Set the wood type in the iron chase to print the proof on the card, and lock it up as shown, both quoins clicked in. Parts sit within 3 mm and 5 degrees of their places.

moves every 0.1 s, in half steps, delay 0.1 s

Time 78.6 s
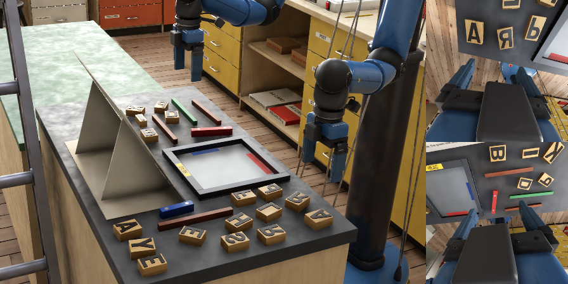C526 R490648653500600500453500588094e544614706 L571672564500600500453500588094e617628628

hold
R504500508496500505500 L505498509
R512504520490500510500 L511494524
R528508548487500513500 L523488552
R547512579489500514500 L536482583
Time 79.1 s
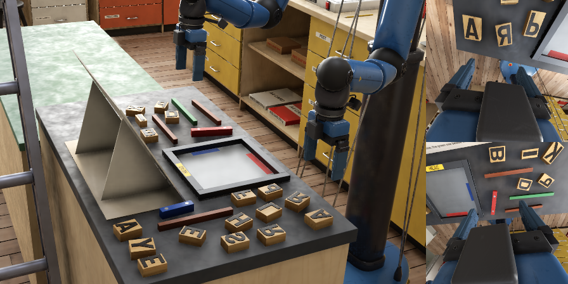C526 R492648656495600495453502588094e547617709 L572671568500600500453500588094e619629630

R559514599491500511500 L547476604
R563514607494500508500 L551474613
R563516607498500506500 L549476611499500502500
R564520605 L547478607496500505500
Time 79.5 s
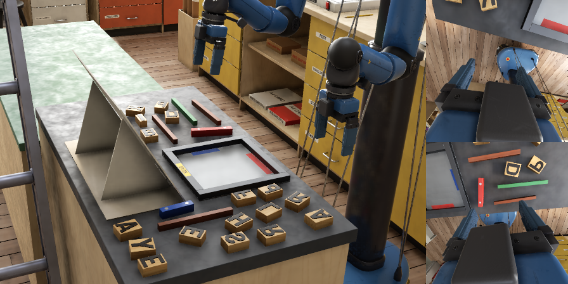C526 R504651678487599489453504588094e564628728 L582666590500600499453501588094e630632646

R564520605503500500500 L545480603496500505500
R564518605506500499500 L545480603
R566518607508500496500 L538482584503500500500
R568520611509500492500 L526488557
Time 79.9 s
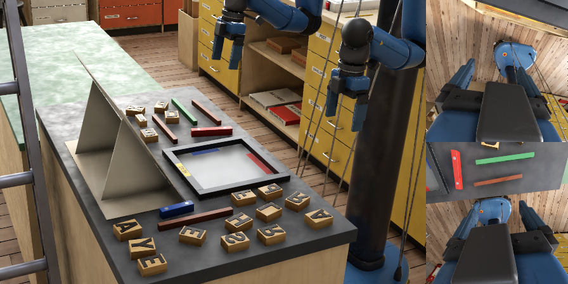C526 R519655701486599491453502588094e584632745 L592661613497600497453502588094e649629663

R566520609510502490500 L512496530
R563520604510502490500 L502500510
R552516583509500489500 L500500500
R536510554506500489500
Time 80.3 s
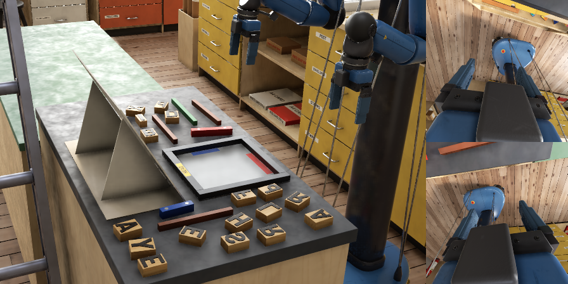C526 R533659724493600496453500589094e604628753 L595660619497600498453501588094e656627666

R517506529505500494500
R506504512
hold
hold
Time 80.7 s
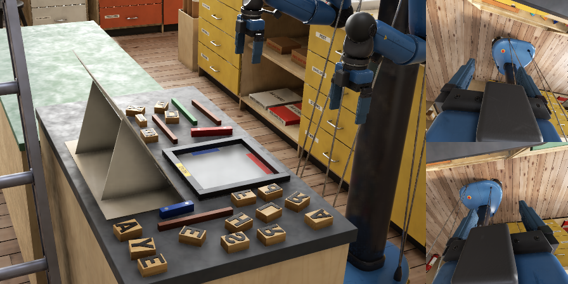C526 R536660729497600499453499588094e610627753 L595660619497600498453501588094e656627666

hold
B501503499
B503510495
B507520489
B511529484
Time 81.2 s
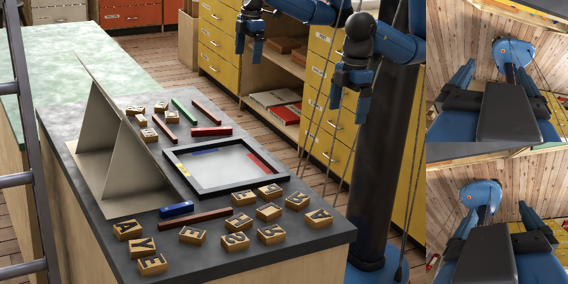C526 R537660728497600499454500589094e612627748 L594660617497600497454501589094e656627662

B515538480
B517546476
B520553472
B522557469
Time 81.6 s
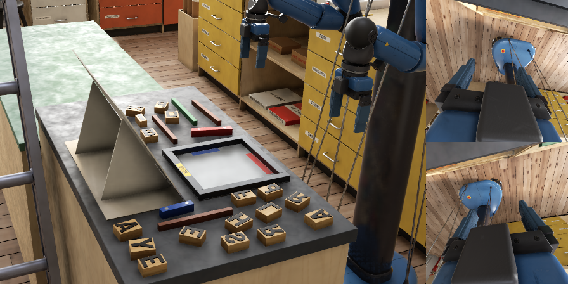C526 R540660717497600499459500591094e616627735 L591660602497600498459501591094e656627646

B523560467
B523561466
B524562467
B524561468
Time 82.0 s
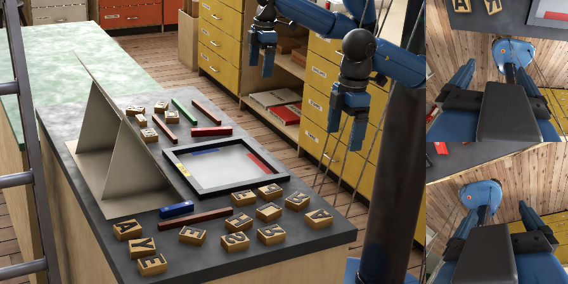C526 R545660697497600500468499595094e622627708 L584660578497600498468501595094e652627615

B522558468
B520553471
B518547474
B515540478
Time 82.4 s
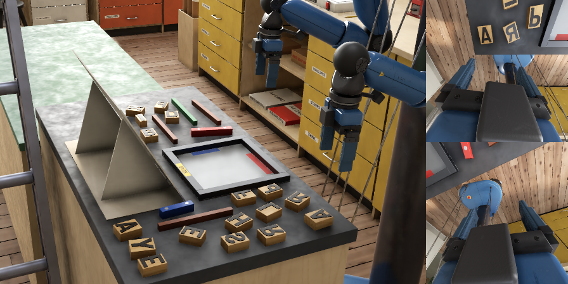C526 R547660677497600500478499597094e624627681 L575660555497600499478500597094e646627586

B511532483
B508523488
B505513493
hold
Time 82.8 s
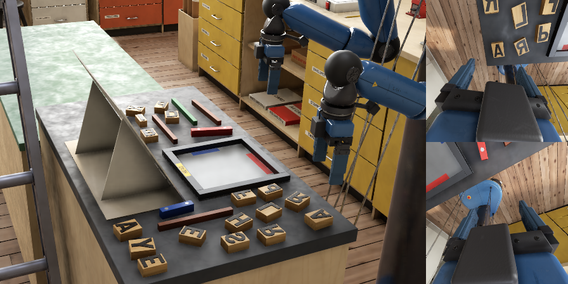C526 R547660666497600500483499599094e625627666 L569660542497600499483500599094e642627570

hold
hold
hold
hold
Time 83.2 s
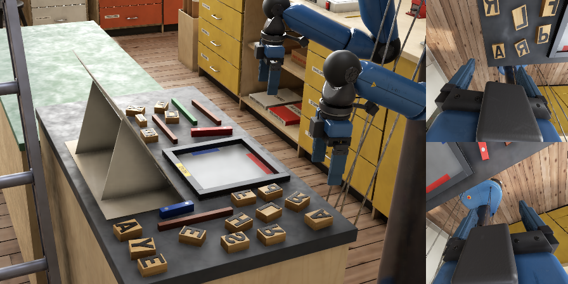C526 R547660666497600500483499599094e625627665 L568660542497600499483501599094e641627568

hold
R499502497 L499504497
R500514500e500514500 L500514500e500514500
R501532503e500532500 L501530503e500532500
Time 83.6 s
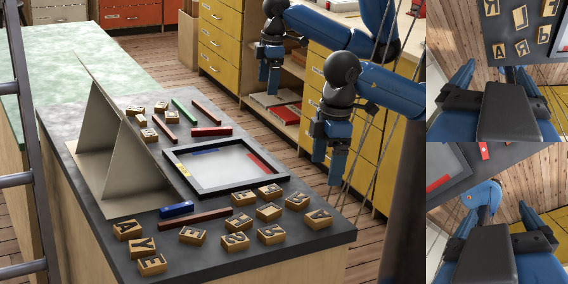C526 R547660665497600500483499599094e625627665 L568660542497600499483501599094e641627568

R501544503e500542500 L501542503e500542500
R500546500e502542501 L500546500e502542501
R501542498e502540501 L500544500e502540501
R501532498e498540499 L501532498e498540499
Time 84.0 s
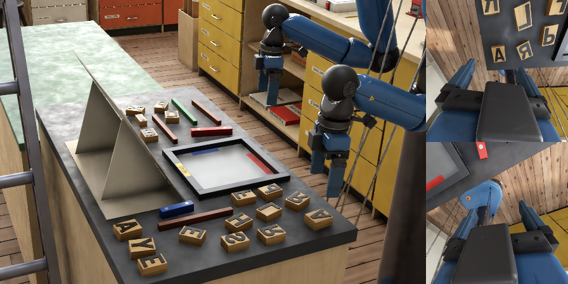C526 R547669666497600500483499599094e625635665 L568669542497600499483501599094e642635569

R500516500e496526499 L500516500e496526499
hold
hold
L500500500
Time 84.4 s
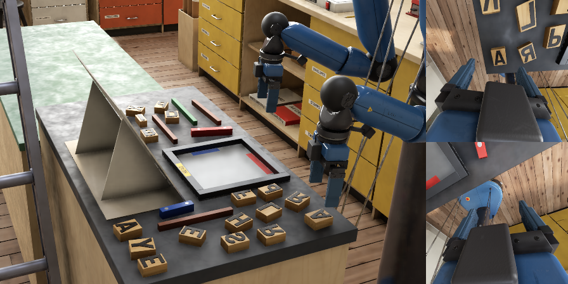C526 R547673665497600500483499599094e625640665 L568673542497600499483501599094e641640568

hold
R498500499500500500460
R486500503499508502460
R470502512499520504460
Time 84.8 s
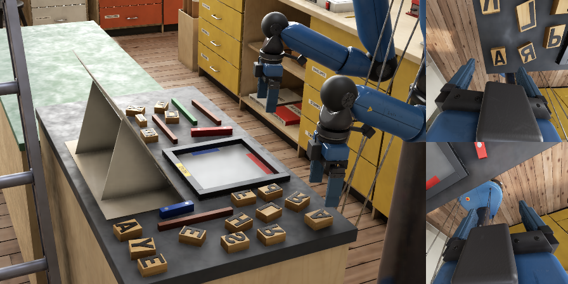C526 R547674666496600500484499599094e625640665 L568673542497600499483501599094e641640568

R438508524499540504500
R406512535499560504460
R388512543497572501460
R381512545496576499468
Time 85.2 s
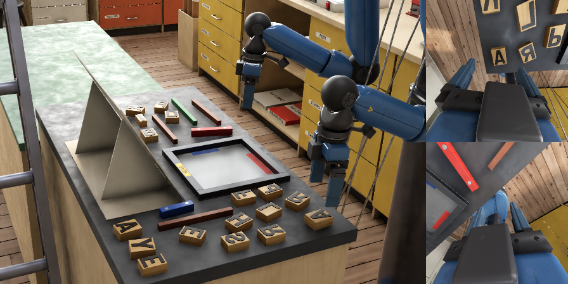C526 R531675672494600500519501598050e612643663 L568673542497600499483501599094e641640568

R381512545498578495500
R385512545497578490500
R388510543498574493500
R391510540499572497500
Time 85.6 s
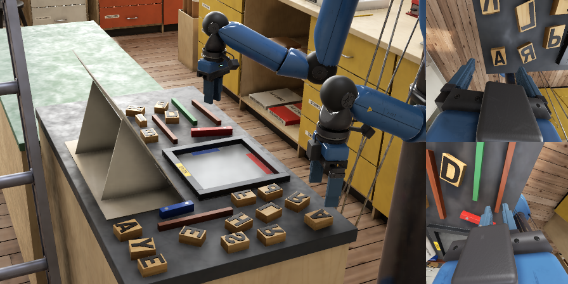C526 R505678682500600500571500571025e584644667 L568673542497600499483501599094e641640568

R413508532499556502500
R445504520501536503500
R475502510501518503500
R493500502
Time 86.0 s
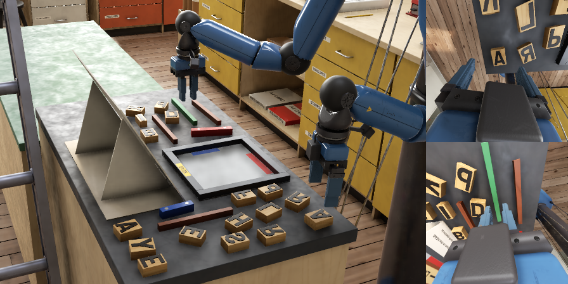C526 R489680688500600500592500540025e565639672 L568673542497600499483501599094e641640568

hold
R501500498500500500500
hold
hold
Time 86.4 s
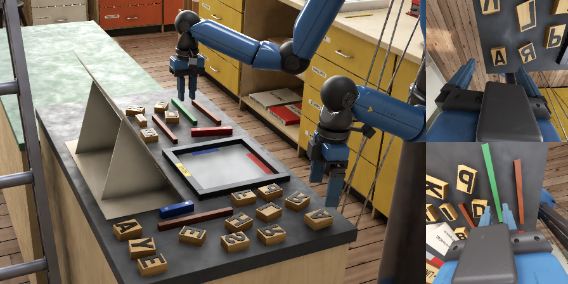C526 R489680688500600500592500539025e565639672 L568673542497600499483501599094e641640568

R501518498
R503538497
R505548498
R503546499
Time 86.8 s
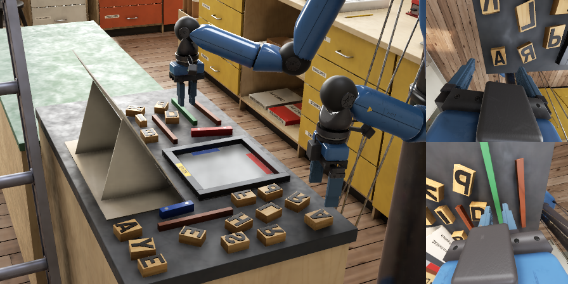C526 R489686687500600500592500539025e566640671 L568673542497600499483501599094e641640568

R500536500
R500522500500500500475
R500510500
hold
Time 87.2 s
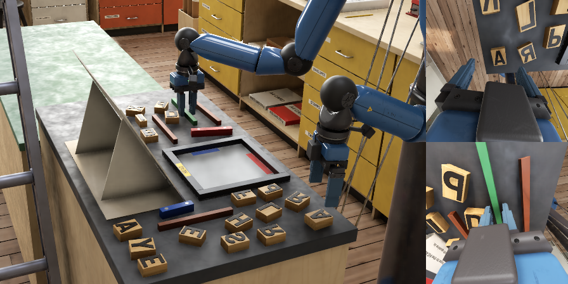C526 R489693687500600500592500539025e567640671 L568673542497600499483501599094e641640568

hold
hold
hold
hold
R500490500
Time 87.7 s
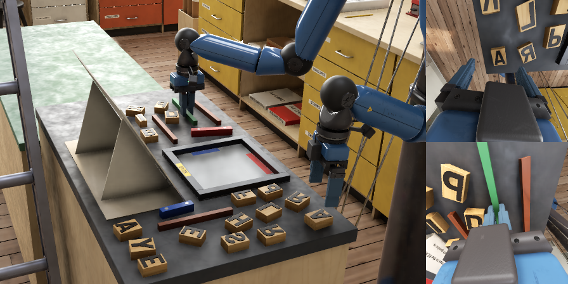C526 R489693687500600500592500539012e567640671 L568673542497600499483501599094e641640568

R500478500
R500466500
R501458498
R504456489500492500500
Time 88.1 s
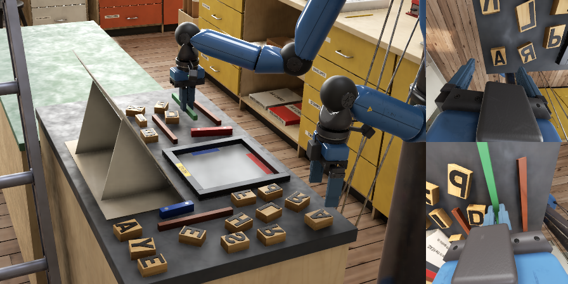C526 R489687687500600500592500539012e567640671 L568673542497600499483501599094e641640568

R509460476500480500500
R517474449501460498500
R528490421501442498500
R534500404500430500500
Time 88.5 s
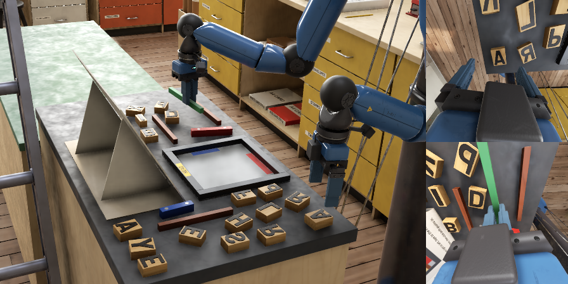C526 R493680676500600501577499564012e570641668 L568673542497600499483501599094e641640568

R535500400500426500500
R535500400498424499500
R535500400498424499500
R535500400498424499500
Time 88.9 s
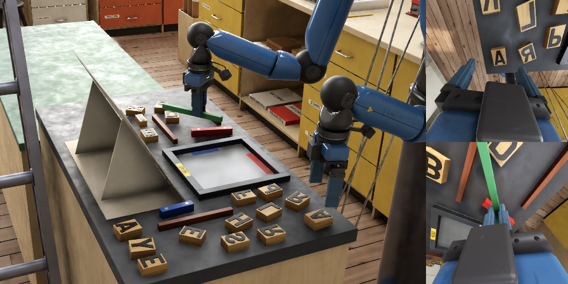C526 R499680657500600501537499593012e575643664 L568673542497600499483501599094e641640568

R535500402498426499500
R535500402498426499500
R533500406498428499500
R525500426500446500500
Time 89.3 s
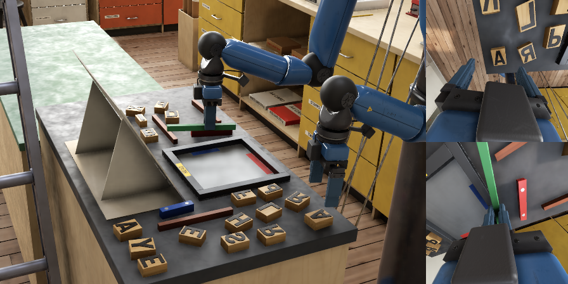C526 R507680635500600500481500598012e580643660 L568673542497600499483501599094e641640568

R516500452500466500500
R507500477498482499500
hold
hold
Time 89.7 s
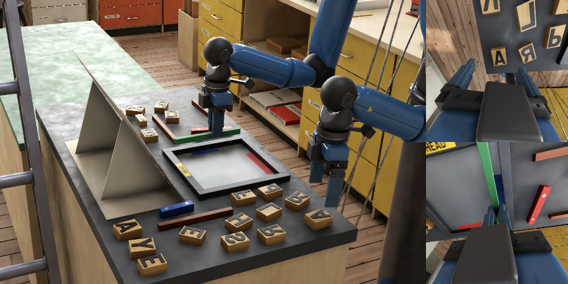C526 R510680626500600500458500591012e580643658 L568673542497600499483501599094e641640568

hold
R503498503
R506502507500502500500
R504516506
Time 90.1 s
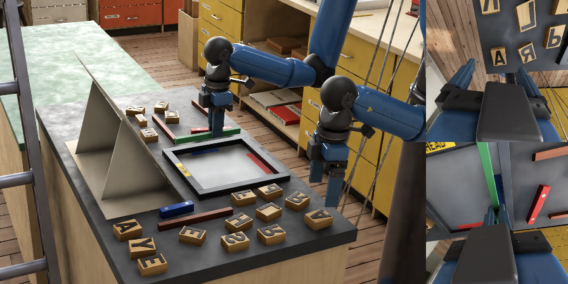C526 R510680627500600500459500591012e580643658 L568673542497600499483501599094e641640568

R501530503
R500536500
R500536500
R498530499
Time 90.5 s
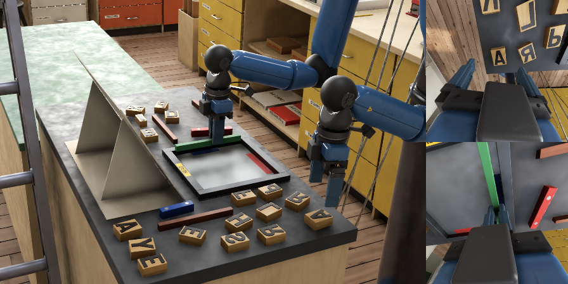C526 R511687628500600500459500591012e582644659 L568673542497600499483501599094e641640568

R496522499
R496514499
R496508499500500500510
R498504499500500500505
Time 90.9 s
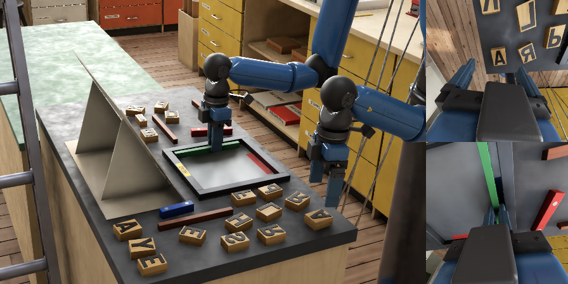C526 R510692627500600500459500591012e582644659 L568673542497600499483501599094e641640568

hold
hold
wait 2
R500498500
R500486500
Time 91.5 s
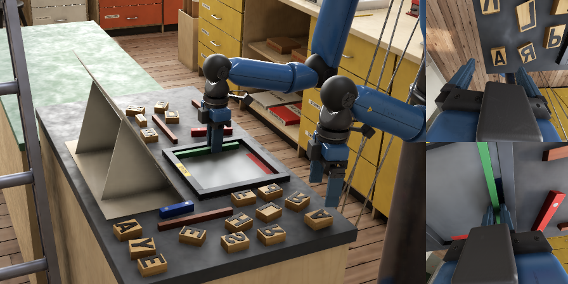C526 R510692627500600500459500591017e582644659 L568673542497600499483501599094e641640568

R500474500
R500464500
R501458496500502500500
R504460484500510500500
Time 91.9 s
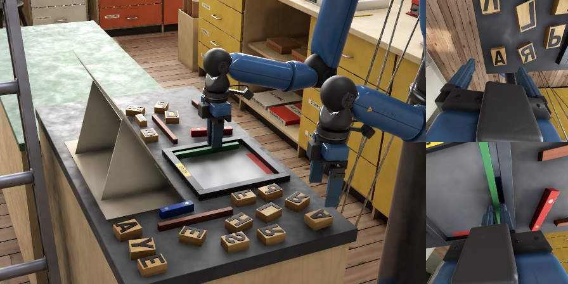C526 R510687627500600500459500591017e582644659 L568673542497600499483501599094e641640568

R507468469500520500540
R515482442500540500540
R523494415501558498540
R527500399501568498540
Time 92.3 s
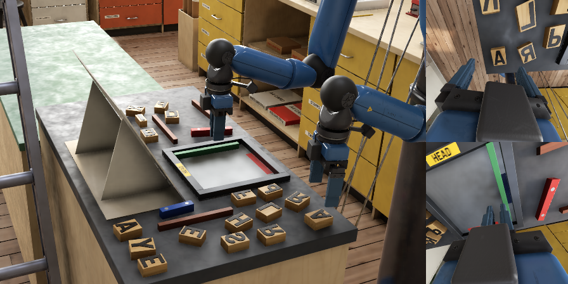C526 R512680620500600500476500597017e580643656 L568673542497600499483501599094e641640568

R527500395500572500536
R528500395500572500500
R528500395498572499500
R528500395497572501500
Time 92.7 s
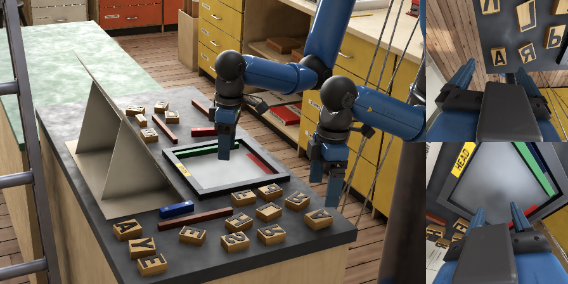C526 R518680597500600501528499596060e576641648 L568673542497600499483501599094e641640568

R528500395497572501500
R526500396498572499500
R525500405500566500500
R518498428500548500500
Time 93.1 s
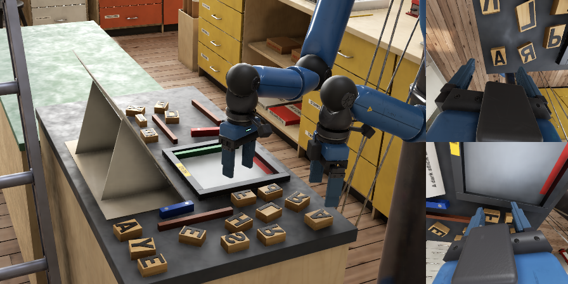C526 R524680575500600501574499567060e572637636 L568673542497600499483501599094e641640568

R512498457498530499500
R505500481497514501500
R500500496497504501500
hold
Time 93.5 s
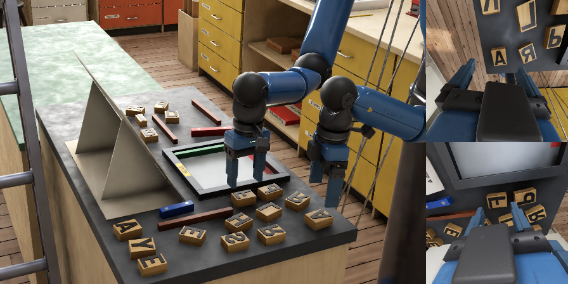C526 R527680564500600501589500546060e571634629 L568673542497600499483501599094e641640568

hold
R501516503500506500500
R500532504500514500500
R500538504
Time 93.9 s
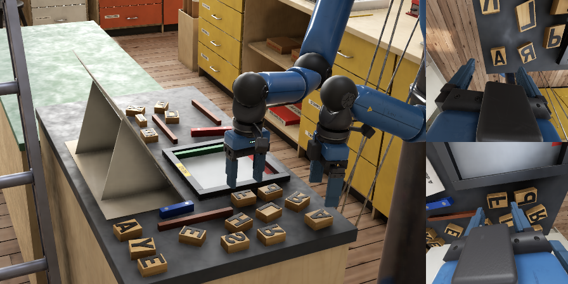C526 R527682564500600500590500544060e571634629 L568673542497600499483501599094e641640568

R501532503
R501524503
R500514500500500500460
R500506500500500500460
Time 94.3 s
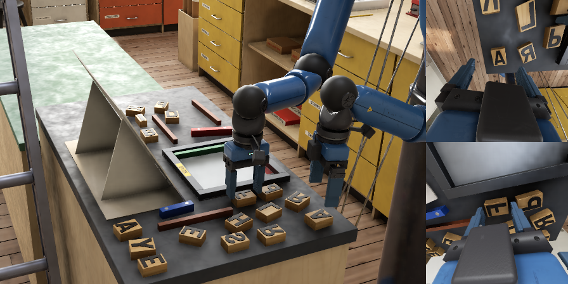C526 R527689565500600500591500541060e572635630 L568673542497600499483501599094e641640568

R500500500500500500460
hold
hold
R500500500500500500460
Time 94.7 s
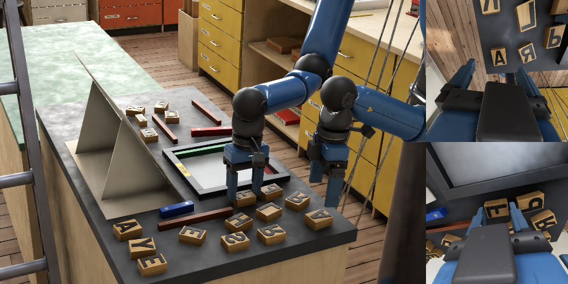C526 R527690565500600500591500540051e572635630 L568673542497600499483501599094e641640568

R500498500500500500490
R500488500500500500490
R500476500500500500490
R500464500
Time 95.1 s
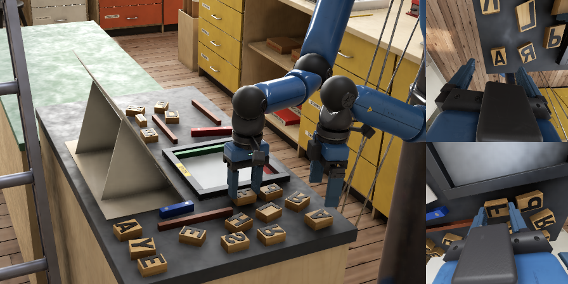C526 R527688565500600500591500540050e572635630 L568673542497600499483501599094e641640568

R497460501
R491468514
R479482528
R460492556
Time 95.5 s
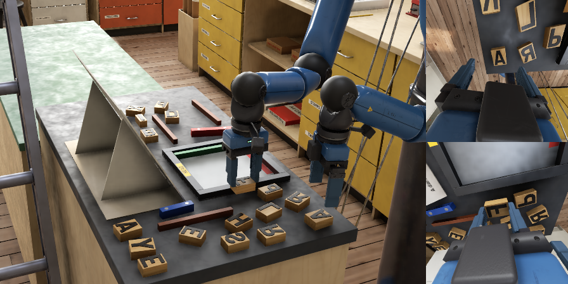C526 R525681567500600500591500540050e571634630 L568673542497600499483501599094e641640568

R442498581
R433500593
R430500596
R429500597
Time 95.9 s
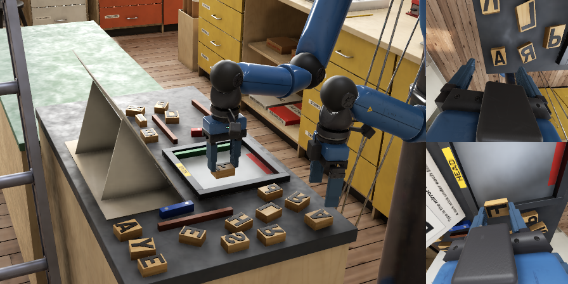C526 R513680584501600500591499540050e569636637 L568673542497600499483501599094e641640568

R428500595
R432500592
R436500585
R452500565500498500500
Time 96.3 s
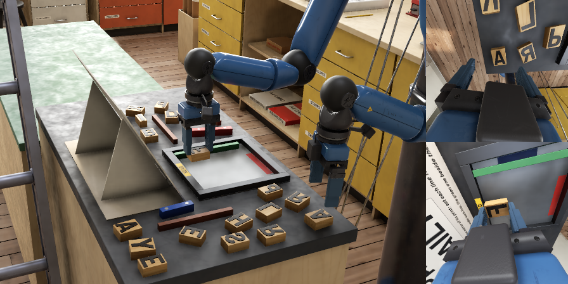C526 R497680605501600500591499540050e564637645 L568673542497600499483501599094e641640568

R470498540
R487498517501500503500
R497498503
hold
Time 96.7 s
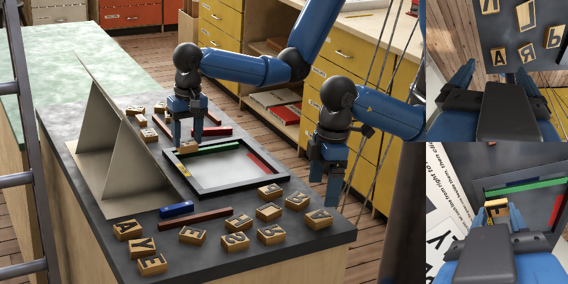C526 R492680612500600500591500541050e561636648 L568673542497600499483501599094e641640568

hold
R504508500
R504518500
R503528499
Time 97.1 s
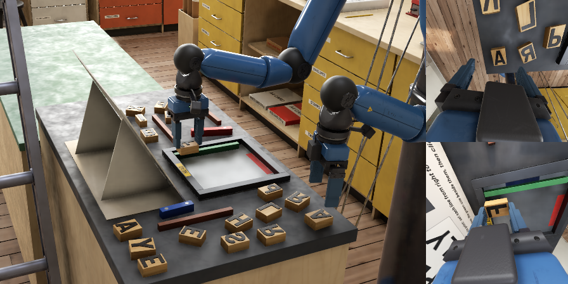C526 R492682612500600500591500541050e562637648 L568673542497600499483501599094e641640568

R501530498
R500526500
R497520501
R497512501
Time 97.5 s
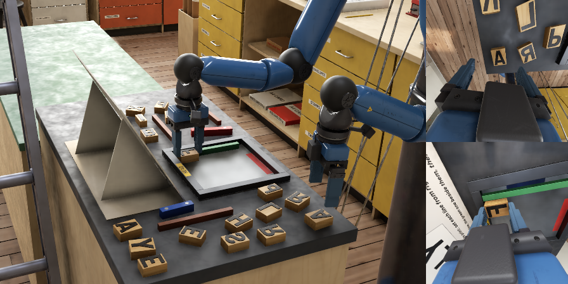C526 R492687612500600500591500541050e563637648 L568673542497600499483501599094e641640568

R500506500498498499510
R500502500500498500505
R500500500500500500500
hold
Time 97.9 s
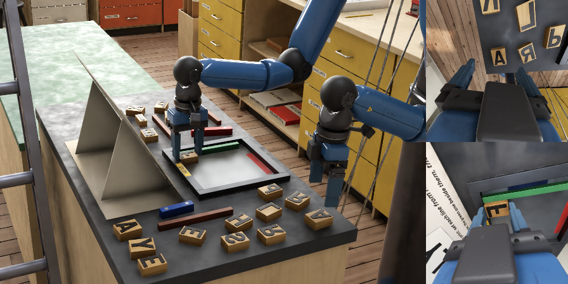C526 R492689612500600500591500542059e563637648 L568673542497600499483501599094e641640568

hold
hold
hold
hold
R500498500 L500500500500502500466
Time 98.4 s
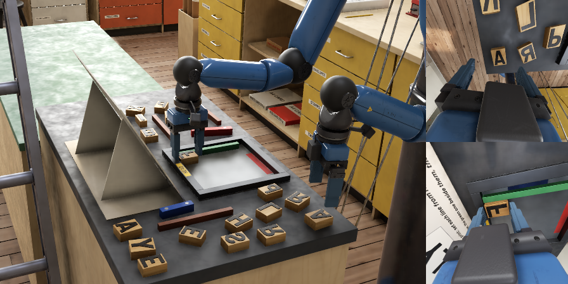C526 R492689612500600500591500542055e563637648 L568673542497600499483501599094e641640568

R500490500 L493502495500510500500
R500480500 L482504491500522500500
R500470500 L466506483497542501500
R499464502 L452510475497558501500
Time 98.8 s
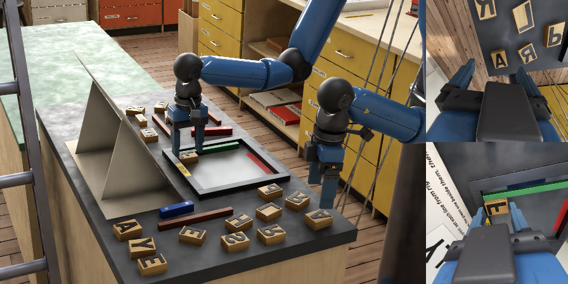C526 R492686612500600500591500542055e562637648 L565674541497600499496501600090e639641568

R494470515 L445512471498568499500
R487480534500500500471 L443514470496572499500
R476490564 L442512472497572497500
R466498592 L444512473500572496500
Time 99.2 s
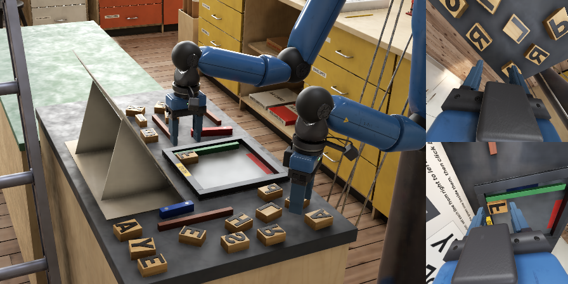C526 R490680617500600499591500542055e562637649 L553677534497600499546502589060e627644564

R460500607 L446512473500572496500
R459500611 L450512475501566496500
R461500609 L463508480501550498500
R465500600 L479504488500530500500
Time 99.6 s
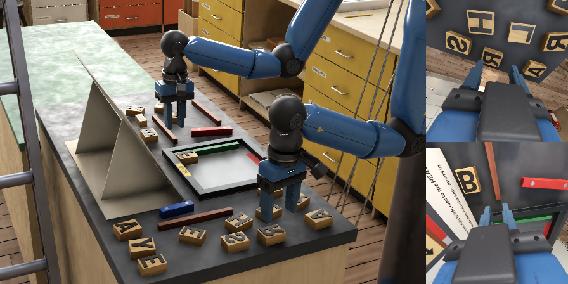C526 R481680640500600499591500542026e558636656 L542680529500600501584499555060e613645558

R475500574 L491500495499514502500
R485498546
R492498521
L500500500
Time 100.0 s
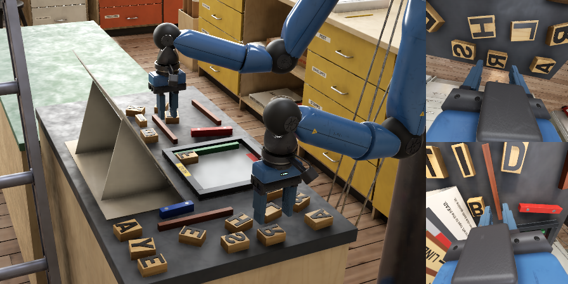C526 R476680655500600499591500542026e555635661 L540680528500600500589500546060e610645557

hold
hold
L500516500
L500532500498502499500
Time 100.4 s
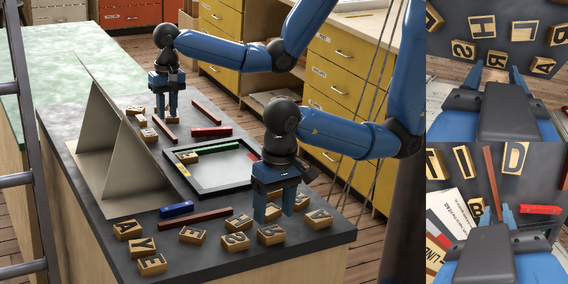C526 R476680655500600500591500542026e554635661 L540681527500600500588500547060e610645557

L500536500
L500532500500500500500
L501524498
L501516498500500500460
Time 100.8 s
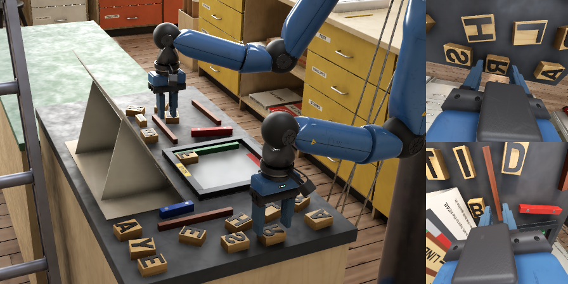C526 R476680655500600500591500542026e554635661 L540688528500600500589500546060e612645558

L500506500500500500460
L502500501500500500460
hold
L500500500500500500460
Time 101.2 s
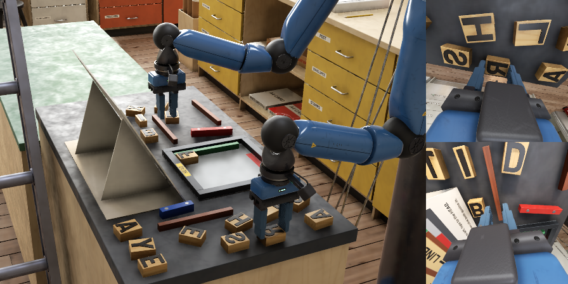C526 R476680655500600500591500542026e554635661 L540690527500600500589500546050e612645558

L500500500500500500490
L500498500500500500490
L500488500500500500490
L500476500
L500464500
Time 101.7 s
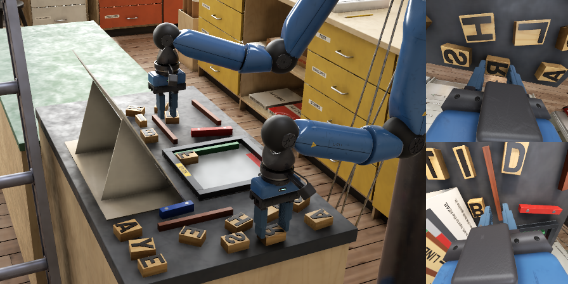C526 R476680655500600500591500542026e554635661 L540689527500600500589500546050e612645558

L499460504
L491468514
L482482532
L464492561500502500500
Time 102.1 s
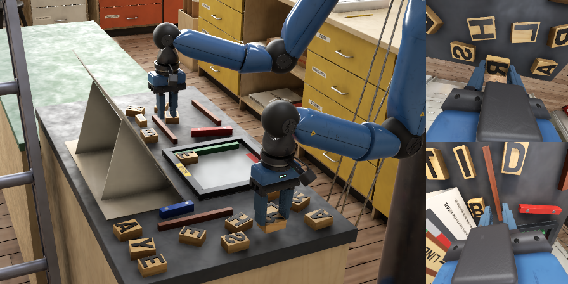C526 R476680655500600500591500542026e554635661 L539681529500600500589500546050e610645557

L448498587
L441498602500502500500
L439500607502502501500
L439500607502502501500
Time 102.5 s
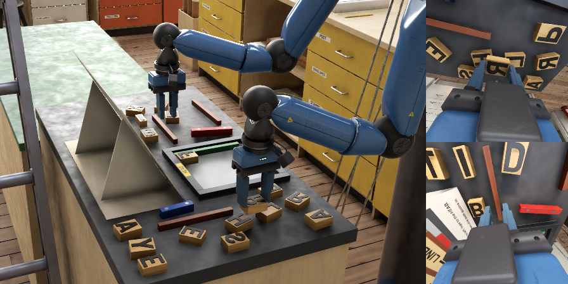C526 R476680655500600500591500542026e554635661 L529680546501600499589500545050e604644557

L437500607502502501500
L437500607502502501500
L439500607502502501500
L439498607502502501500
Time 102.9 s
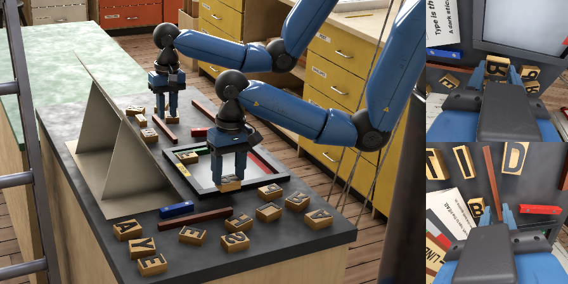C526 R476680655500600500591500542026e554635661 L515680569501600499590500543050e592642561

L437498607502502501500
L437500605502502501500
L442500598
L458498572501502503500
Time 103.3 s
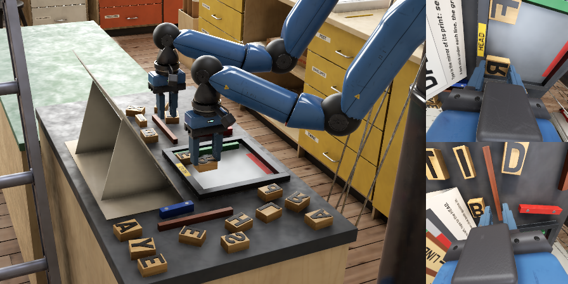C526 R476680655500600500591500542026e554635661 L502681592501600499591499542050e577636570

L475498544
R503498499 L489498519
L496498505
hold
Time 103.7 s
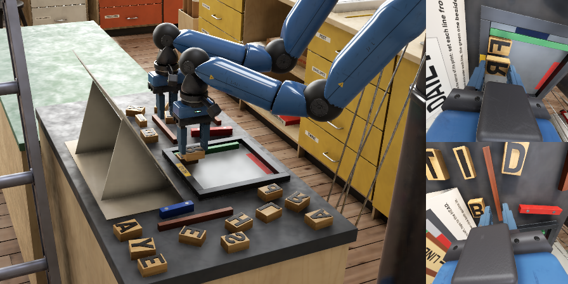C526 R476680655500600499591500542026e554635661 L495680604500600500591500541050e570632576

hold
L503508499
L503518497
L503526499
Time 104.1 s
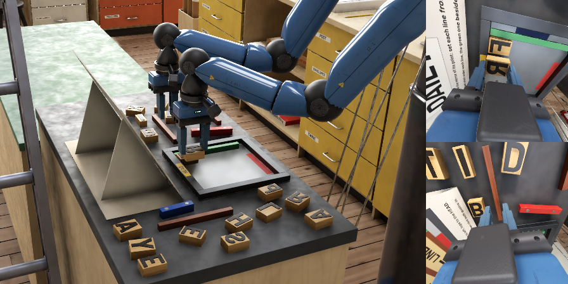C526 R476680655500600500591500542026e555635661 L496681604500600500591500541050e570632575

L500528500
L498524499
L496518500
L497512501
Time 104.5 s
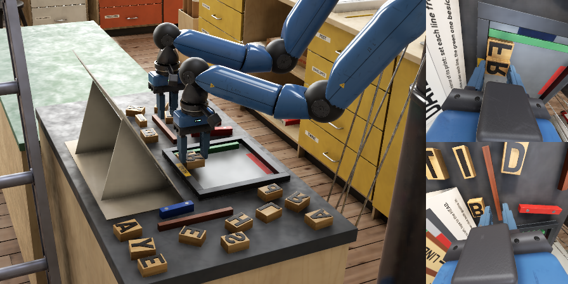C526 R476680655500600500591500542026e554635661 L496687603500600500591500541050e570632575

L499506502500500500510
L502502501500500500505
L500500500
L500500500
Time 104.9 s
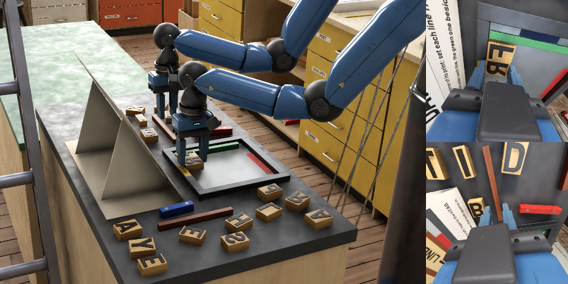C526 R476680655500600500591500542026e554635661 L495689604500600500591500541056e570632575

hold
hold
L500498500
L500490500
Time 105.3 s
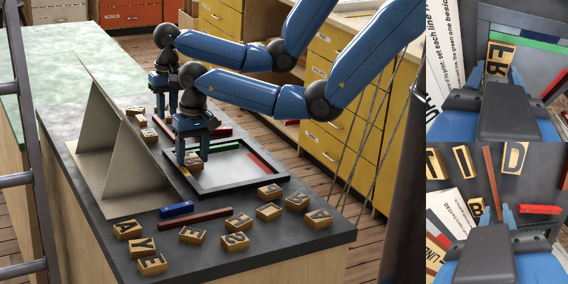C526 R476680655500600500591500542026e554635661 L495689604500600500591500541055e570632575

L502480501
L502468501
L501464498
L506470485501504498500
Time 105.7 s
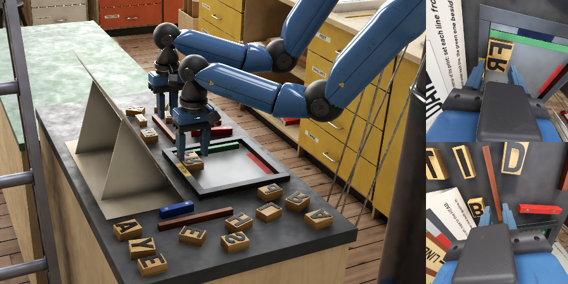C526 R476680655500600500591500542026e554635661 L495684604500600500591500541055e570632575

L512480468501508498506
L521490437500516500500
L527496410500524500500
L530500396500528500500
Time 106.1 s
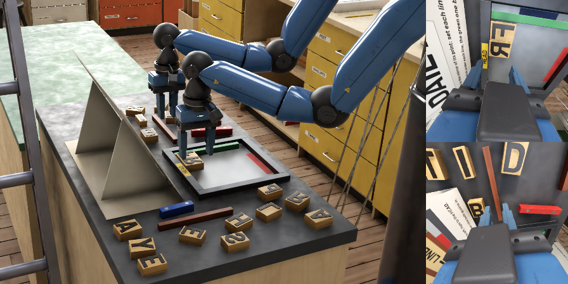C526 R476680655500600499591500542026e554635661 L499680594500600500595500532061e573634572

L526500390500528500500
L518500389498530499500
L512500389498530499500
L503502388498530499500
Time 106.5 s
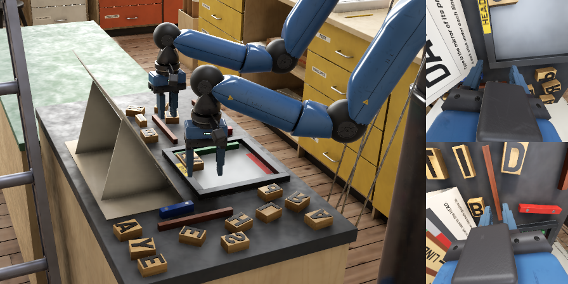C526 R476680654500600499591500542026e554635661 L503680569500600500599500511061e580639563

L497500388500530500500
L491500388500530500500
L484500387498528499500
L479498392498528499500
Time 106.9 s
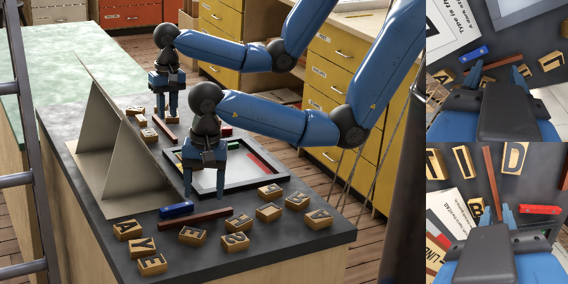C526 R476680655500600499591500542026e554635661 L502680545500600501599500488061e580639555

L477498402499526502500
L480500427499518502500
L486500456498512499500
L492498480
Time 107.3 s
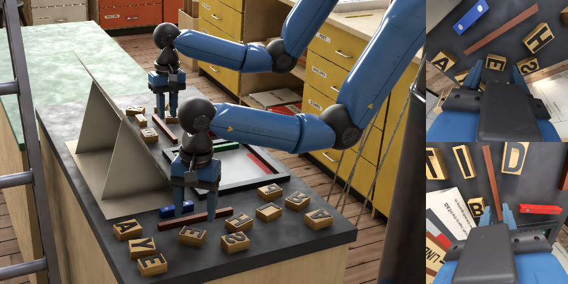C526 R476680654500600500591500542026e554635661 L498680526501600501596500472061e574635548

hold
hold
hold
hold
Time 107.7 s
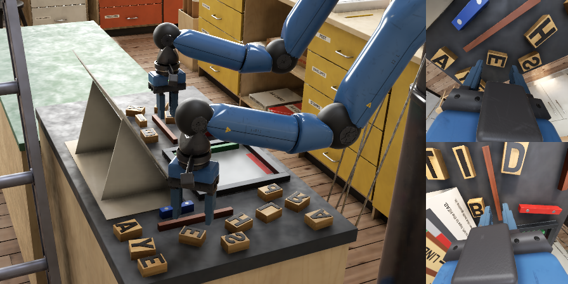C526 R476680655500600499591500542026e554635661 L497680524501600500595499470061e573634547

L499516502499504502500
L499532502499508502500
L501538503
L500534500
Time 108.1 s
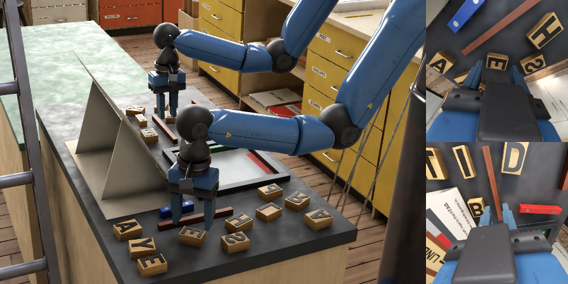C526 R476680655500600500591500542026e554635661 L497686525500600500594500467061e574635547

L500524500
L500512500500500500460
L500506500500500500460
L500502500499500502460
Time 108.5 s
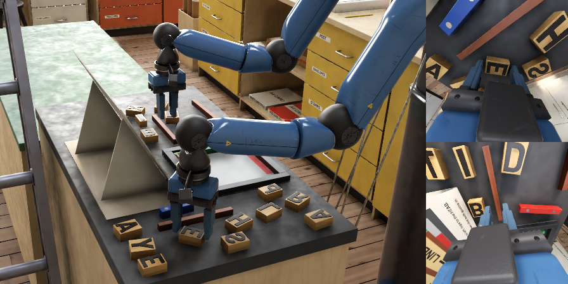C526 R476680655500600500591500542026e554635661 L497689525500600500594500467060e574635547

L502498501499500502460
L502498501500500500490
L500500500500500500490
L498498499500500500490
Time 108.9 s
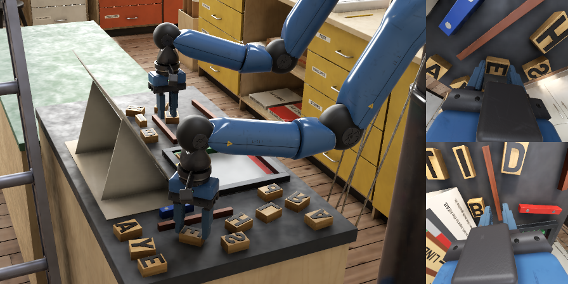C526 R476680655500600500591500542026e554635661 L497689525500600500594500467050e574635547

L500488500
L500476500
L502464501
L501458503
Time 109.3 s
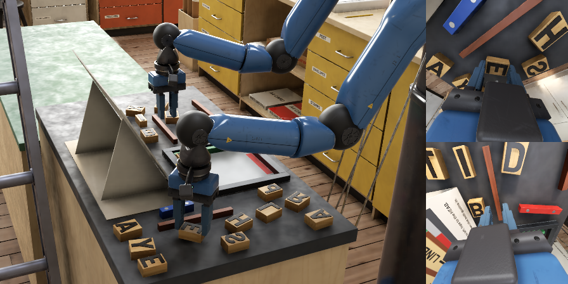C526 R476680655500600500591500542026e554635661 L497686525500600499594500467050e574635547

L507468515500496500500
L513482533500490500500
L525492565501480498500
L531496595503470499500
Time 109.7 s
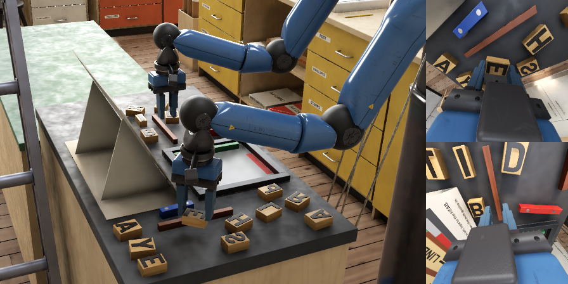C526 R476680654500600500591500542026e554635661 L499680530499600499596500472050e575636549

L529500611502466501500
L524500618500464500500
L515500619500464500500
L505500619503462499500
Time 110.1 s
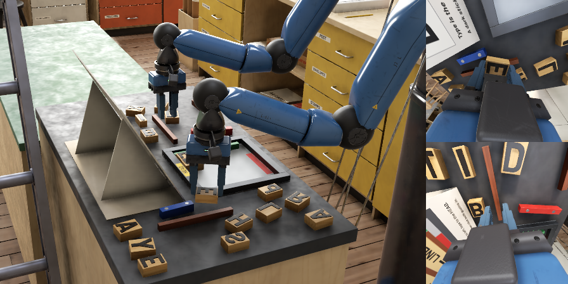C526 R476680655500600500591500542026e554635661 L505680554499600499600501498050e583639557

L494500619503462499500
L485500620502464501500
L476500617502466501500
L473500607502468501500
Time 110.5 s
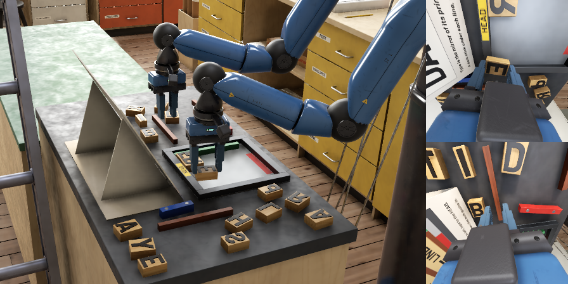C526 R476680654500600500591500542026e554635661 L503680580500600500597501526050e581639564

L477498579500476500500
L484498548500486500500
L490498520502492501500
hold
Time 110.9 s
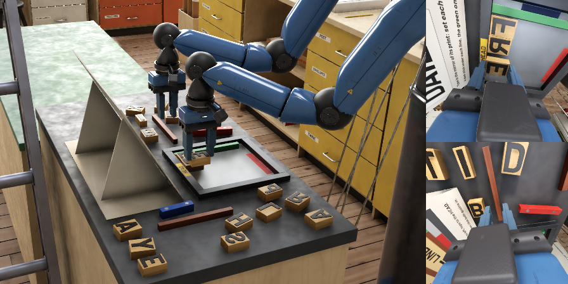C526 R476680655500600499591500542026e554635661 L499680596500600499591500541050e575635571

hold
hold
L503510499
L505520498
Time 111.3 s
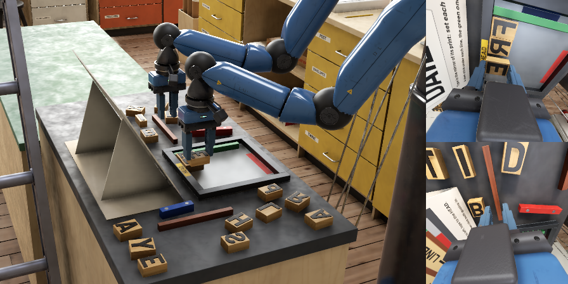C526 R476680654500600500591500542026e554635661 L499680595499600500591500541050e574635571

L504526500
L500528500
L498526499
L497520501
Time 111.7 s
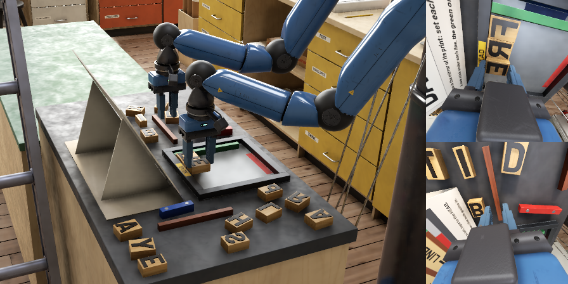C526 R476680655500600500591500542026e554635661 L499686595500600500591500541050e575636571

L497512501
L499506502500500500510
L500502500500500500505
hold
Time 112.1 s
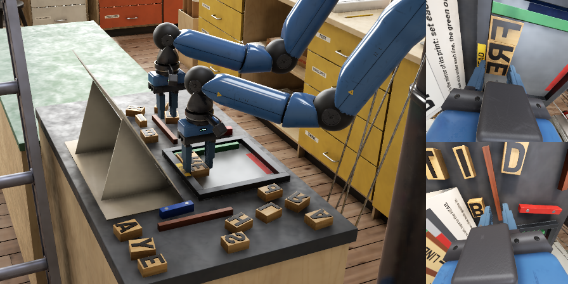C526 R476680655500600500591500542026e554635661 L499689595500600500591500541050e575635571

hold
L500498500
L500490500
L500478500
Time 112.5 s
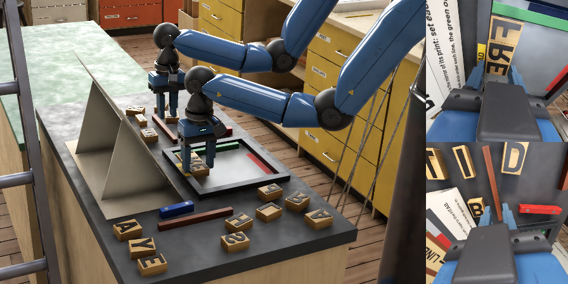C526 R476680655500600500591500542026e554635661 L499689595500600500591500541055e575635571

L500468500
L501464498
L506470485
L511480464500500500506
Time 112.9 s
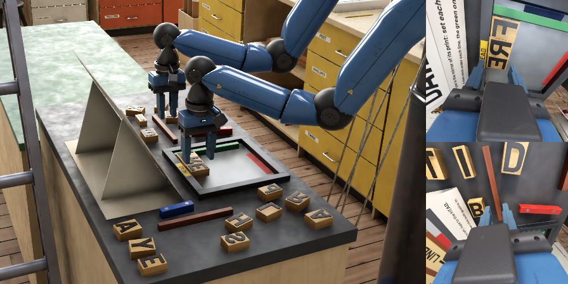C526 R476680655500600499591500542026e554635661 L499681594499600500591501541055e575635571

L521492427
L528498395
L534500380
L536500375
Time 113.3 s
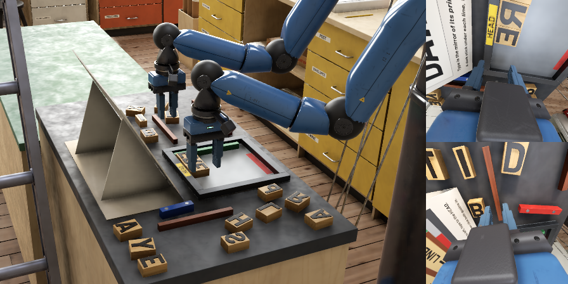C526 R476680655500600499591500542026e554635661 L505680574499600500591500541061e582639563

L534500374
L534500376
L534500376
L536500375
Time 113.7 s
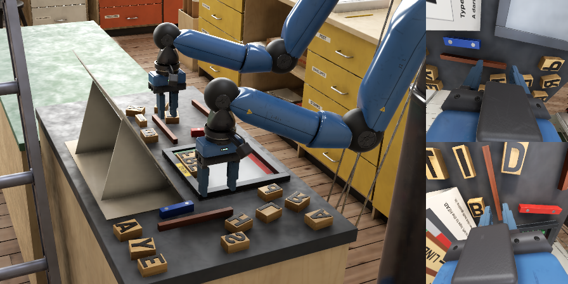C526 R476680655500600499591500542026e554635661 L511680550499600501591500541061e588641557

L534500376
L532502386
L523500415
L513500447
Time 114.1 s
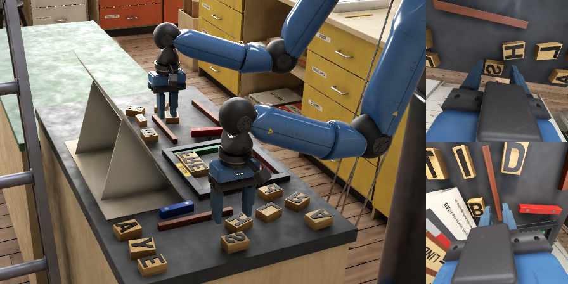C526 R476680654500600499591500542026e554635661 L518680524499600501591500541061e591642551

L507500477
hold
hold
hold
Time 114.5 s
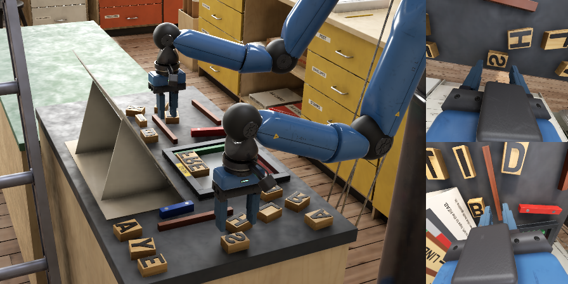C526 R476680655500600499591500542026e554635661 L520680520500600500591500541061e591642549

L500516500
L500532500
L500538500501498498500
L500534500
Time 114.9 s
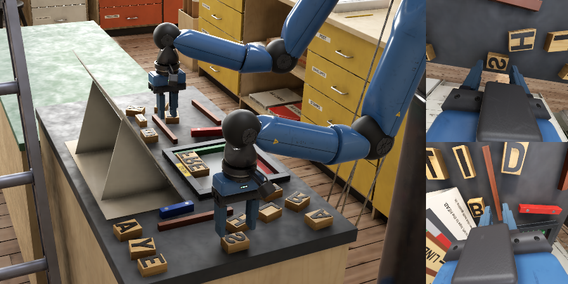C526 R476680655500600500591500542026e554635661 L520685520500600500591500541061e592642550

L500524500
L502514501499500502460
L502506501499500502460
L500500500500500500460
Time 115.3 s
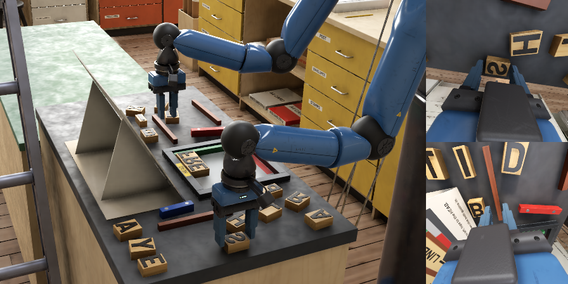C526 R476680655500600500591500542026e554635661 L520690520500600500591500542061e593642550

L500498500500500500460
L500498500500500500490
L500500500500500500490
L500498500500500500490
L500488500
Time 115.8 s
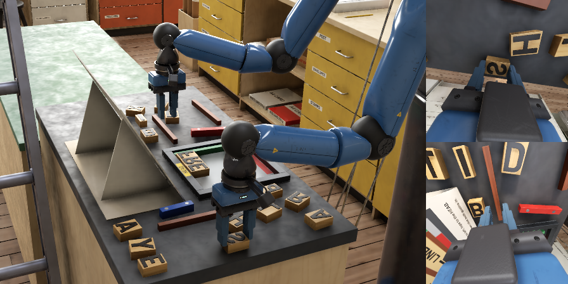C526 R476680655500600500591500542026e554635661 L520690520500600500591500542050e593642550

L500474500
L500464500
L499460502
L498468510500490500500
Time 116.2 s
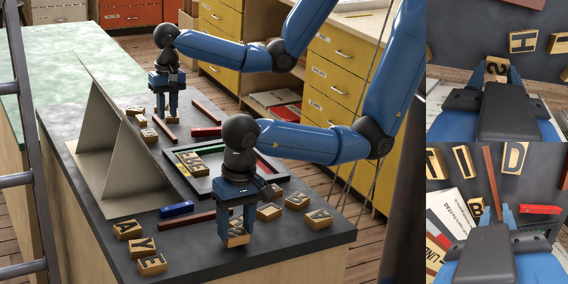C526 R476680655500600500591500542026e554635661 L520685520500600500591500542050e592642550

L495480519500474500500
L490492537500450500500
L487498553500430500500
L486500561500418500500
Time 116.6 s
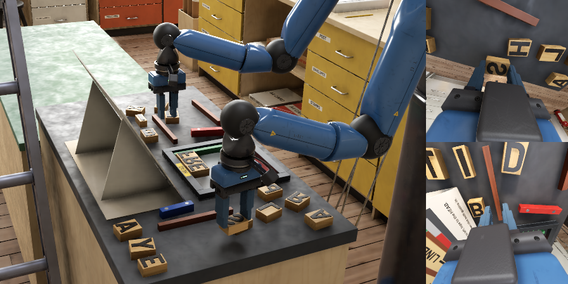C526 R476680654500600500591500542026e554635661 L518680524500600500580500560050e591642551

L484500565500414500500
L484500565502414501500
L483500564502414501500
L483500564502412501500
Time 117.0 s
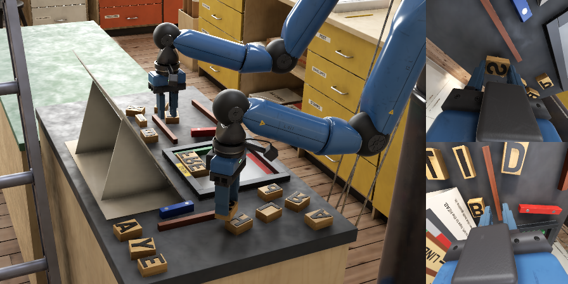C526 R476680655500600500591500542026e554635661 L514680540500600500521500598050e590642555

L484498565500412500500
L484498565500414500500
L483498564502414501500
L483500564502412501500
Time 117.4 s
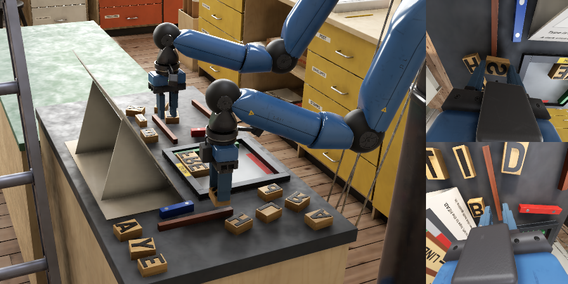C526 R476680655500600500591500542026e554635661 L511680552500600499464501593050e588641557

L484500565500412500500
L484498565500414500500
L484498565502414501500
L484500565502412501500
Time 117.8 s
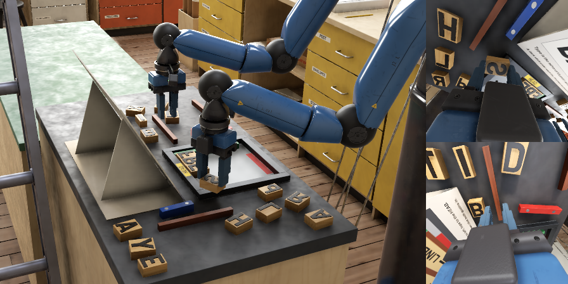C526 R476680655500600500591500542026e554635661 L507680567501600499415501552050e585640561

L483500564500412500500
L483498562499416502500
L485498558499422502500
L490500543502440501500
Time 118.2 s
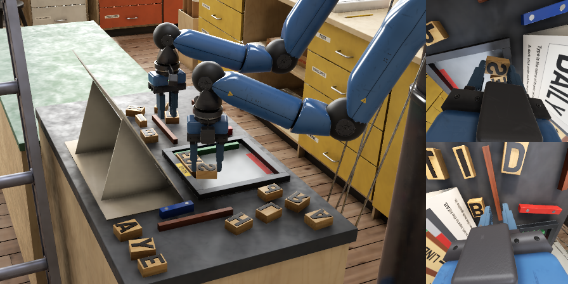C526 R476680655500600500591500542026e554635661 L503680582500600499402500482050e579638567

L495500526502462501500
L498498510
L499498502500496500500
hold
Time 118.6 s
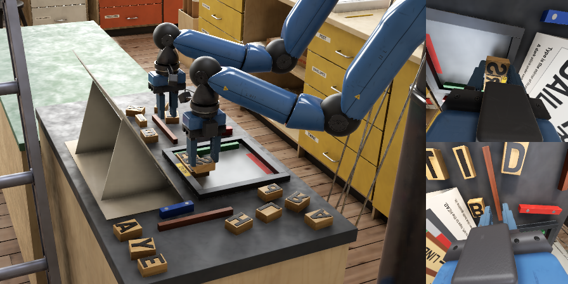C526 R476680655500600500591500542026e554635661 L502680587500600500409500459050e578637568

hold
L504508500
L507518498
L507526498
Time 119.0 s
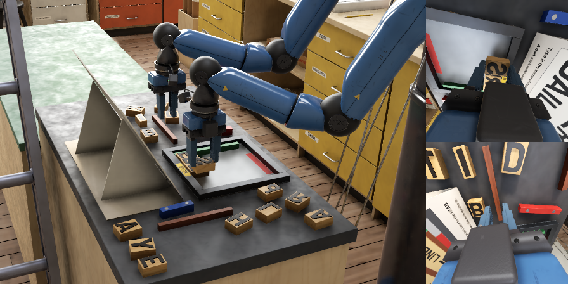C526 R476680655500600500591500542026e554635661 L502681587500600500409500459050e578637568

L503530499
L497526501
L495520502
L497512503
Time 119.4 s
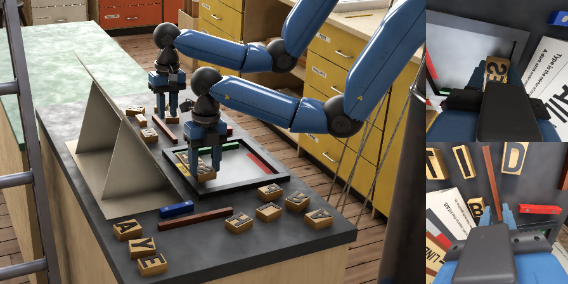C526 R476680655500600500591500542026e554635661 L503687587500600500409500459050e580638567

L500506500500498500510
L500500500500498500505
hold
hold
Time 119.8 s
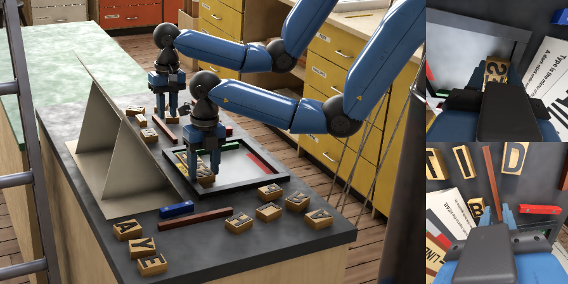C526 R476680655500600500591500542026e554635661 L502689587501600500409500458050e579638568

hold
L500490500
L500480500
L500468500
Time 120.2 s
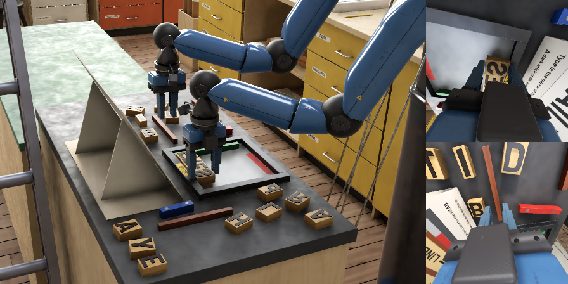C526 R476680655500600500591500542026e554635661 L502688587500600500409500458055e579638568

L501464496
L505470487500498500500
L513480471500496500506
L526492441500490500500
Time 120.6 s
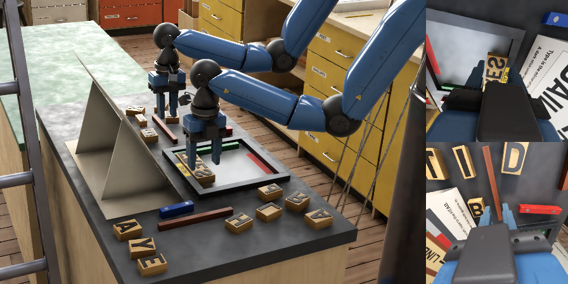C526 R476680655500600499591500542026e554635661 L503681586500600500409500458055e579638567

L535498417500484500500
L540500404500482500500
L540500400500482500500
L542500398498482499500
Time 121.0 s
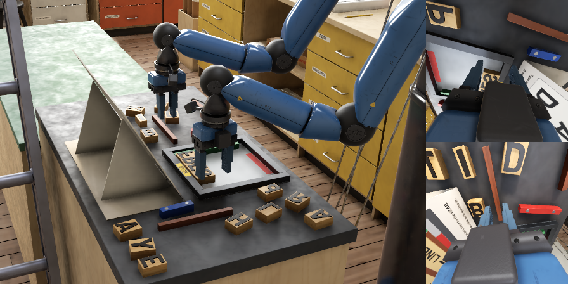C526 R476680655500600499591500542026e554635661 L509680570500600500414500449061e587641561

L542500400498482499500
L538500403498482499500
L536500409498484499500
L528500431500488500500
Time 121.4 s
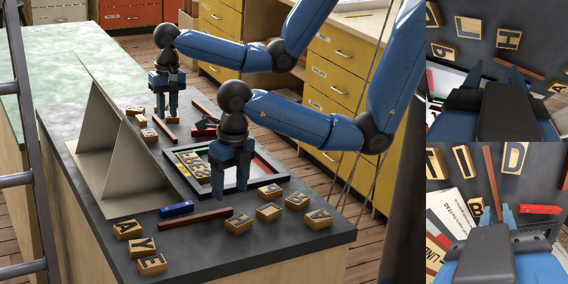C526 R476680655500600499591500542026e554635661 L518680548500600500422500437061e595643556

L518500458500492500500
L507500481
hold
hold
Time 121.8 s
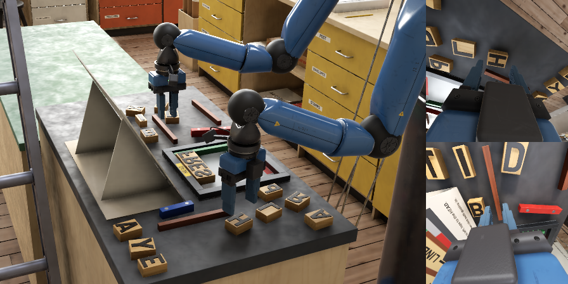C526 R476680654500600500591500542026e554635661 L523680537500600501426500432061e598643555

hold
hold
L503516499
L503532499501502498500
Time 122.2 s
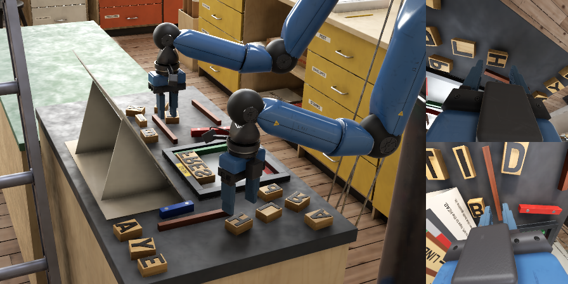C526 R476680655500600500591500542026e554635661 L522680538500600500426500432061e597643555

L502538501
L500534500500502500500
L500524500
L500514500499500502460
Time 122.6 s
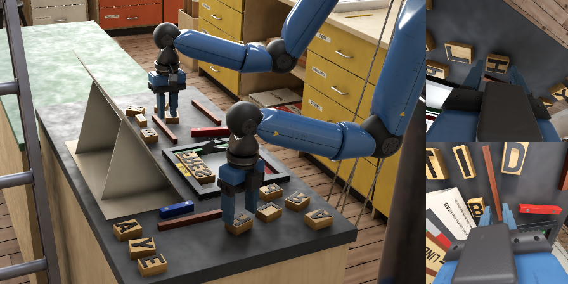C526 R476680655500600500591500542026e554635661 L523687538501600500426501433061e599644555

L502506501500500500460
L502502501500500500460
hold
L500498500500500500460
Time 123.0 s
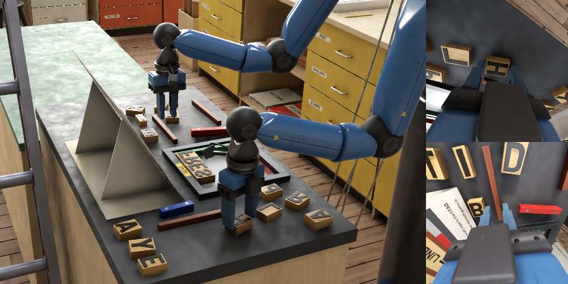C526 R476680655500600500591500542026e554635661 L523689538500600500425500433051e599644555

L500498500500500500490
L500498500500500500490
L500488500500500500490
L500476500
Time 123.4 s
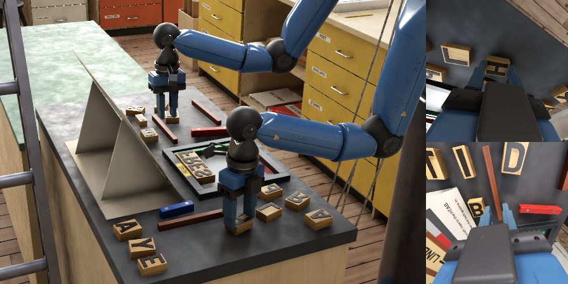C526 R476680655500600500591500542026e554635661 L523689538501600500425501433050e599644555

L500464500
L500460500500502500500
L499468504500512500500
L496480511500526500500
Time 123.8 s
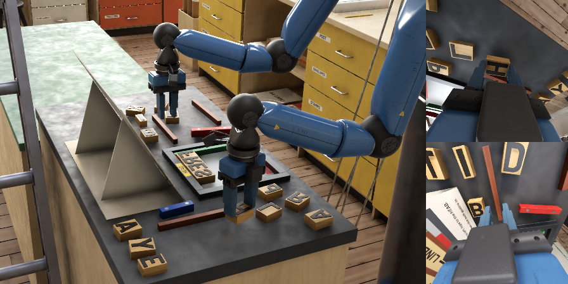C526 R476680655500600500591500542026e554635661 L523681538500600500423500436050e598643555

L492492521500548500500
L489498530500570500500
L487500536500580500500
L487500536500584500500
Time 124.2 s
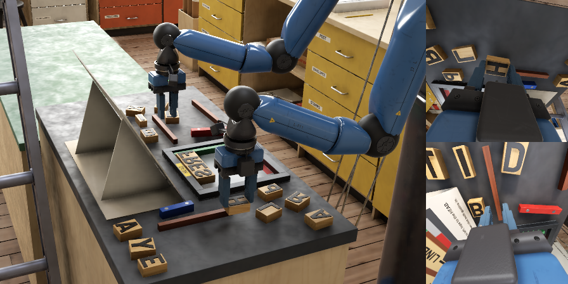C526 R476680655500600500591500542026e554635661 L521680543500600500404500471050e597643555

L487500536500586500500
L487498536500586500500
L487498536501586498500
L485500535501586498500
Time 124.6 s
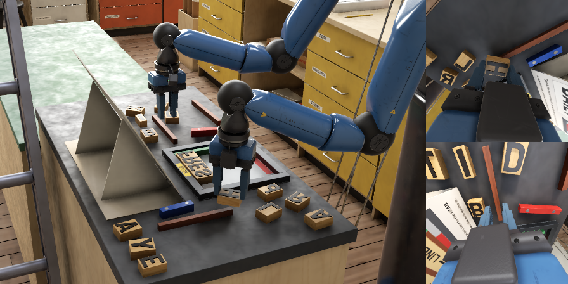C526 R476680655500600500591500542026e554635661 L518680551500600499407500536050e595643557

L485500535502586501500
L487498536502586501500
L487498536500584500500
L487500536500584500500
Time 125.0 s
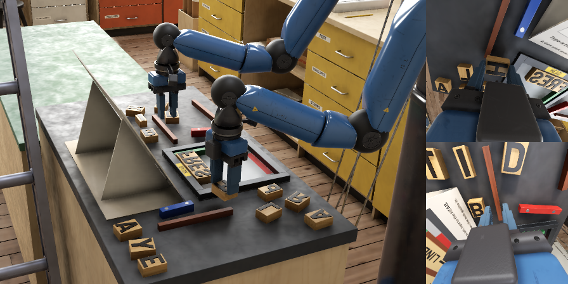C526 R476680655500600500591500542026e554635661 L514680559500600500448500585050e592642558

L487500536502586501500
L487500536502586501500
L487498536500586500500
L487498536500586500500
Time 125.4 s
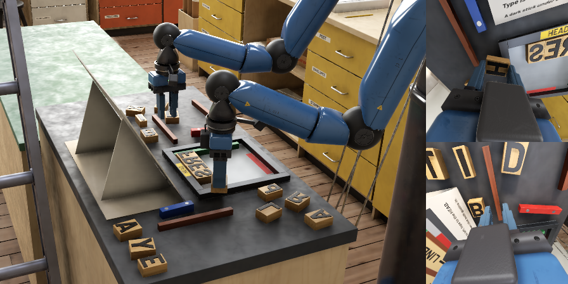C526 R476680655500600500591500542026e554635661 L511680566500600500510500600050e589641560

L487500536500586500500
L487500536500586500500
L487498536502584501500
L487498534502578501500
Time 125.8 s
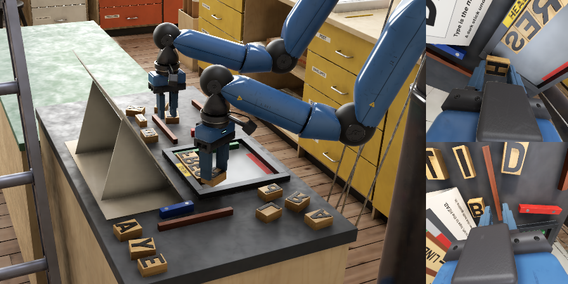C526 R476680655500600500591500542026e554635661 L508680575500600500574500567050e584640563

L491500524500558500500
L494500515500534500500
L498498506500516500500
hold
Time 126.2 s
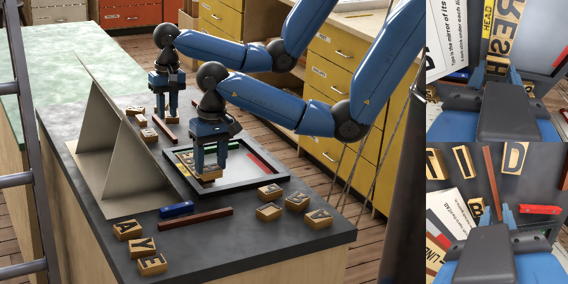C526 R476680655500600500591500542026e554635661 L506680579500600500591500542050e583639564

hold
L503508499
R500502500 L505518498
R500520500 L505528498
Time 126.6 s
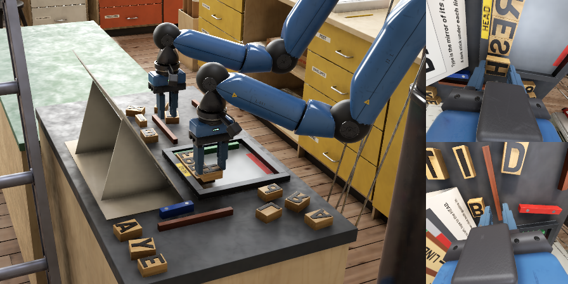C526 R476680655500600500591500542026e554635661 L507681579500600500591500541050e583639564

R500540500502502501500 L503530499
R502548501 L498526499
R502544501 L498520499
R500532500 L498512499
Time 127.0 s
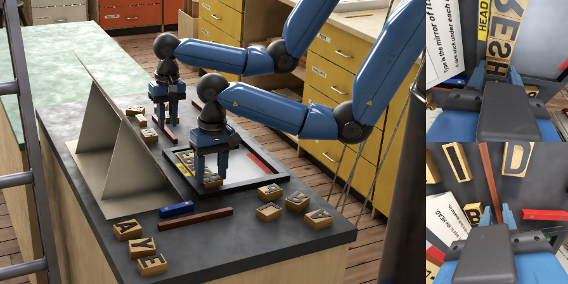C526 R476689655500600500591500541026e555635661 L507687579501600500591500542050e584640564

R500518500500500500475 L498506499499502502510
R500506500 L500500500499502502505
L502500501500500500500
hold
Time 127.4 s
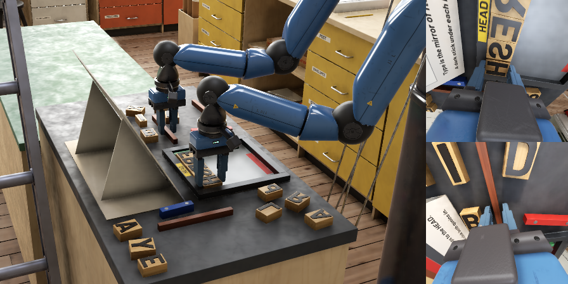C526 R476692655500600500591500541019e556636661 L507689579500600500591500541050e585640564

hold
hold
L500498500
R501488498 L500490500
R501476498 L500478500
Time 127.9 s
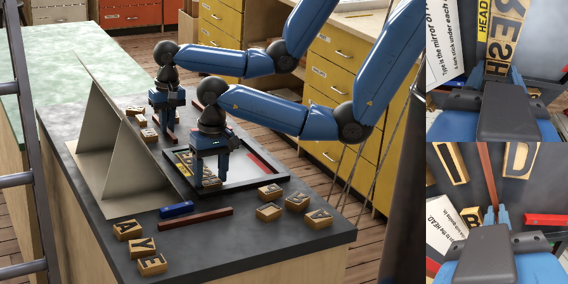C526 R476692655500600500591500541012e556636661 L507689579500600500591500541055e585640564

R500464500 L500468500
R503458499 L501464496
R509456488 L499470485
R518462470 L498480465500498500506
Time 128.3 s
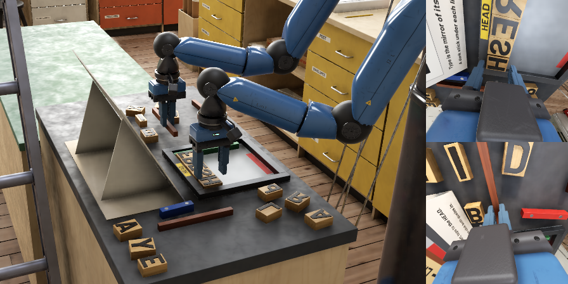C526 R476684654500600500591500541012e556636661 L507682578500600500591500541055e584640564

R535478440 L495490434
R550492416 L491498405500496500500
R557500404 L484500389500496500500
R559500400 L478500387500496500500
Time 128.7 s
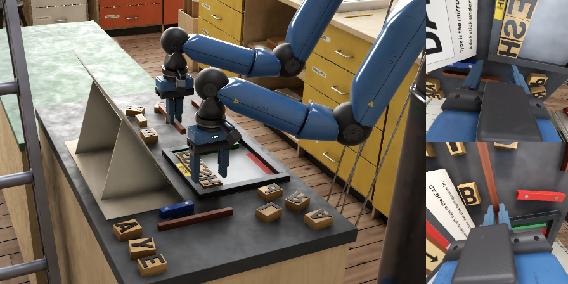C526 R483680643500600501591500541012e560637658 L505680565500600500590500543061e583640560

R559500400 L471500389500496500500
R560500401 L466498391500496500500
R558500402 L458498395499494502500
R558502402 L451500396
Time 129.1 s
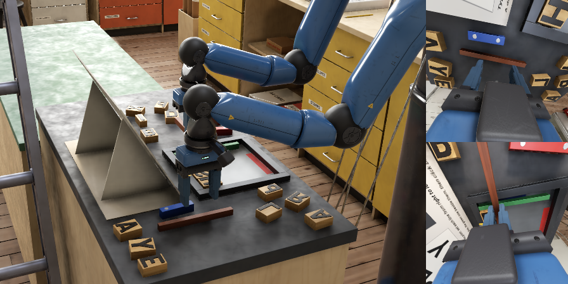C526 R496680621500600501591500541012e567639652 L499680540500600501589499546061e576637552

R558500402 L446500399499496502500
R553500409 L440498403500496504500
R540500434 L436498408501496503500
R524500460 L437498417499496502500
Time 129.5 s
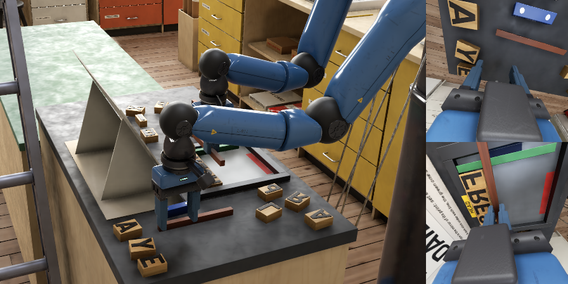C526 R510680598500600501591500541012e571639645 L486680515498600502587501549061e560625539

R511500483 L451498441497496501500
L470498467
L484498486
L495498496498500499500
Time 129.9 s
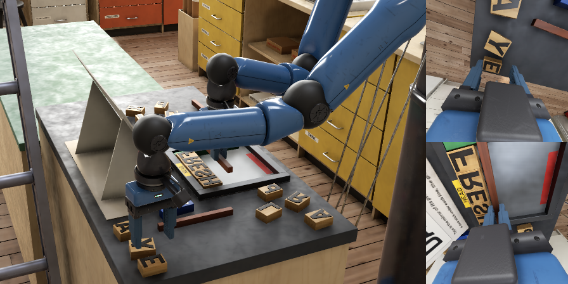C526 R512680594500600501591500541012e571639644 L477680504499600502586500551061e552616533

hold
hold
hold
hold
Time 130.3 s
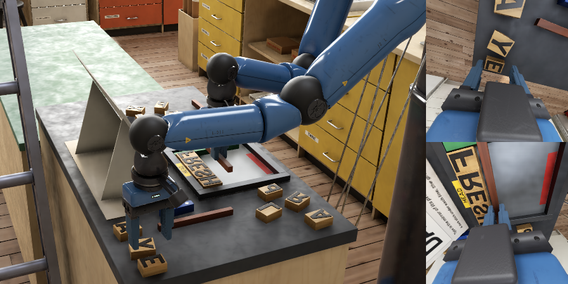C526 R512680594500600500591500541012e571639644 L477680504499600501586501551061e551615533

hold
R500498500 L499498504
hold
hold
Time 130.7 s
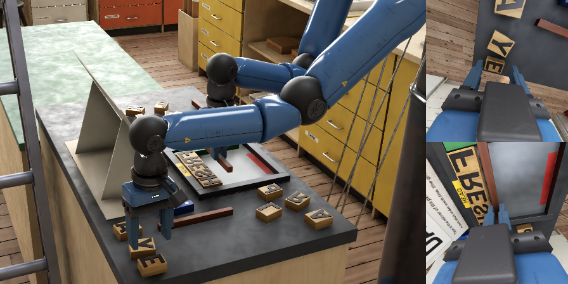C526 R512680594500600500591500541012e571639644 L476680504499600501586501551061e551615533

hold
R503516499
R503532499500498500500
R502538501
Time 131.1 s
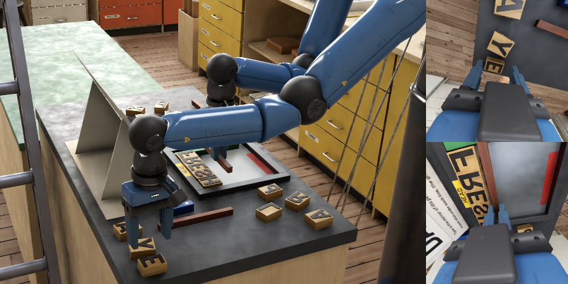C526 R512682594500600500591500541012e572639644 L476680504499600501586501551061e551615533

R502536501
R500530500
R500522500
R500514500
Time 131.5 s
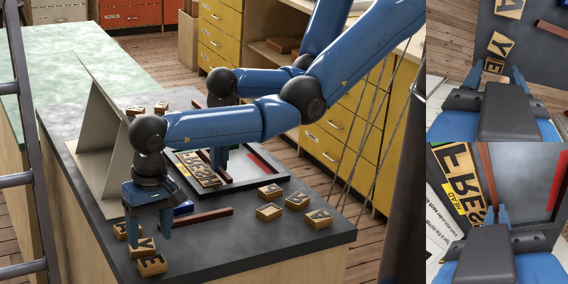C526 R512689594500600501591500542012e573640645 L476680504499600501586501551061e551615533

R500508500498500499510
R500502500498500499505
R502502501500500500500
hold
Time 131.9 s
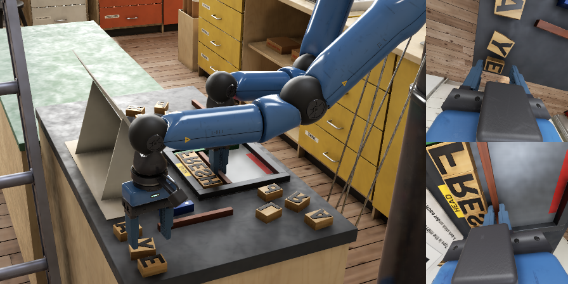C526 R512691594500600500591500542012e573640645 L476680504499600501586501551061e551615533

L500500500
hold
R500496500
R500484500
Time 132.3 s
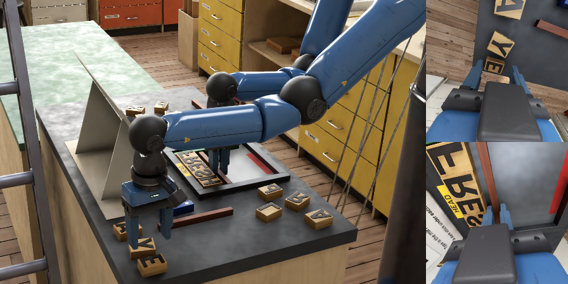C526 R512692594500600500591500542017e573640645 L476680504499600501586501551061e551615533

R501474503
R505476510
R512486519
R519496530
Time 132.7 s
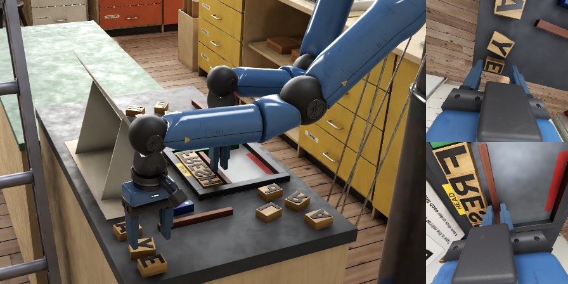C526 R513688595500600500591500542017e573640646 L476680504499600501586501551061e551615533

R522504538
R515516529
R502524511
R492520499
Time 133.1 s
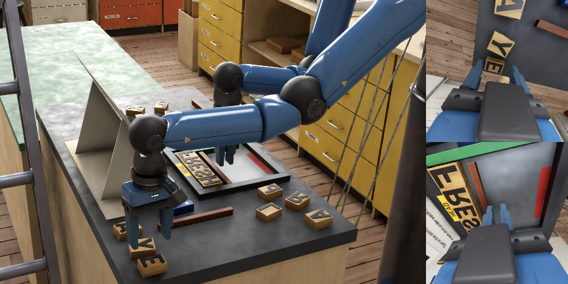C526 R516689602500600500591500542017e578642651 L476680504499600501586501551061e551615533

R481508493
R482502491
R486500493
R491500497
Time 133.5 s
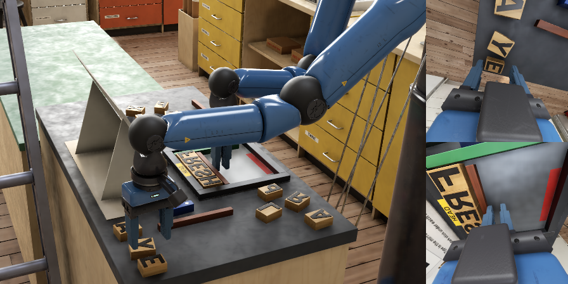C526 R513692601500600500591499542017e576641649 L476680504499600501586501551061e551615533

R496498499
R502492501
R504484501
R504470501
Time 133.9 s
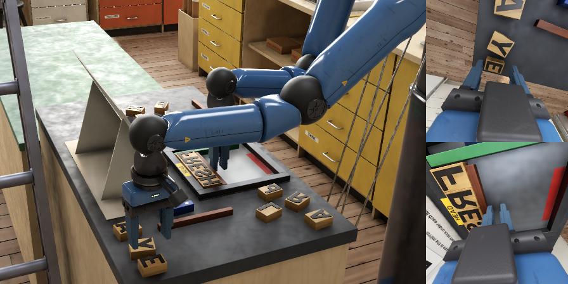C526 R512690600500600500591500542017e575641649 L476680504499600501586501551061e551615533

R506458500
R514454492
R525462479500498500540
R546478457500494500540
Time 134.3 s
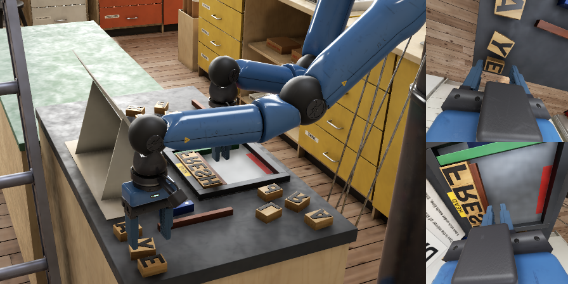C526 R514683600500600500591500542017e575641648 L476680504499600501586501551061e551615533

R564492438500492500540
R576498428500492500540
R579500427500492500539
R578500429501492498500
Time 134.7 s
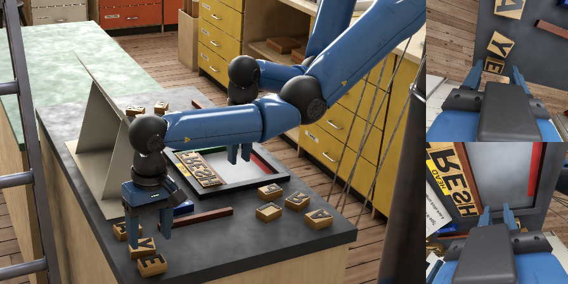C526 R527680588500600500589500546035e578641645 L476680504499600501586501551061e551615533

R572500433499492497500
R553500449498494499500
R533500470498496499500
R516500487
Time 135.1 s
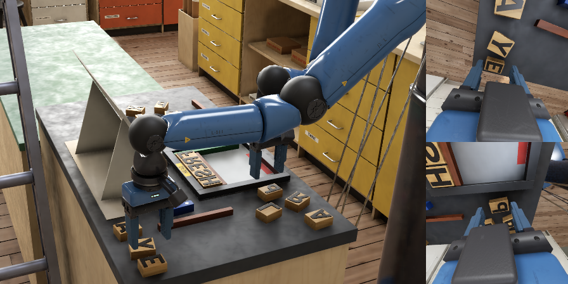C526 R542680573500600500586500551060e581640640 L476680504499600501586501551061e551615533

hold
hold
hold
hold
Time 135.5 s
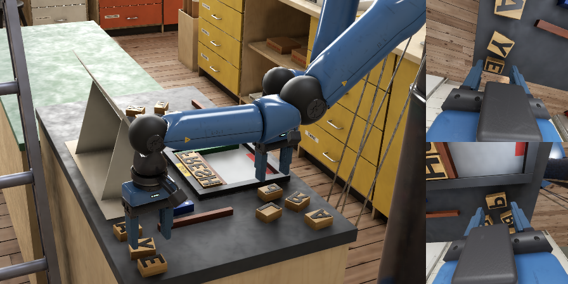C526 R543680572500600500586500552060e582640640 L476680504499600501586501551061e551615533

R500514500
R498532499502500501500
R498538499
R500534500
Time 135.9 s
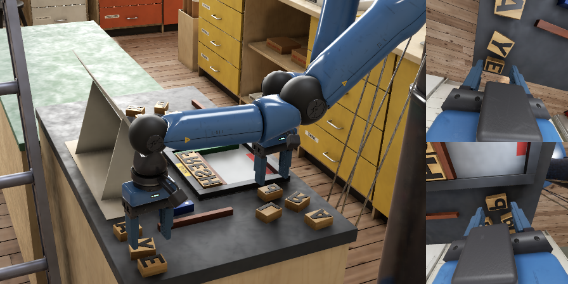C526 R543684572500600500586500552060e582640640 L476680504499600501586501551061e551615533

R502524501
R502514501500500500460
R500506500500500500460
R500500500499500502460
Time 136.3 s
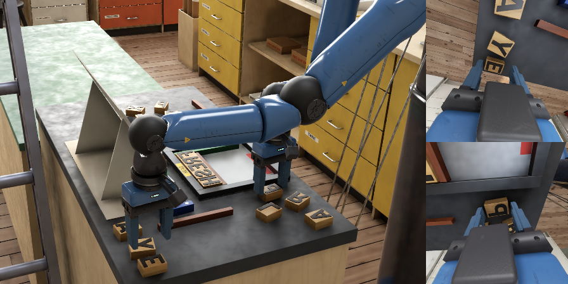C526 R543689572500600501586499552060e582641640 L476680504499600501586501551061e551615533

hold
R500500500500500500460
R500500500500500500490
R500496500500500500490
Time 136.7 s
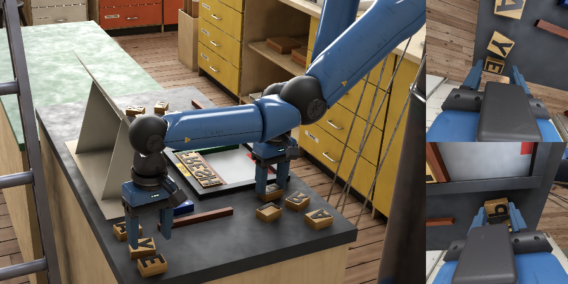C526 R543689572500600501586500552050e582641641 L476680504499600501586501551061e551615533

R500488500500500500490
R500476500
R500464500
R499460502500498500500
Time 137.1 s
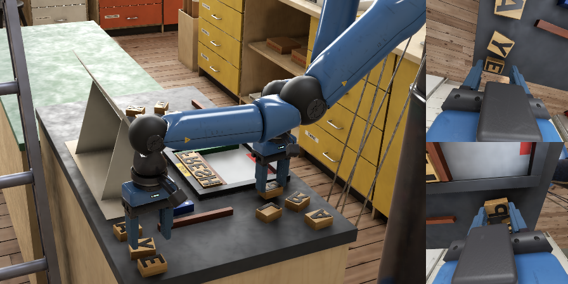C526 R543687572500600500586500552050e582641640 L476680504499600501586501551061e551615533

R495468507500488500500
R491482514501476498500
R480492525501454498500
R471498536500432500500
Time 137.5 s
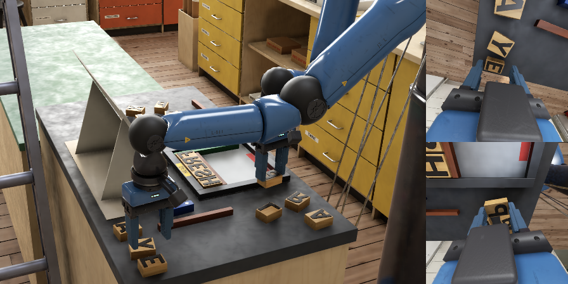C526 R542680573500600500580500560050e581640640 L476680504499600501586501551061e551615533

R467500543500420500500
R466498545500418500500
R466500545502416501500
R464500544502416501500
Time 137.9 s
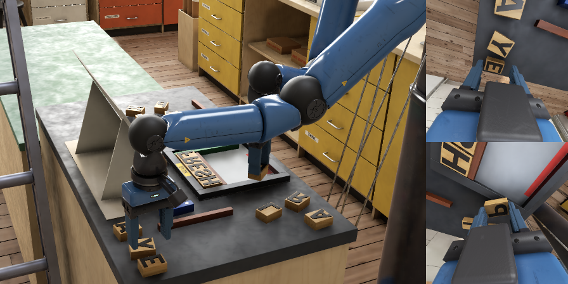C526 R535680582500600500536500593050e581641644 L476680504499600501586501551061e551615533

R464498544500416500500
R464498544500416500500
R464500544500416500500
R466500545502416501500
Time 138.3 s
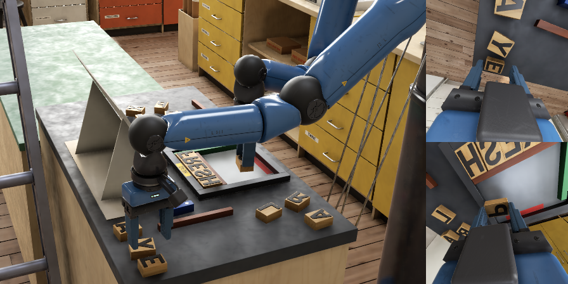C526 R527680592500600500473500596050e580642648 L476680504499600501586501551061e551615533

R467500543502416501500
R465500542500416500500
R464498544500416500500
R464498544500416500500
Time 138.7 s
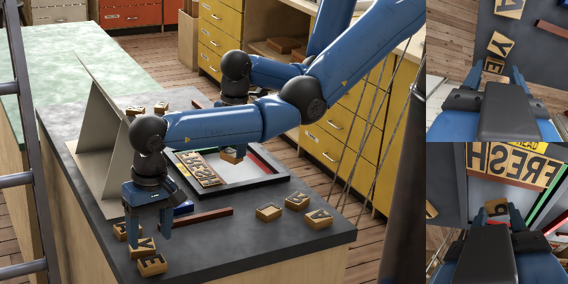C526 R519680601501600500421500562050e578642651 L476680504499600501586501551061e551615533

R466500545502416501500
R466500545501418503500
R467498543499420502500
R468498539500424500500
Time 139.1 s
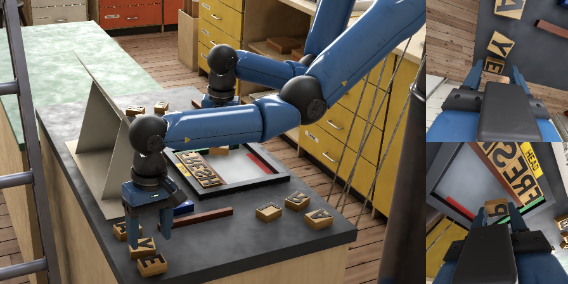C526 R512680611500600500400500503050e577642653 L476680504499600501586501551061e551615533

R476500530502442501500
R485500518502464501500
R493498508500484500500
R499498502500496500500
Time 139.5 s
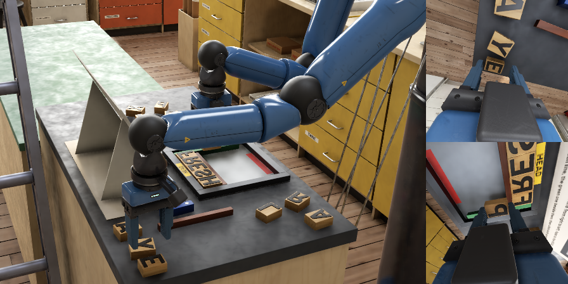C526 R506680618500600500409500459050e574642654 L476680504499600501586501551061e551615533

hold
hold
hold
hold
R502510501
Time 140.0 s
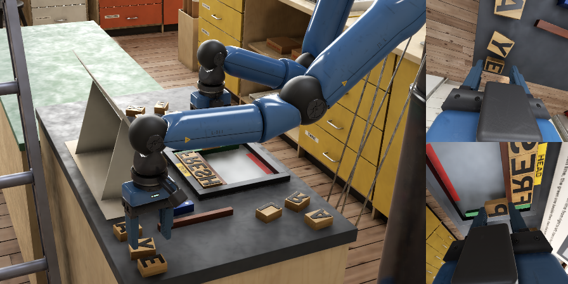C526 R506680618500600501409500459050e574642654 L476680504499600501586501551061e551615533

R503520503
R501528503
R499530502
R499526502
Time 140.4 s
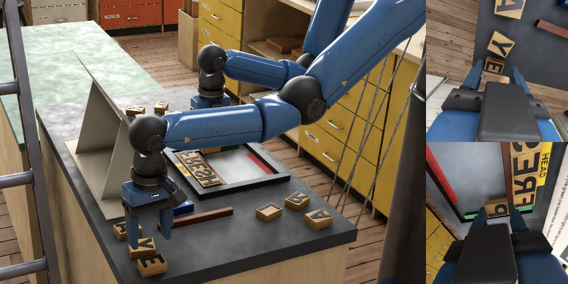C526 R506685618500600501409500459050e576642654 L476680504499600501586501551061e551615533

R498520499
R498512499
R498506499498500499510
R500502500498500499505
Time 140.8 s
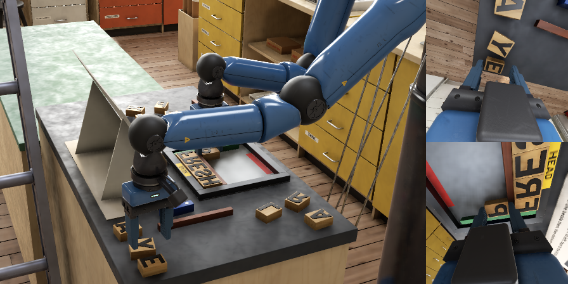C526 R506688619500600501409500459050e576642655 L476680504499600501586501551061e551615533

R500500500
hold
hold
hold
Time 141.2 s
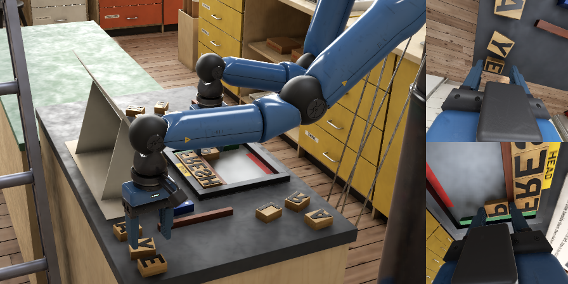C526 R506689619500600500409500459055e576642655 L476680504499600501586501551061e551615533

R502498501 L499500502
R502490501 L495498513501500503500
R500480500 L486498527502500505500
R500468500 L472500552504500508500
R499464504500502500500 L459500574505500508500
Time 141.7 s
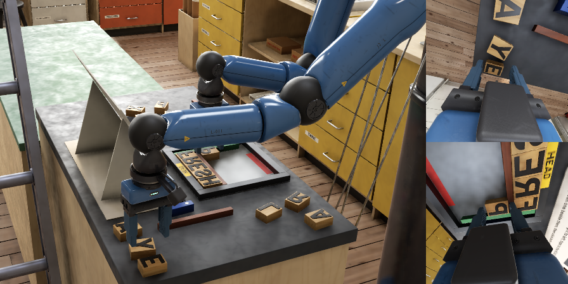C526 R506687618500600500409500459055e576642655 L475680507497600502586502551061e551615534

R492470516500512500500 L456498584504500508500
R485480535500526500506 L457498580502500507500
R470490563500548500500 L469500561
R458498591500570500500 L480498537502500501500
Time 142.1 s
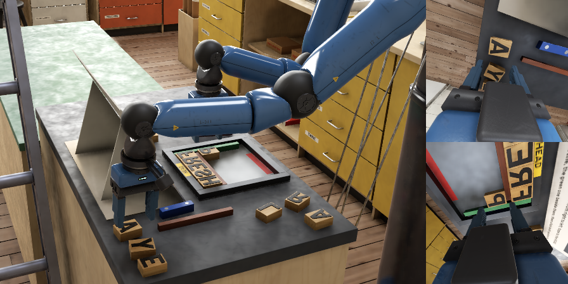C526 R504680622500600500405500468055e574642655 L466680523491600504586505551061e548614541

R450500605500582500500 L491498518
R447500608502586501500
R446498610502588501500
R448498611502588501500
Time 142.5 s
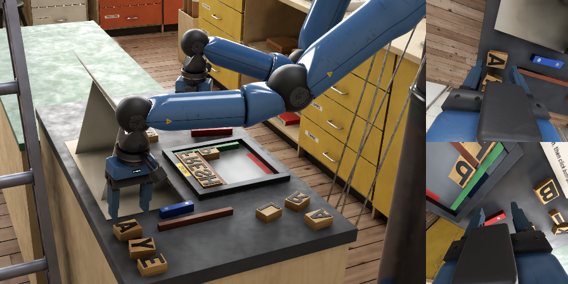C526 R494680644500600499403500526061e569641660 L463680529491599505586505551061e546613543

R447498613500588500500
R447500613500588500500
R448500611502586501500
R446500610502586501500
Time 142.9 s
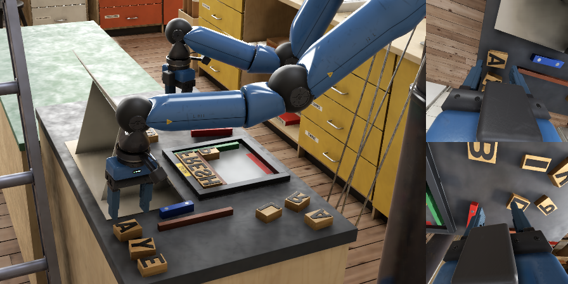C526 R481680671500600499448501585061e557636668 L463680529491599505586505551061e546613543

R447498606502584501500
R452498600502578501500
R466498575500560500500
R479498545500536500500
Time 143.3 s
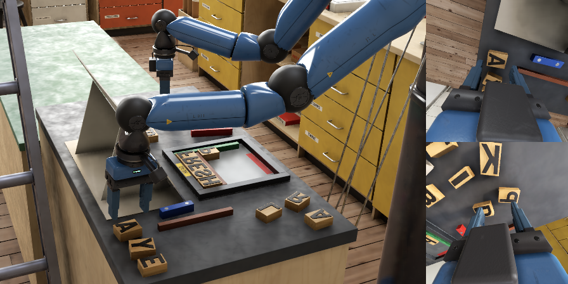C526 R471680692500600500500500600061e548631675 L463680529491599505586505551061e546613543

R490498520502516501500
hold
R501498498
hold
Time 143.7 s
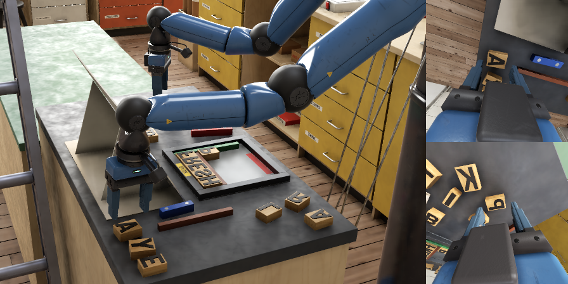C526 R468680698500600500517500599061e545628678 L463680529491599505586505551061e546613543

R500500500
hold
hold
R499500502
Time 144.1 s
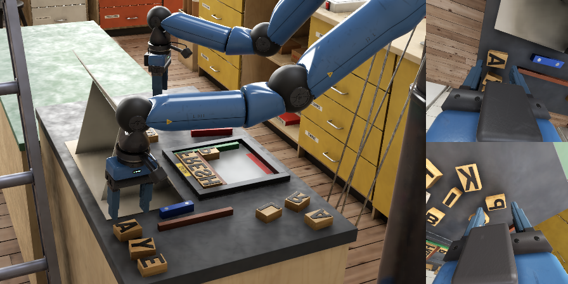C526 R468680698500600500517500599061e545628678 L463680529491599505586505551061e546613543

hold
hold
hold
L500516500
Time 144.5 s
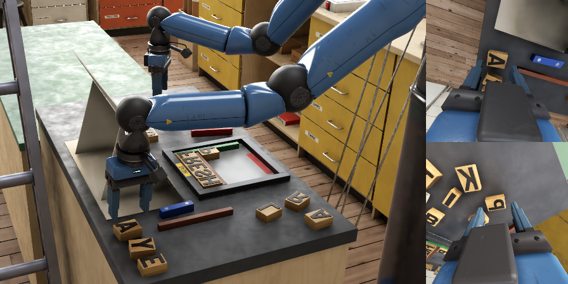C526 R468680698500600500517500599061e545628678 L463680529491599505586505551061e546613543

L498532499
L497536501
L497534501
L497526501
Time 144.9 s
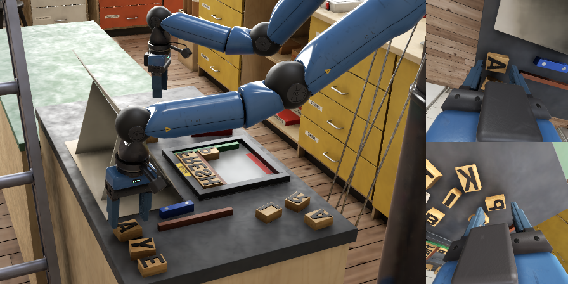C526 R468680698500600500517500599061e545628678 L463688529491600505586505551061e543610543

L498514499499500502460
L500506500500500500460
L502500501500500500460
hold
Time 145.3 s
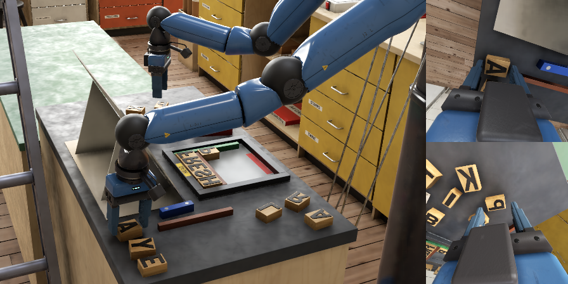C526 R468680698500600500517500599061e545628678 L462689529491599505586505551051e542608543

L502500501500500500460
L500500500500500500490
R503500499 L500498500500500500490
R507498494 L500488500500500500490
R510498491 L503476499
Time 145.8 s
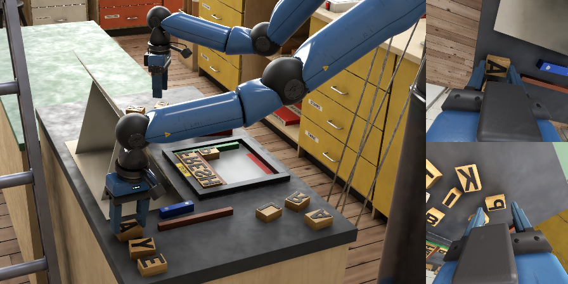C526 R468680698500600500517500599061e545628678 L462689529491599505586505551050e543609543

L505464498
L507460498500498500500
L518468503502490501500
L535482509503476499500
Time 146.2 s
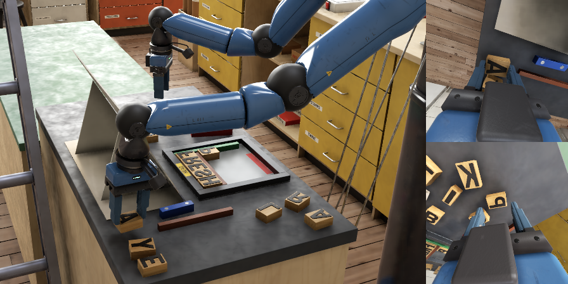C526 R469680697500600500517500599061e546629677 L463682528491599505586506551050e546612543

L565492520502454494500
L591498530502436490500
L605502539500424487500
L604500547499418487500
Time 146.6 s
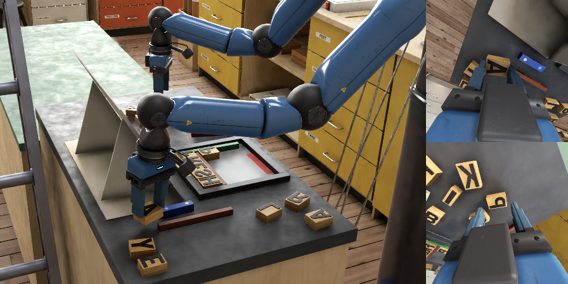C526 R469680697500600500517500599061e546629677 L476680532492600503565502576050e559626547

L595500555498416489500
L585502557499414491500
L575504562502414494500
L567502568501416498500
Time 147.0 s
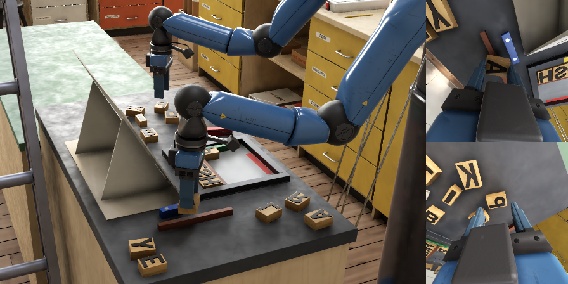C526 R469680697500600500517500599061e546629677 L497680543499600500508501600050e575636554

L556500574501416498500
L547500580503414499500
L539502585502416501500
L531502588500416500500
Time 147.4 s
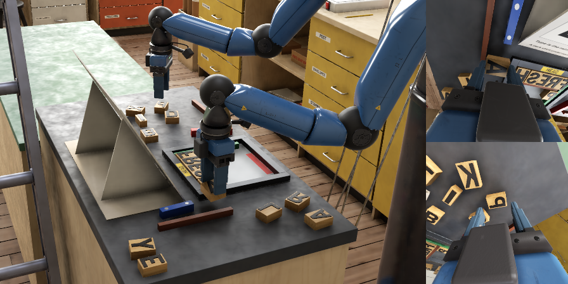C526 R469680697500600500517500599061e546629677 L509680559500600500446500584050e587641559

L519500592501414498500
L510500598503414499500
L502500603502416501500
L494500609502416501500
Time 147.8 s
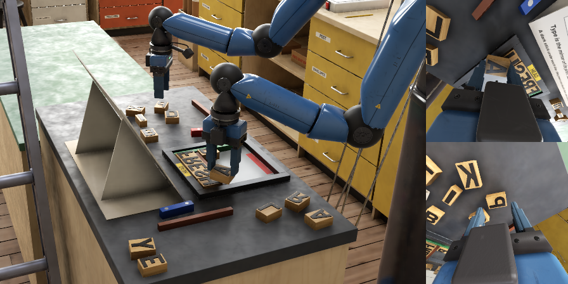C526 R469680697500600500517500599061e546629677 L514680579500600500406500535050e590642564

L485498610502418501500
L479498607502422501500
L480498582502442501500
L485498552500464500500
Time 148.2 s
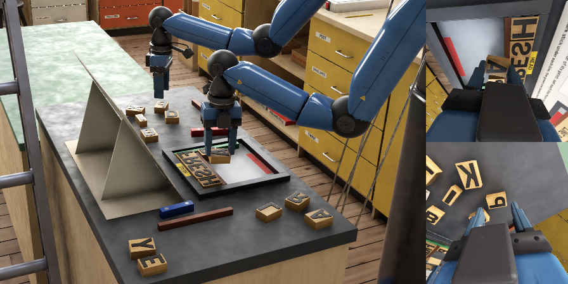C526 R469680697500600500517500599061e546629677 L512680603500600500403500475050e583639572

R501498498 L491500524500482500500
hold
hold
L501498498
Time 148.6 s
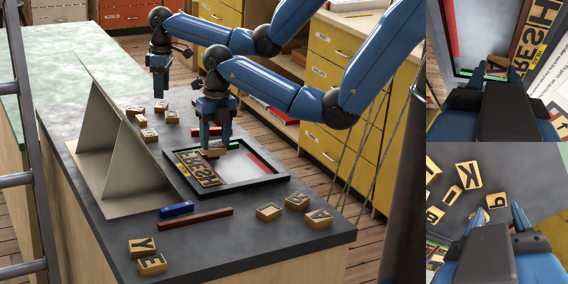C526 R469680697500600500517500599061e546629677 L510680610500600500409500459050e580637575

hold
hold
L504508500
R500502500 L507518498
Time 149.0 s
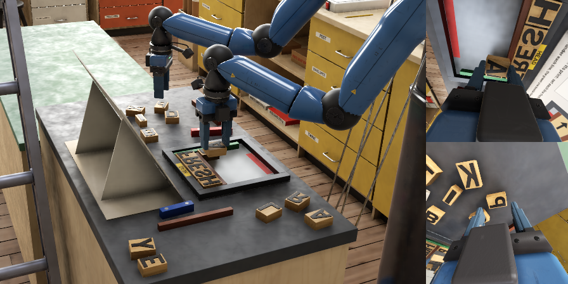C526 R469680697500600500517500599061e546629677 L510680610500600500409500459050e580637575

R500516500 L505526498
R500530500499498502500 L500528500502500501500
R500538500 L497526501
R500536500500500500500 L497520501
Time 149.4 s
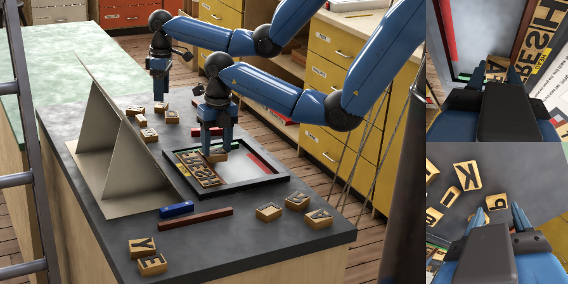C526 R469683697500600500516500599061e547629677 L510685610500600500409500459050e581638575

R500524500 L497512501
R500512500500500500460 L497506501500500500510
R500506500500500500460 L497504501499500502505
R500502500500500500460
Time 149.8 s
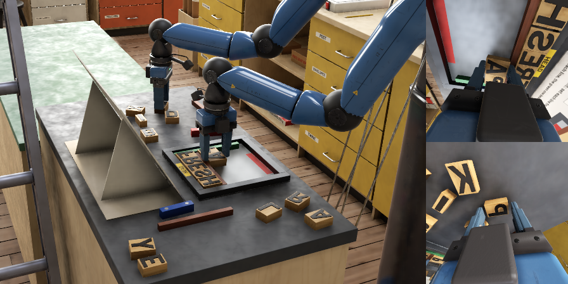C526 R469689697500600500516500599061e547629677 L510688610501600500409501459050e581637575

hold
L500502500
R500500500500500500460
R500498500500500500490
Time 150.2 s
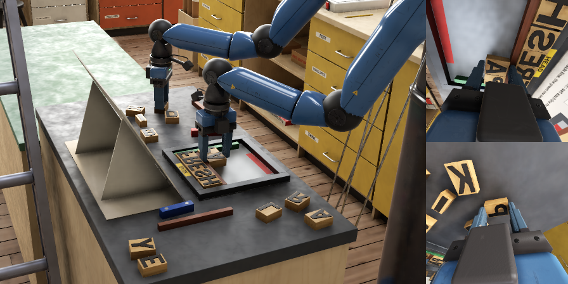C526 R469689697500600500516500599050e547630677 L510689610500600500409500459055e581637575

R500488500500500500490 L500488500
R500476500500500500490 L500478500
R500464500 L500468500
R501460496500498500500 L501464496
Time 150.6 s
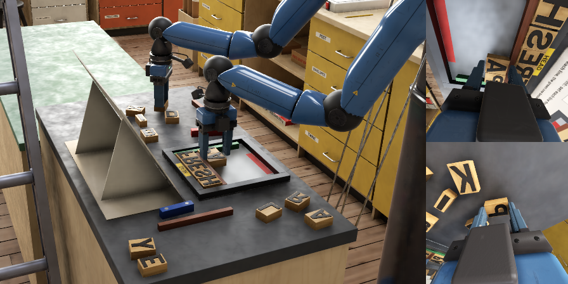C526 R469687697500600500516500599050e547629677 L510686610499600500409499459055e581637575

R508468484500490500500 L503470482
R517480466500478500500 L508482462501500498505
R532490433500458500500 L513492426
R546498404500438500500 L512496393
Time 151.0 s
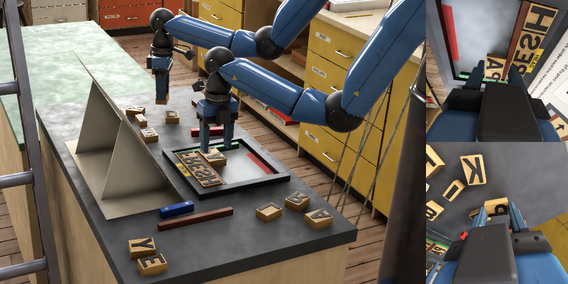C526 R471680693500600500508500600050e548631676 L511680606500600500409500459055e582638573

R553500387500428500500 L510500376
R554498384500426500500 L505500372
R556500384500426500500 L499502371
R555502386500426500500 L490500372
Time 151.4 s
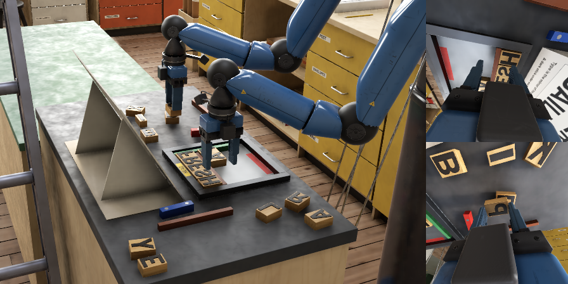C526 R481680670499600500457500591050e560638667 L512680581500600501409501459060e588641564

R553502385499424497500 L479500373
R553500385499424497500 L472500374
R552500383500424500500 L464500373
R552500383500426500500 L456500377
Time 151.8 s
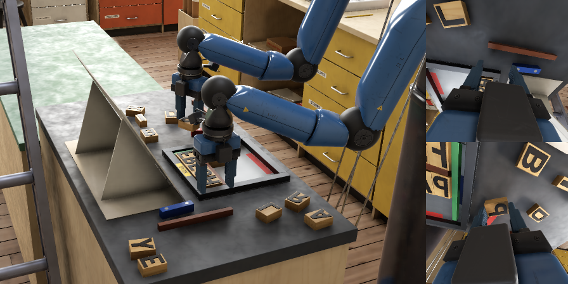C526 R493680645500600500415500553050e570641660 L509680553500600501409501459060e586641557

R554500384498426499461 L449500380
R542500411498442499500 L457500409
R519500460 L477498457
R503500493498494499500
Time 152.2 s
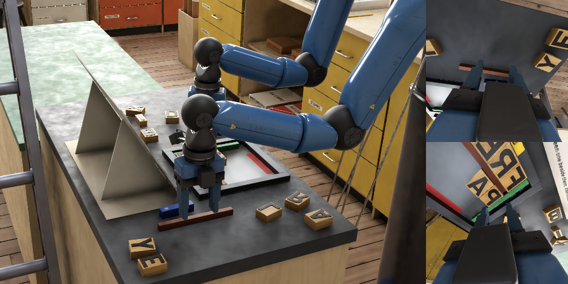C526 R504680622499600500400499503040e574642655 L499680529501600501409501459060e575636548

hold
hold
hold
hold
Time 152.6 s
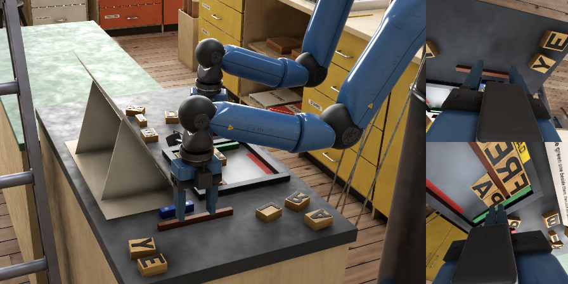C526 R505680621499600499400499501000e574642655 L499680528500600500409500459060e574635548

R497500509500504500540 L489500483
R491500524503510499540 L476500467
R483500547503522499540 L454498440
R474500565500530500540 L438498415
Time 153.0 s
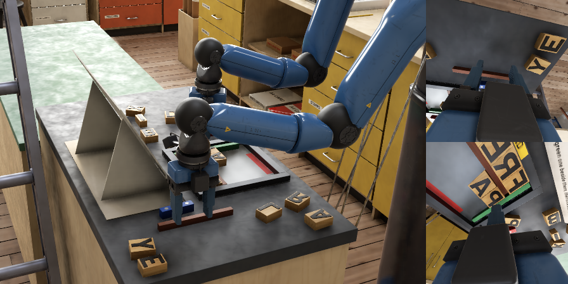C526 R504680623500600500400500504002e574642655 L496680524500600500409500459060e572634546

R472500570500532500539 L431498406
R473500567500532500500 L432500406
R481500551500524500500 L448498427
R487498534500514500500 L468496454
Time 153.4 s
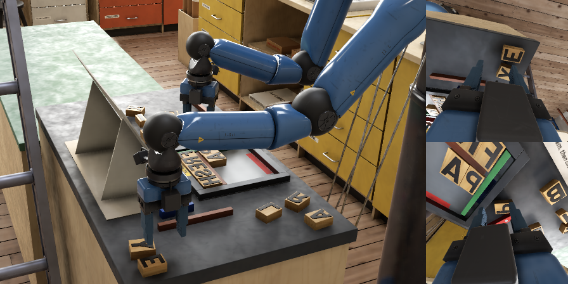C526 R498680638500600500404500528056e572642658 L482680505501600501409501459060e555620535

R496498518502508501500 L484496479
hold
hold
hold
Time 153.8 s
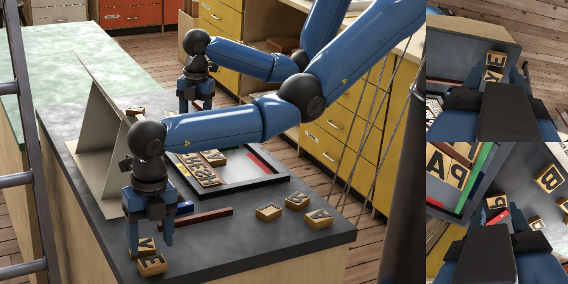C526 R496680642500600500406500535056e572642659 L477680499501600500409501459060e550612530

hold
hold
R498498499
R499498497
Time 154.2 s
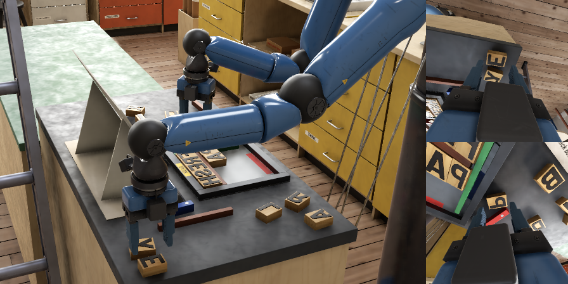C526 R496680642500600501406500534056e572642659 L477680499500600500409500459060e550613531

hold
hold
hold
R501516503
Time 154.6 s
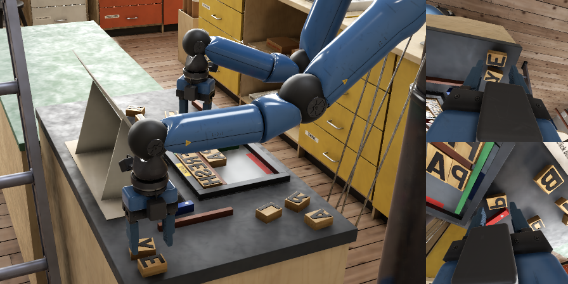C526 R496680642500600501406500534056e571641659 L477680499500600500409500459060e550613531

R502532505498500499500
R503538503
R500534500
R500526500
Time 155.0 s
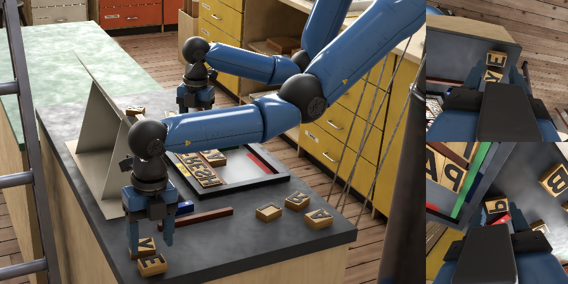C526 R496686642500600500406501534056e573642660 L477680499500600500409500459060e550613531

R500514500499498502460
R502506501499500502460
R502502501500500500460
hold
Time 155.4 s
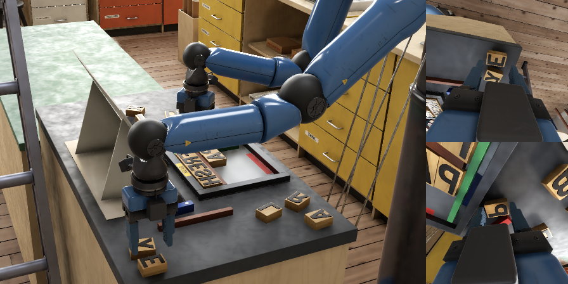C526 R496689642500600499406500534050e574642660 L477680499500600500409500459060e550613531

R500498500500500500490
R500498500500500500490
R500498500500500500490
R500488500
R500476500
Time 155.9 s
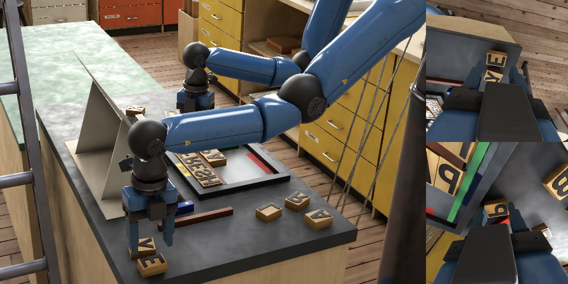C526 R496689642500600500406500534050e573642660 L477680499500600500409500459060e550613531

R500464500
R501458498
R507468486500492500500
R514482469500482500500
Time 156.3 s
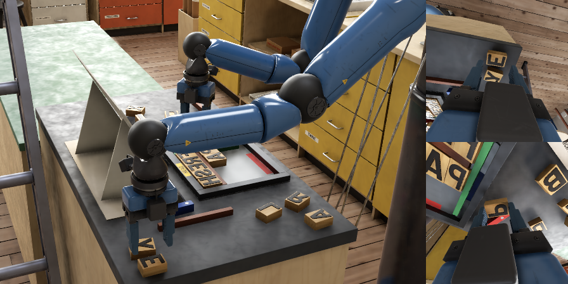C526 R496681642500600499406500533050e572642660 L477680499500600500409500459060e550613531

R527492440500468500500
R539496412500452500500
R545498397500444500500
R546498395500444500500
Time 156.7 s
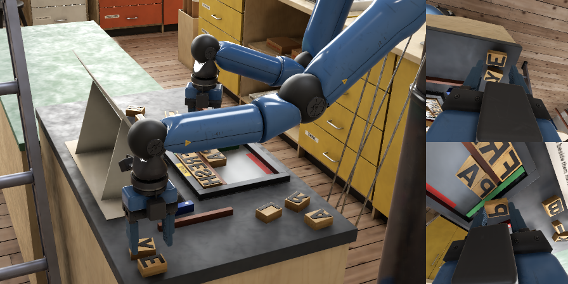C526 R503680627500600500400500505050e574642657 L477680499500600500409500459060e550613531

R543500396498444499500
R540500404498448499500
R531500428498462499500 L500500500
R519498456498476499500
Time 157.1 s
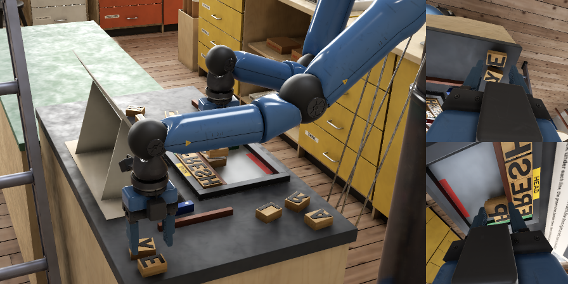C526 R512680605500600500406500466050e575642651 L477680499500600500409500459060e550613531

R508498479498488499500
hold
hold
hold
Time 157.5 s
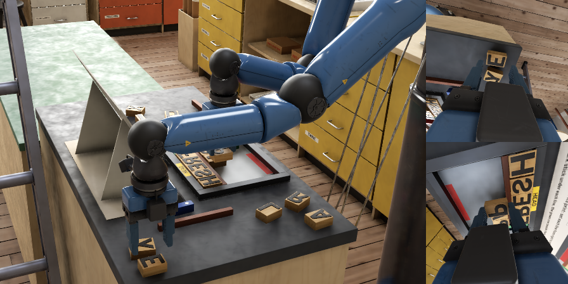C526 R514680601500600499409500459050e575641649 L477680499500600500409500459060e550613531

R504510501502500501500
R506520500 L502502501
R504528500 L502516501
R500530500 L504530501499500502500
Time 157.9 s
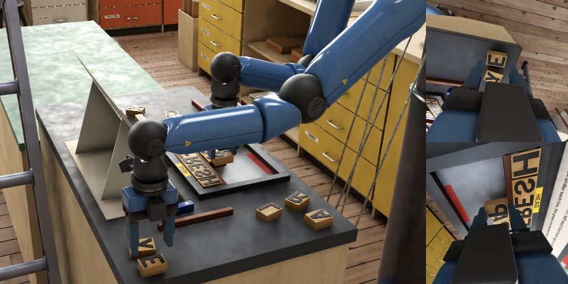C526 R514683601500600500409500458050e576641649 L477681499500600500409500459060e550613531

R497526501 L502536501
R495520502 L502534501
R497512501 L500524500
R500506500500500500510 L500514500500500500460
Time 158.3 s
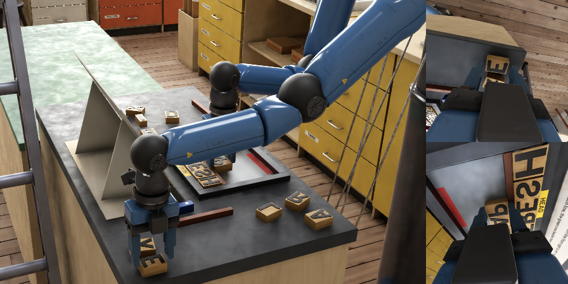C526 R514688602500600500409500459050e576642650 L478688499500600500409500459060e550612530

R500502500500500500505 L500504500500500500460
L500500500500500500460
hold
L500500500500500500460
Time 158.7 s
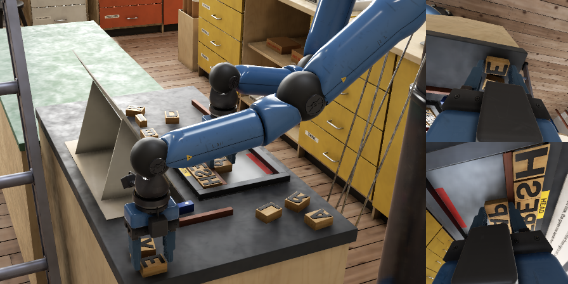C526 R514689602500600500409500459050e576642650 L478689499500600500409500459050e549611530

L500500500500500500490
L500500500500500500490
L500500500500500500490
R500498500 L500498500
R500490500 L500488500
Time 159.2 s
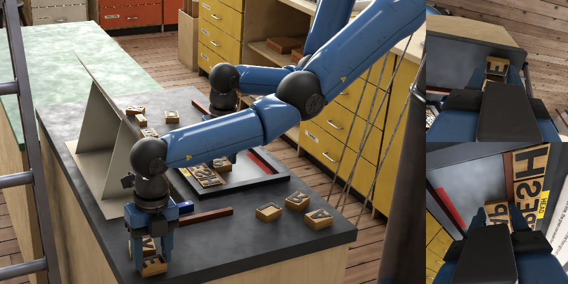C526 R514689602500600500409500459055e576642650 L478689499500600500409500459050e549611530

R500478500 L502476501
R500468500 L502464501
R501464503 L503458503
R500470517 L510468512
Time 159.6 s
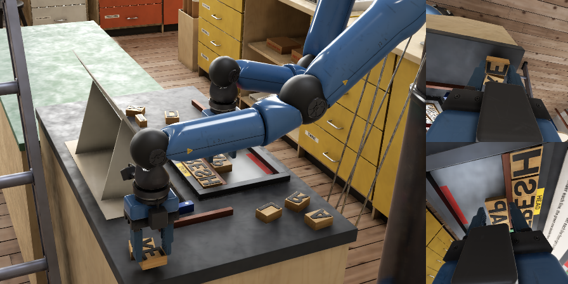C526 R513684602500600500409500459055e576641649 L478683499500600500409500459050e550613531

R497480535500500500471 L523482530
R492490567 L544492559
R488496596 L561498587
R488500613500498500500 L568500602
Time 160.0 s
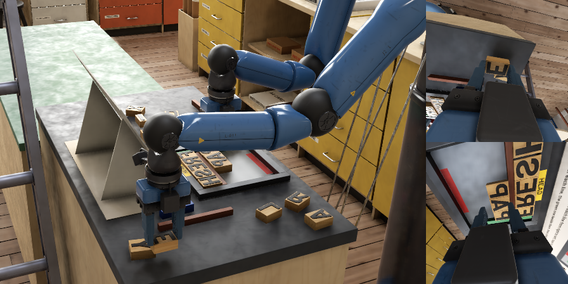C526 R512680612500600500409500459041e577642652 L485680508499600500409499459050e558622536

R487500615 L566500608
R486500617502498501500 L565502612
R485500616 L561502612
R485500614503498499500 L554502614
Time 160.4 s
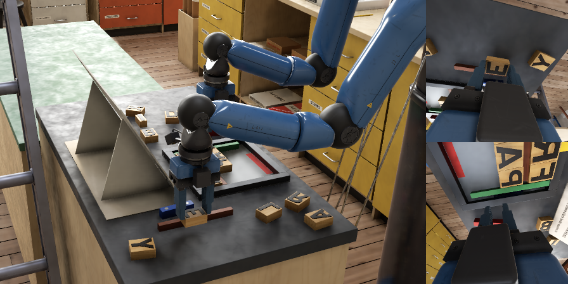C526 R509680638500600499410499457026e582644660 L499680532499600500409499459050e574635548

R485500614 L548502616
R486500617502498501500 L544502621
R486500618 L539502624
R484498618502498501500 L536500622
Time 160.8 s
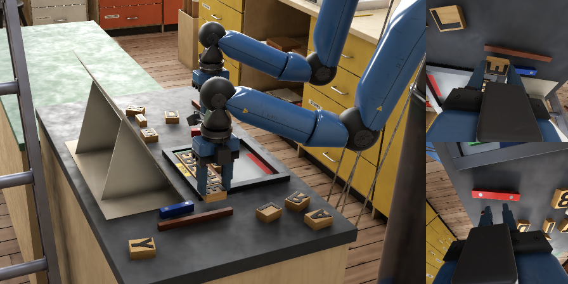C526 R506680663500600499410500456026e583644664 L510680557500600500409499459050e586641557

R484498616 L531500623
R485500614502498501500 L525502622
R486500606 L521502615
R488500579 L513500586
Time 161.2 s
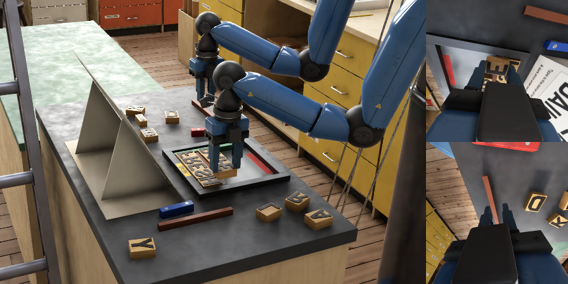C526 R503680688500600499411499455026e578643669 L516680583500600499409500459050e591642564

R493498548 L506500553
R496498522503498499500 L502502524
L502500507
hold
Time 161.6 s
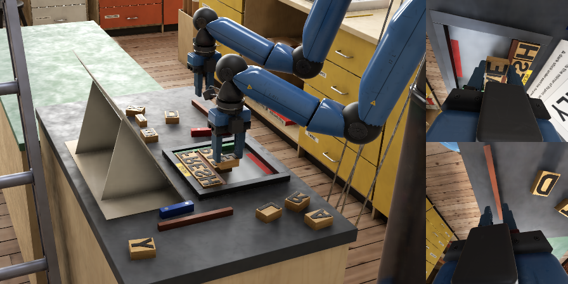C526 R502680697500600500411500454026e575642672 L517680594500600500409500459050e590642567

hold
hold
hold
R502500501
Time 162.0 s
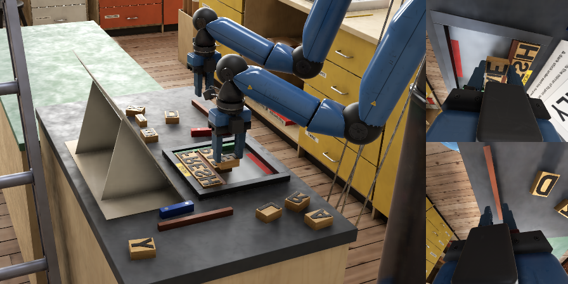C526 R502680697500600500411500454026e574642672 L518680593500600500409500459050e590642567

R502500501
hold
hold
L502508501
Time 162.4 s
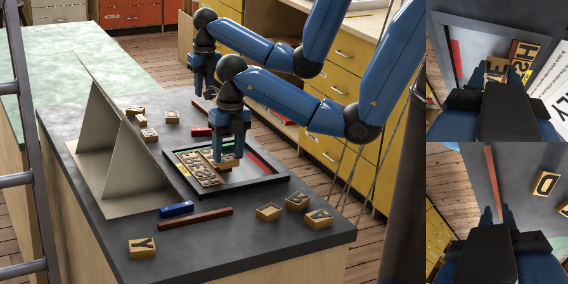C526 R502680697500600500411500454026e575642672 L517680593500600500409500459050e590642567

L502516501
L503526499
L500530500
L498526499
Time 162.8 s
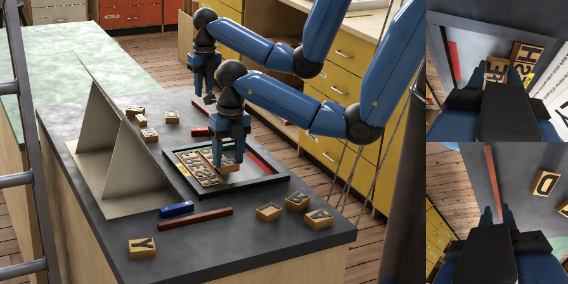C526 R502680697500600500411500454026e575642672 L518685593500600500409500459050e591642567

L497520501
L497512501
L499506502500500500510
L500502500500500500505
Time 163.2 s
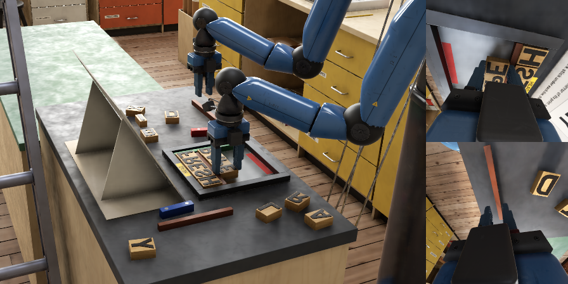C526 R502680697500600500411500454026e575642672 L517689594500600500409500459050e592642567

hold
hold
hold
hold
L500498500
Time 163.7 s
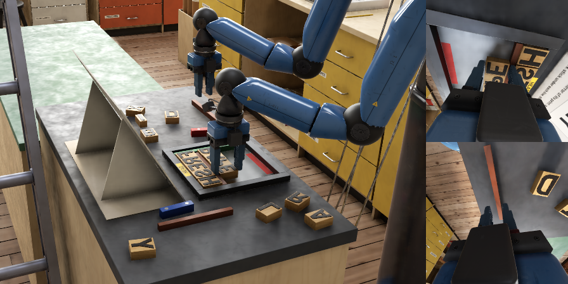C526 R502680697500600500411500454026e575642672 L517689594500600500409500459055e591642567

L500490500
L500478500
L500468500
L503464499
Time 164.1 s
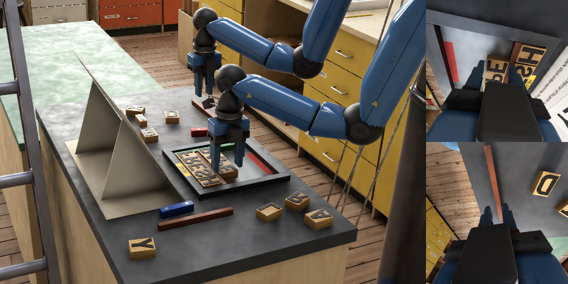C526 R502680697500600500411500454026e575642672 L517686594500600500409500459055e591642567

L512470492500496500500
L524480481500492500506
L548490462498486499500
L569498447498480499500
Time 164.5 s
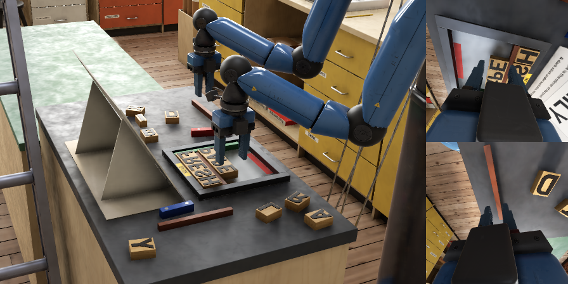C526 R502680697500600500411500454026e575642672 L521680591500600500411500455055e593642566

L581500438500476500500
L584500435500476500500
L584500435500476500500
L583500437500474500500
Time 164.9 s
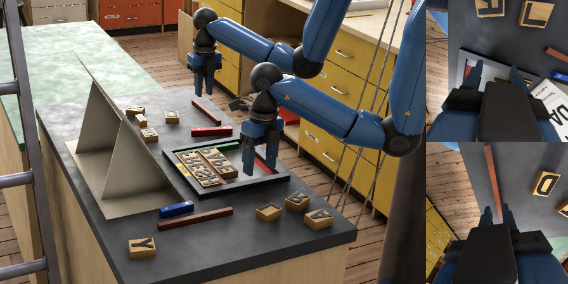C526 R502680697500600500411500454026e575642672 L538680577499600500420500440061e610645559

L581500438498476499500
L575502443499478497500
L555502456499482497500
L533500474498490499500
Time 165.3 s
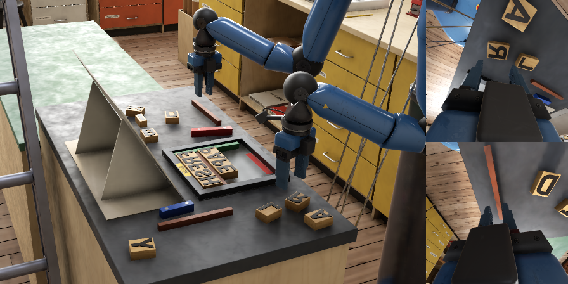C526 R502680697500600500411500454026e575642672 L555680564500600500432500427061e630643557

L515500489500496500500
hold
hold
L500500500
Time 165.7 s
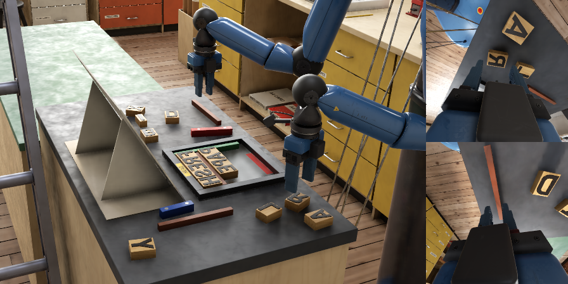C526 R502680697500600500411500454026e575642672 L558680562500600500435500424061e635642557

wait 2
L501500498
L501498498
L503498499
hold
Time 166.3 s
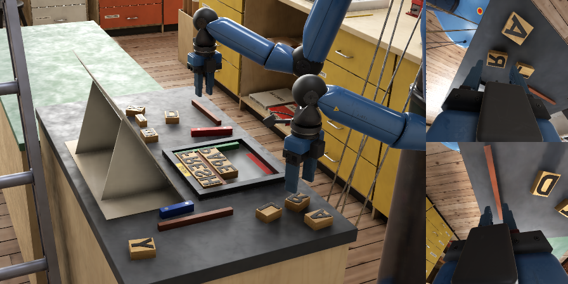C526 R502680697500600500411500454026e575642672 L558680562500600500434500424061e635642557

L500500500
hold
L500508500
L498524499
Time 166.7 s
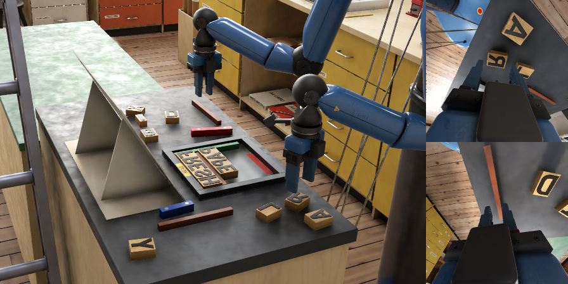C526 R502680697500600500411500454026e575642672 L558680562500600500434500424061e636642557

L497536501
L499538502
L502530501
L501518498
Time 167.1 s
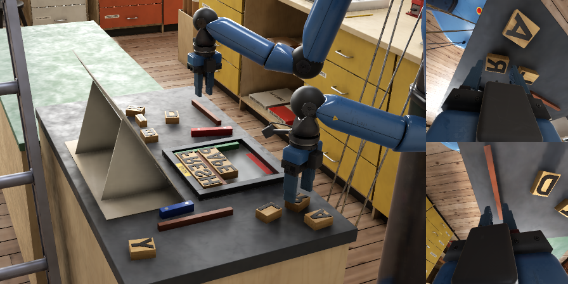C526 R502680697500600500411500454026e575642672 L558688562500600500434500424061e637642557

L500510500500500500460
L500504500500500500460
L500500500500500500460
L500498500500500500460
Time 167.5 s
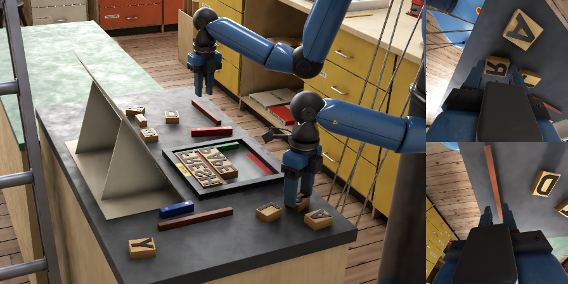C526 R502680697500600500411500454026e575642672 L558690562500600500434500425051e637642557

L500498500500500500490
L500500500500500500490
L500494500500500500490
L500482500
L500470500
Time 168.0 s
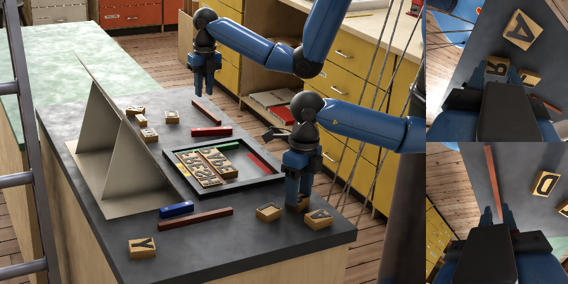C526 R502680697500600500411500454026e575642672 L558689562500600500434500424050e637642557

L500460500
L494462504500502500500
L481474512500506500500
L458488527498514499500
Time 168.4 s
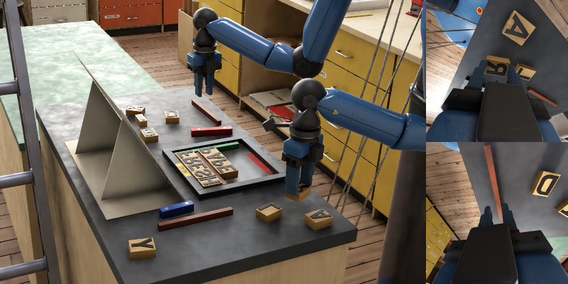C526 R502680697500600500411500454026e575642672 L558682562500600500434500425050e635642557

L430496544500524500500
L411500554500530500500
L403500560500532500500
L404498562502530501500
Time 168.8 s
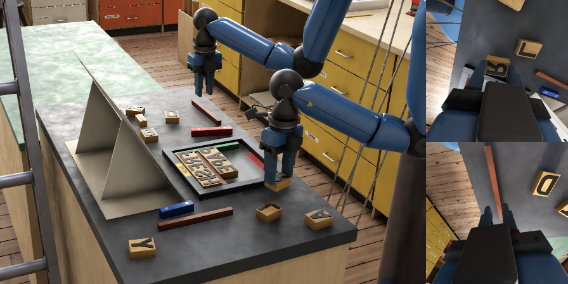C526 R502680697500600500411500454026e575642672 L544680570500600499423500437050e619645558

L407498559502530501500
L424498549502526501500
L449498532502518501500
L472500517
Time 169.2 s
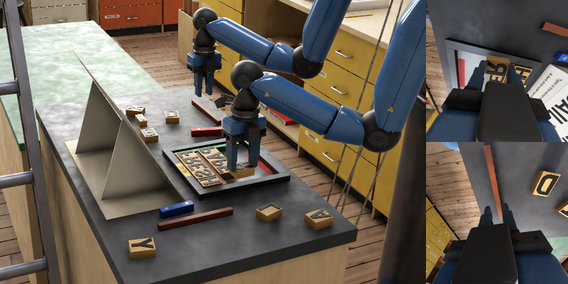C526 R502680697500600500411500454026e575642672 L524680583501600500411500455050e598644563

L489500507499502502500
hold
hold
hold
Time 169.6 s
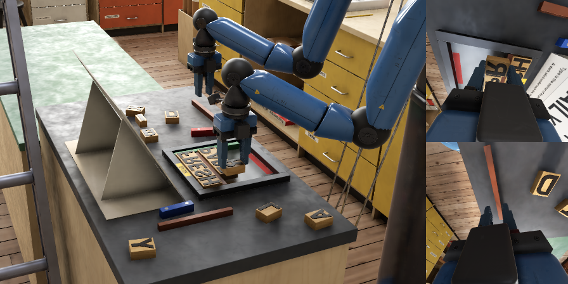C526 R502680697500600500411500454026e575642672 L521680586500600499409500459050e595643564

L505508498
R500504500 L508518496501502498500
R498522499 L505526498
R499540497499502502500 L503530499502500501500
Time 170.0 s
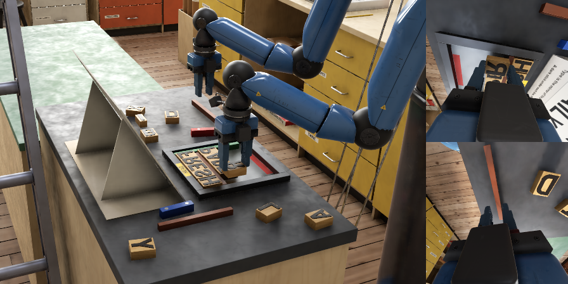C526 R502680697500600500411500454026e575642672 L522682585500600500409500459050e596643564

R499548497 L501528498
R500544500 L498520499
R500532500 L498510499
R500520500500500500475 L498506499500500500510
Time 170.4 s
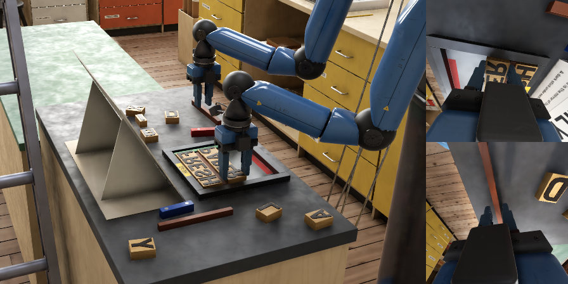C526 R501690697500600500411500455026e576643671 L521688585500600500409500459050e597643563

L500502500500500500505
hold
R500500500
hold
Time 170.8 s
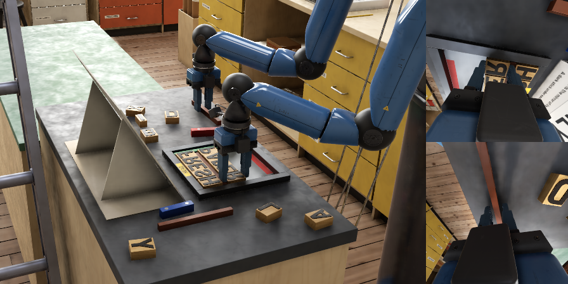C526 R501692697500600500411500455020e577643671 L521689585500600500409500459052e597643563

L500500500
R500498500 L500498500
R500488500 L500490500
R502476501 L500480500
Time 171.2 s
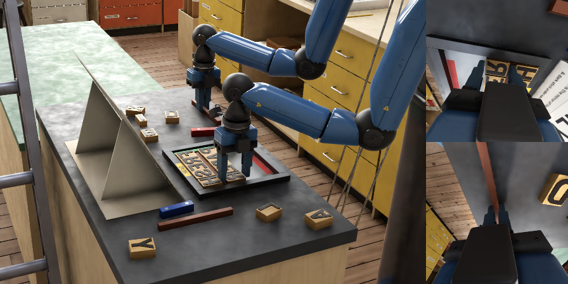C526 R501692697500600500411500455012e577643671 L521688585500600500409500459055e597643563

R503464499 L500470500
R501458496 L501464498500502500500
R504456484 L496468488500512500500
R509462465 L490480475498526499471
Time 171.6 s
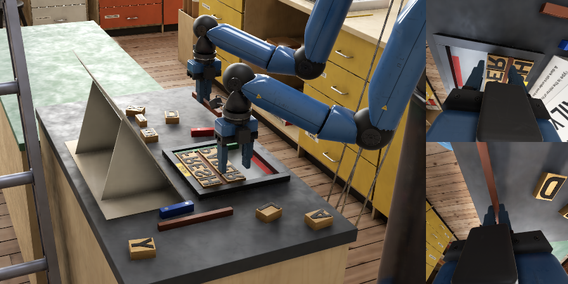C526 R502684696499600500411500455012e576643672 L521682584500600500408500461055e596643564

R516478429 L479492454500552500500
R523492400500502500500 L471498434500574500500
R526498384 L467500422500586500500
R530500381498502499500 L467500417500590500500
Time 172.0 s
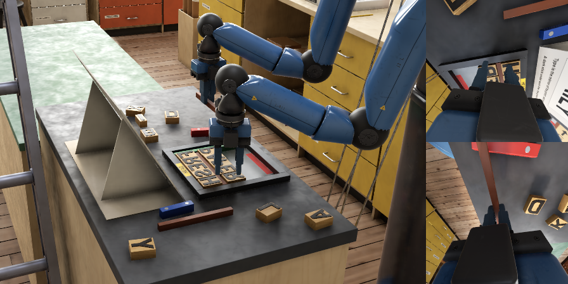C526 R505680679499600501410500456012e580644668 L516680573500600500400500504032e593643562

R530500381 L467498417500592500500
R530500381498502499500 L466498419499592502500
R528500380498502499500 L465500423499590502500
R528502378498502499500 L469500429497584501500
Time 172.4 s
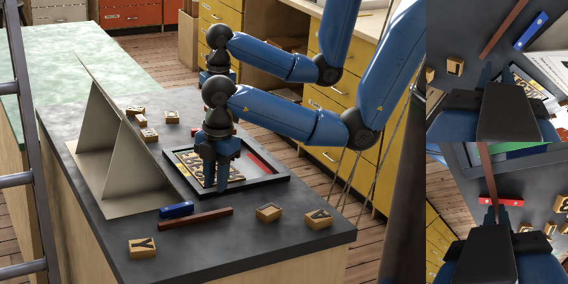C526 R513680650500600501410500457012e588645663 L508680553500600501431500572026e585640557

R528500378498502499500 L478498445497562501500
R528500378498502499500 L487500465500538500500
R527500382498502499500 L493500485500518500500
R526500390
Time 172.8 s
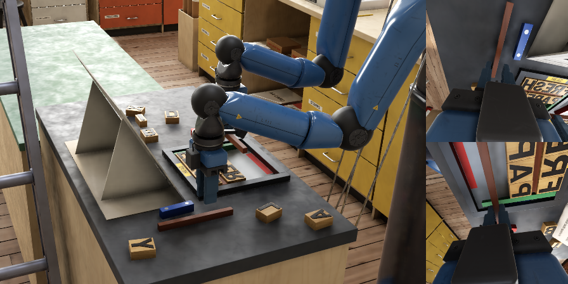C526 R518680627500600501409500458012e587644661 L504680545500600501458500591026e582639555

R518500417497502501500
R511500448
R505498476
hold
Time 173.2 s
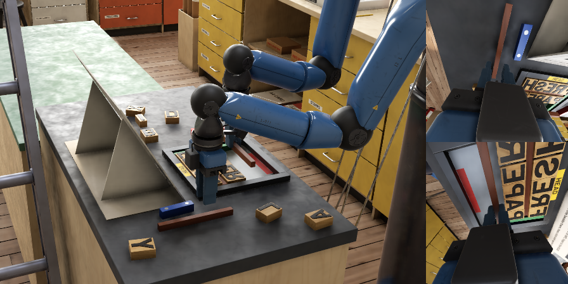C526 R522680611499600500409499459012e584644656 L504680544500600500458500591026e581639554

hold
hold
R499518502499500497500
R499534502 L500502500
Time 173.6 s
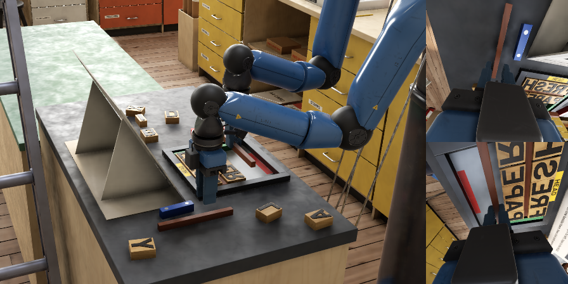C526 R522680611499600500409499459012e584644656 L504680545500600500458500591026e581639554

R500540500 L500520500500502500500
R502536501 L497540501
R502528501 L497548501
R500522500 L500544500
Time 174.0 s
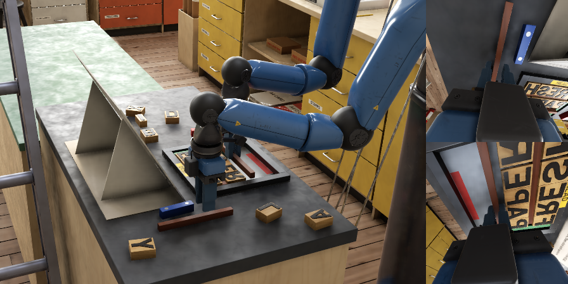C526 R522689611501600500409500459012e585644657 L504686545500600500459500591026e582639554

R500516500 L502532501
R500510500500500500510 L502518501500500500475
R500502500500500500505 L500508500
R500502500
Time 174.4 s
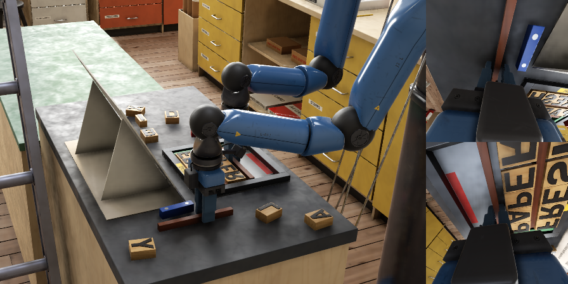C526 R522691611500600500409500459012e586644658 L504692545501600500459500591026e583639555

hold
L500498500
hold
R500496500 L502496501
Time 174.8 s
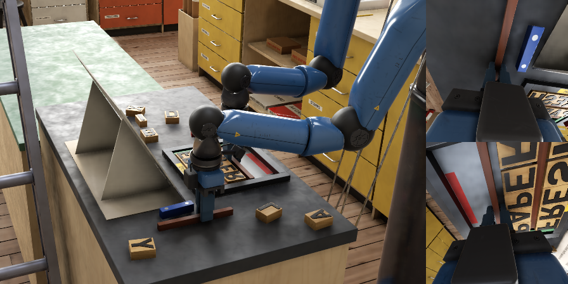C526 R522692611501600500409500459017e586644658 L504692545500600500459500591012e583639555

R500486500 L502488501
R503476499 L500476500
R511476498 L500464500
R523484496 L500458500
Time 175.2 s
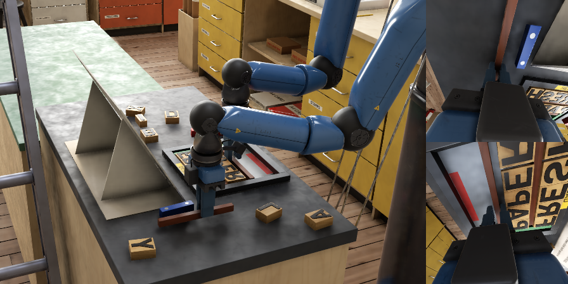C526 R522688611500600500409500459017e585644657 L504689545500600500459500591012e583639555

R536494494 L500458500
R544504491 L500460500
R531516492 L500476500
R511526493 L500492500
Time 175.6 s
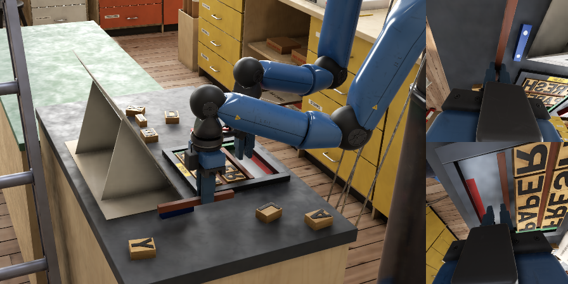C526 R530688609500600500409500459017e589645659 L504680545500600500459500591012e581639554

R492520493
R482508491
R481500493
R487500495
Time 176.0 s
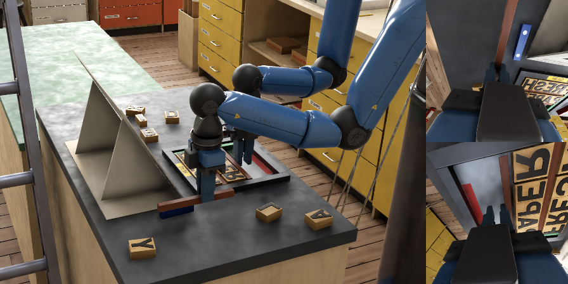C526 R528691608501600500409500459017e589644659 L504680545500600500459500591012e581639554

R491500495
R497498497
R500492500
R504484501
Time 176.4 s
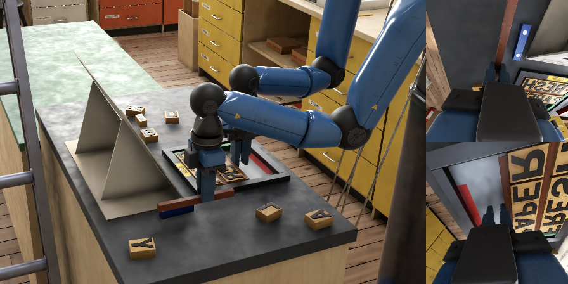C526 R526691607501600500409500459017e587644658 L504680545500600500459500591012e581639554

R504470501
R501458503500502500500 L501500503499498502500
R493456514500510500500 L509498516499490502500
R482462532500522500540 L516498536500478500500
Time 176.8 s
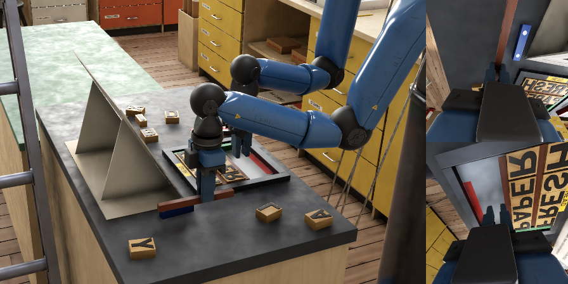C526 R527684608500600500408500460017e587644657 L504680545500600500458500591012e581639554

R461478558500542500540 L530500569500458500500
R443492583500562500540 L542500599500440500500
R436500598503572499540 L548500616501430498500
R432500601503574499536 L551500620501426498500
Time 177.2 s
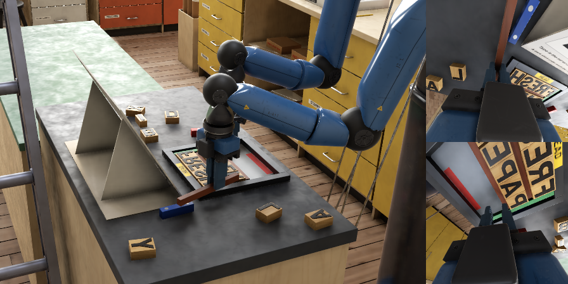C526 R517680622500600499400500496031e585644658 L511680562500600499429500570012e587641559

R431500600502576501500 L551500620500424500500
R431500600502576501500 L551500620502424501500
R431500600502576501500 L551500620502424501500
R431500600502576501500 L552500618503426499500
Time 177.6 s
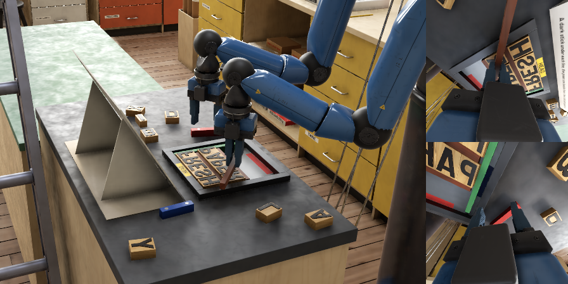C526 R500680647501600499418501557060e575643661 L524680591500600499401500513012e596643565

R431500600502576501500 L550500617503428499500
R430500602502576501500 L547500609502432501500
R431500598502574501500 L536500582500448500500
R438500592502568501500 L522500551501468498500
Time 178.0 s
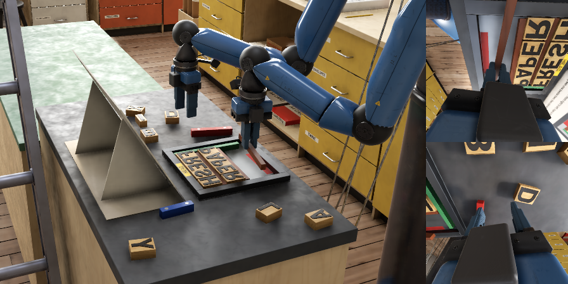C526 R487680666501600499455501589060e566640664 L533680612499600499405499469012e597643569

R454498566502550501500 L509498522503484499500
R471498538501532503500 L502498505
R485498518501514503500
hold
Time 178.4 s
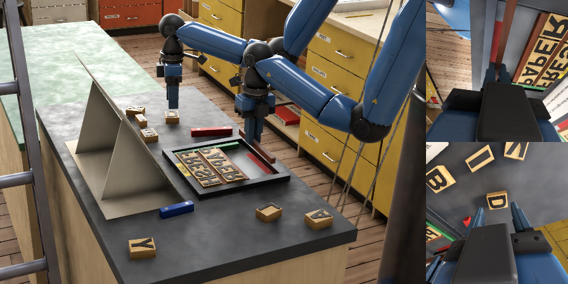C526 R478680679500600500487501599060e556636669 L535680617500600500409500459012e597643571

hold
R501500498500500500500
hold
hold
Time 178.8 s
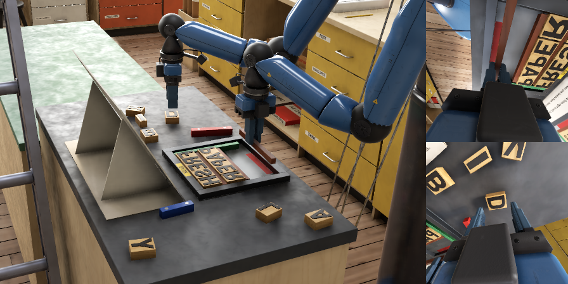C526 R478680679500600500488500599060e556636670 L535680617500600500409500459012e597643571

L500500500
hold
R501498498
hold
hold
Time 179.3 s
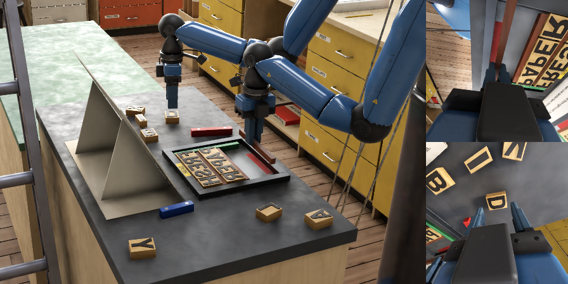C526 R478680679500600500487500599060e556636670 L535680617500600500409500459012e597643571

hold
L500516500
R500502500 L499532502
R500516500 L500538500
R500530500 L500536500
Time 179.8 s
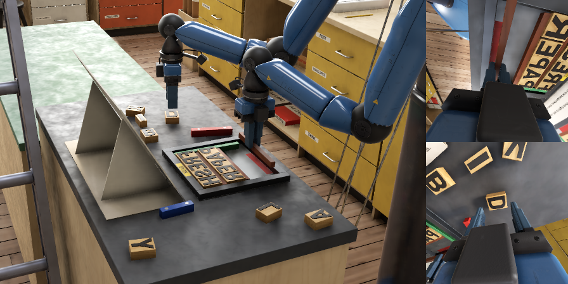C526 R478680679500600500487500599060e556636670 L535684617500600500409500459012e597643571

R502536501 L500530500
R502534501 L500522500
R500524500 L500514500
R500514500502500501460 L500510500500500500510
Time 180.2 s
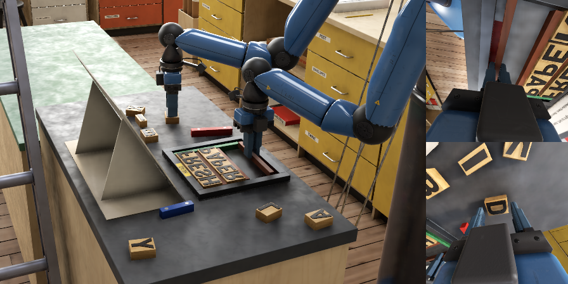C526 R478688679501600500487500599060e557636670 L534690617500600500409500459012e598643570

R500506500502500501460 L500504500500500500505
R501502498500500500460
hold
R500498500500500500460
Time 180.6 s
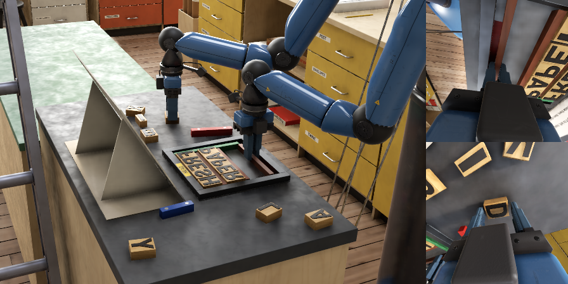C526 R478690679500600500487500599054e557636669 L534691617500600499409500459014e598643570

R500498500500500500490
R500496500500500500490 L500496500
R502488501499500502490 L500486500
R502476501 L500474500
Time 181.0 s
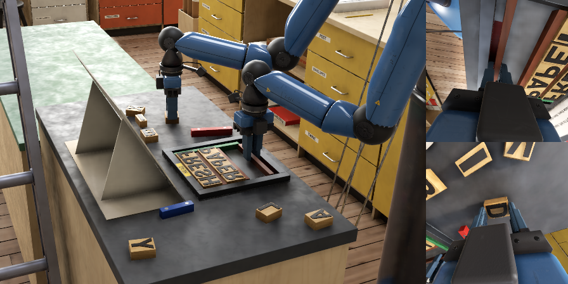C526 R478689679501600500487500599050e557636669 L534691617500600500409500459017e598643570

R500464500500500500500 L500462500
R501458498 L503456499
R509468486501508498500 L507462486
R521482472501518498500 L514470469500500500540
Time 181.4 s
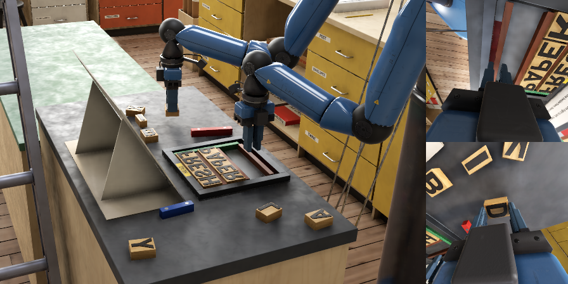C526 R478682679500600500487500599050e557636669 L535684617500600500409500459017e597643570

R541492447500534500500 L527484440500498500540
R560496426500550500500 L540494415498496499540
R571498413500558500500 L548500400498496499538
R570498409500560500500 L549500399500496500500
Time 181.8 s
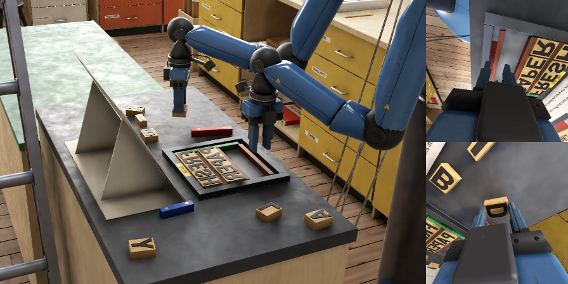C526 R488680666500600501518499598050e568641664 L541680602500600500410500457044e609645561

R570500409498560499500 L549500399500496500500
R570502411498562499500 L547500398
R569502413498562499500 L546500400498496499500
R570502411498560499500 L547500398
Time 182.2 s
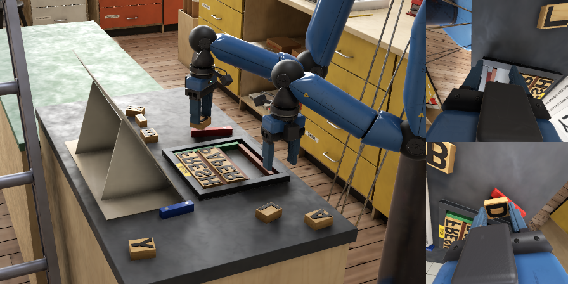C526 R502680648500600501555499583050e577643661 L550680582500600501410500455060e622645555

R570500411498558499500 L547502398497496501500
R565500418498554499500 L547502398
R548500439498542499500 L546500400498496499500
R529500462498526499500 L541500407
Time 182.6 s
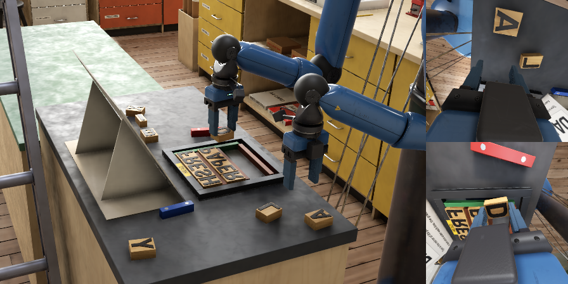C526 R517680629500600501586500552050e586644661 L561680560499600501412500453060e638642558

R511500483498512499500 L530500430498498499500
L518502458
R498500499500500500500 L508500479
R500500500 L503500493
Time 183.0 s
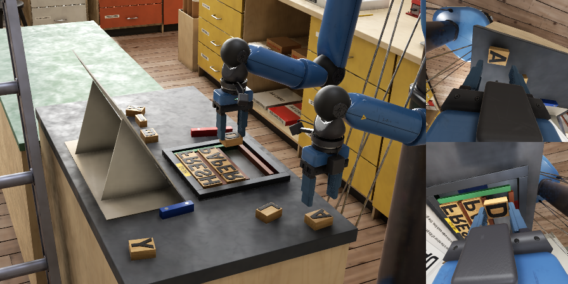C526 R521680624500600500591500541050e588645661 L568680545500600501413500451060e642640567

hold
hold
R504508501
R506518502 L500502500
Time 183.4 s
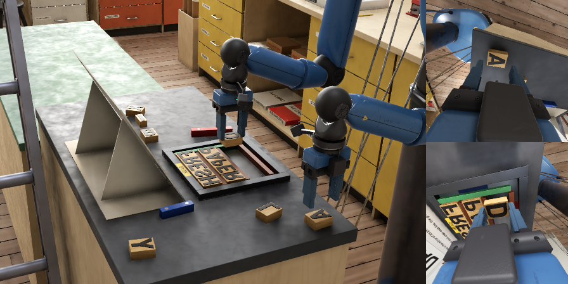C526 R521680624500600500591500541050e588645661 L568680544500600500413500451060e642640568

R506528502 L500516500
R502530501 L500532500498498499500
R497526501 L500538500
R496520500 L501536498
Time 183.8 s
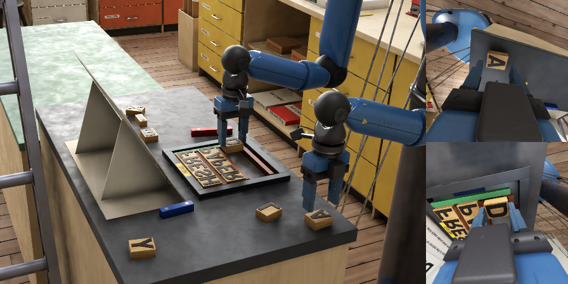C526 R521686624500600500591500541050e590645662 L568684544500600499413500451060e643640568

R498512499 L501524498
R498506499500500500510 L500514500500500500460
R500502500500500500505 L499506502500500500460
L500502500500500500460
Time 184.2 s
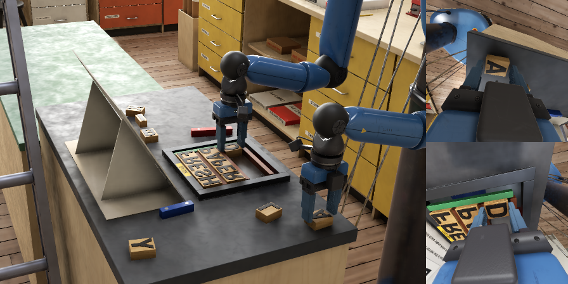C526 R521689624500600500591500541050e590645662 L568689544500600499413500451060e643639568

hold
hold
L500498500500500500490
R500498500 L500496500500500500490
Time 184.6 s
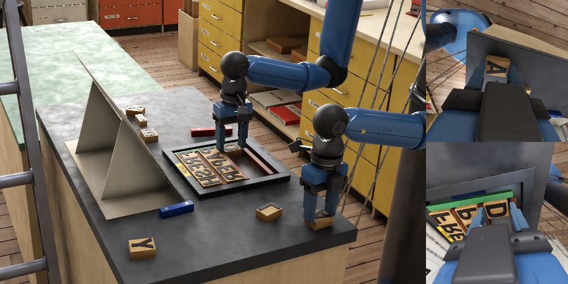C526 R521689624500600500591500541055e590645662 L568689544500600499413500451050e643639568

R499490502 L500488500500500500490
R499480502 L500476500
R500470500 L500464500
R497464501500498500500 L499460504
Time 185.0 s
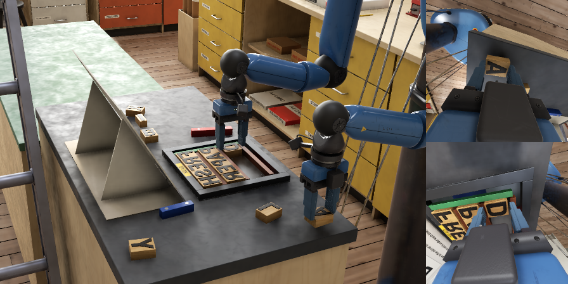C526 R521687625500600500591500541055e590645661 L568687544500600499413500451050e643640568

R486470510500490500500 L493470514
R468480522500478500506 L482482530500502500500
R439490543500458500500 L464492557
R412496563500440500500 L448498581502502501500
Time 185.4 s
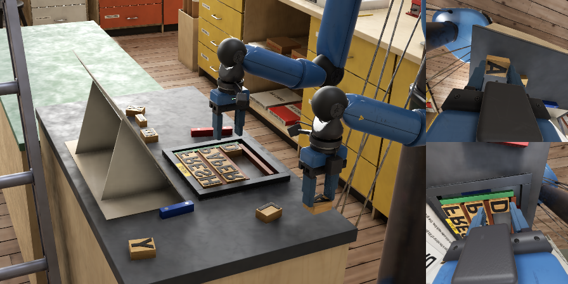C526 R517680627500600500587500549055e586644660 L566680547500600499413500451050e642640565

R397500575500430500500 L443500596502504501500
R393502580502426501500 L439500601502504501500
R393500580502426501500 L439500601502504501500
R394498578502426501500 L439500601
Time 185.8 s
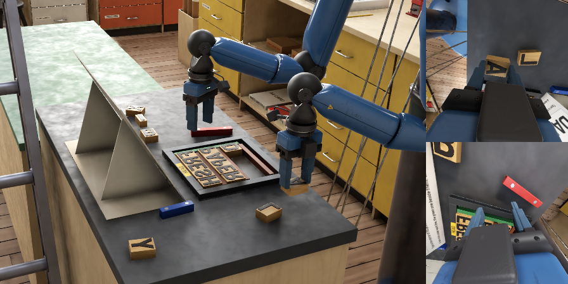C526 R497680642500600500553500585061e572642659 L554680566500600499412499453050e630643556

R393498580502426501500 L439500601502504501500
R391498579501426503500 L439500601
R395498576499428502500 L439500601503504499500
R403498571499432502500 L439500601
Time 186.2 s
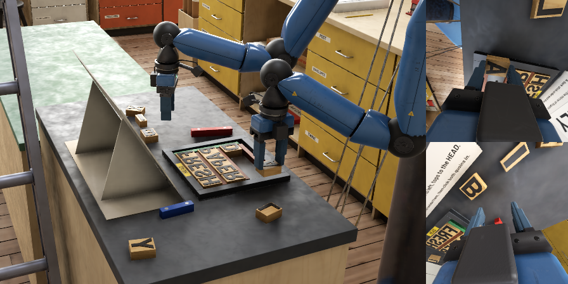C526 R473680659501600500500500600061e552634663 L541680588500600499410499456050e612645559

R427498552501450503500 L440498597502504501500
R457498531502470501500 L445498590
R482498515502484501500 L460498568502502501500
L476498540
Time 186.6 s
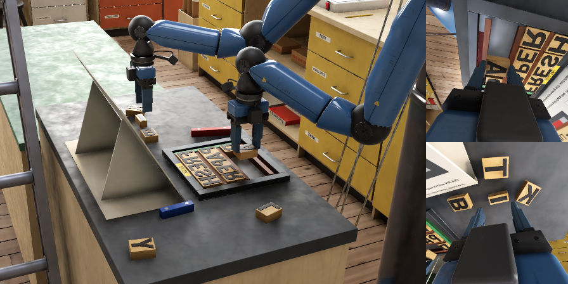C526 R457680671501600500463501593061e537623668 L528680610500600499409500458050e594642570

R501498498 L489500517
L497500503
hold
hold
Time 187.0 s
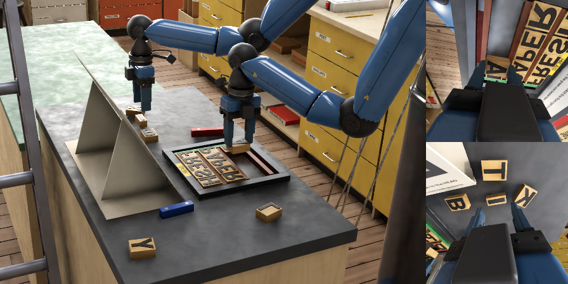C526 R457680671500600500460500592061e536623668 L525680615500600500409500458050e590641573

hold
hold
L503508499
R500502500 L505516498500502500500
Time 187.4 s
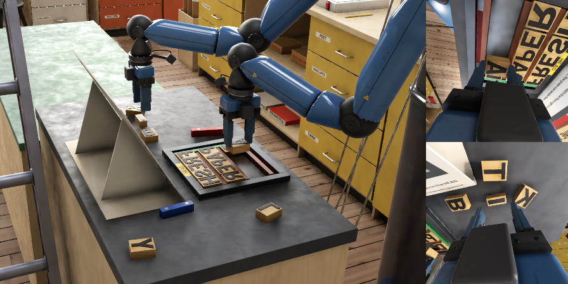C526 R457680672500600500460500592061e536623668 L525680615500600500409500458050e590641573

R501516498 L503524499
R500530500 L500530500
R500538500 L497528501
R500534500499500502500 L496520500
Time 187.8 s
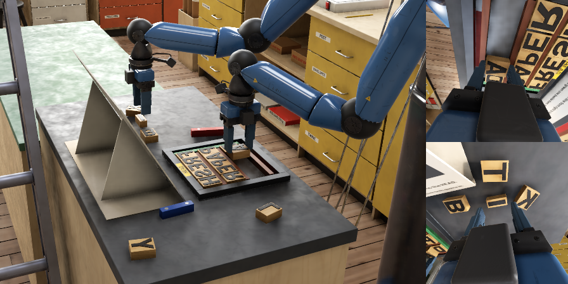C526 R457683671500600500460500592061e536623668 L525685615500600500409500459050e591641573

R500524500 L496510500
R502514501500500500460 L500506500500500500510
R500506500500500500460 L500502500499500502505
R500500500500500500460
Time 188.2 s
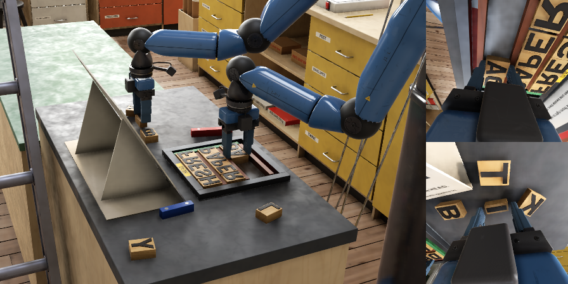C526 R457689672500600500460500592061e536623668 L525689615500600500409500459050e591641573

hold
hold
R500500500500500500460
R500500500500500500490 L500498500
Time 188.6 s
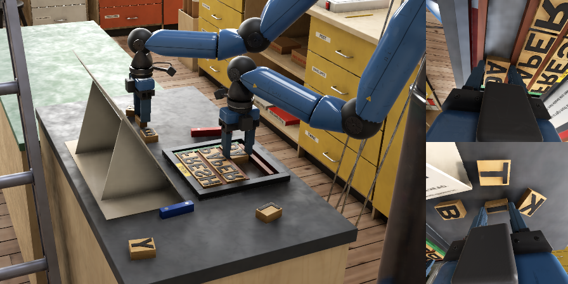C526 R457689672500600500460500592050e536622668 L525689615500600499409499459055e592641573

R500490500500500500490 L502490501
R501476498500500500490 L502480501
R501464498 L500468500
R503460499500502500500 L501464498
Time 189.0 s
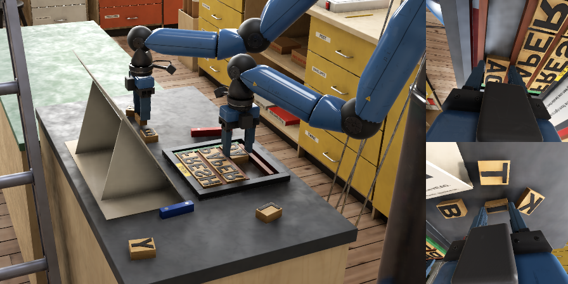C526 R456687671500600500460500592050e536623668 L525687615500600499409499459055e591641573

R512468490500508500500 L503470486501498498500
R528482476500516500500 L508480467501496498506
R551492455500530500500 L515490437500492500500
R571496435500544500500 L523496410500488500500
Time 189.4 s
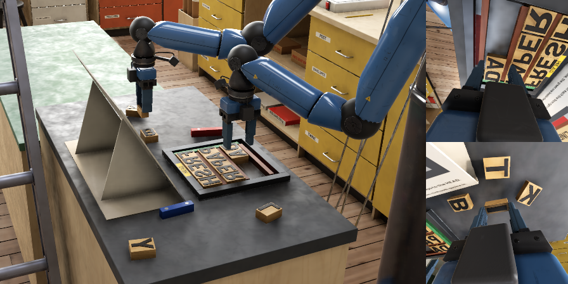C526 R459680669500600500466500594050e540626667 L525680612500600500409500458055e592641572

R584500423500552500500 L527500395500486500500
R588500420500554500500 L528500391500488500500
R590500420499554497500 L528500391498488499500
R589502422499554497500 L525500392498486499500
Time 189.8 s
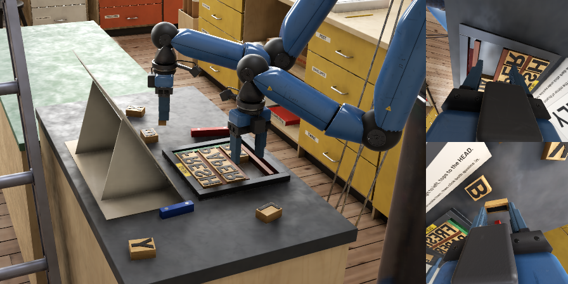C526 R476680653499600501502499600050e555635661 L530680590500600501414500450061e602644563

R586502423498556499500 L525500394498486499500
R587502421498556499500 L525500394497486501500
R588502420498554499500 L527500395497486501500
R588500420498554499500 L524500400500488500500
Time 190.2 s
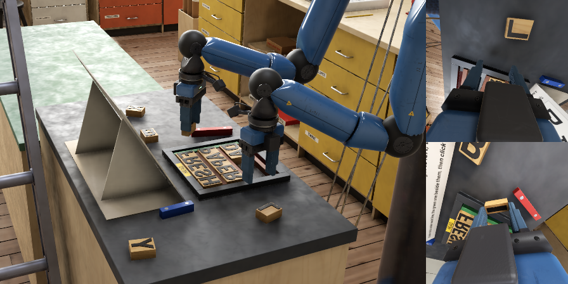C526 R495680637499600500543500590050e570641658 L536680567500600500419500441061e612645559

R590500420498554499500 L517500425500492500500
R587502421499554497500 L510500455498494499500
R584502425499554497500 L503500480
R578502429498550499500
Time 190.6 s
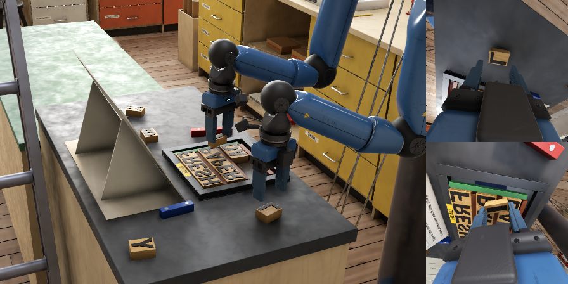C526 R517680617499600501578500562050e584644657 L540680550500600501424500435061e616645559

R559502445498538499500
R537500465498524499500
R517500483
R506500496
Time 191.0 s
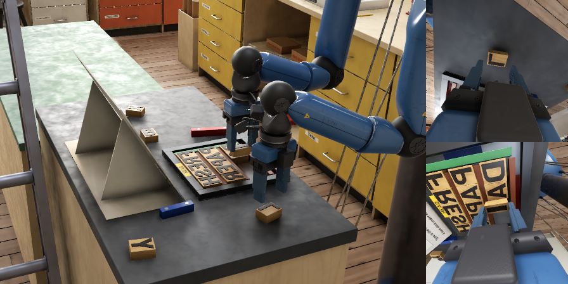C526 R528680608499600500591501542050e586644657 L540680550500600500424500435061e616645559

hold
hold
R504508500
R509518499501500498500 L501502498
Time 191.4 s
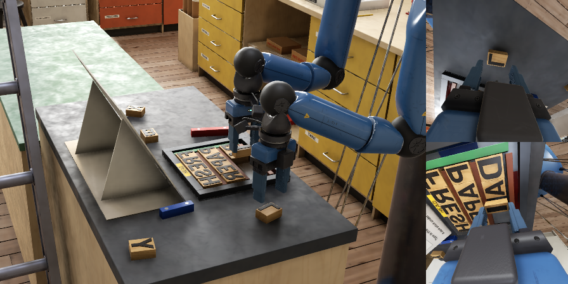C526 R528680607500600500591500541050e587644657 L540680550500600500424500435061e616645559

R506526500 L501516498
R500530500 L503530499
R497526501 L502536501
R495520502 L500534500
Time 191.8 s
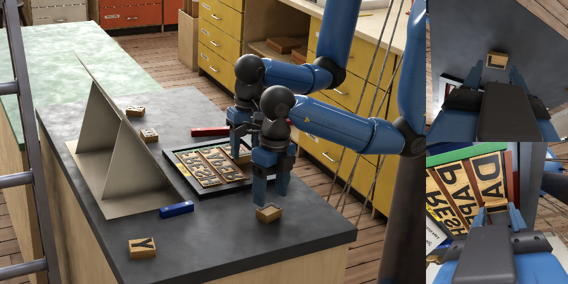C526 R529686607501600500591499541050e588644658 L540683549500600500424500435061e617645559

R496512500 L500526500
R498506499499500502510 L500514500500500500460
R500502500500500500505 L500506500500500500460
L500502500500500500460
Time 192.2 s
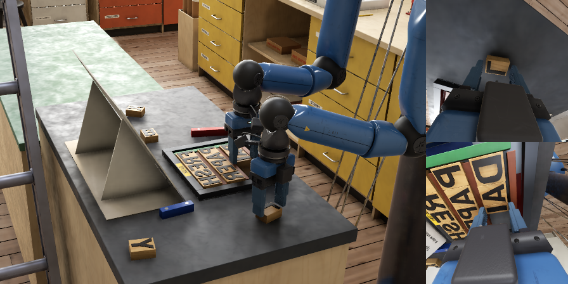C526 R529689607500600500591500541050e588644658 L540689549500600500424500435061e618645559

L500500500
hold
L500498500500500500460
R500498500 L500496500500500500490
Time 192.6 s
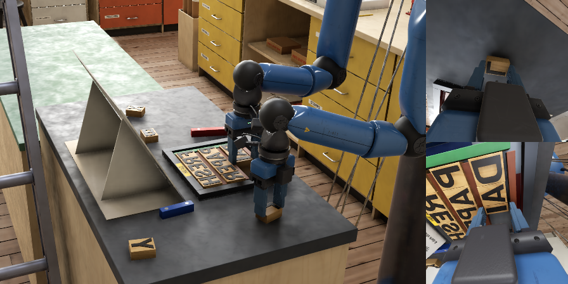C526 R529689607500600500591500541055e588644658 L540689549500600500424500435050e618645559

R500490500 L500488500500500500490
R500480500 L500476500500500500490
R500468500 L500464500
R501464503 L499460502
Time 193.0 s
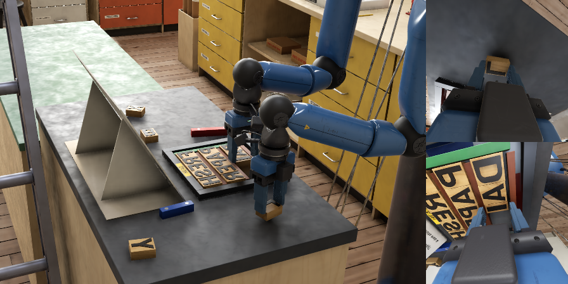C526 R529687607501600500591500541055e588644658 L540687549500600500424500435050e618645559

R510470514 L497468514500502500500
R522480532500500500478 L494482532500506500500
R540490564 L490492562500510500500
R557498592 L486496589500514500500
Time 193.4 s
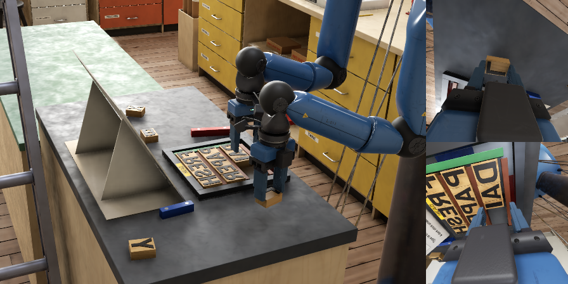C526 R531680610500600500591500541055e589645660 L540680553500600500423500436050e616645559

R569500607 L486498601500516500500
R572500610502500501500 L484500605502516501500
R569500607 L482500606502516501500
R564500598 L480500604502516501500
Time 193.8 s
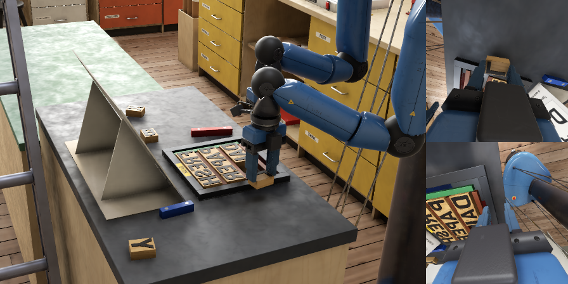C526 R545680632500600499591500541033e609644674 L536680574500600499416499446050e611645559

R546500573 L481500602502516501500
R528502545 L483500596503514499500
R512502519 L486500572503512499500
R502500505 L490500543502508501500
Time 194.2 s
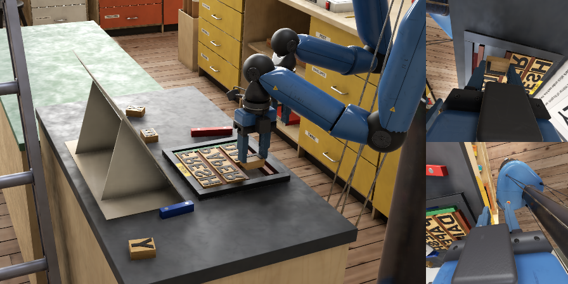C526 R555680648500600500591500541033e628638678 L533680596500600499410500456050e602644564

L495500519
R500500500 L499500504500500500500
hold
hold
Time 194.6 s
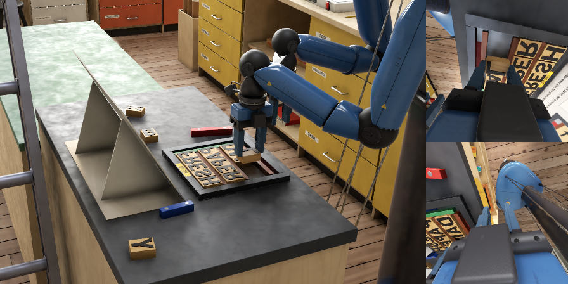C526 R555680649500600500591500541033e628638678 L531680602500600500409500459050e599644566

hold
hold
L499500502
R499500502
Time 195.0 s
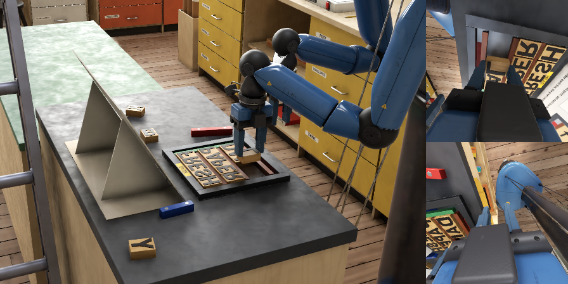C526 R556680649500600500591500541033e628638678 L531680601500600500409500459050e599644566

hold
hold
hold
L503508499
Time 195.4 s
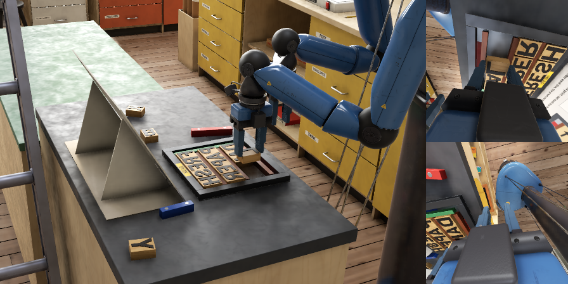C526 R555680650500600500591500541033e628638677 L531680602500600500409500459050e599644566

L503518497
L503526499
L500530500
L498526499
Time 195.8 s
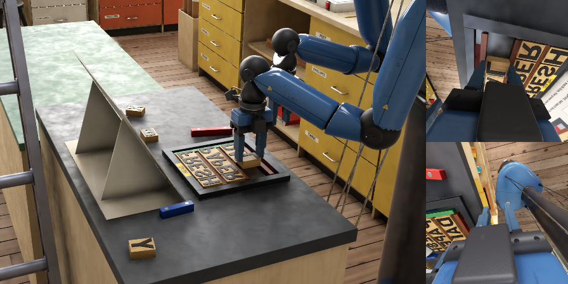C526 R555680650500600500591500541033e628638677 L532684601500600500409500459050e600644566

L496520500
L497512501
L497506501500500500510
L500502500500500500505
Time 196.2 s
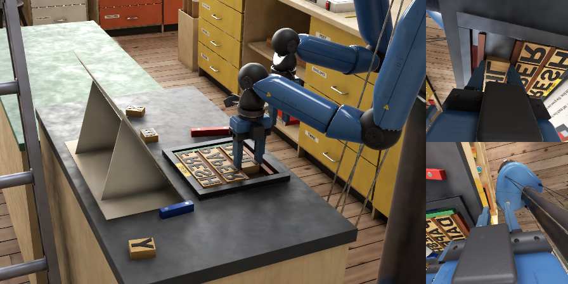C526 R555680650500600500591500541033e628638677 L531689601500600500409500459050e601644565

hold
hold
hold
hold
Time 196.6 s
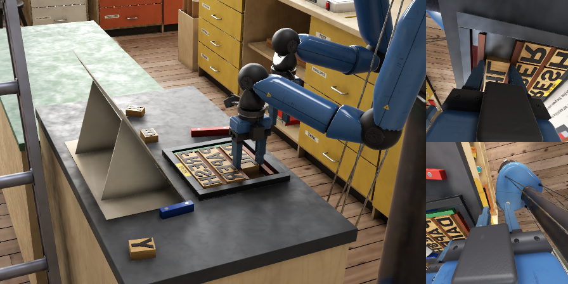C526 R556680650500600500591500541033e628638677 L531689602500600500409500459055e601644565

hold
L500490500
L500478500
L500468500
L499464497
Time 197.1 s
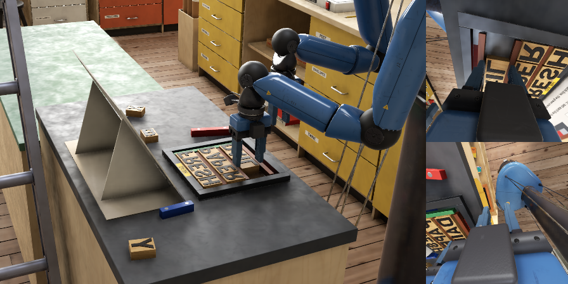C526 R555680650500600500591500541033e628638677 L531686601500600500409500459055e600644565

L499472485500502500500
L496480464500502500506
L492490431500504500500
L485498403500506500500
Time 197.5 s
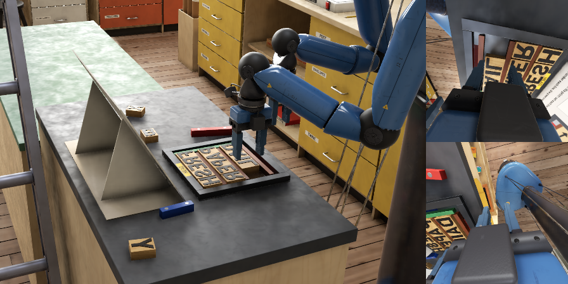C526 R555680650500600500591500541033e628638677 L530680598500600500409500459055e600644565

L478500387500506500500
L471500384498506499500
L462500385498506499500
L454500389498506499500
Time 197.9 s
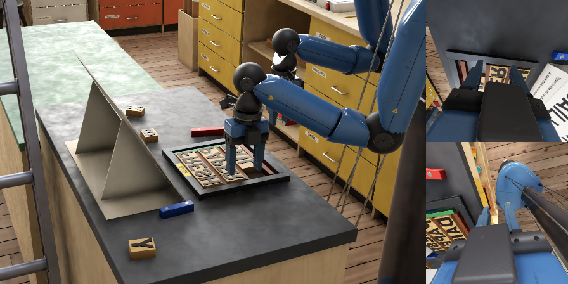C526 R556680649500600500591500541033e628638677 L526680575500600500407500464061e601644561

L447500391500506500500
L441500395499506502500
L433500398497506501500
L428498402497506501500
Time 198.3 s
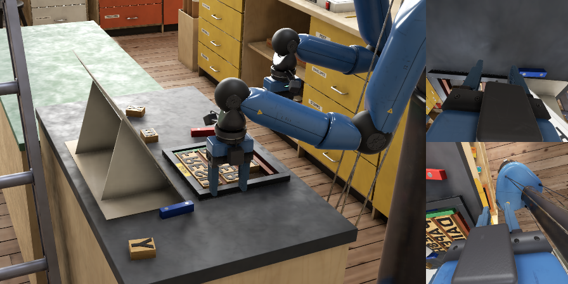C526 R555680650500600500591500541033e628638677 L515680551500600501405500468061e592642557

L419498408497506501500
L413498414498506499500
L409498419500506500500
L406498426499506502500
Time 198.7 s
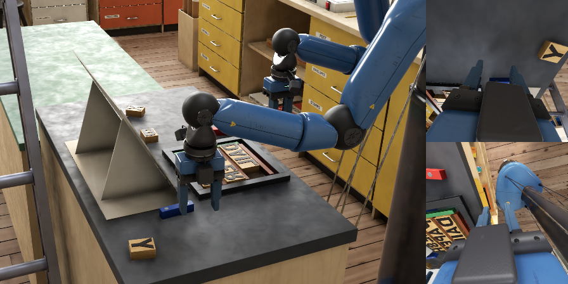C526 R556680650500600500591500541033e628638677 L498680531501600500404501472061e574635549

L405498435499506502500
L410498443499506502500
L428496458
L452496475
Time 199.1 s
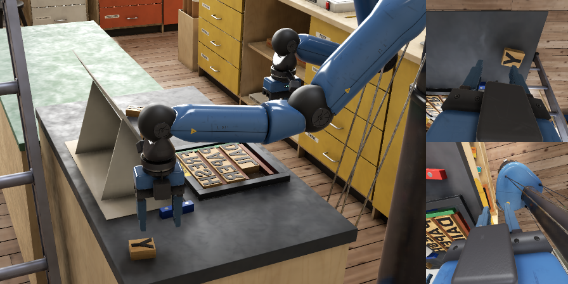C526 R555680650500600500591500541033e628638677 L478680516501600501403501476061e554620540

L474496488499502502500
hold
hold
hold
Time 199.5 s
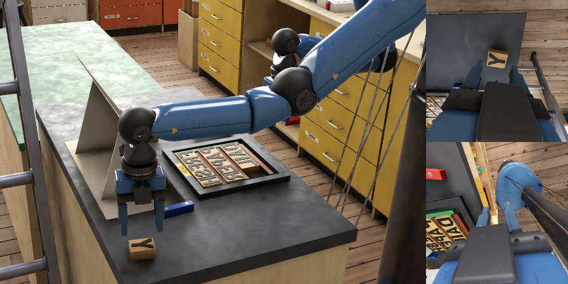C526 R555680650500600500591500541033e628638677 L471680512501600501403501478061e547612537

L499518502497500501500
L497534501
L500538500
L500534500
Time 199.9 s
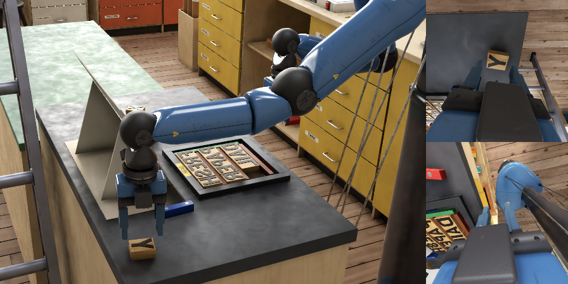C526 R556680650500600500591500541033e628638677 L471683513500600499403500478061e547612537

L502526501
L500514500500498500460
L500506500500498500460
L500500500499500502460
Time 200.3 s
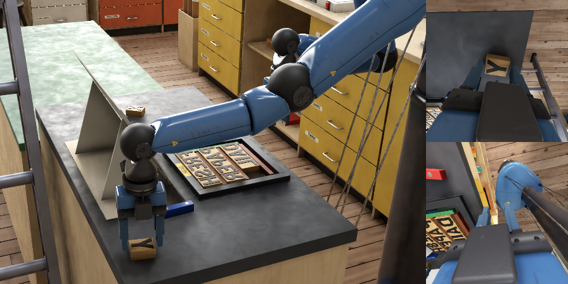C526 R555680650500600500591500541033e628638677 L471689513500600499403500477061e545609536

hold
L500500500500500500460
L500500500500500500490
L500498500500500500490
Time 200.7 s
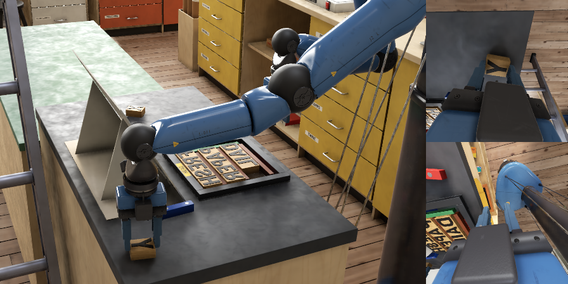C526 R555680650500600500591500541033e628638677 L471689513500600499403499477050e545610537

L500488500500500500490
L500476500
L502464501
L504460501500502500500
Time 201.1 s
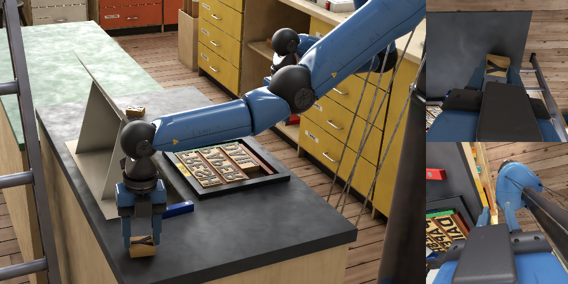C526 R555680650500600500591500541033e628638677 L471687513499600499403499477050e546611537

L517468506501512498500
L533482514501526498500
L559494526500548500500
L580498538500566500500
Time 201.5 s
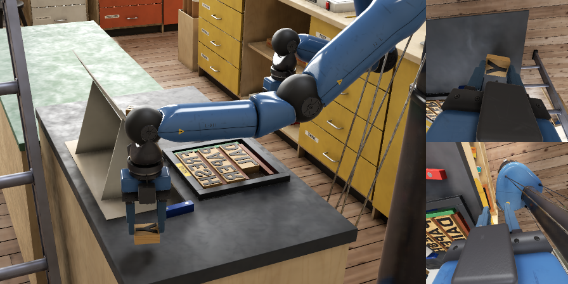C526 R555680650500600500591500541033e628638677 L475680514500600499401499487050e551617539

L593500549501578498500
L597500560499586497500
L594502567499590497500
L589504570501592498500
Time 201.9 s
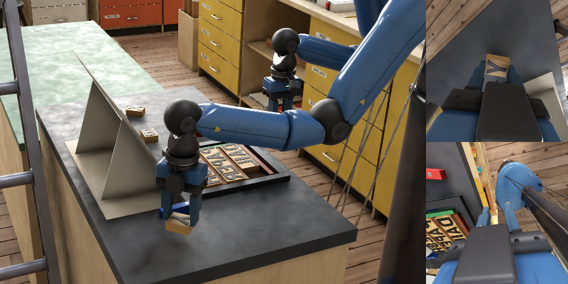C526 R556680650500600500591500541033e628638677 L496680526499600499413499550050e575636549

L583504574501592498500
L577502580501592498500
L571502584499592497500
L567502589499592497500
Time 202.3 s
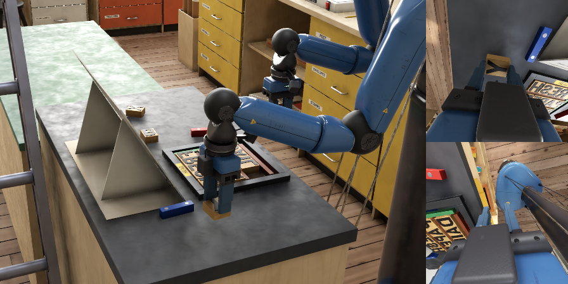C526 R555680650500600500591500541033e628638677 L512680540499600499457500590050e589641554

L561502595501592498500
L553502599501592498500
L546502605501592498500
L540502609501592498500
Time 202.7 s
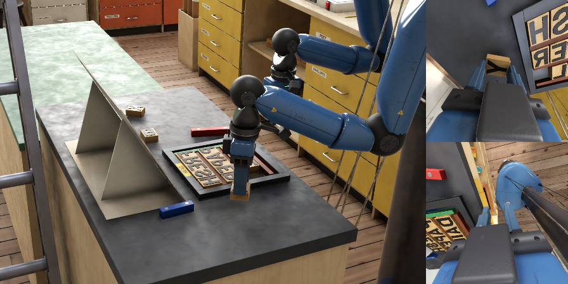C526 R556680650500600500591500541033e628638677 L525680561499600499524501597050e602644559

L535502611501590498500
L529502611501588498500
L520502591503570499500
L509500561503546499500
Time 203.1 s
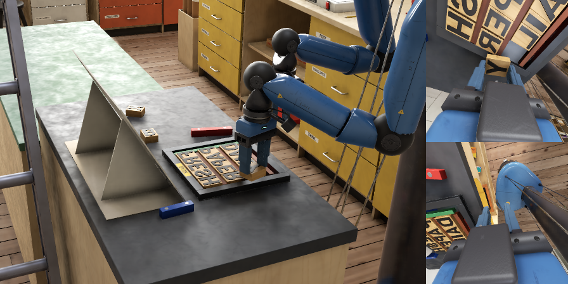C526 R555680650500600500591500541033e628638677 L534681587500600499584501555050e606645561

L503500533502524501500
L501500513
hold
hold
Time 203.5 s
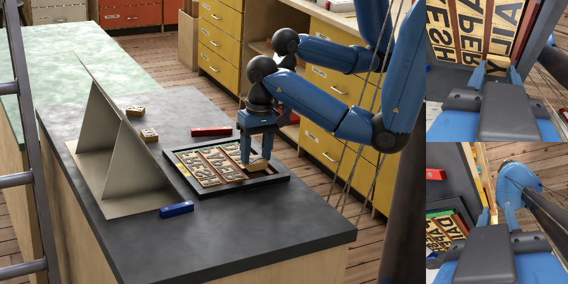C526 R555680650500600500591500541033e628638677 L535681593499600500591501541050e606645562

L503506497501500498500
L506516496
L505524498
L501528498
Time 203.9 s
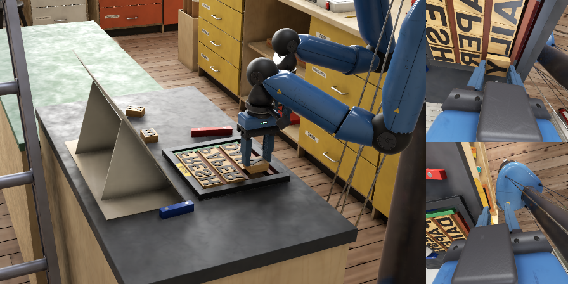C526 R555680650500600500591500541033e628638677 L536682592500600500591500541050e606645562

L499526497
L498520499
L498512499
L498506499500500500510
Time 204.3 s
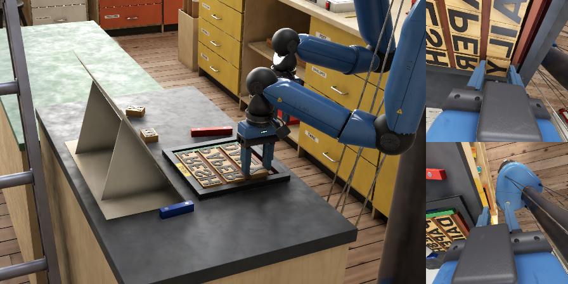C526 R555680650500600500591500541033e628638677 L535688592500600500591500541050e607645561

L500502500500500500505
hold
hold
hold
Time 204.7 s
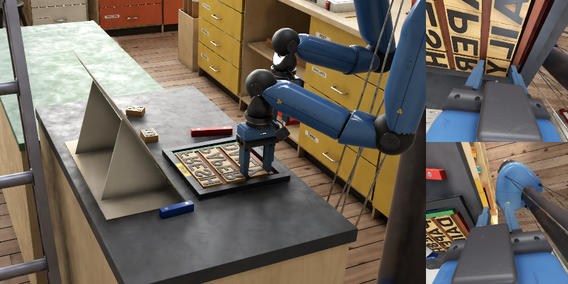C526 R555680650500600500591500541033e628638677 L535689592500600500591500541059e608645561

L498490499
R499500497 L500480500
R496500483 L500470500
R489500462 L499464497500498500500
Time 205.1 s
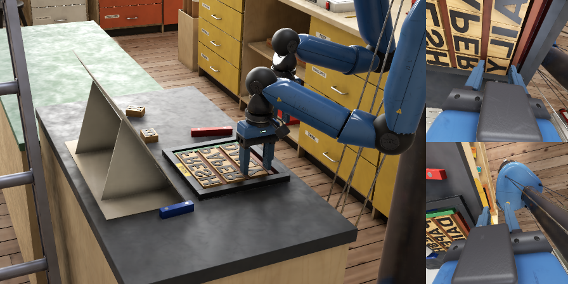C526 R555680649500600500591500541033e628638677 L535687592500600500591500541055e607645561

R477498430 L491470490500490500500
R467500400 L478480479500478500476
R461500383 L458490459501456498500
R462498385 L441498440501436498500
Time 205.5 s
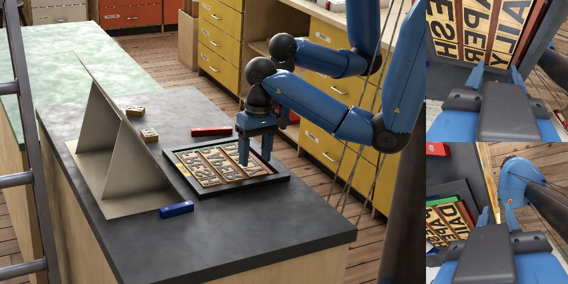C526 R550680632500600501591500541033e609643675 L532680589500600500585500553055e603644562

R473498413 L432500430498426499500
R484498447 L431500427499424502500
R493498478 L432498432507424505500
R500500496 L431498434515422506500
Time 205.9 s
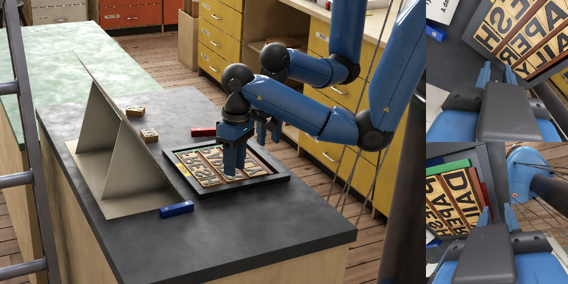C526 R544680616500600501591500541033e600645669 L519680575501600501551499586031e595643562

L428498435524422505500
R500500500 L428498435528424504500
L430500435527426502500
L434500437522432498500
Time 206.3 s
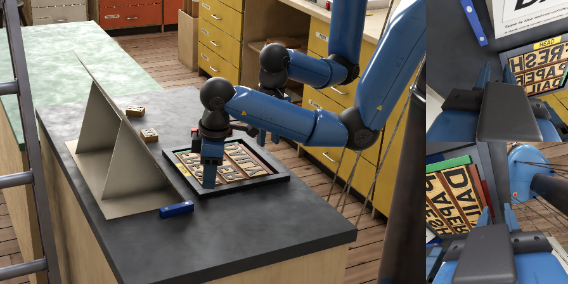C526 R545680616500600500591500541033e599645668 L504680561493599516494484599031e585640557

L452498452512450496500
L472498472504468495500
L489498489
L499498497500496500500
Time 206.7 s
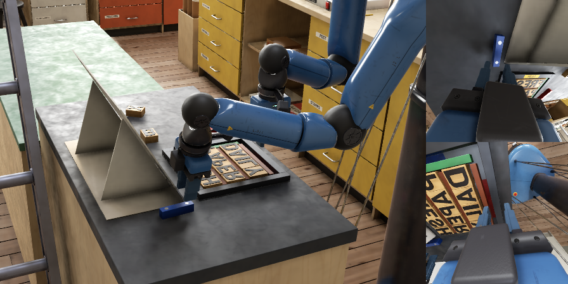C526 R544680615500600500591500541033e599645668 L492680550489597523456474586031e577637551

hold
hold
R501516498 L500500500
R502532501
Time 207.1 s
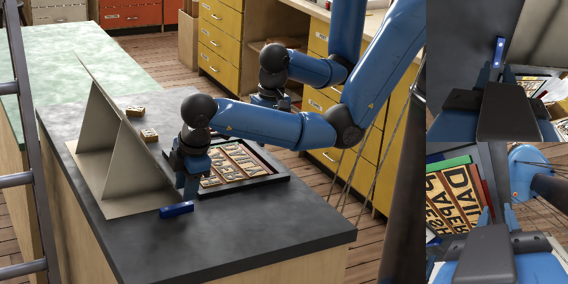C526 R544680615500600500591500541033e599645668 L492680550488597523455474585031e577637551

R502538501
R500534500
R500530500
R500524500
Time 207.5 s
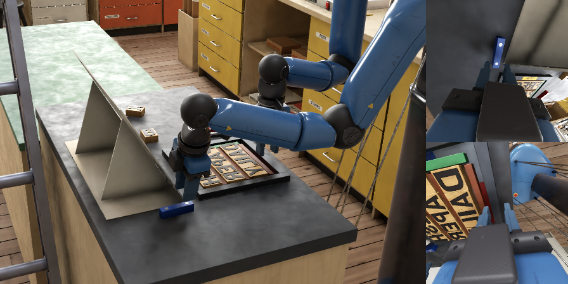C526 R545688615500600500591500541033e601645670 L492680550488597523455474585031e577637551

R494516498
R489506496
R491500495
R493500495
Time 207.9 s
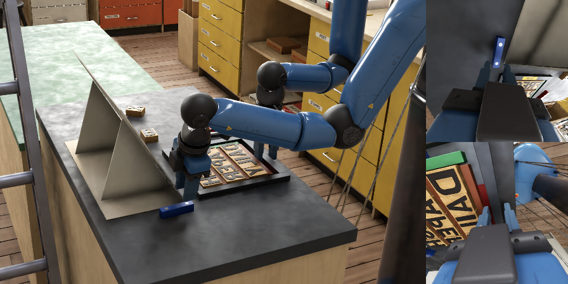C526 R543691615500600500591500541033e600645669 L492680550488597523455474585031e577637551

hold
hold
R502496501
R504488501
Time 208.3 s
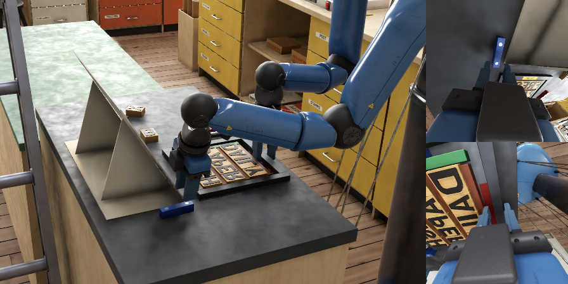C526 R543691614500600500591500541033e600645669 L492680550488597523455474585031e577637551

R504472501
R499458502
R492452505500490500500
R481458510500478500500
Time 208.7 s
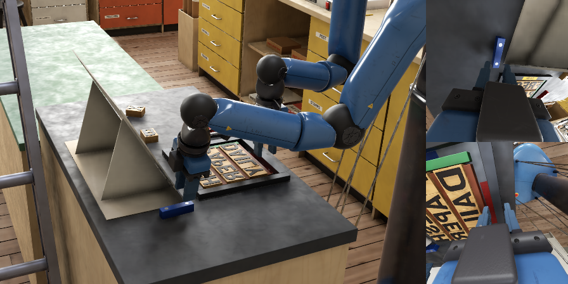C526 R543686615500600500591500541033e599645668 L492680550488597523455474585031e577637551

R461476518500458500500
R442492523500438500500
R434500529500428500500
R431500530500426500500
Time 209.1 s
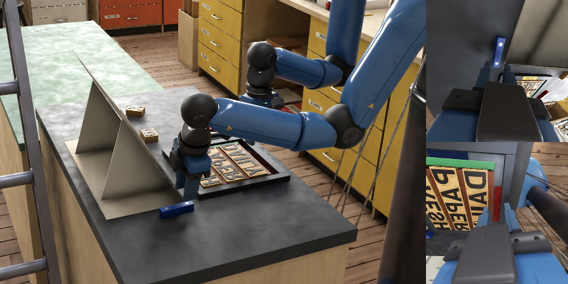C526 R535680618500600500574500567033e596645665 L492680550488597523455474585031e577637551

R431500530502426501500
R434498529502426501500
R433498531501424503500
R431500530499424502500
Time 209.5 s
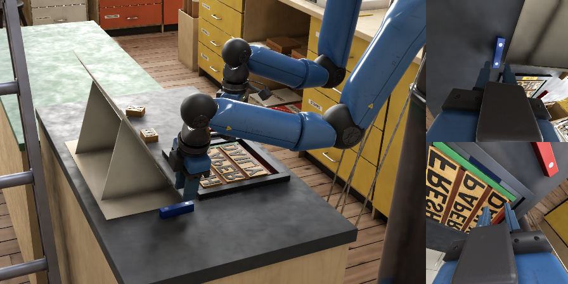C526 R520680625501600500527500596033e587644660 L492680550488597523455474585031e577637551

R432500528500426500500
R439498526502432501500
R454498521501450503500
R472498513499468502500
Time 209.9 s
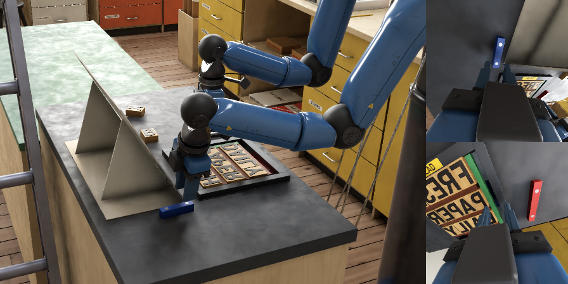C526 R505680631501600500473500596033e577643658 L492680550488597523455474585031e577637551

R490500505500484500500
R497500501
hold
hold
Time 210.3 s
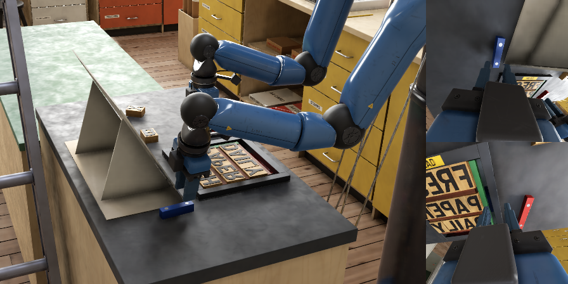C526 R502680633501600500459501591033e574642658 L492680550488597523455474585031e577637551

hold
hold
R503498499
hold
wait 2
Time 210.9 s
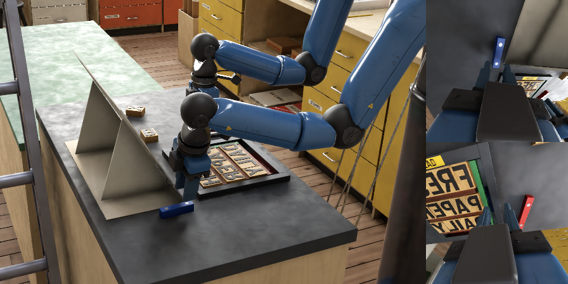C526 R502680633500600500459500591033e575642658 L492680550488597523455474585031e577637551

R499516502 L488498493
R499532502 L474498488
R499538502502500501500 L480498490
R498536499
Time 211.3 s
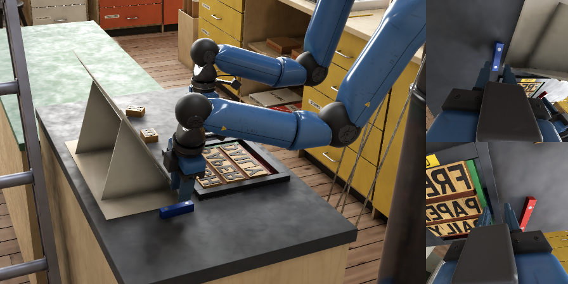C526 R502685633500600500459500591033e575642658 L489680548488597523455474585031e574635551

R500530500499500502500
R502524501
R504516495
R506506489
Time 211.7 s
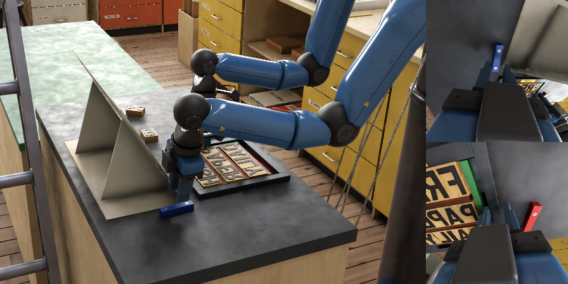C526 R502691633500600500459500591033e577643658 L489680548488597523455474585031e573635550

R506502489
R503500491
hold
hold
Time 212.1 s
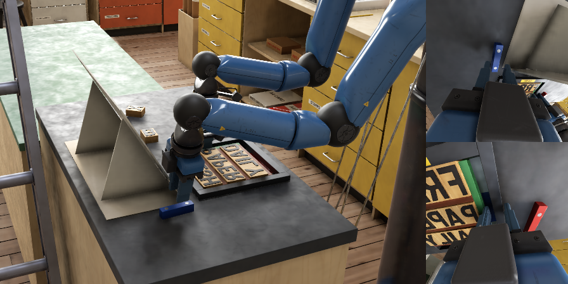C526 R503691631500600500459500591033e577643658 L489680548488597523455474585031e573635550

R499494502
R499488504
R499472502
R501458503
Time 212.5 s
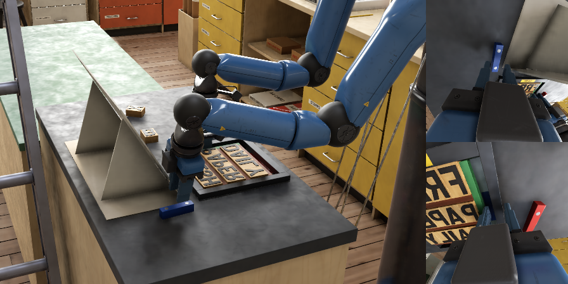C526 R502690631500600500459500591033e577643658 L489680548488597523455474585031e573635550

R504454512500504500500
R507458528501508498497
R513474552501514498500
R518492573500520500500
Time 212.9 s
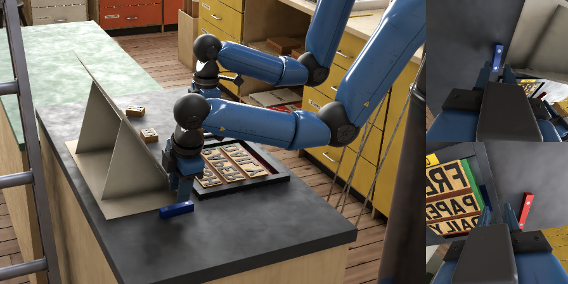C526 R503680635500600500463500593032e577643658 L489680548488597523455474585031e573635550

R520500582500524500500
R521500580500524500500
R516500559502518501500
R508500535502510501500
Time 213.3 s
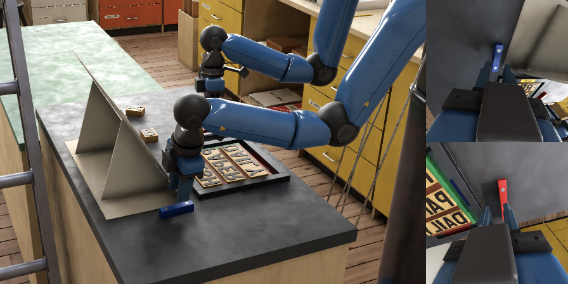C526 R508680652499600499479501598030e583644663 L489680548488597523455474585031e573635550

R503500514
R501500503501502498500
R500500500
hold
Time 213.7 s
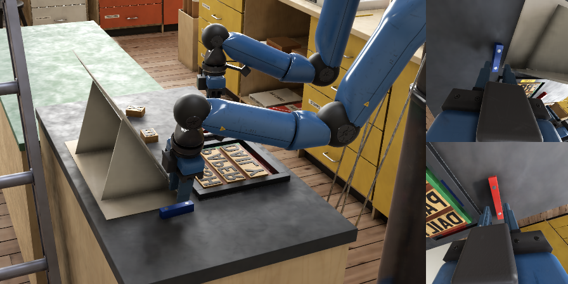C526 R508680655500600500482500598030e585644664 L489680548488597523455474585031e573635550

R500502500
R499516502
R497532501
R497538501
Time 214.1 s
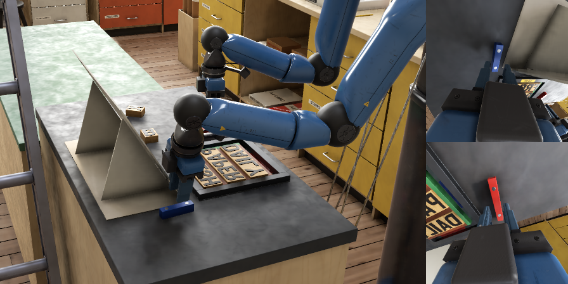C526 R508683656500600500482500598030e585644664 L489680548488597523455474585031e573635550

R498534499
R500524500
R500514500499500502471
hold
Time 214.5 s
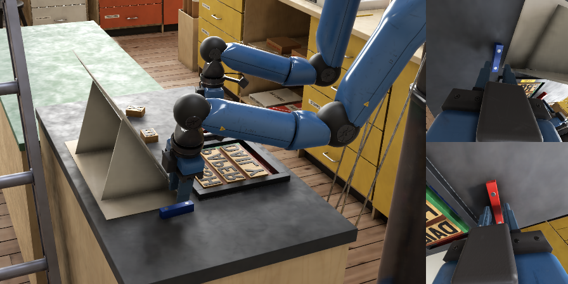C526 R508689656500600500482500598030e586644664 L489680548488597523455474585031e573635550

hold
R500500500
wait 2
R500498500
R500488500
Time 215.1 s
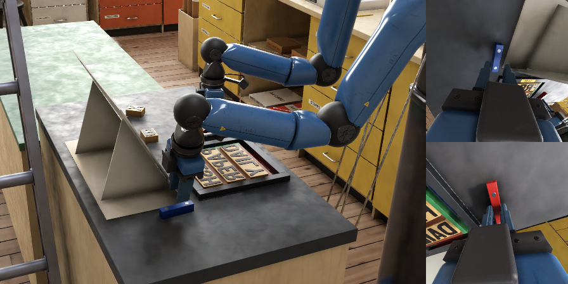C526 R508689656500600500482500598018e586644664 L489680548488597523455474585031e573635550

R502476501
R500464500
R503458497500502500500
R509464488501510498500
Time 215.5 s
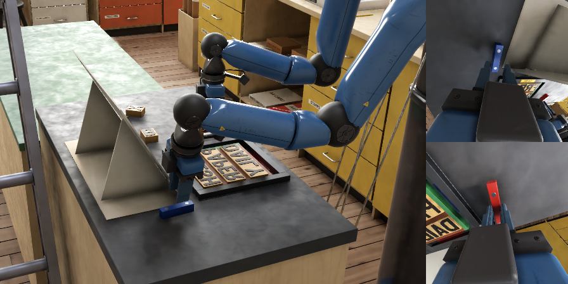C526 R508685656499600500482500598018e586644664 L489680548488597523455474585031e573635550

R518478475501522498500
R536490449500544500500
R554498429500562500500
R563500417500572500500
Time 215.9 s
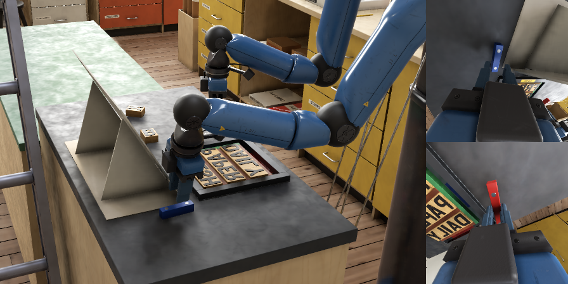C526 R512680649500600500501500600018e587645663 L489680548488597523455474585031e573635550

R564498413499576502500
R564498413497578501500
R564500413498578499500
R562500414498574499500
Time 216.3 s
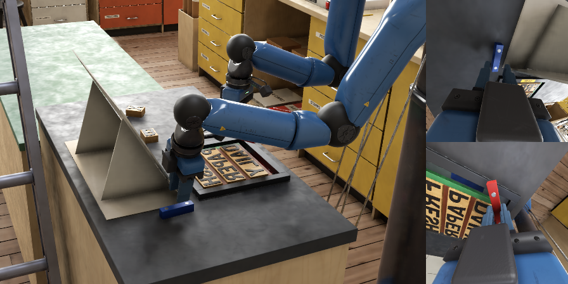C526 R526680631499600501555500584018e595645664 L489680548488597523455474585031e573635550

R559500422498570499500
R545500442498552499500
R527500463498532499500
R513498483498516499500
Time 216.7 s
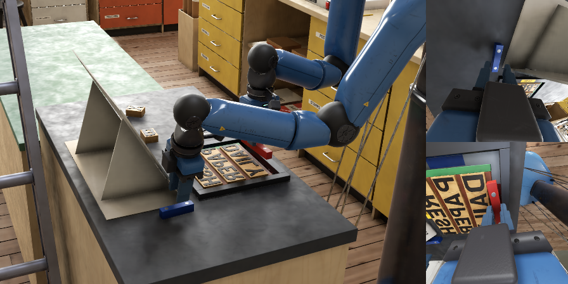C526 R538680615499600501588500548018e595645665 L489680548488597523455474585031e573635550

R504498495
hold
hold
R500508500
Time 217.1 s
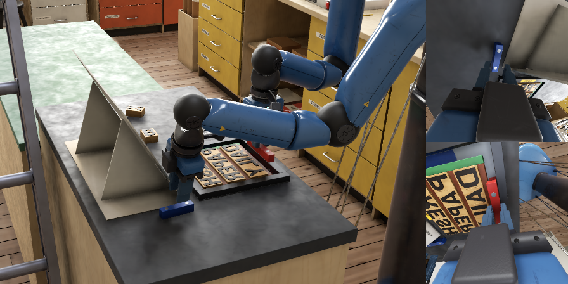C526 R539680613500600500591500541018e595645664 L489680548488597523455474585031e573635550

R501518498
R501522498498500499500
R502522501
R499520502
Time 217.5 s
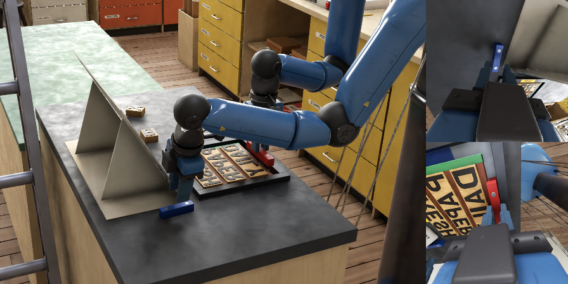C526 R539684612500600500591500541018e596645665 L489680548488597523455474585031e573635550

R500518500
R500516500
R500514500
hold
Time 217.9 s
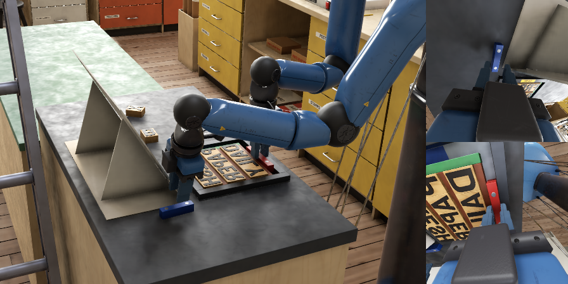C526 R539688613500600500591500541018e597645666 L489680548488597523455474585031e573635550

hold
hold
R501510498
R501514498
R501518498
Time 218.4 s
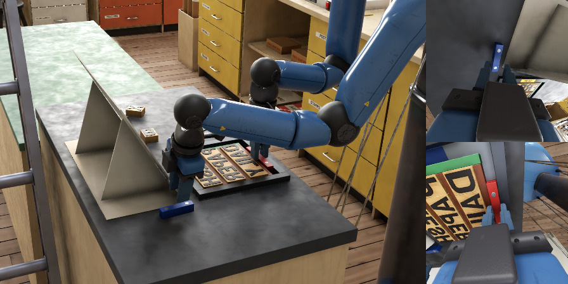C526 R539688613500600500591500541018e597645666 L489680548488597523455474585031e573635550

R501524498500500500500 L498502499500502500500
R501524498
R501522498
R501522498
R501520498
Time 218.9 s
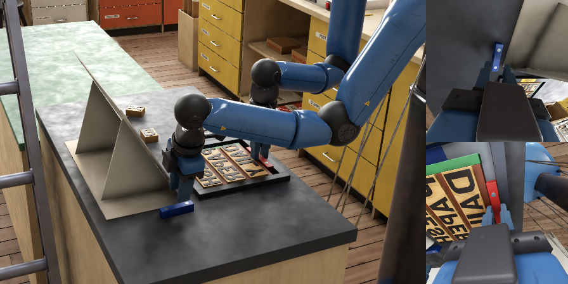C526 R539689613499600500591501541018e597645666 L489680548488597523456474586031e573635550

R501512498
R501504498
R501498498
R501494498
hold
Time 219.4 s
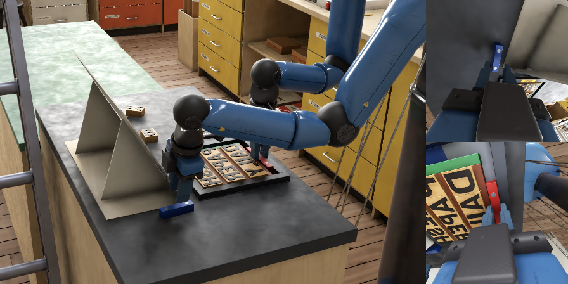C526 R539689613500600500591501541018e597645666 L489680548488597523456474586031e573635550

hold
hold
R501498498
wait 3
R503500499500500500510
R503500499500500500505
hold
hold
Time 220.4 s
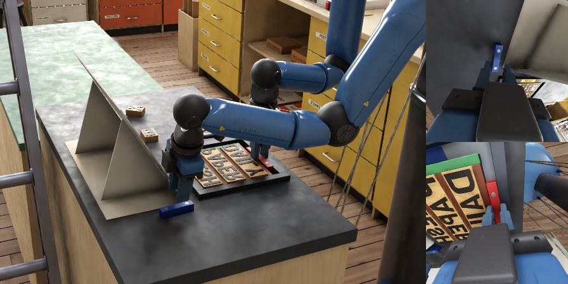C526 R539689613499600500591501541018e597645666 L489680548488597523456474586031e573635550

hold
hold
R500498500 L500498500
R501488503
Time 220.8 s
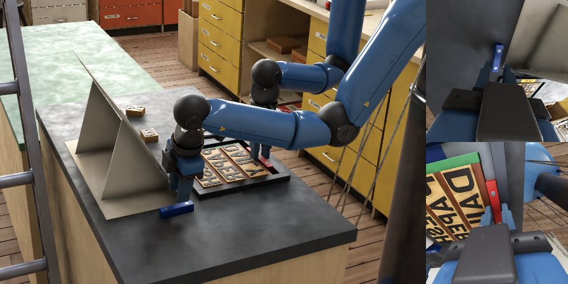C526 R540689612499600500591501542023e597645666 L489680548488597523456474586031e573635550

R503478503
R506468502
R503462503500498500500
R503470514500490500500
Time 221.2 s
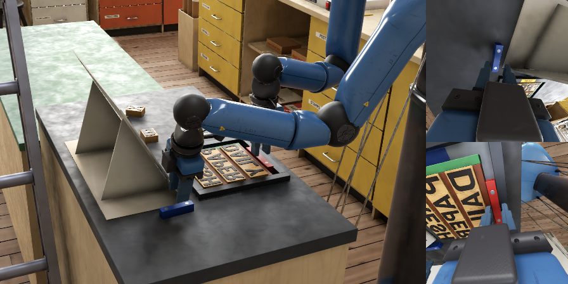C526 R540684613499600500591501542023e597645666 L489680548488597523456474586031e573635550

R505482532501478498540
R509492563501458498540
R511496590500438500540
R515500604499428502540
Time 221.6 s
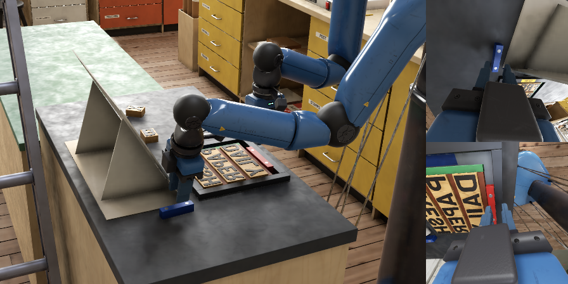C526 R541680620500600500582500557023e600645669 L489680548488597523456474586031e573635550

R516500606502424501540
R515500604502426501540
R514500599502430501540
R513502597502432501531
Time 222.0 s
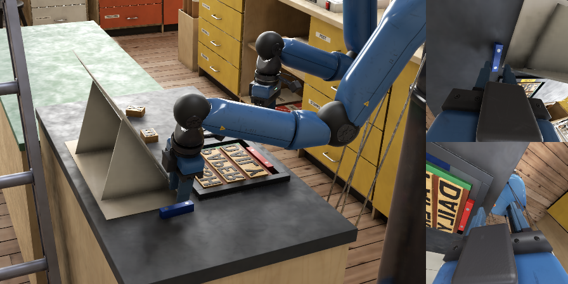C526 R544680643500600499539501592063e615643673 L489680548488597523456474586031e573635550

R512502594504434501500
R511500579504446501500
R508500554502462501500
R503500531502478501500
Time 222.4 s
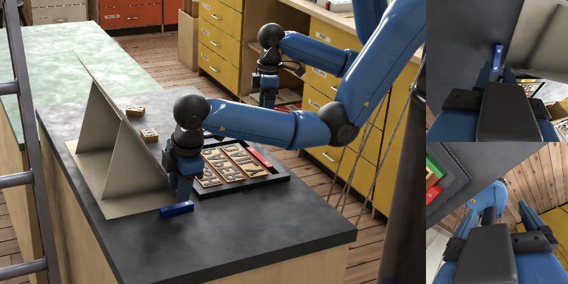C526 R547680662500600499493501600094e625640666 L489680548488597523456474586031e573635550

hold
hold
hold
hold
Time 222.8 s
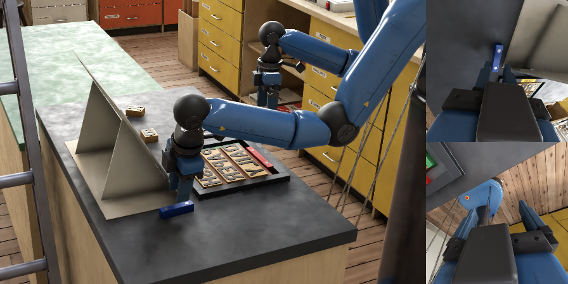C526 R548680666500600499483500599094e626640664 L489680548488597523456474586031e573635550

L499518504
L497534509497500501500
L497540509
L495536507500500500500
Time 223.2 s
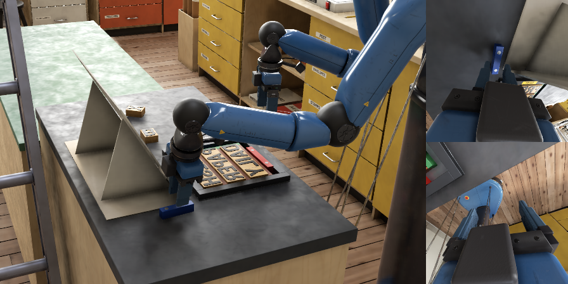C526 R548680666500600500484500599094e625640664 L488684549488597522456475586031e573635551

L496526505
L497514503500500500470
L499506502
hold
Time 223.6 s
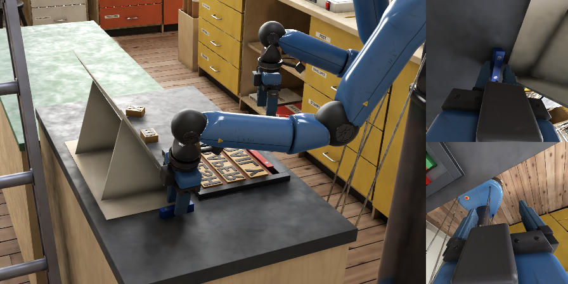C526 R548680666500600500484500599094e625640664 L487690550488597522456475586031e573635551

hold
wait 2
L500498500
L500492500
L502486501
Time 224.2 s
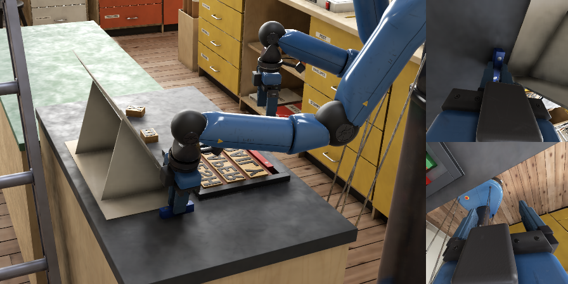C526 R548680666500600500484500599094e625640664 L487690550488597522456475586018e573635551

L505490498
L512496492
L520496482
L527496474
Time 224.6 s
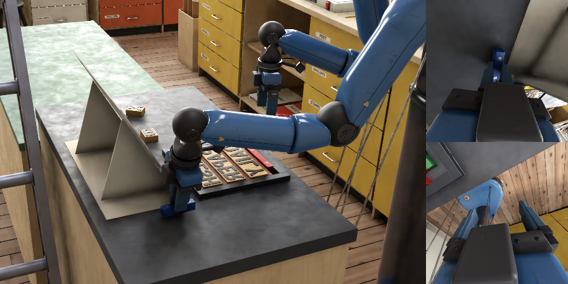C526 R548680666500600500484500599094e625640664 L489688550488597522456475586018e574636551

L525498479
L516500487
L507506494
L503512499500500500510
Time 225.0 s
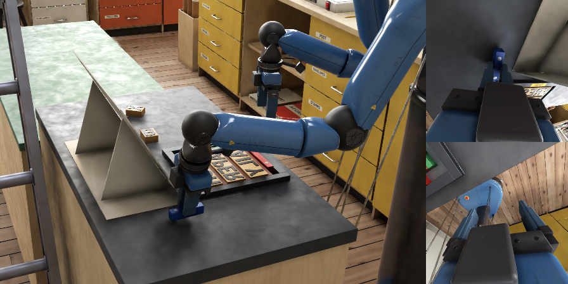C526 R548680666500600500484500599094e625640664 L493688545488597522456475586018e578637550

L500510500
hold
L500498500
hold
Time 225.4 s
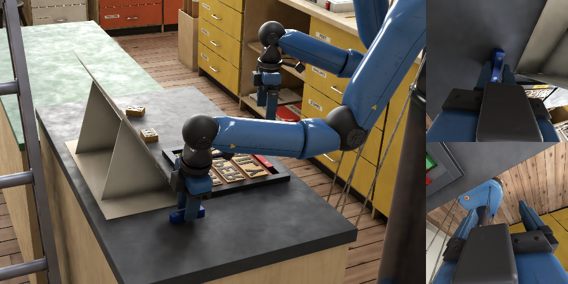C526 R548680666500600500484500599094e625640664 L493690545488597522456475586028e578637550

L502500501494500498500
L500500500487500495500
L499500502478500490500
L499498502470500484500
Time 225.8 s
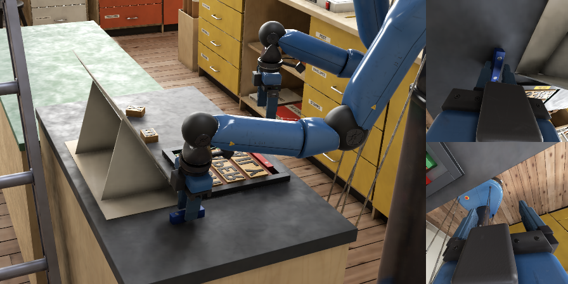C526 R548680666500600500484500599094e625640664 L494690545490598518455479587028e578637551

L500498500473500486500
L500498500484500492472
L500500500493500495500
L500498500
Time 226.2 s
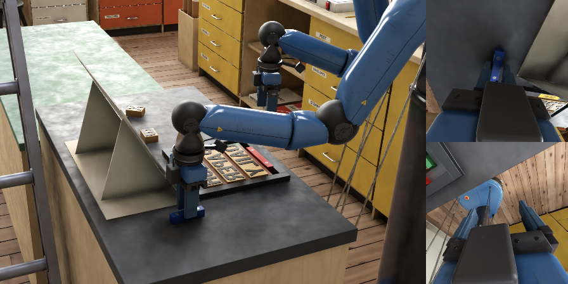C526 R548680666500600500484500599094e625640664 L493690545499600500454499589028e573635554

hold
L500496500
L500488500
L500476500
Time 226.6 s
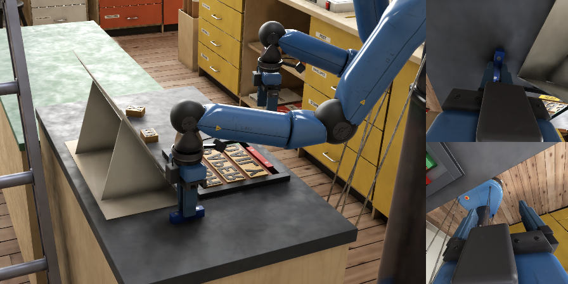C526 R548680666500600500484500599094e625640664 L493689545500600500454500589017e573635554

L500466500
L500460500
L500466500
L502478501
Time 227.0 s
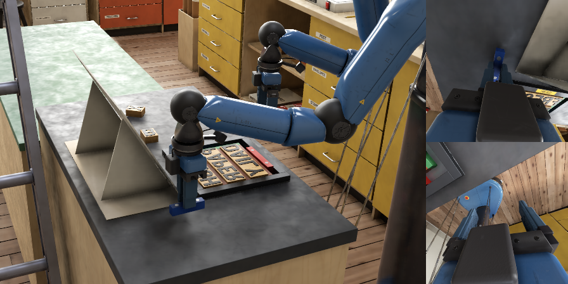C526 R548680666500600500484500599094e625640664 L493683545500600500454500589017e572635554

L502488501
hold
hold
hold
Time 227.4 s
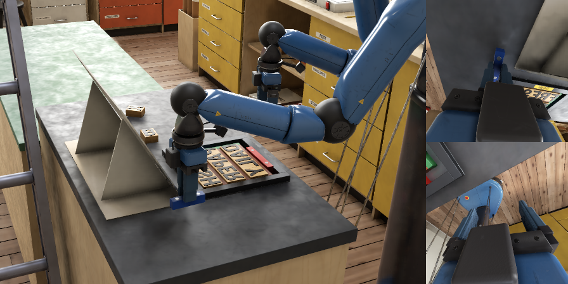C526 R548680666500600500484500599094e625640664 L494680545500600500454500589017e572635554

L508500514
L515500533
L527498564
L537498591500502500500
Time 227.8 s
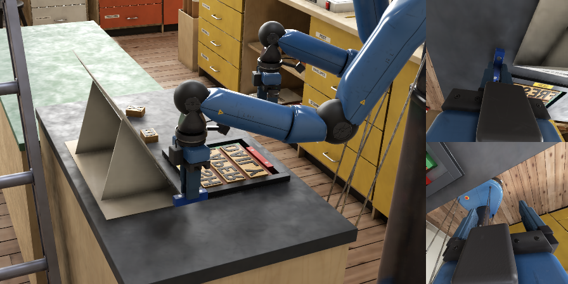C526 R548680666500600500484500599094e625640664 L496680550500600499454500589017e574636555

L539500606
L537500612
L530498614502502501500
L523500615
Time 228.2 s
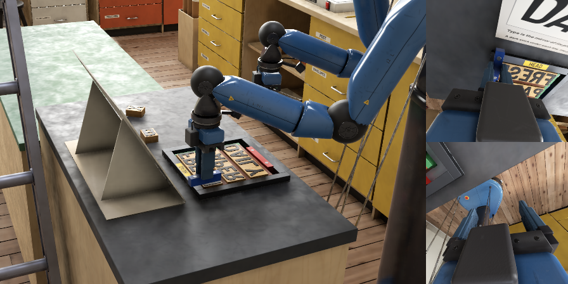C526 R548680666500600500484500599094e625640664 L504680574500600499455501589017e581639562

L514500616501502498500
L508500616501504498500
L501498618
L496498618502502501500
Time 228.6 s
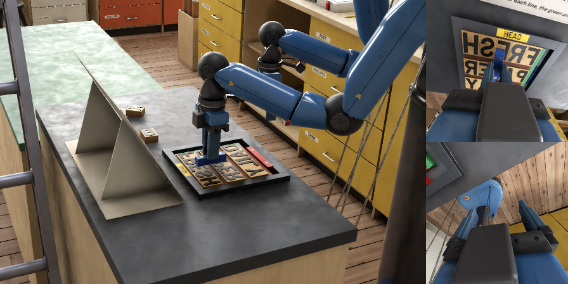C526 R548680666500600500484500599094e625640664 L507680602500600499457501590017e579637573

L489498615
L486498606502502501500
L486498578
L491498548
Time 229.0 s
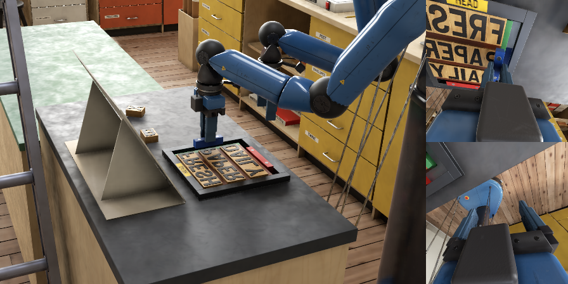C526 R548680666500600500484500599094e625640664 L504680624500600499459501591017e573631584

L495498519
hold
hold
L500498500
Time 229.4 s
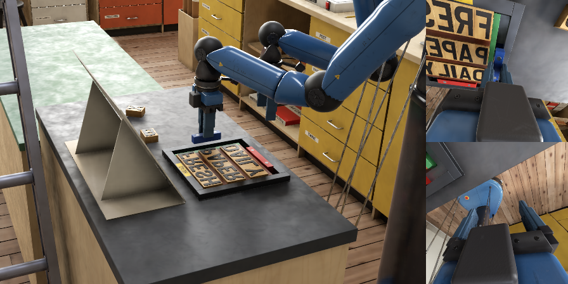C526 R548680666500600500484500599094e625640664 L504680627500600500459500591017e571630585

L500500500
L500508500
L500518500
L501522498
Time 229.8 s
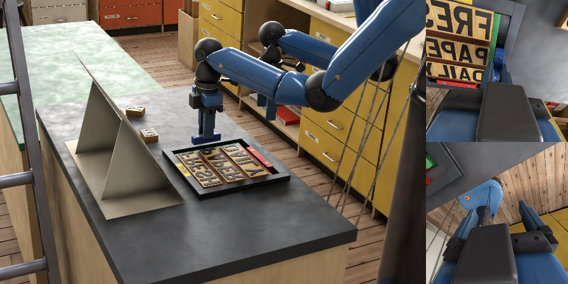C526 R548680666500600500484500599094e625640664 L504682627500600500459500591017e572630585

L501522498
L500520500
L500518500
L500516500
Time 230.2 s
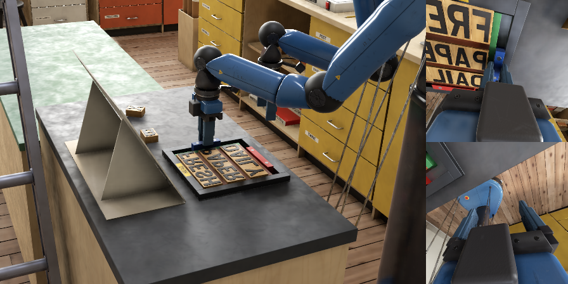C526 R548680666500600500484500599094e625640664 L504687627500600500459500591017e572630585

L502514501
hold
hold
L503508499
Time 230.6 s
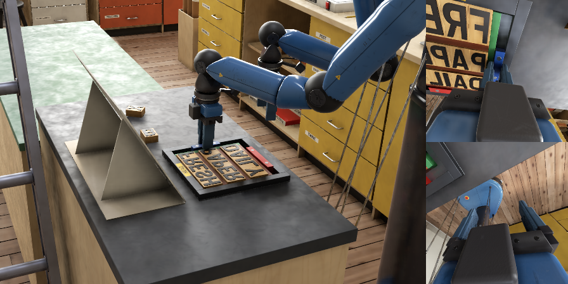C526 R548680666500600500484500599094e625640664 L504689627499600500459500591017e572630585

L503514499
L503518499
L503522499
L503524499
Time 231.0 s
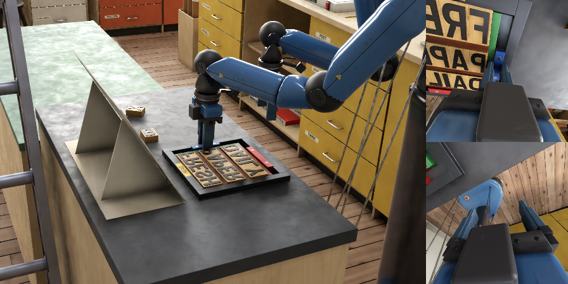C526 R548680666500600500484500599094e625640664 L504689627499600500459499591017e572630585

L503526499
hold
L503524499
L503516499
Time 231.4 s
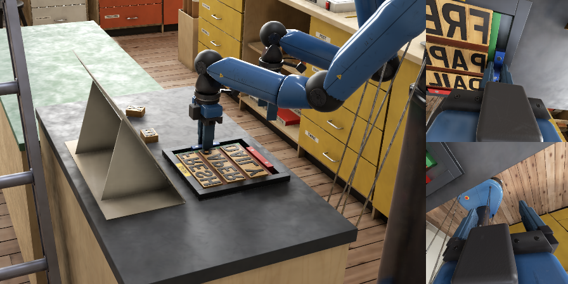C526 R548680666499600500484500599094e626640664 L504689627499600500459499591017e571630585

L503508499
L503502499
L503496499
hold
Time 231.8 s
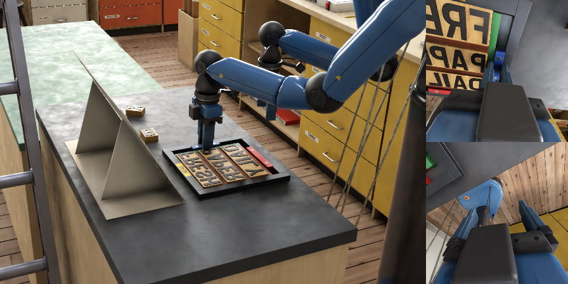C526 R548680666500600500484500599094e625640664 L504689627499600500459499591017e572631585

hold
L503498499
L503500499
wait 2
L502500501
L501500503499502497510
L501500503499502497505
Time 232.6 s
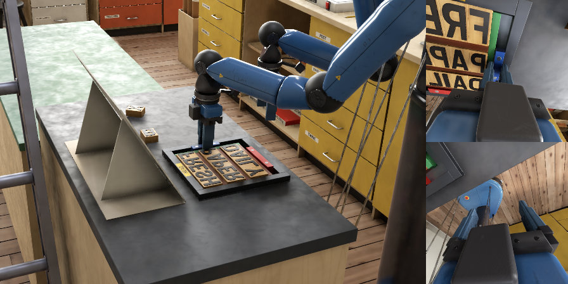C526 R548680666500600500484500599094e625640664 L504689627499600500459500591017e572631585

L501500503501500498500
hold
hold
L500498500
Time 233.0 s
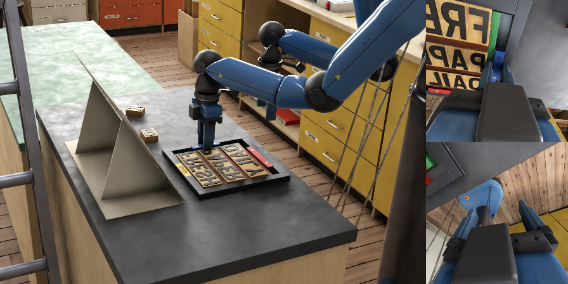C526 R548680666500600500484500599094e625640664 L504689627500600500459500591022e572630585

R500498500 L501496498
R500486500 L500488500
R500474500 L499478502
R500470500501500503500 L499468504
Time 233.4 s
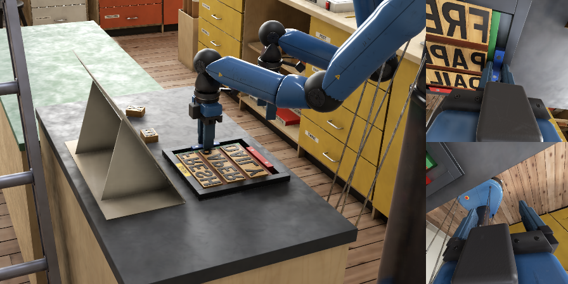C526 R548679666500600500484500599094e625640664 L504688627500600500459500591022e572630585

R498474499500502504500 L499462502
R500484500500502504500 L509468488500502500500
L522480470500504500540
L546490440500504500540
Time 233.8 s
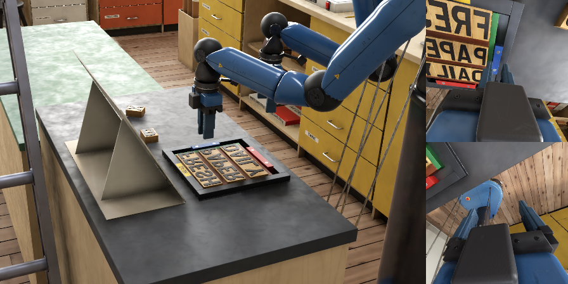C526 R547674666497600500485499599094e625640664 L504681627500600500459500591022e572630585

L566492414500506500540
L576492398498508499540
L577492396498510499540
L577494396501510503536
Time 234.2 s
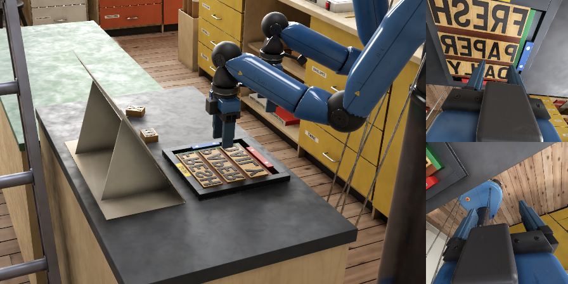C526 R547674666497600500485499599094e625640664 L517678610499600500464500593058e586639574

L577494396502510505500
L577494396500510506500
L577494396500508506500
L578492395499508504500
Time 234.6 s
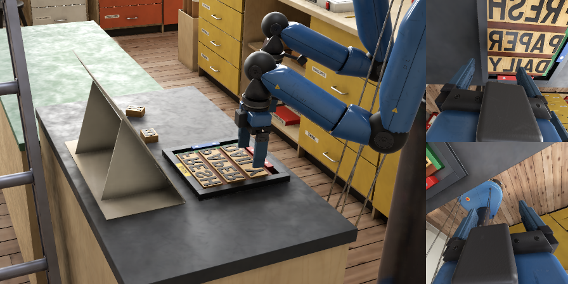C526 R547674666497600500485499599094e625640664 L533677587496600502471497596094e607645561

L580492395497510501500
L580494395494510500500
L578494395494508498500
L577492396495508496500
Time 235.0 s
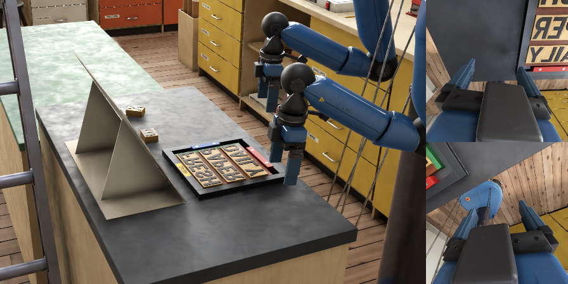C526 R547674666497600500485499599094e625640664 L551675565494600501478497597094e629644557

L572494405496508494500
L554496430495506496500
L534498455497504497500
L515500478
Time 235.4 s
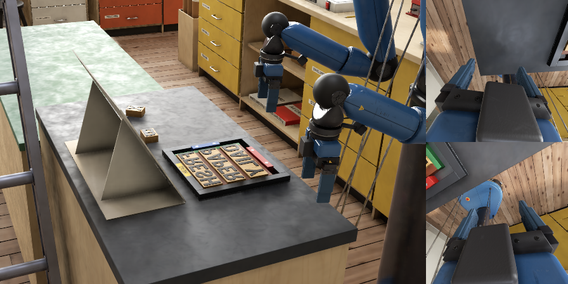C526 R548674666497600500485499599094e625640664 L566673544496600500484500599094e641640568

hold
hold
hold
hold
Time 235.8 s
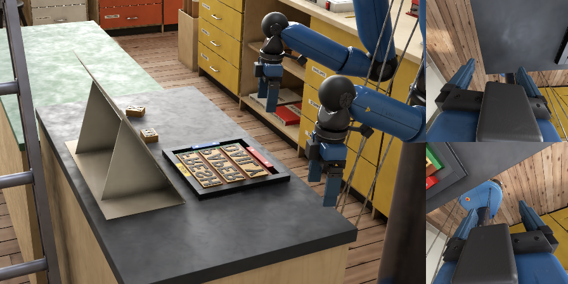C526 R547674666497600500485499599094e625640664 L567673543497600499484500599094e640640568

hold
hold
hold
hold
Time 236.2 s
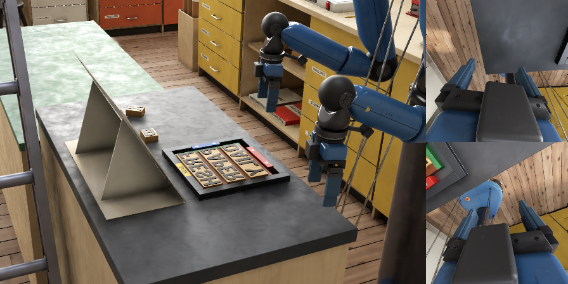C526 R547674666497600500485499599094e625640664 L567673543497600499484500599094e640640568

hold
hold
hold
hold
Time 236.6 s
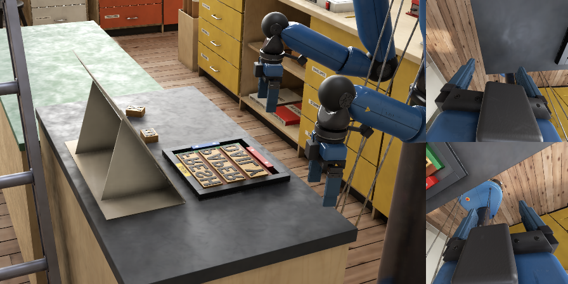C526 R547674666497600500485499599094e625640664 L567673543497600499484500599094e640640568

done
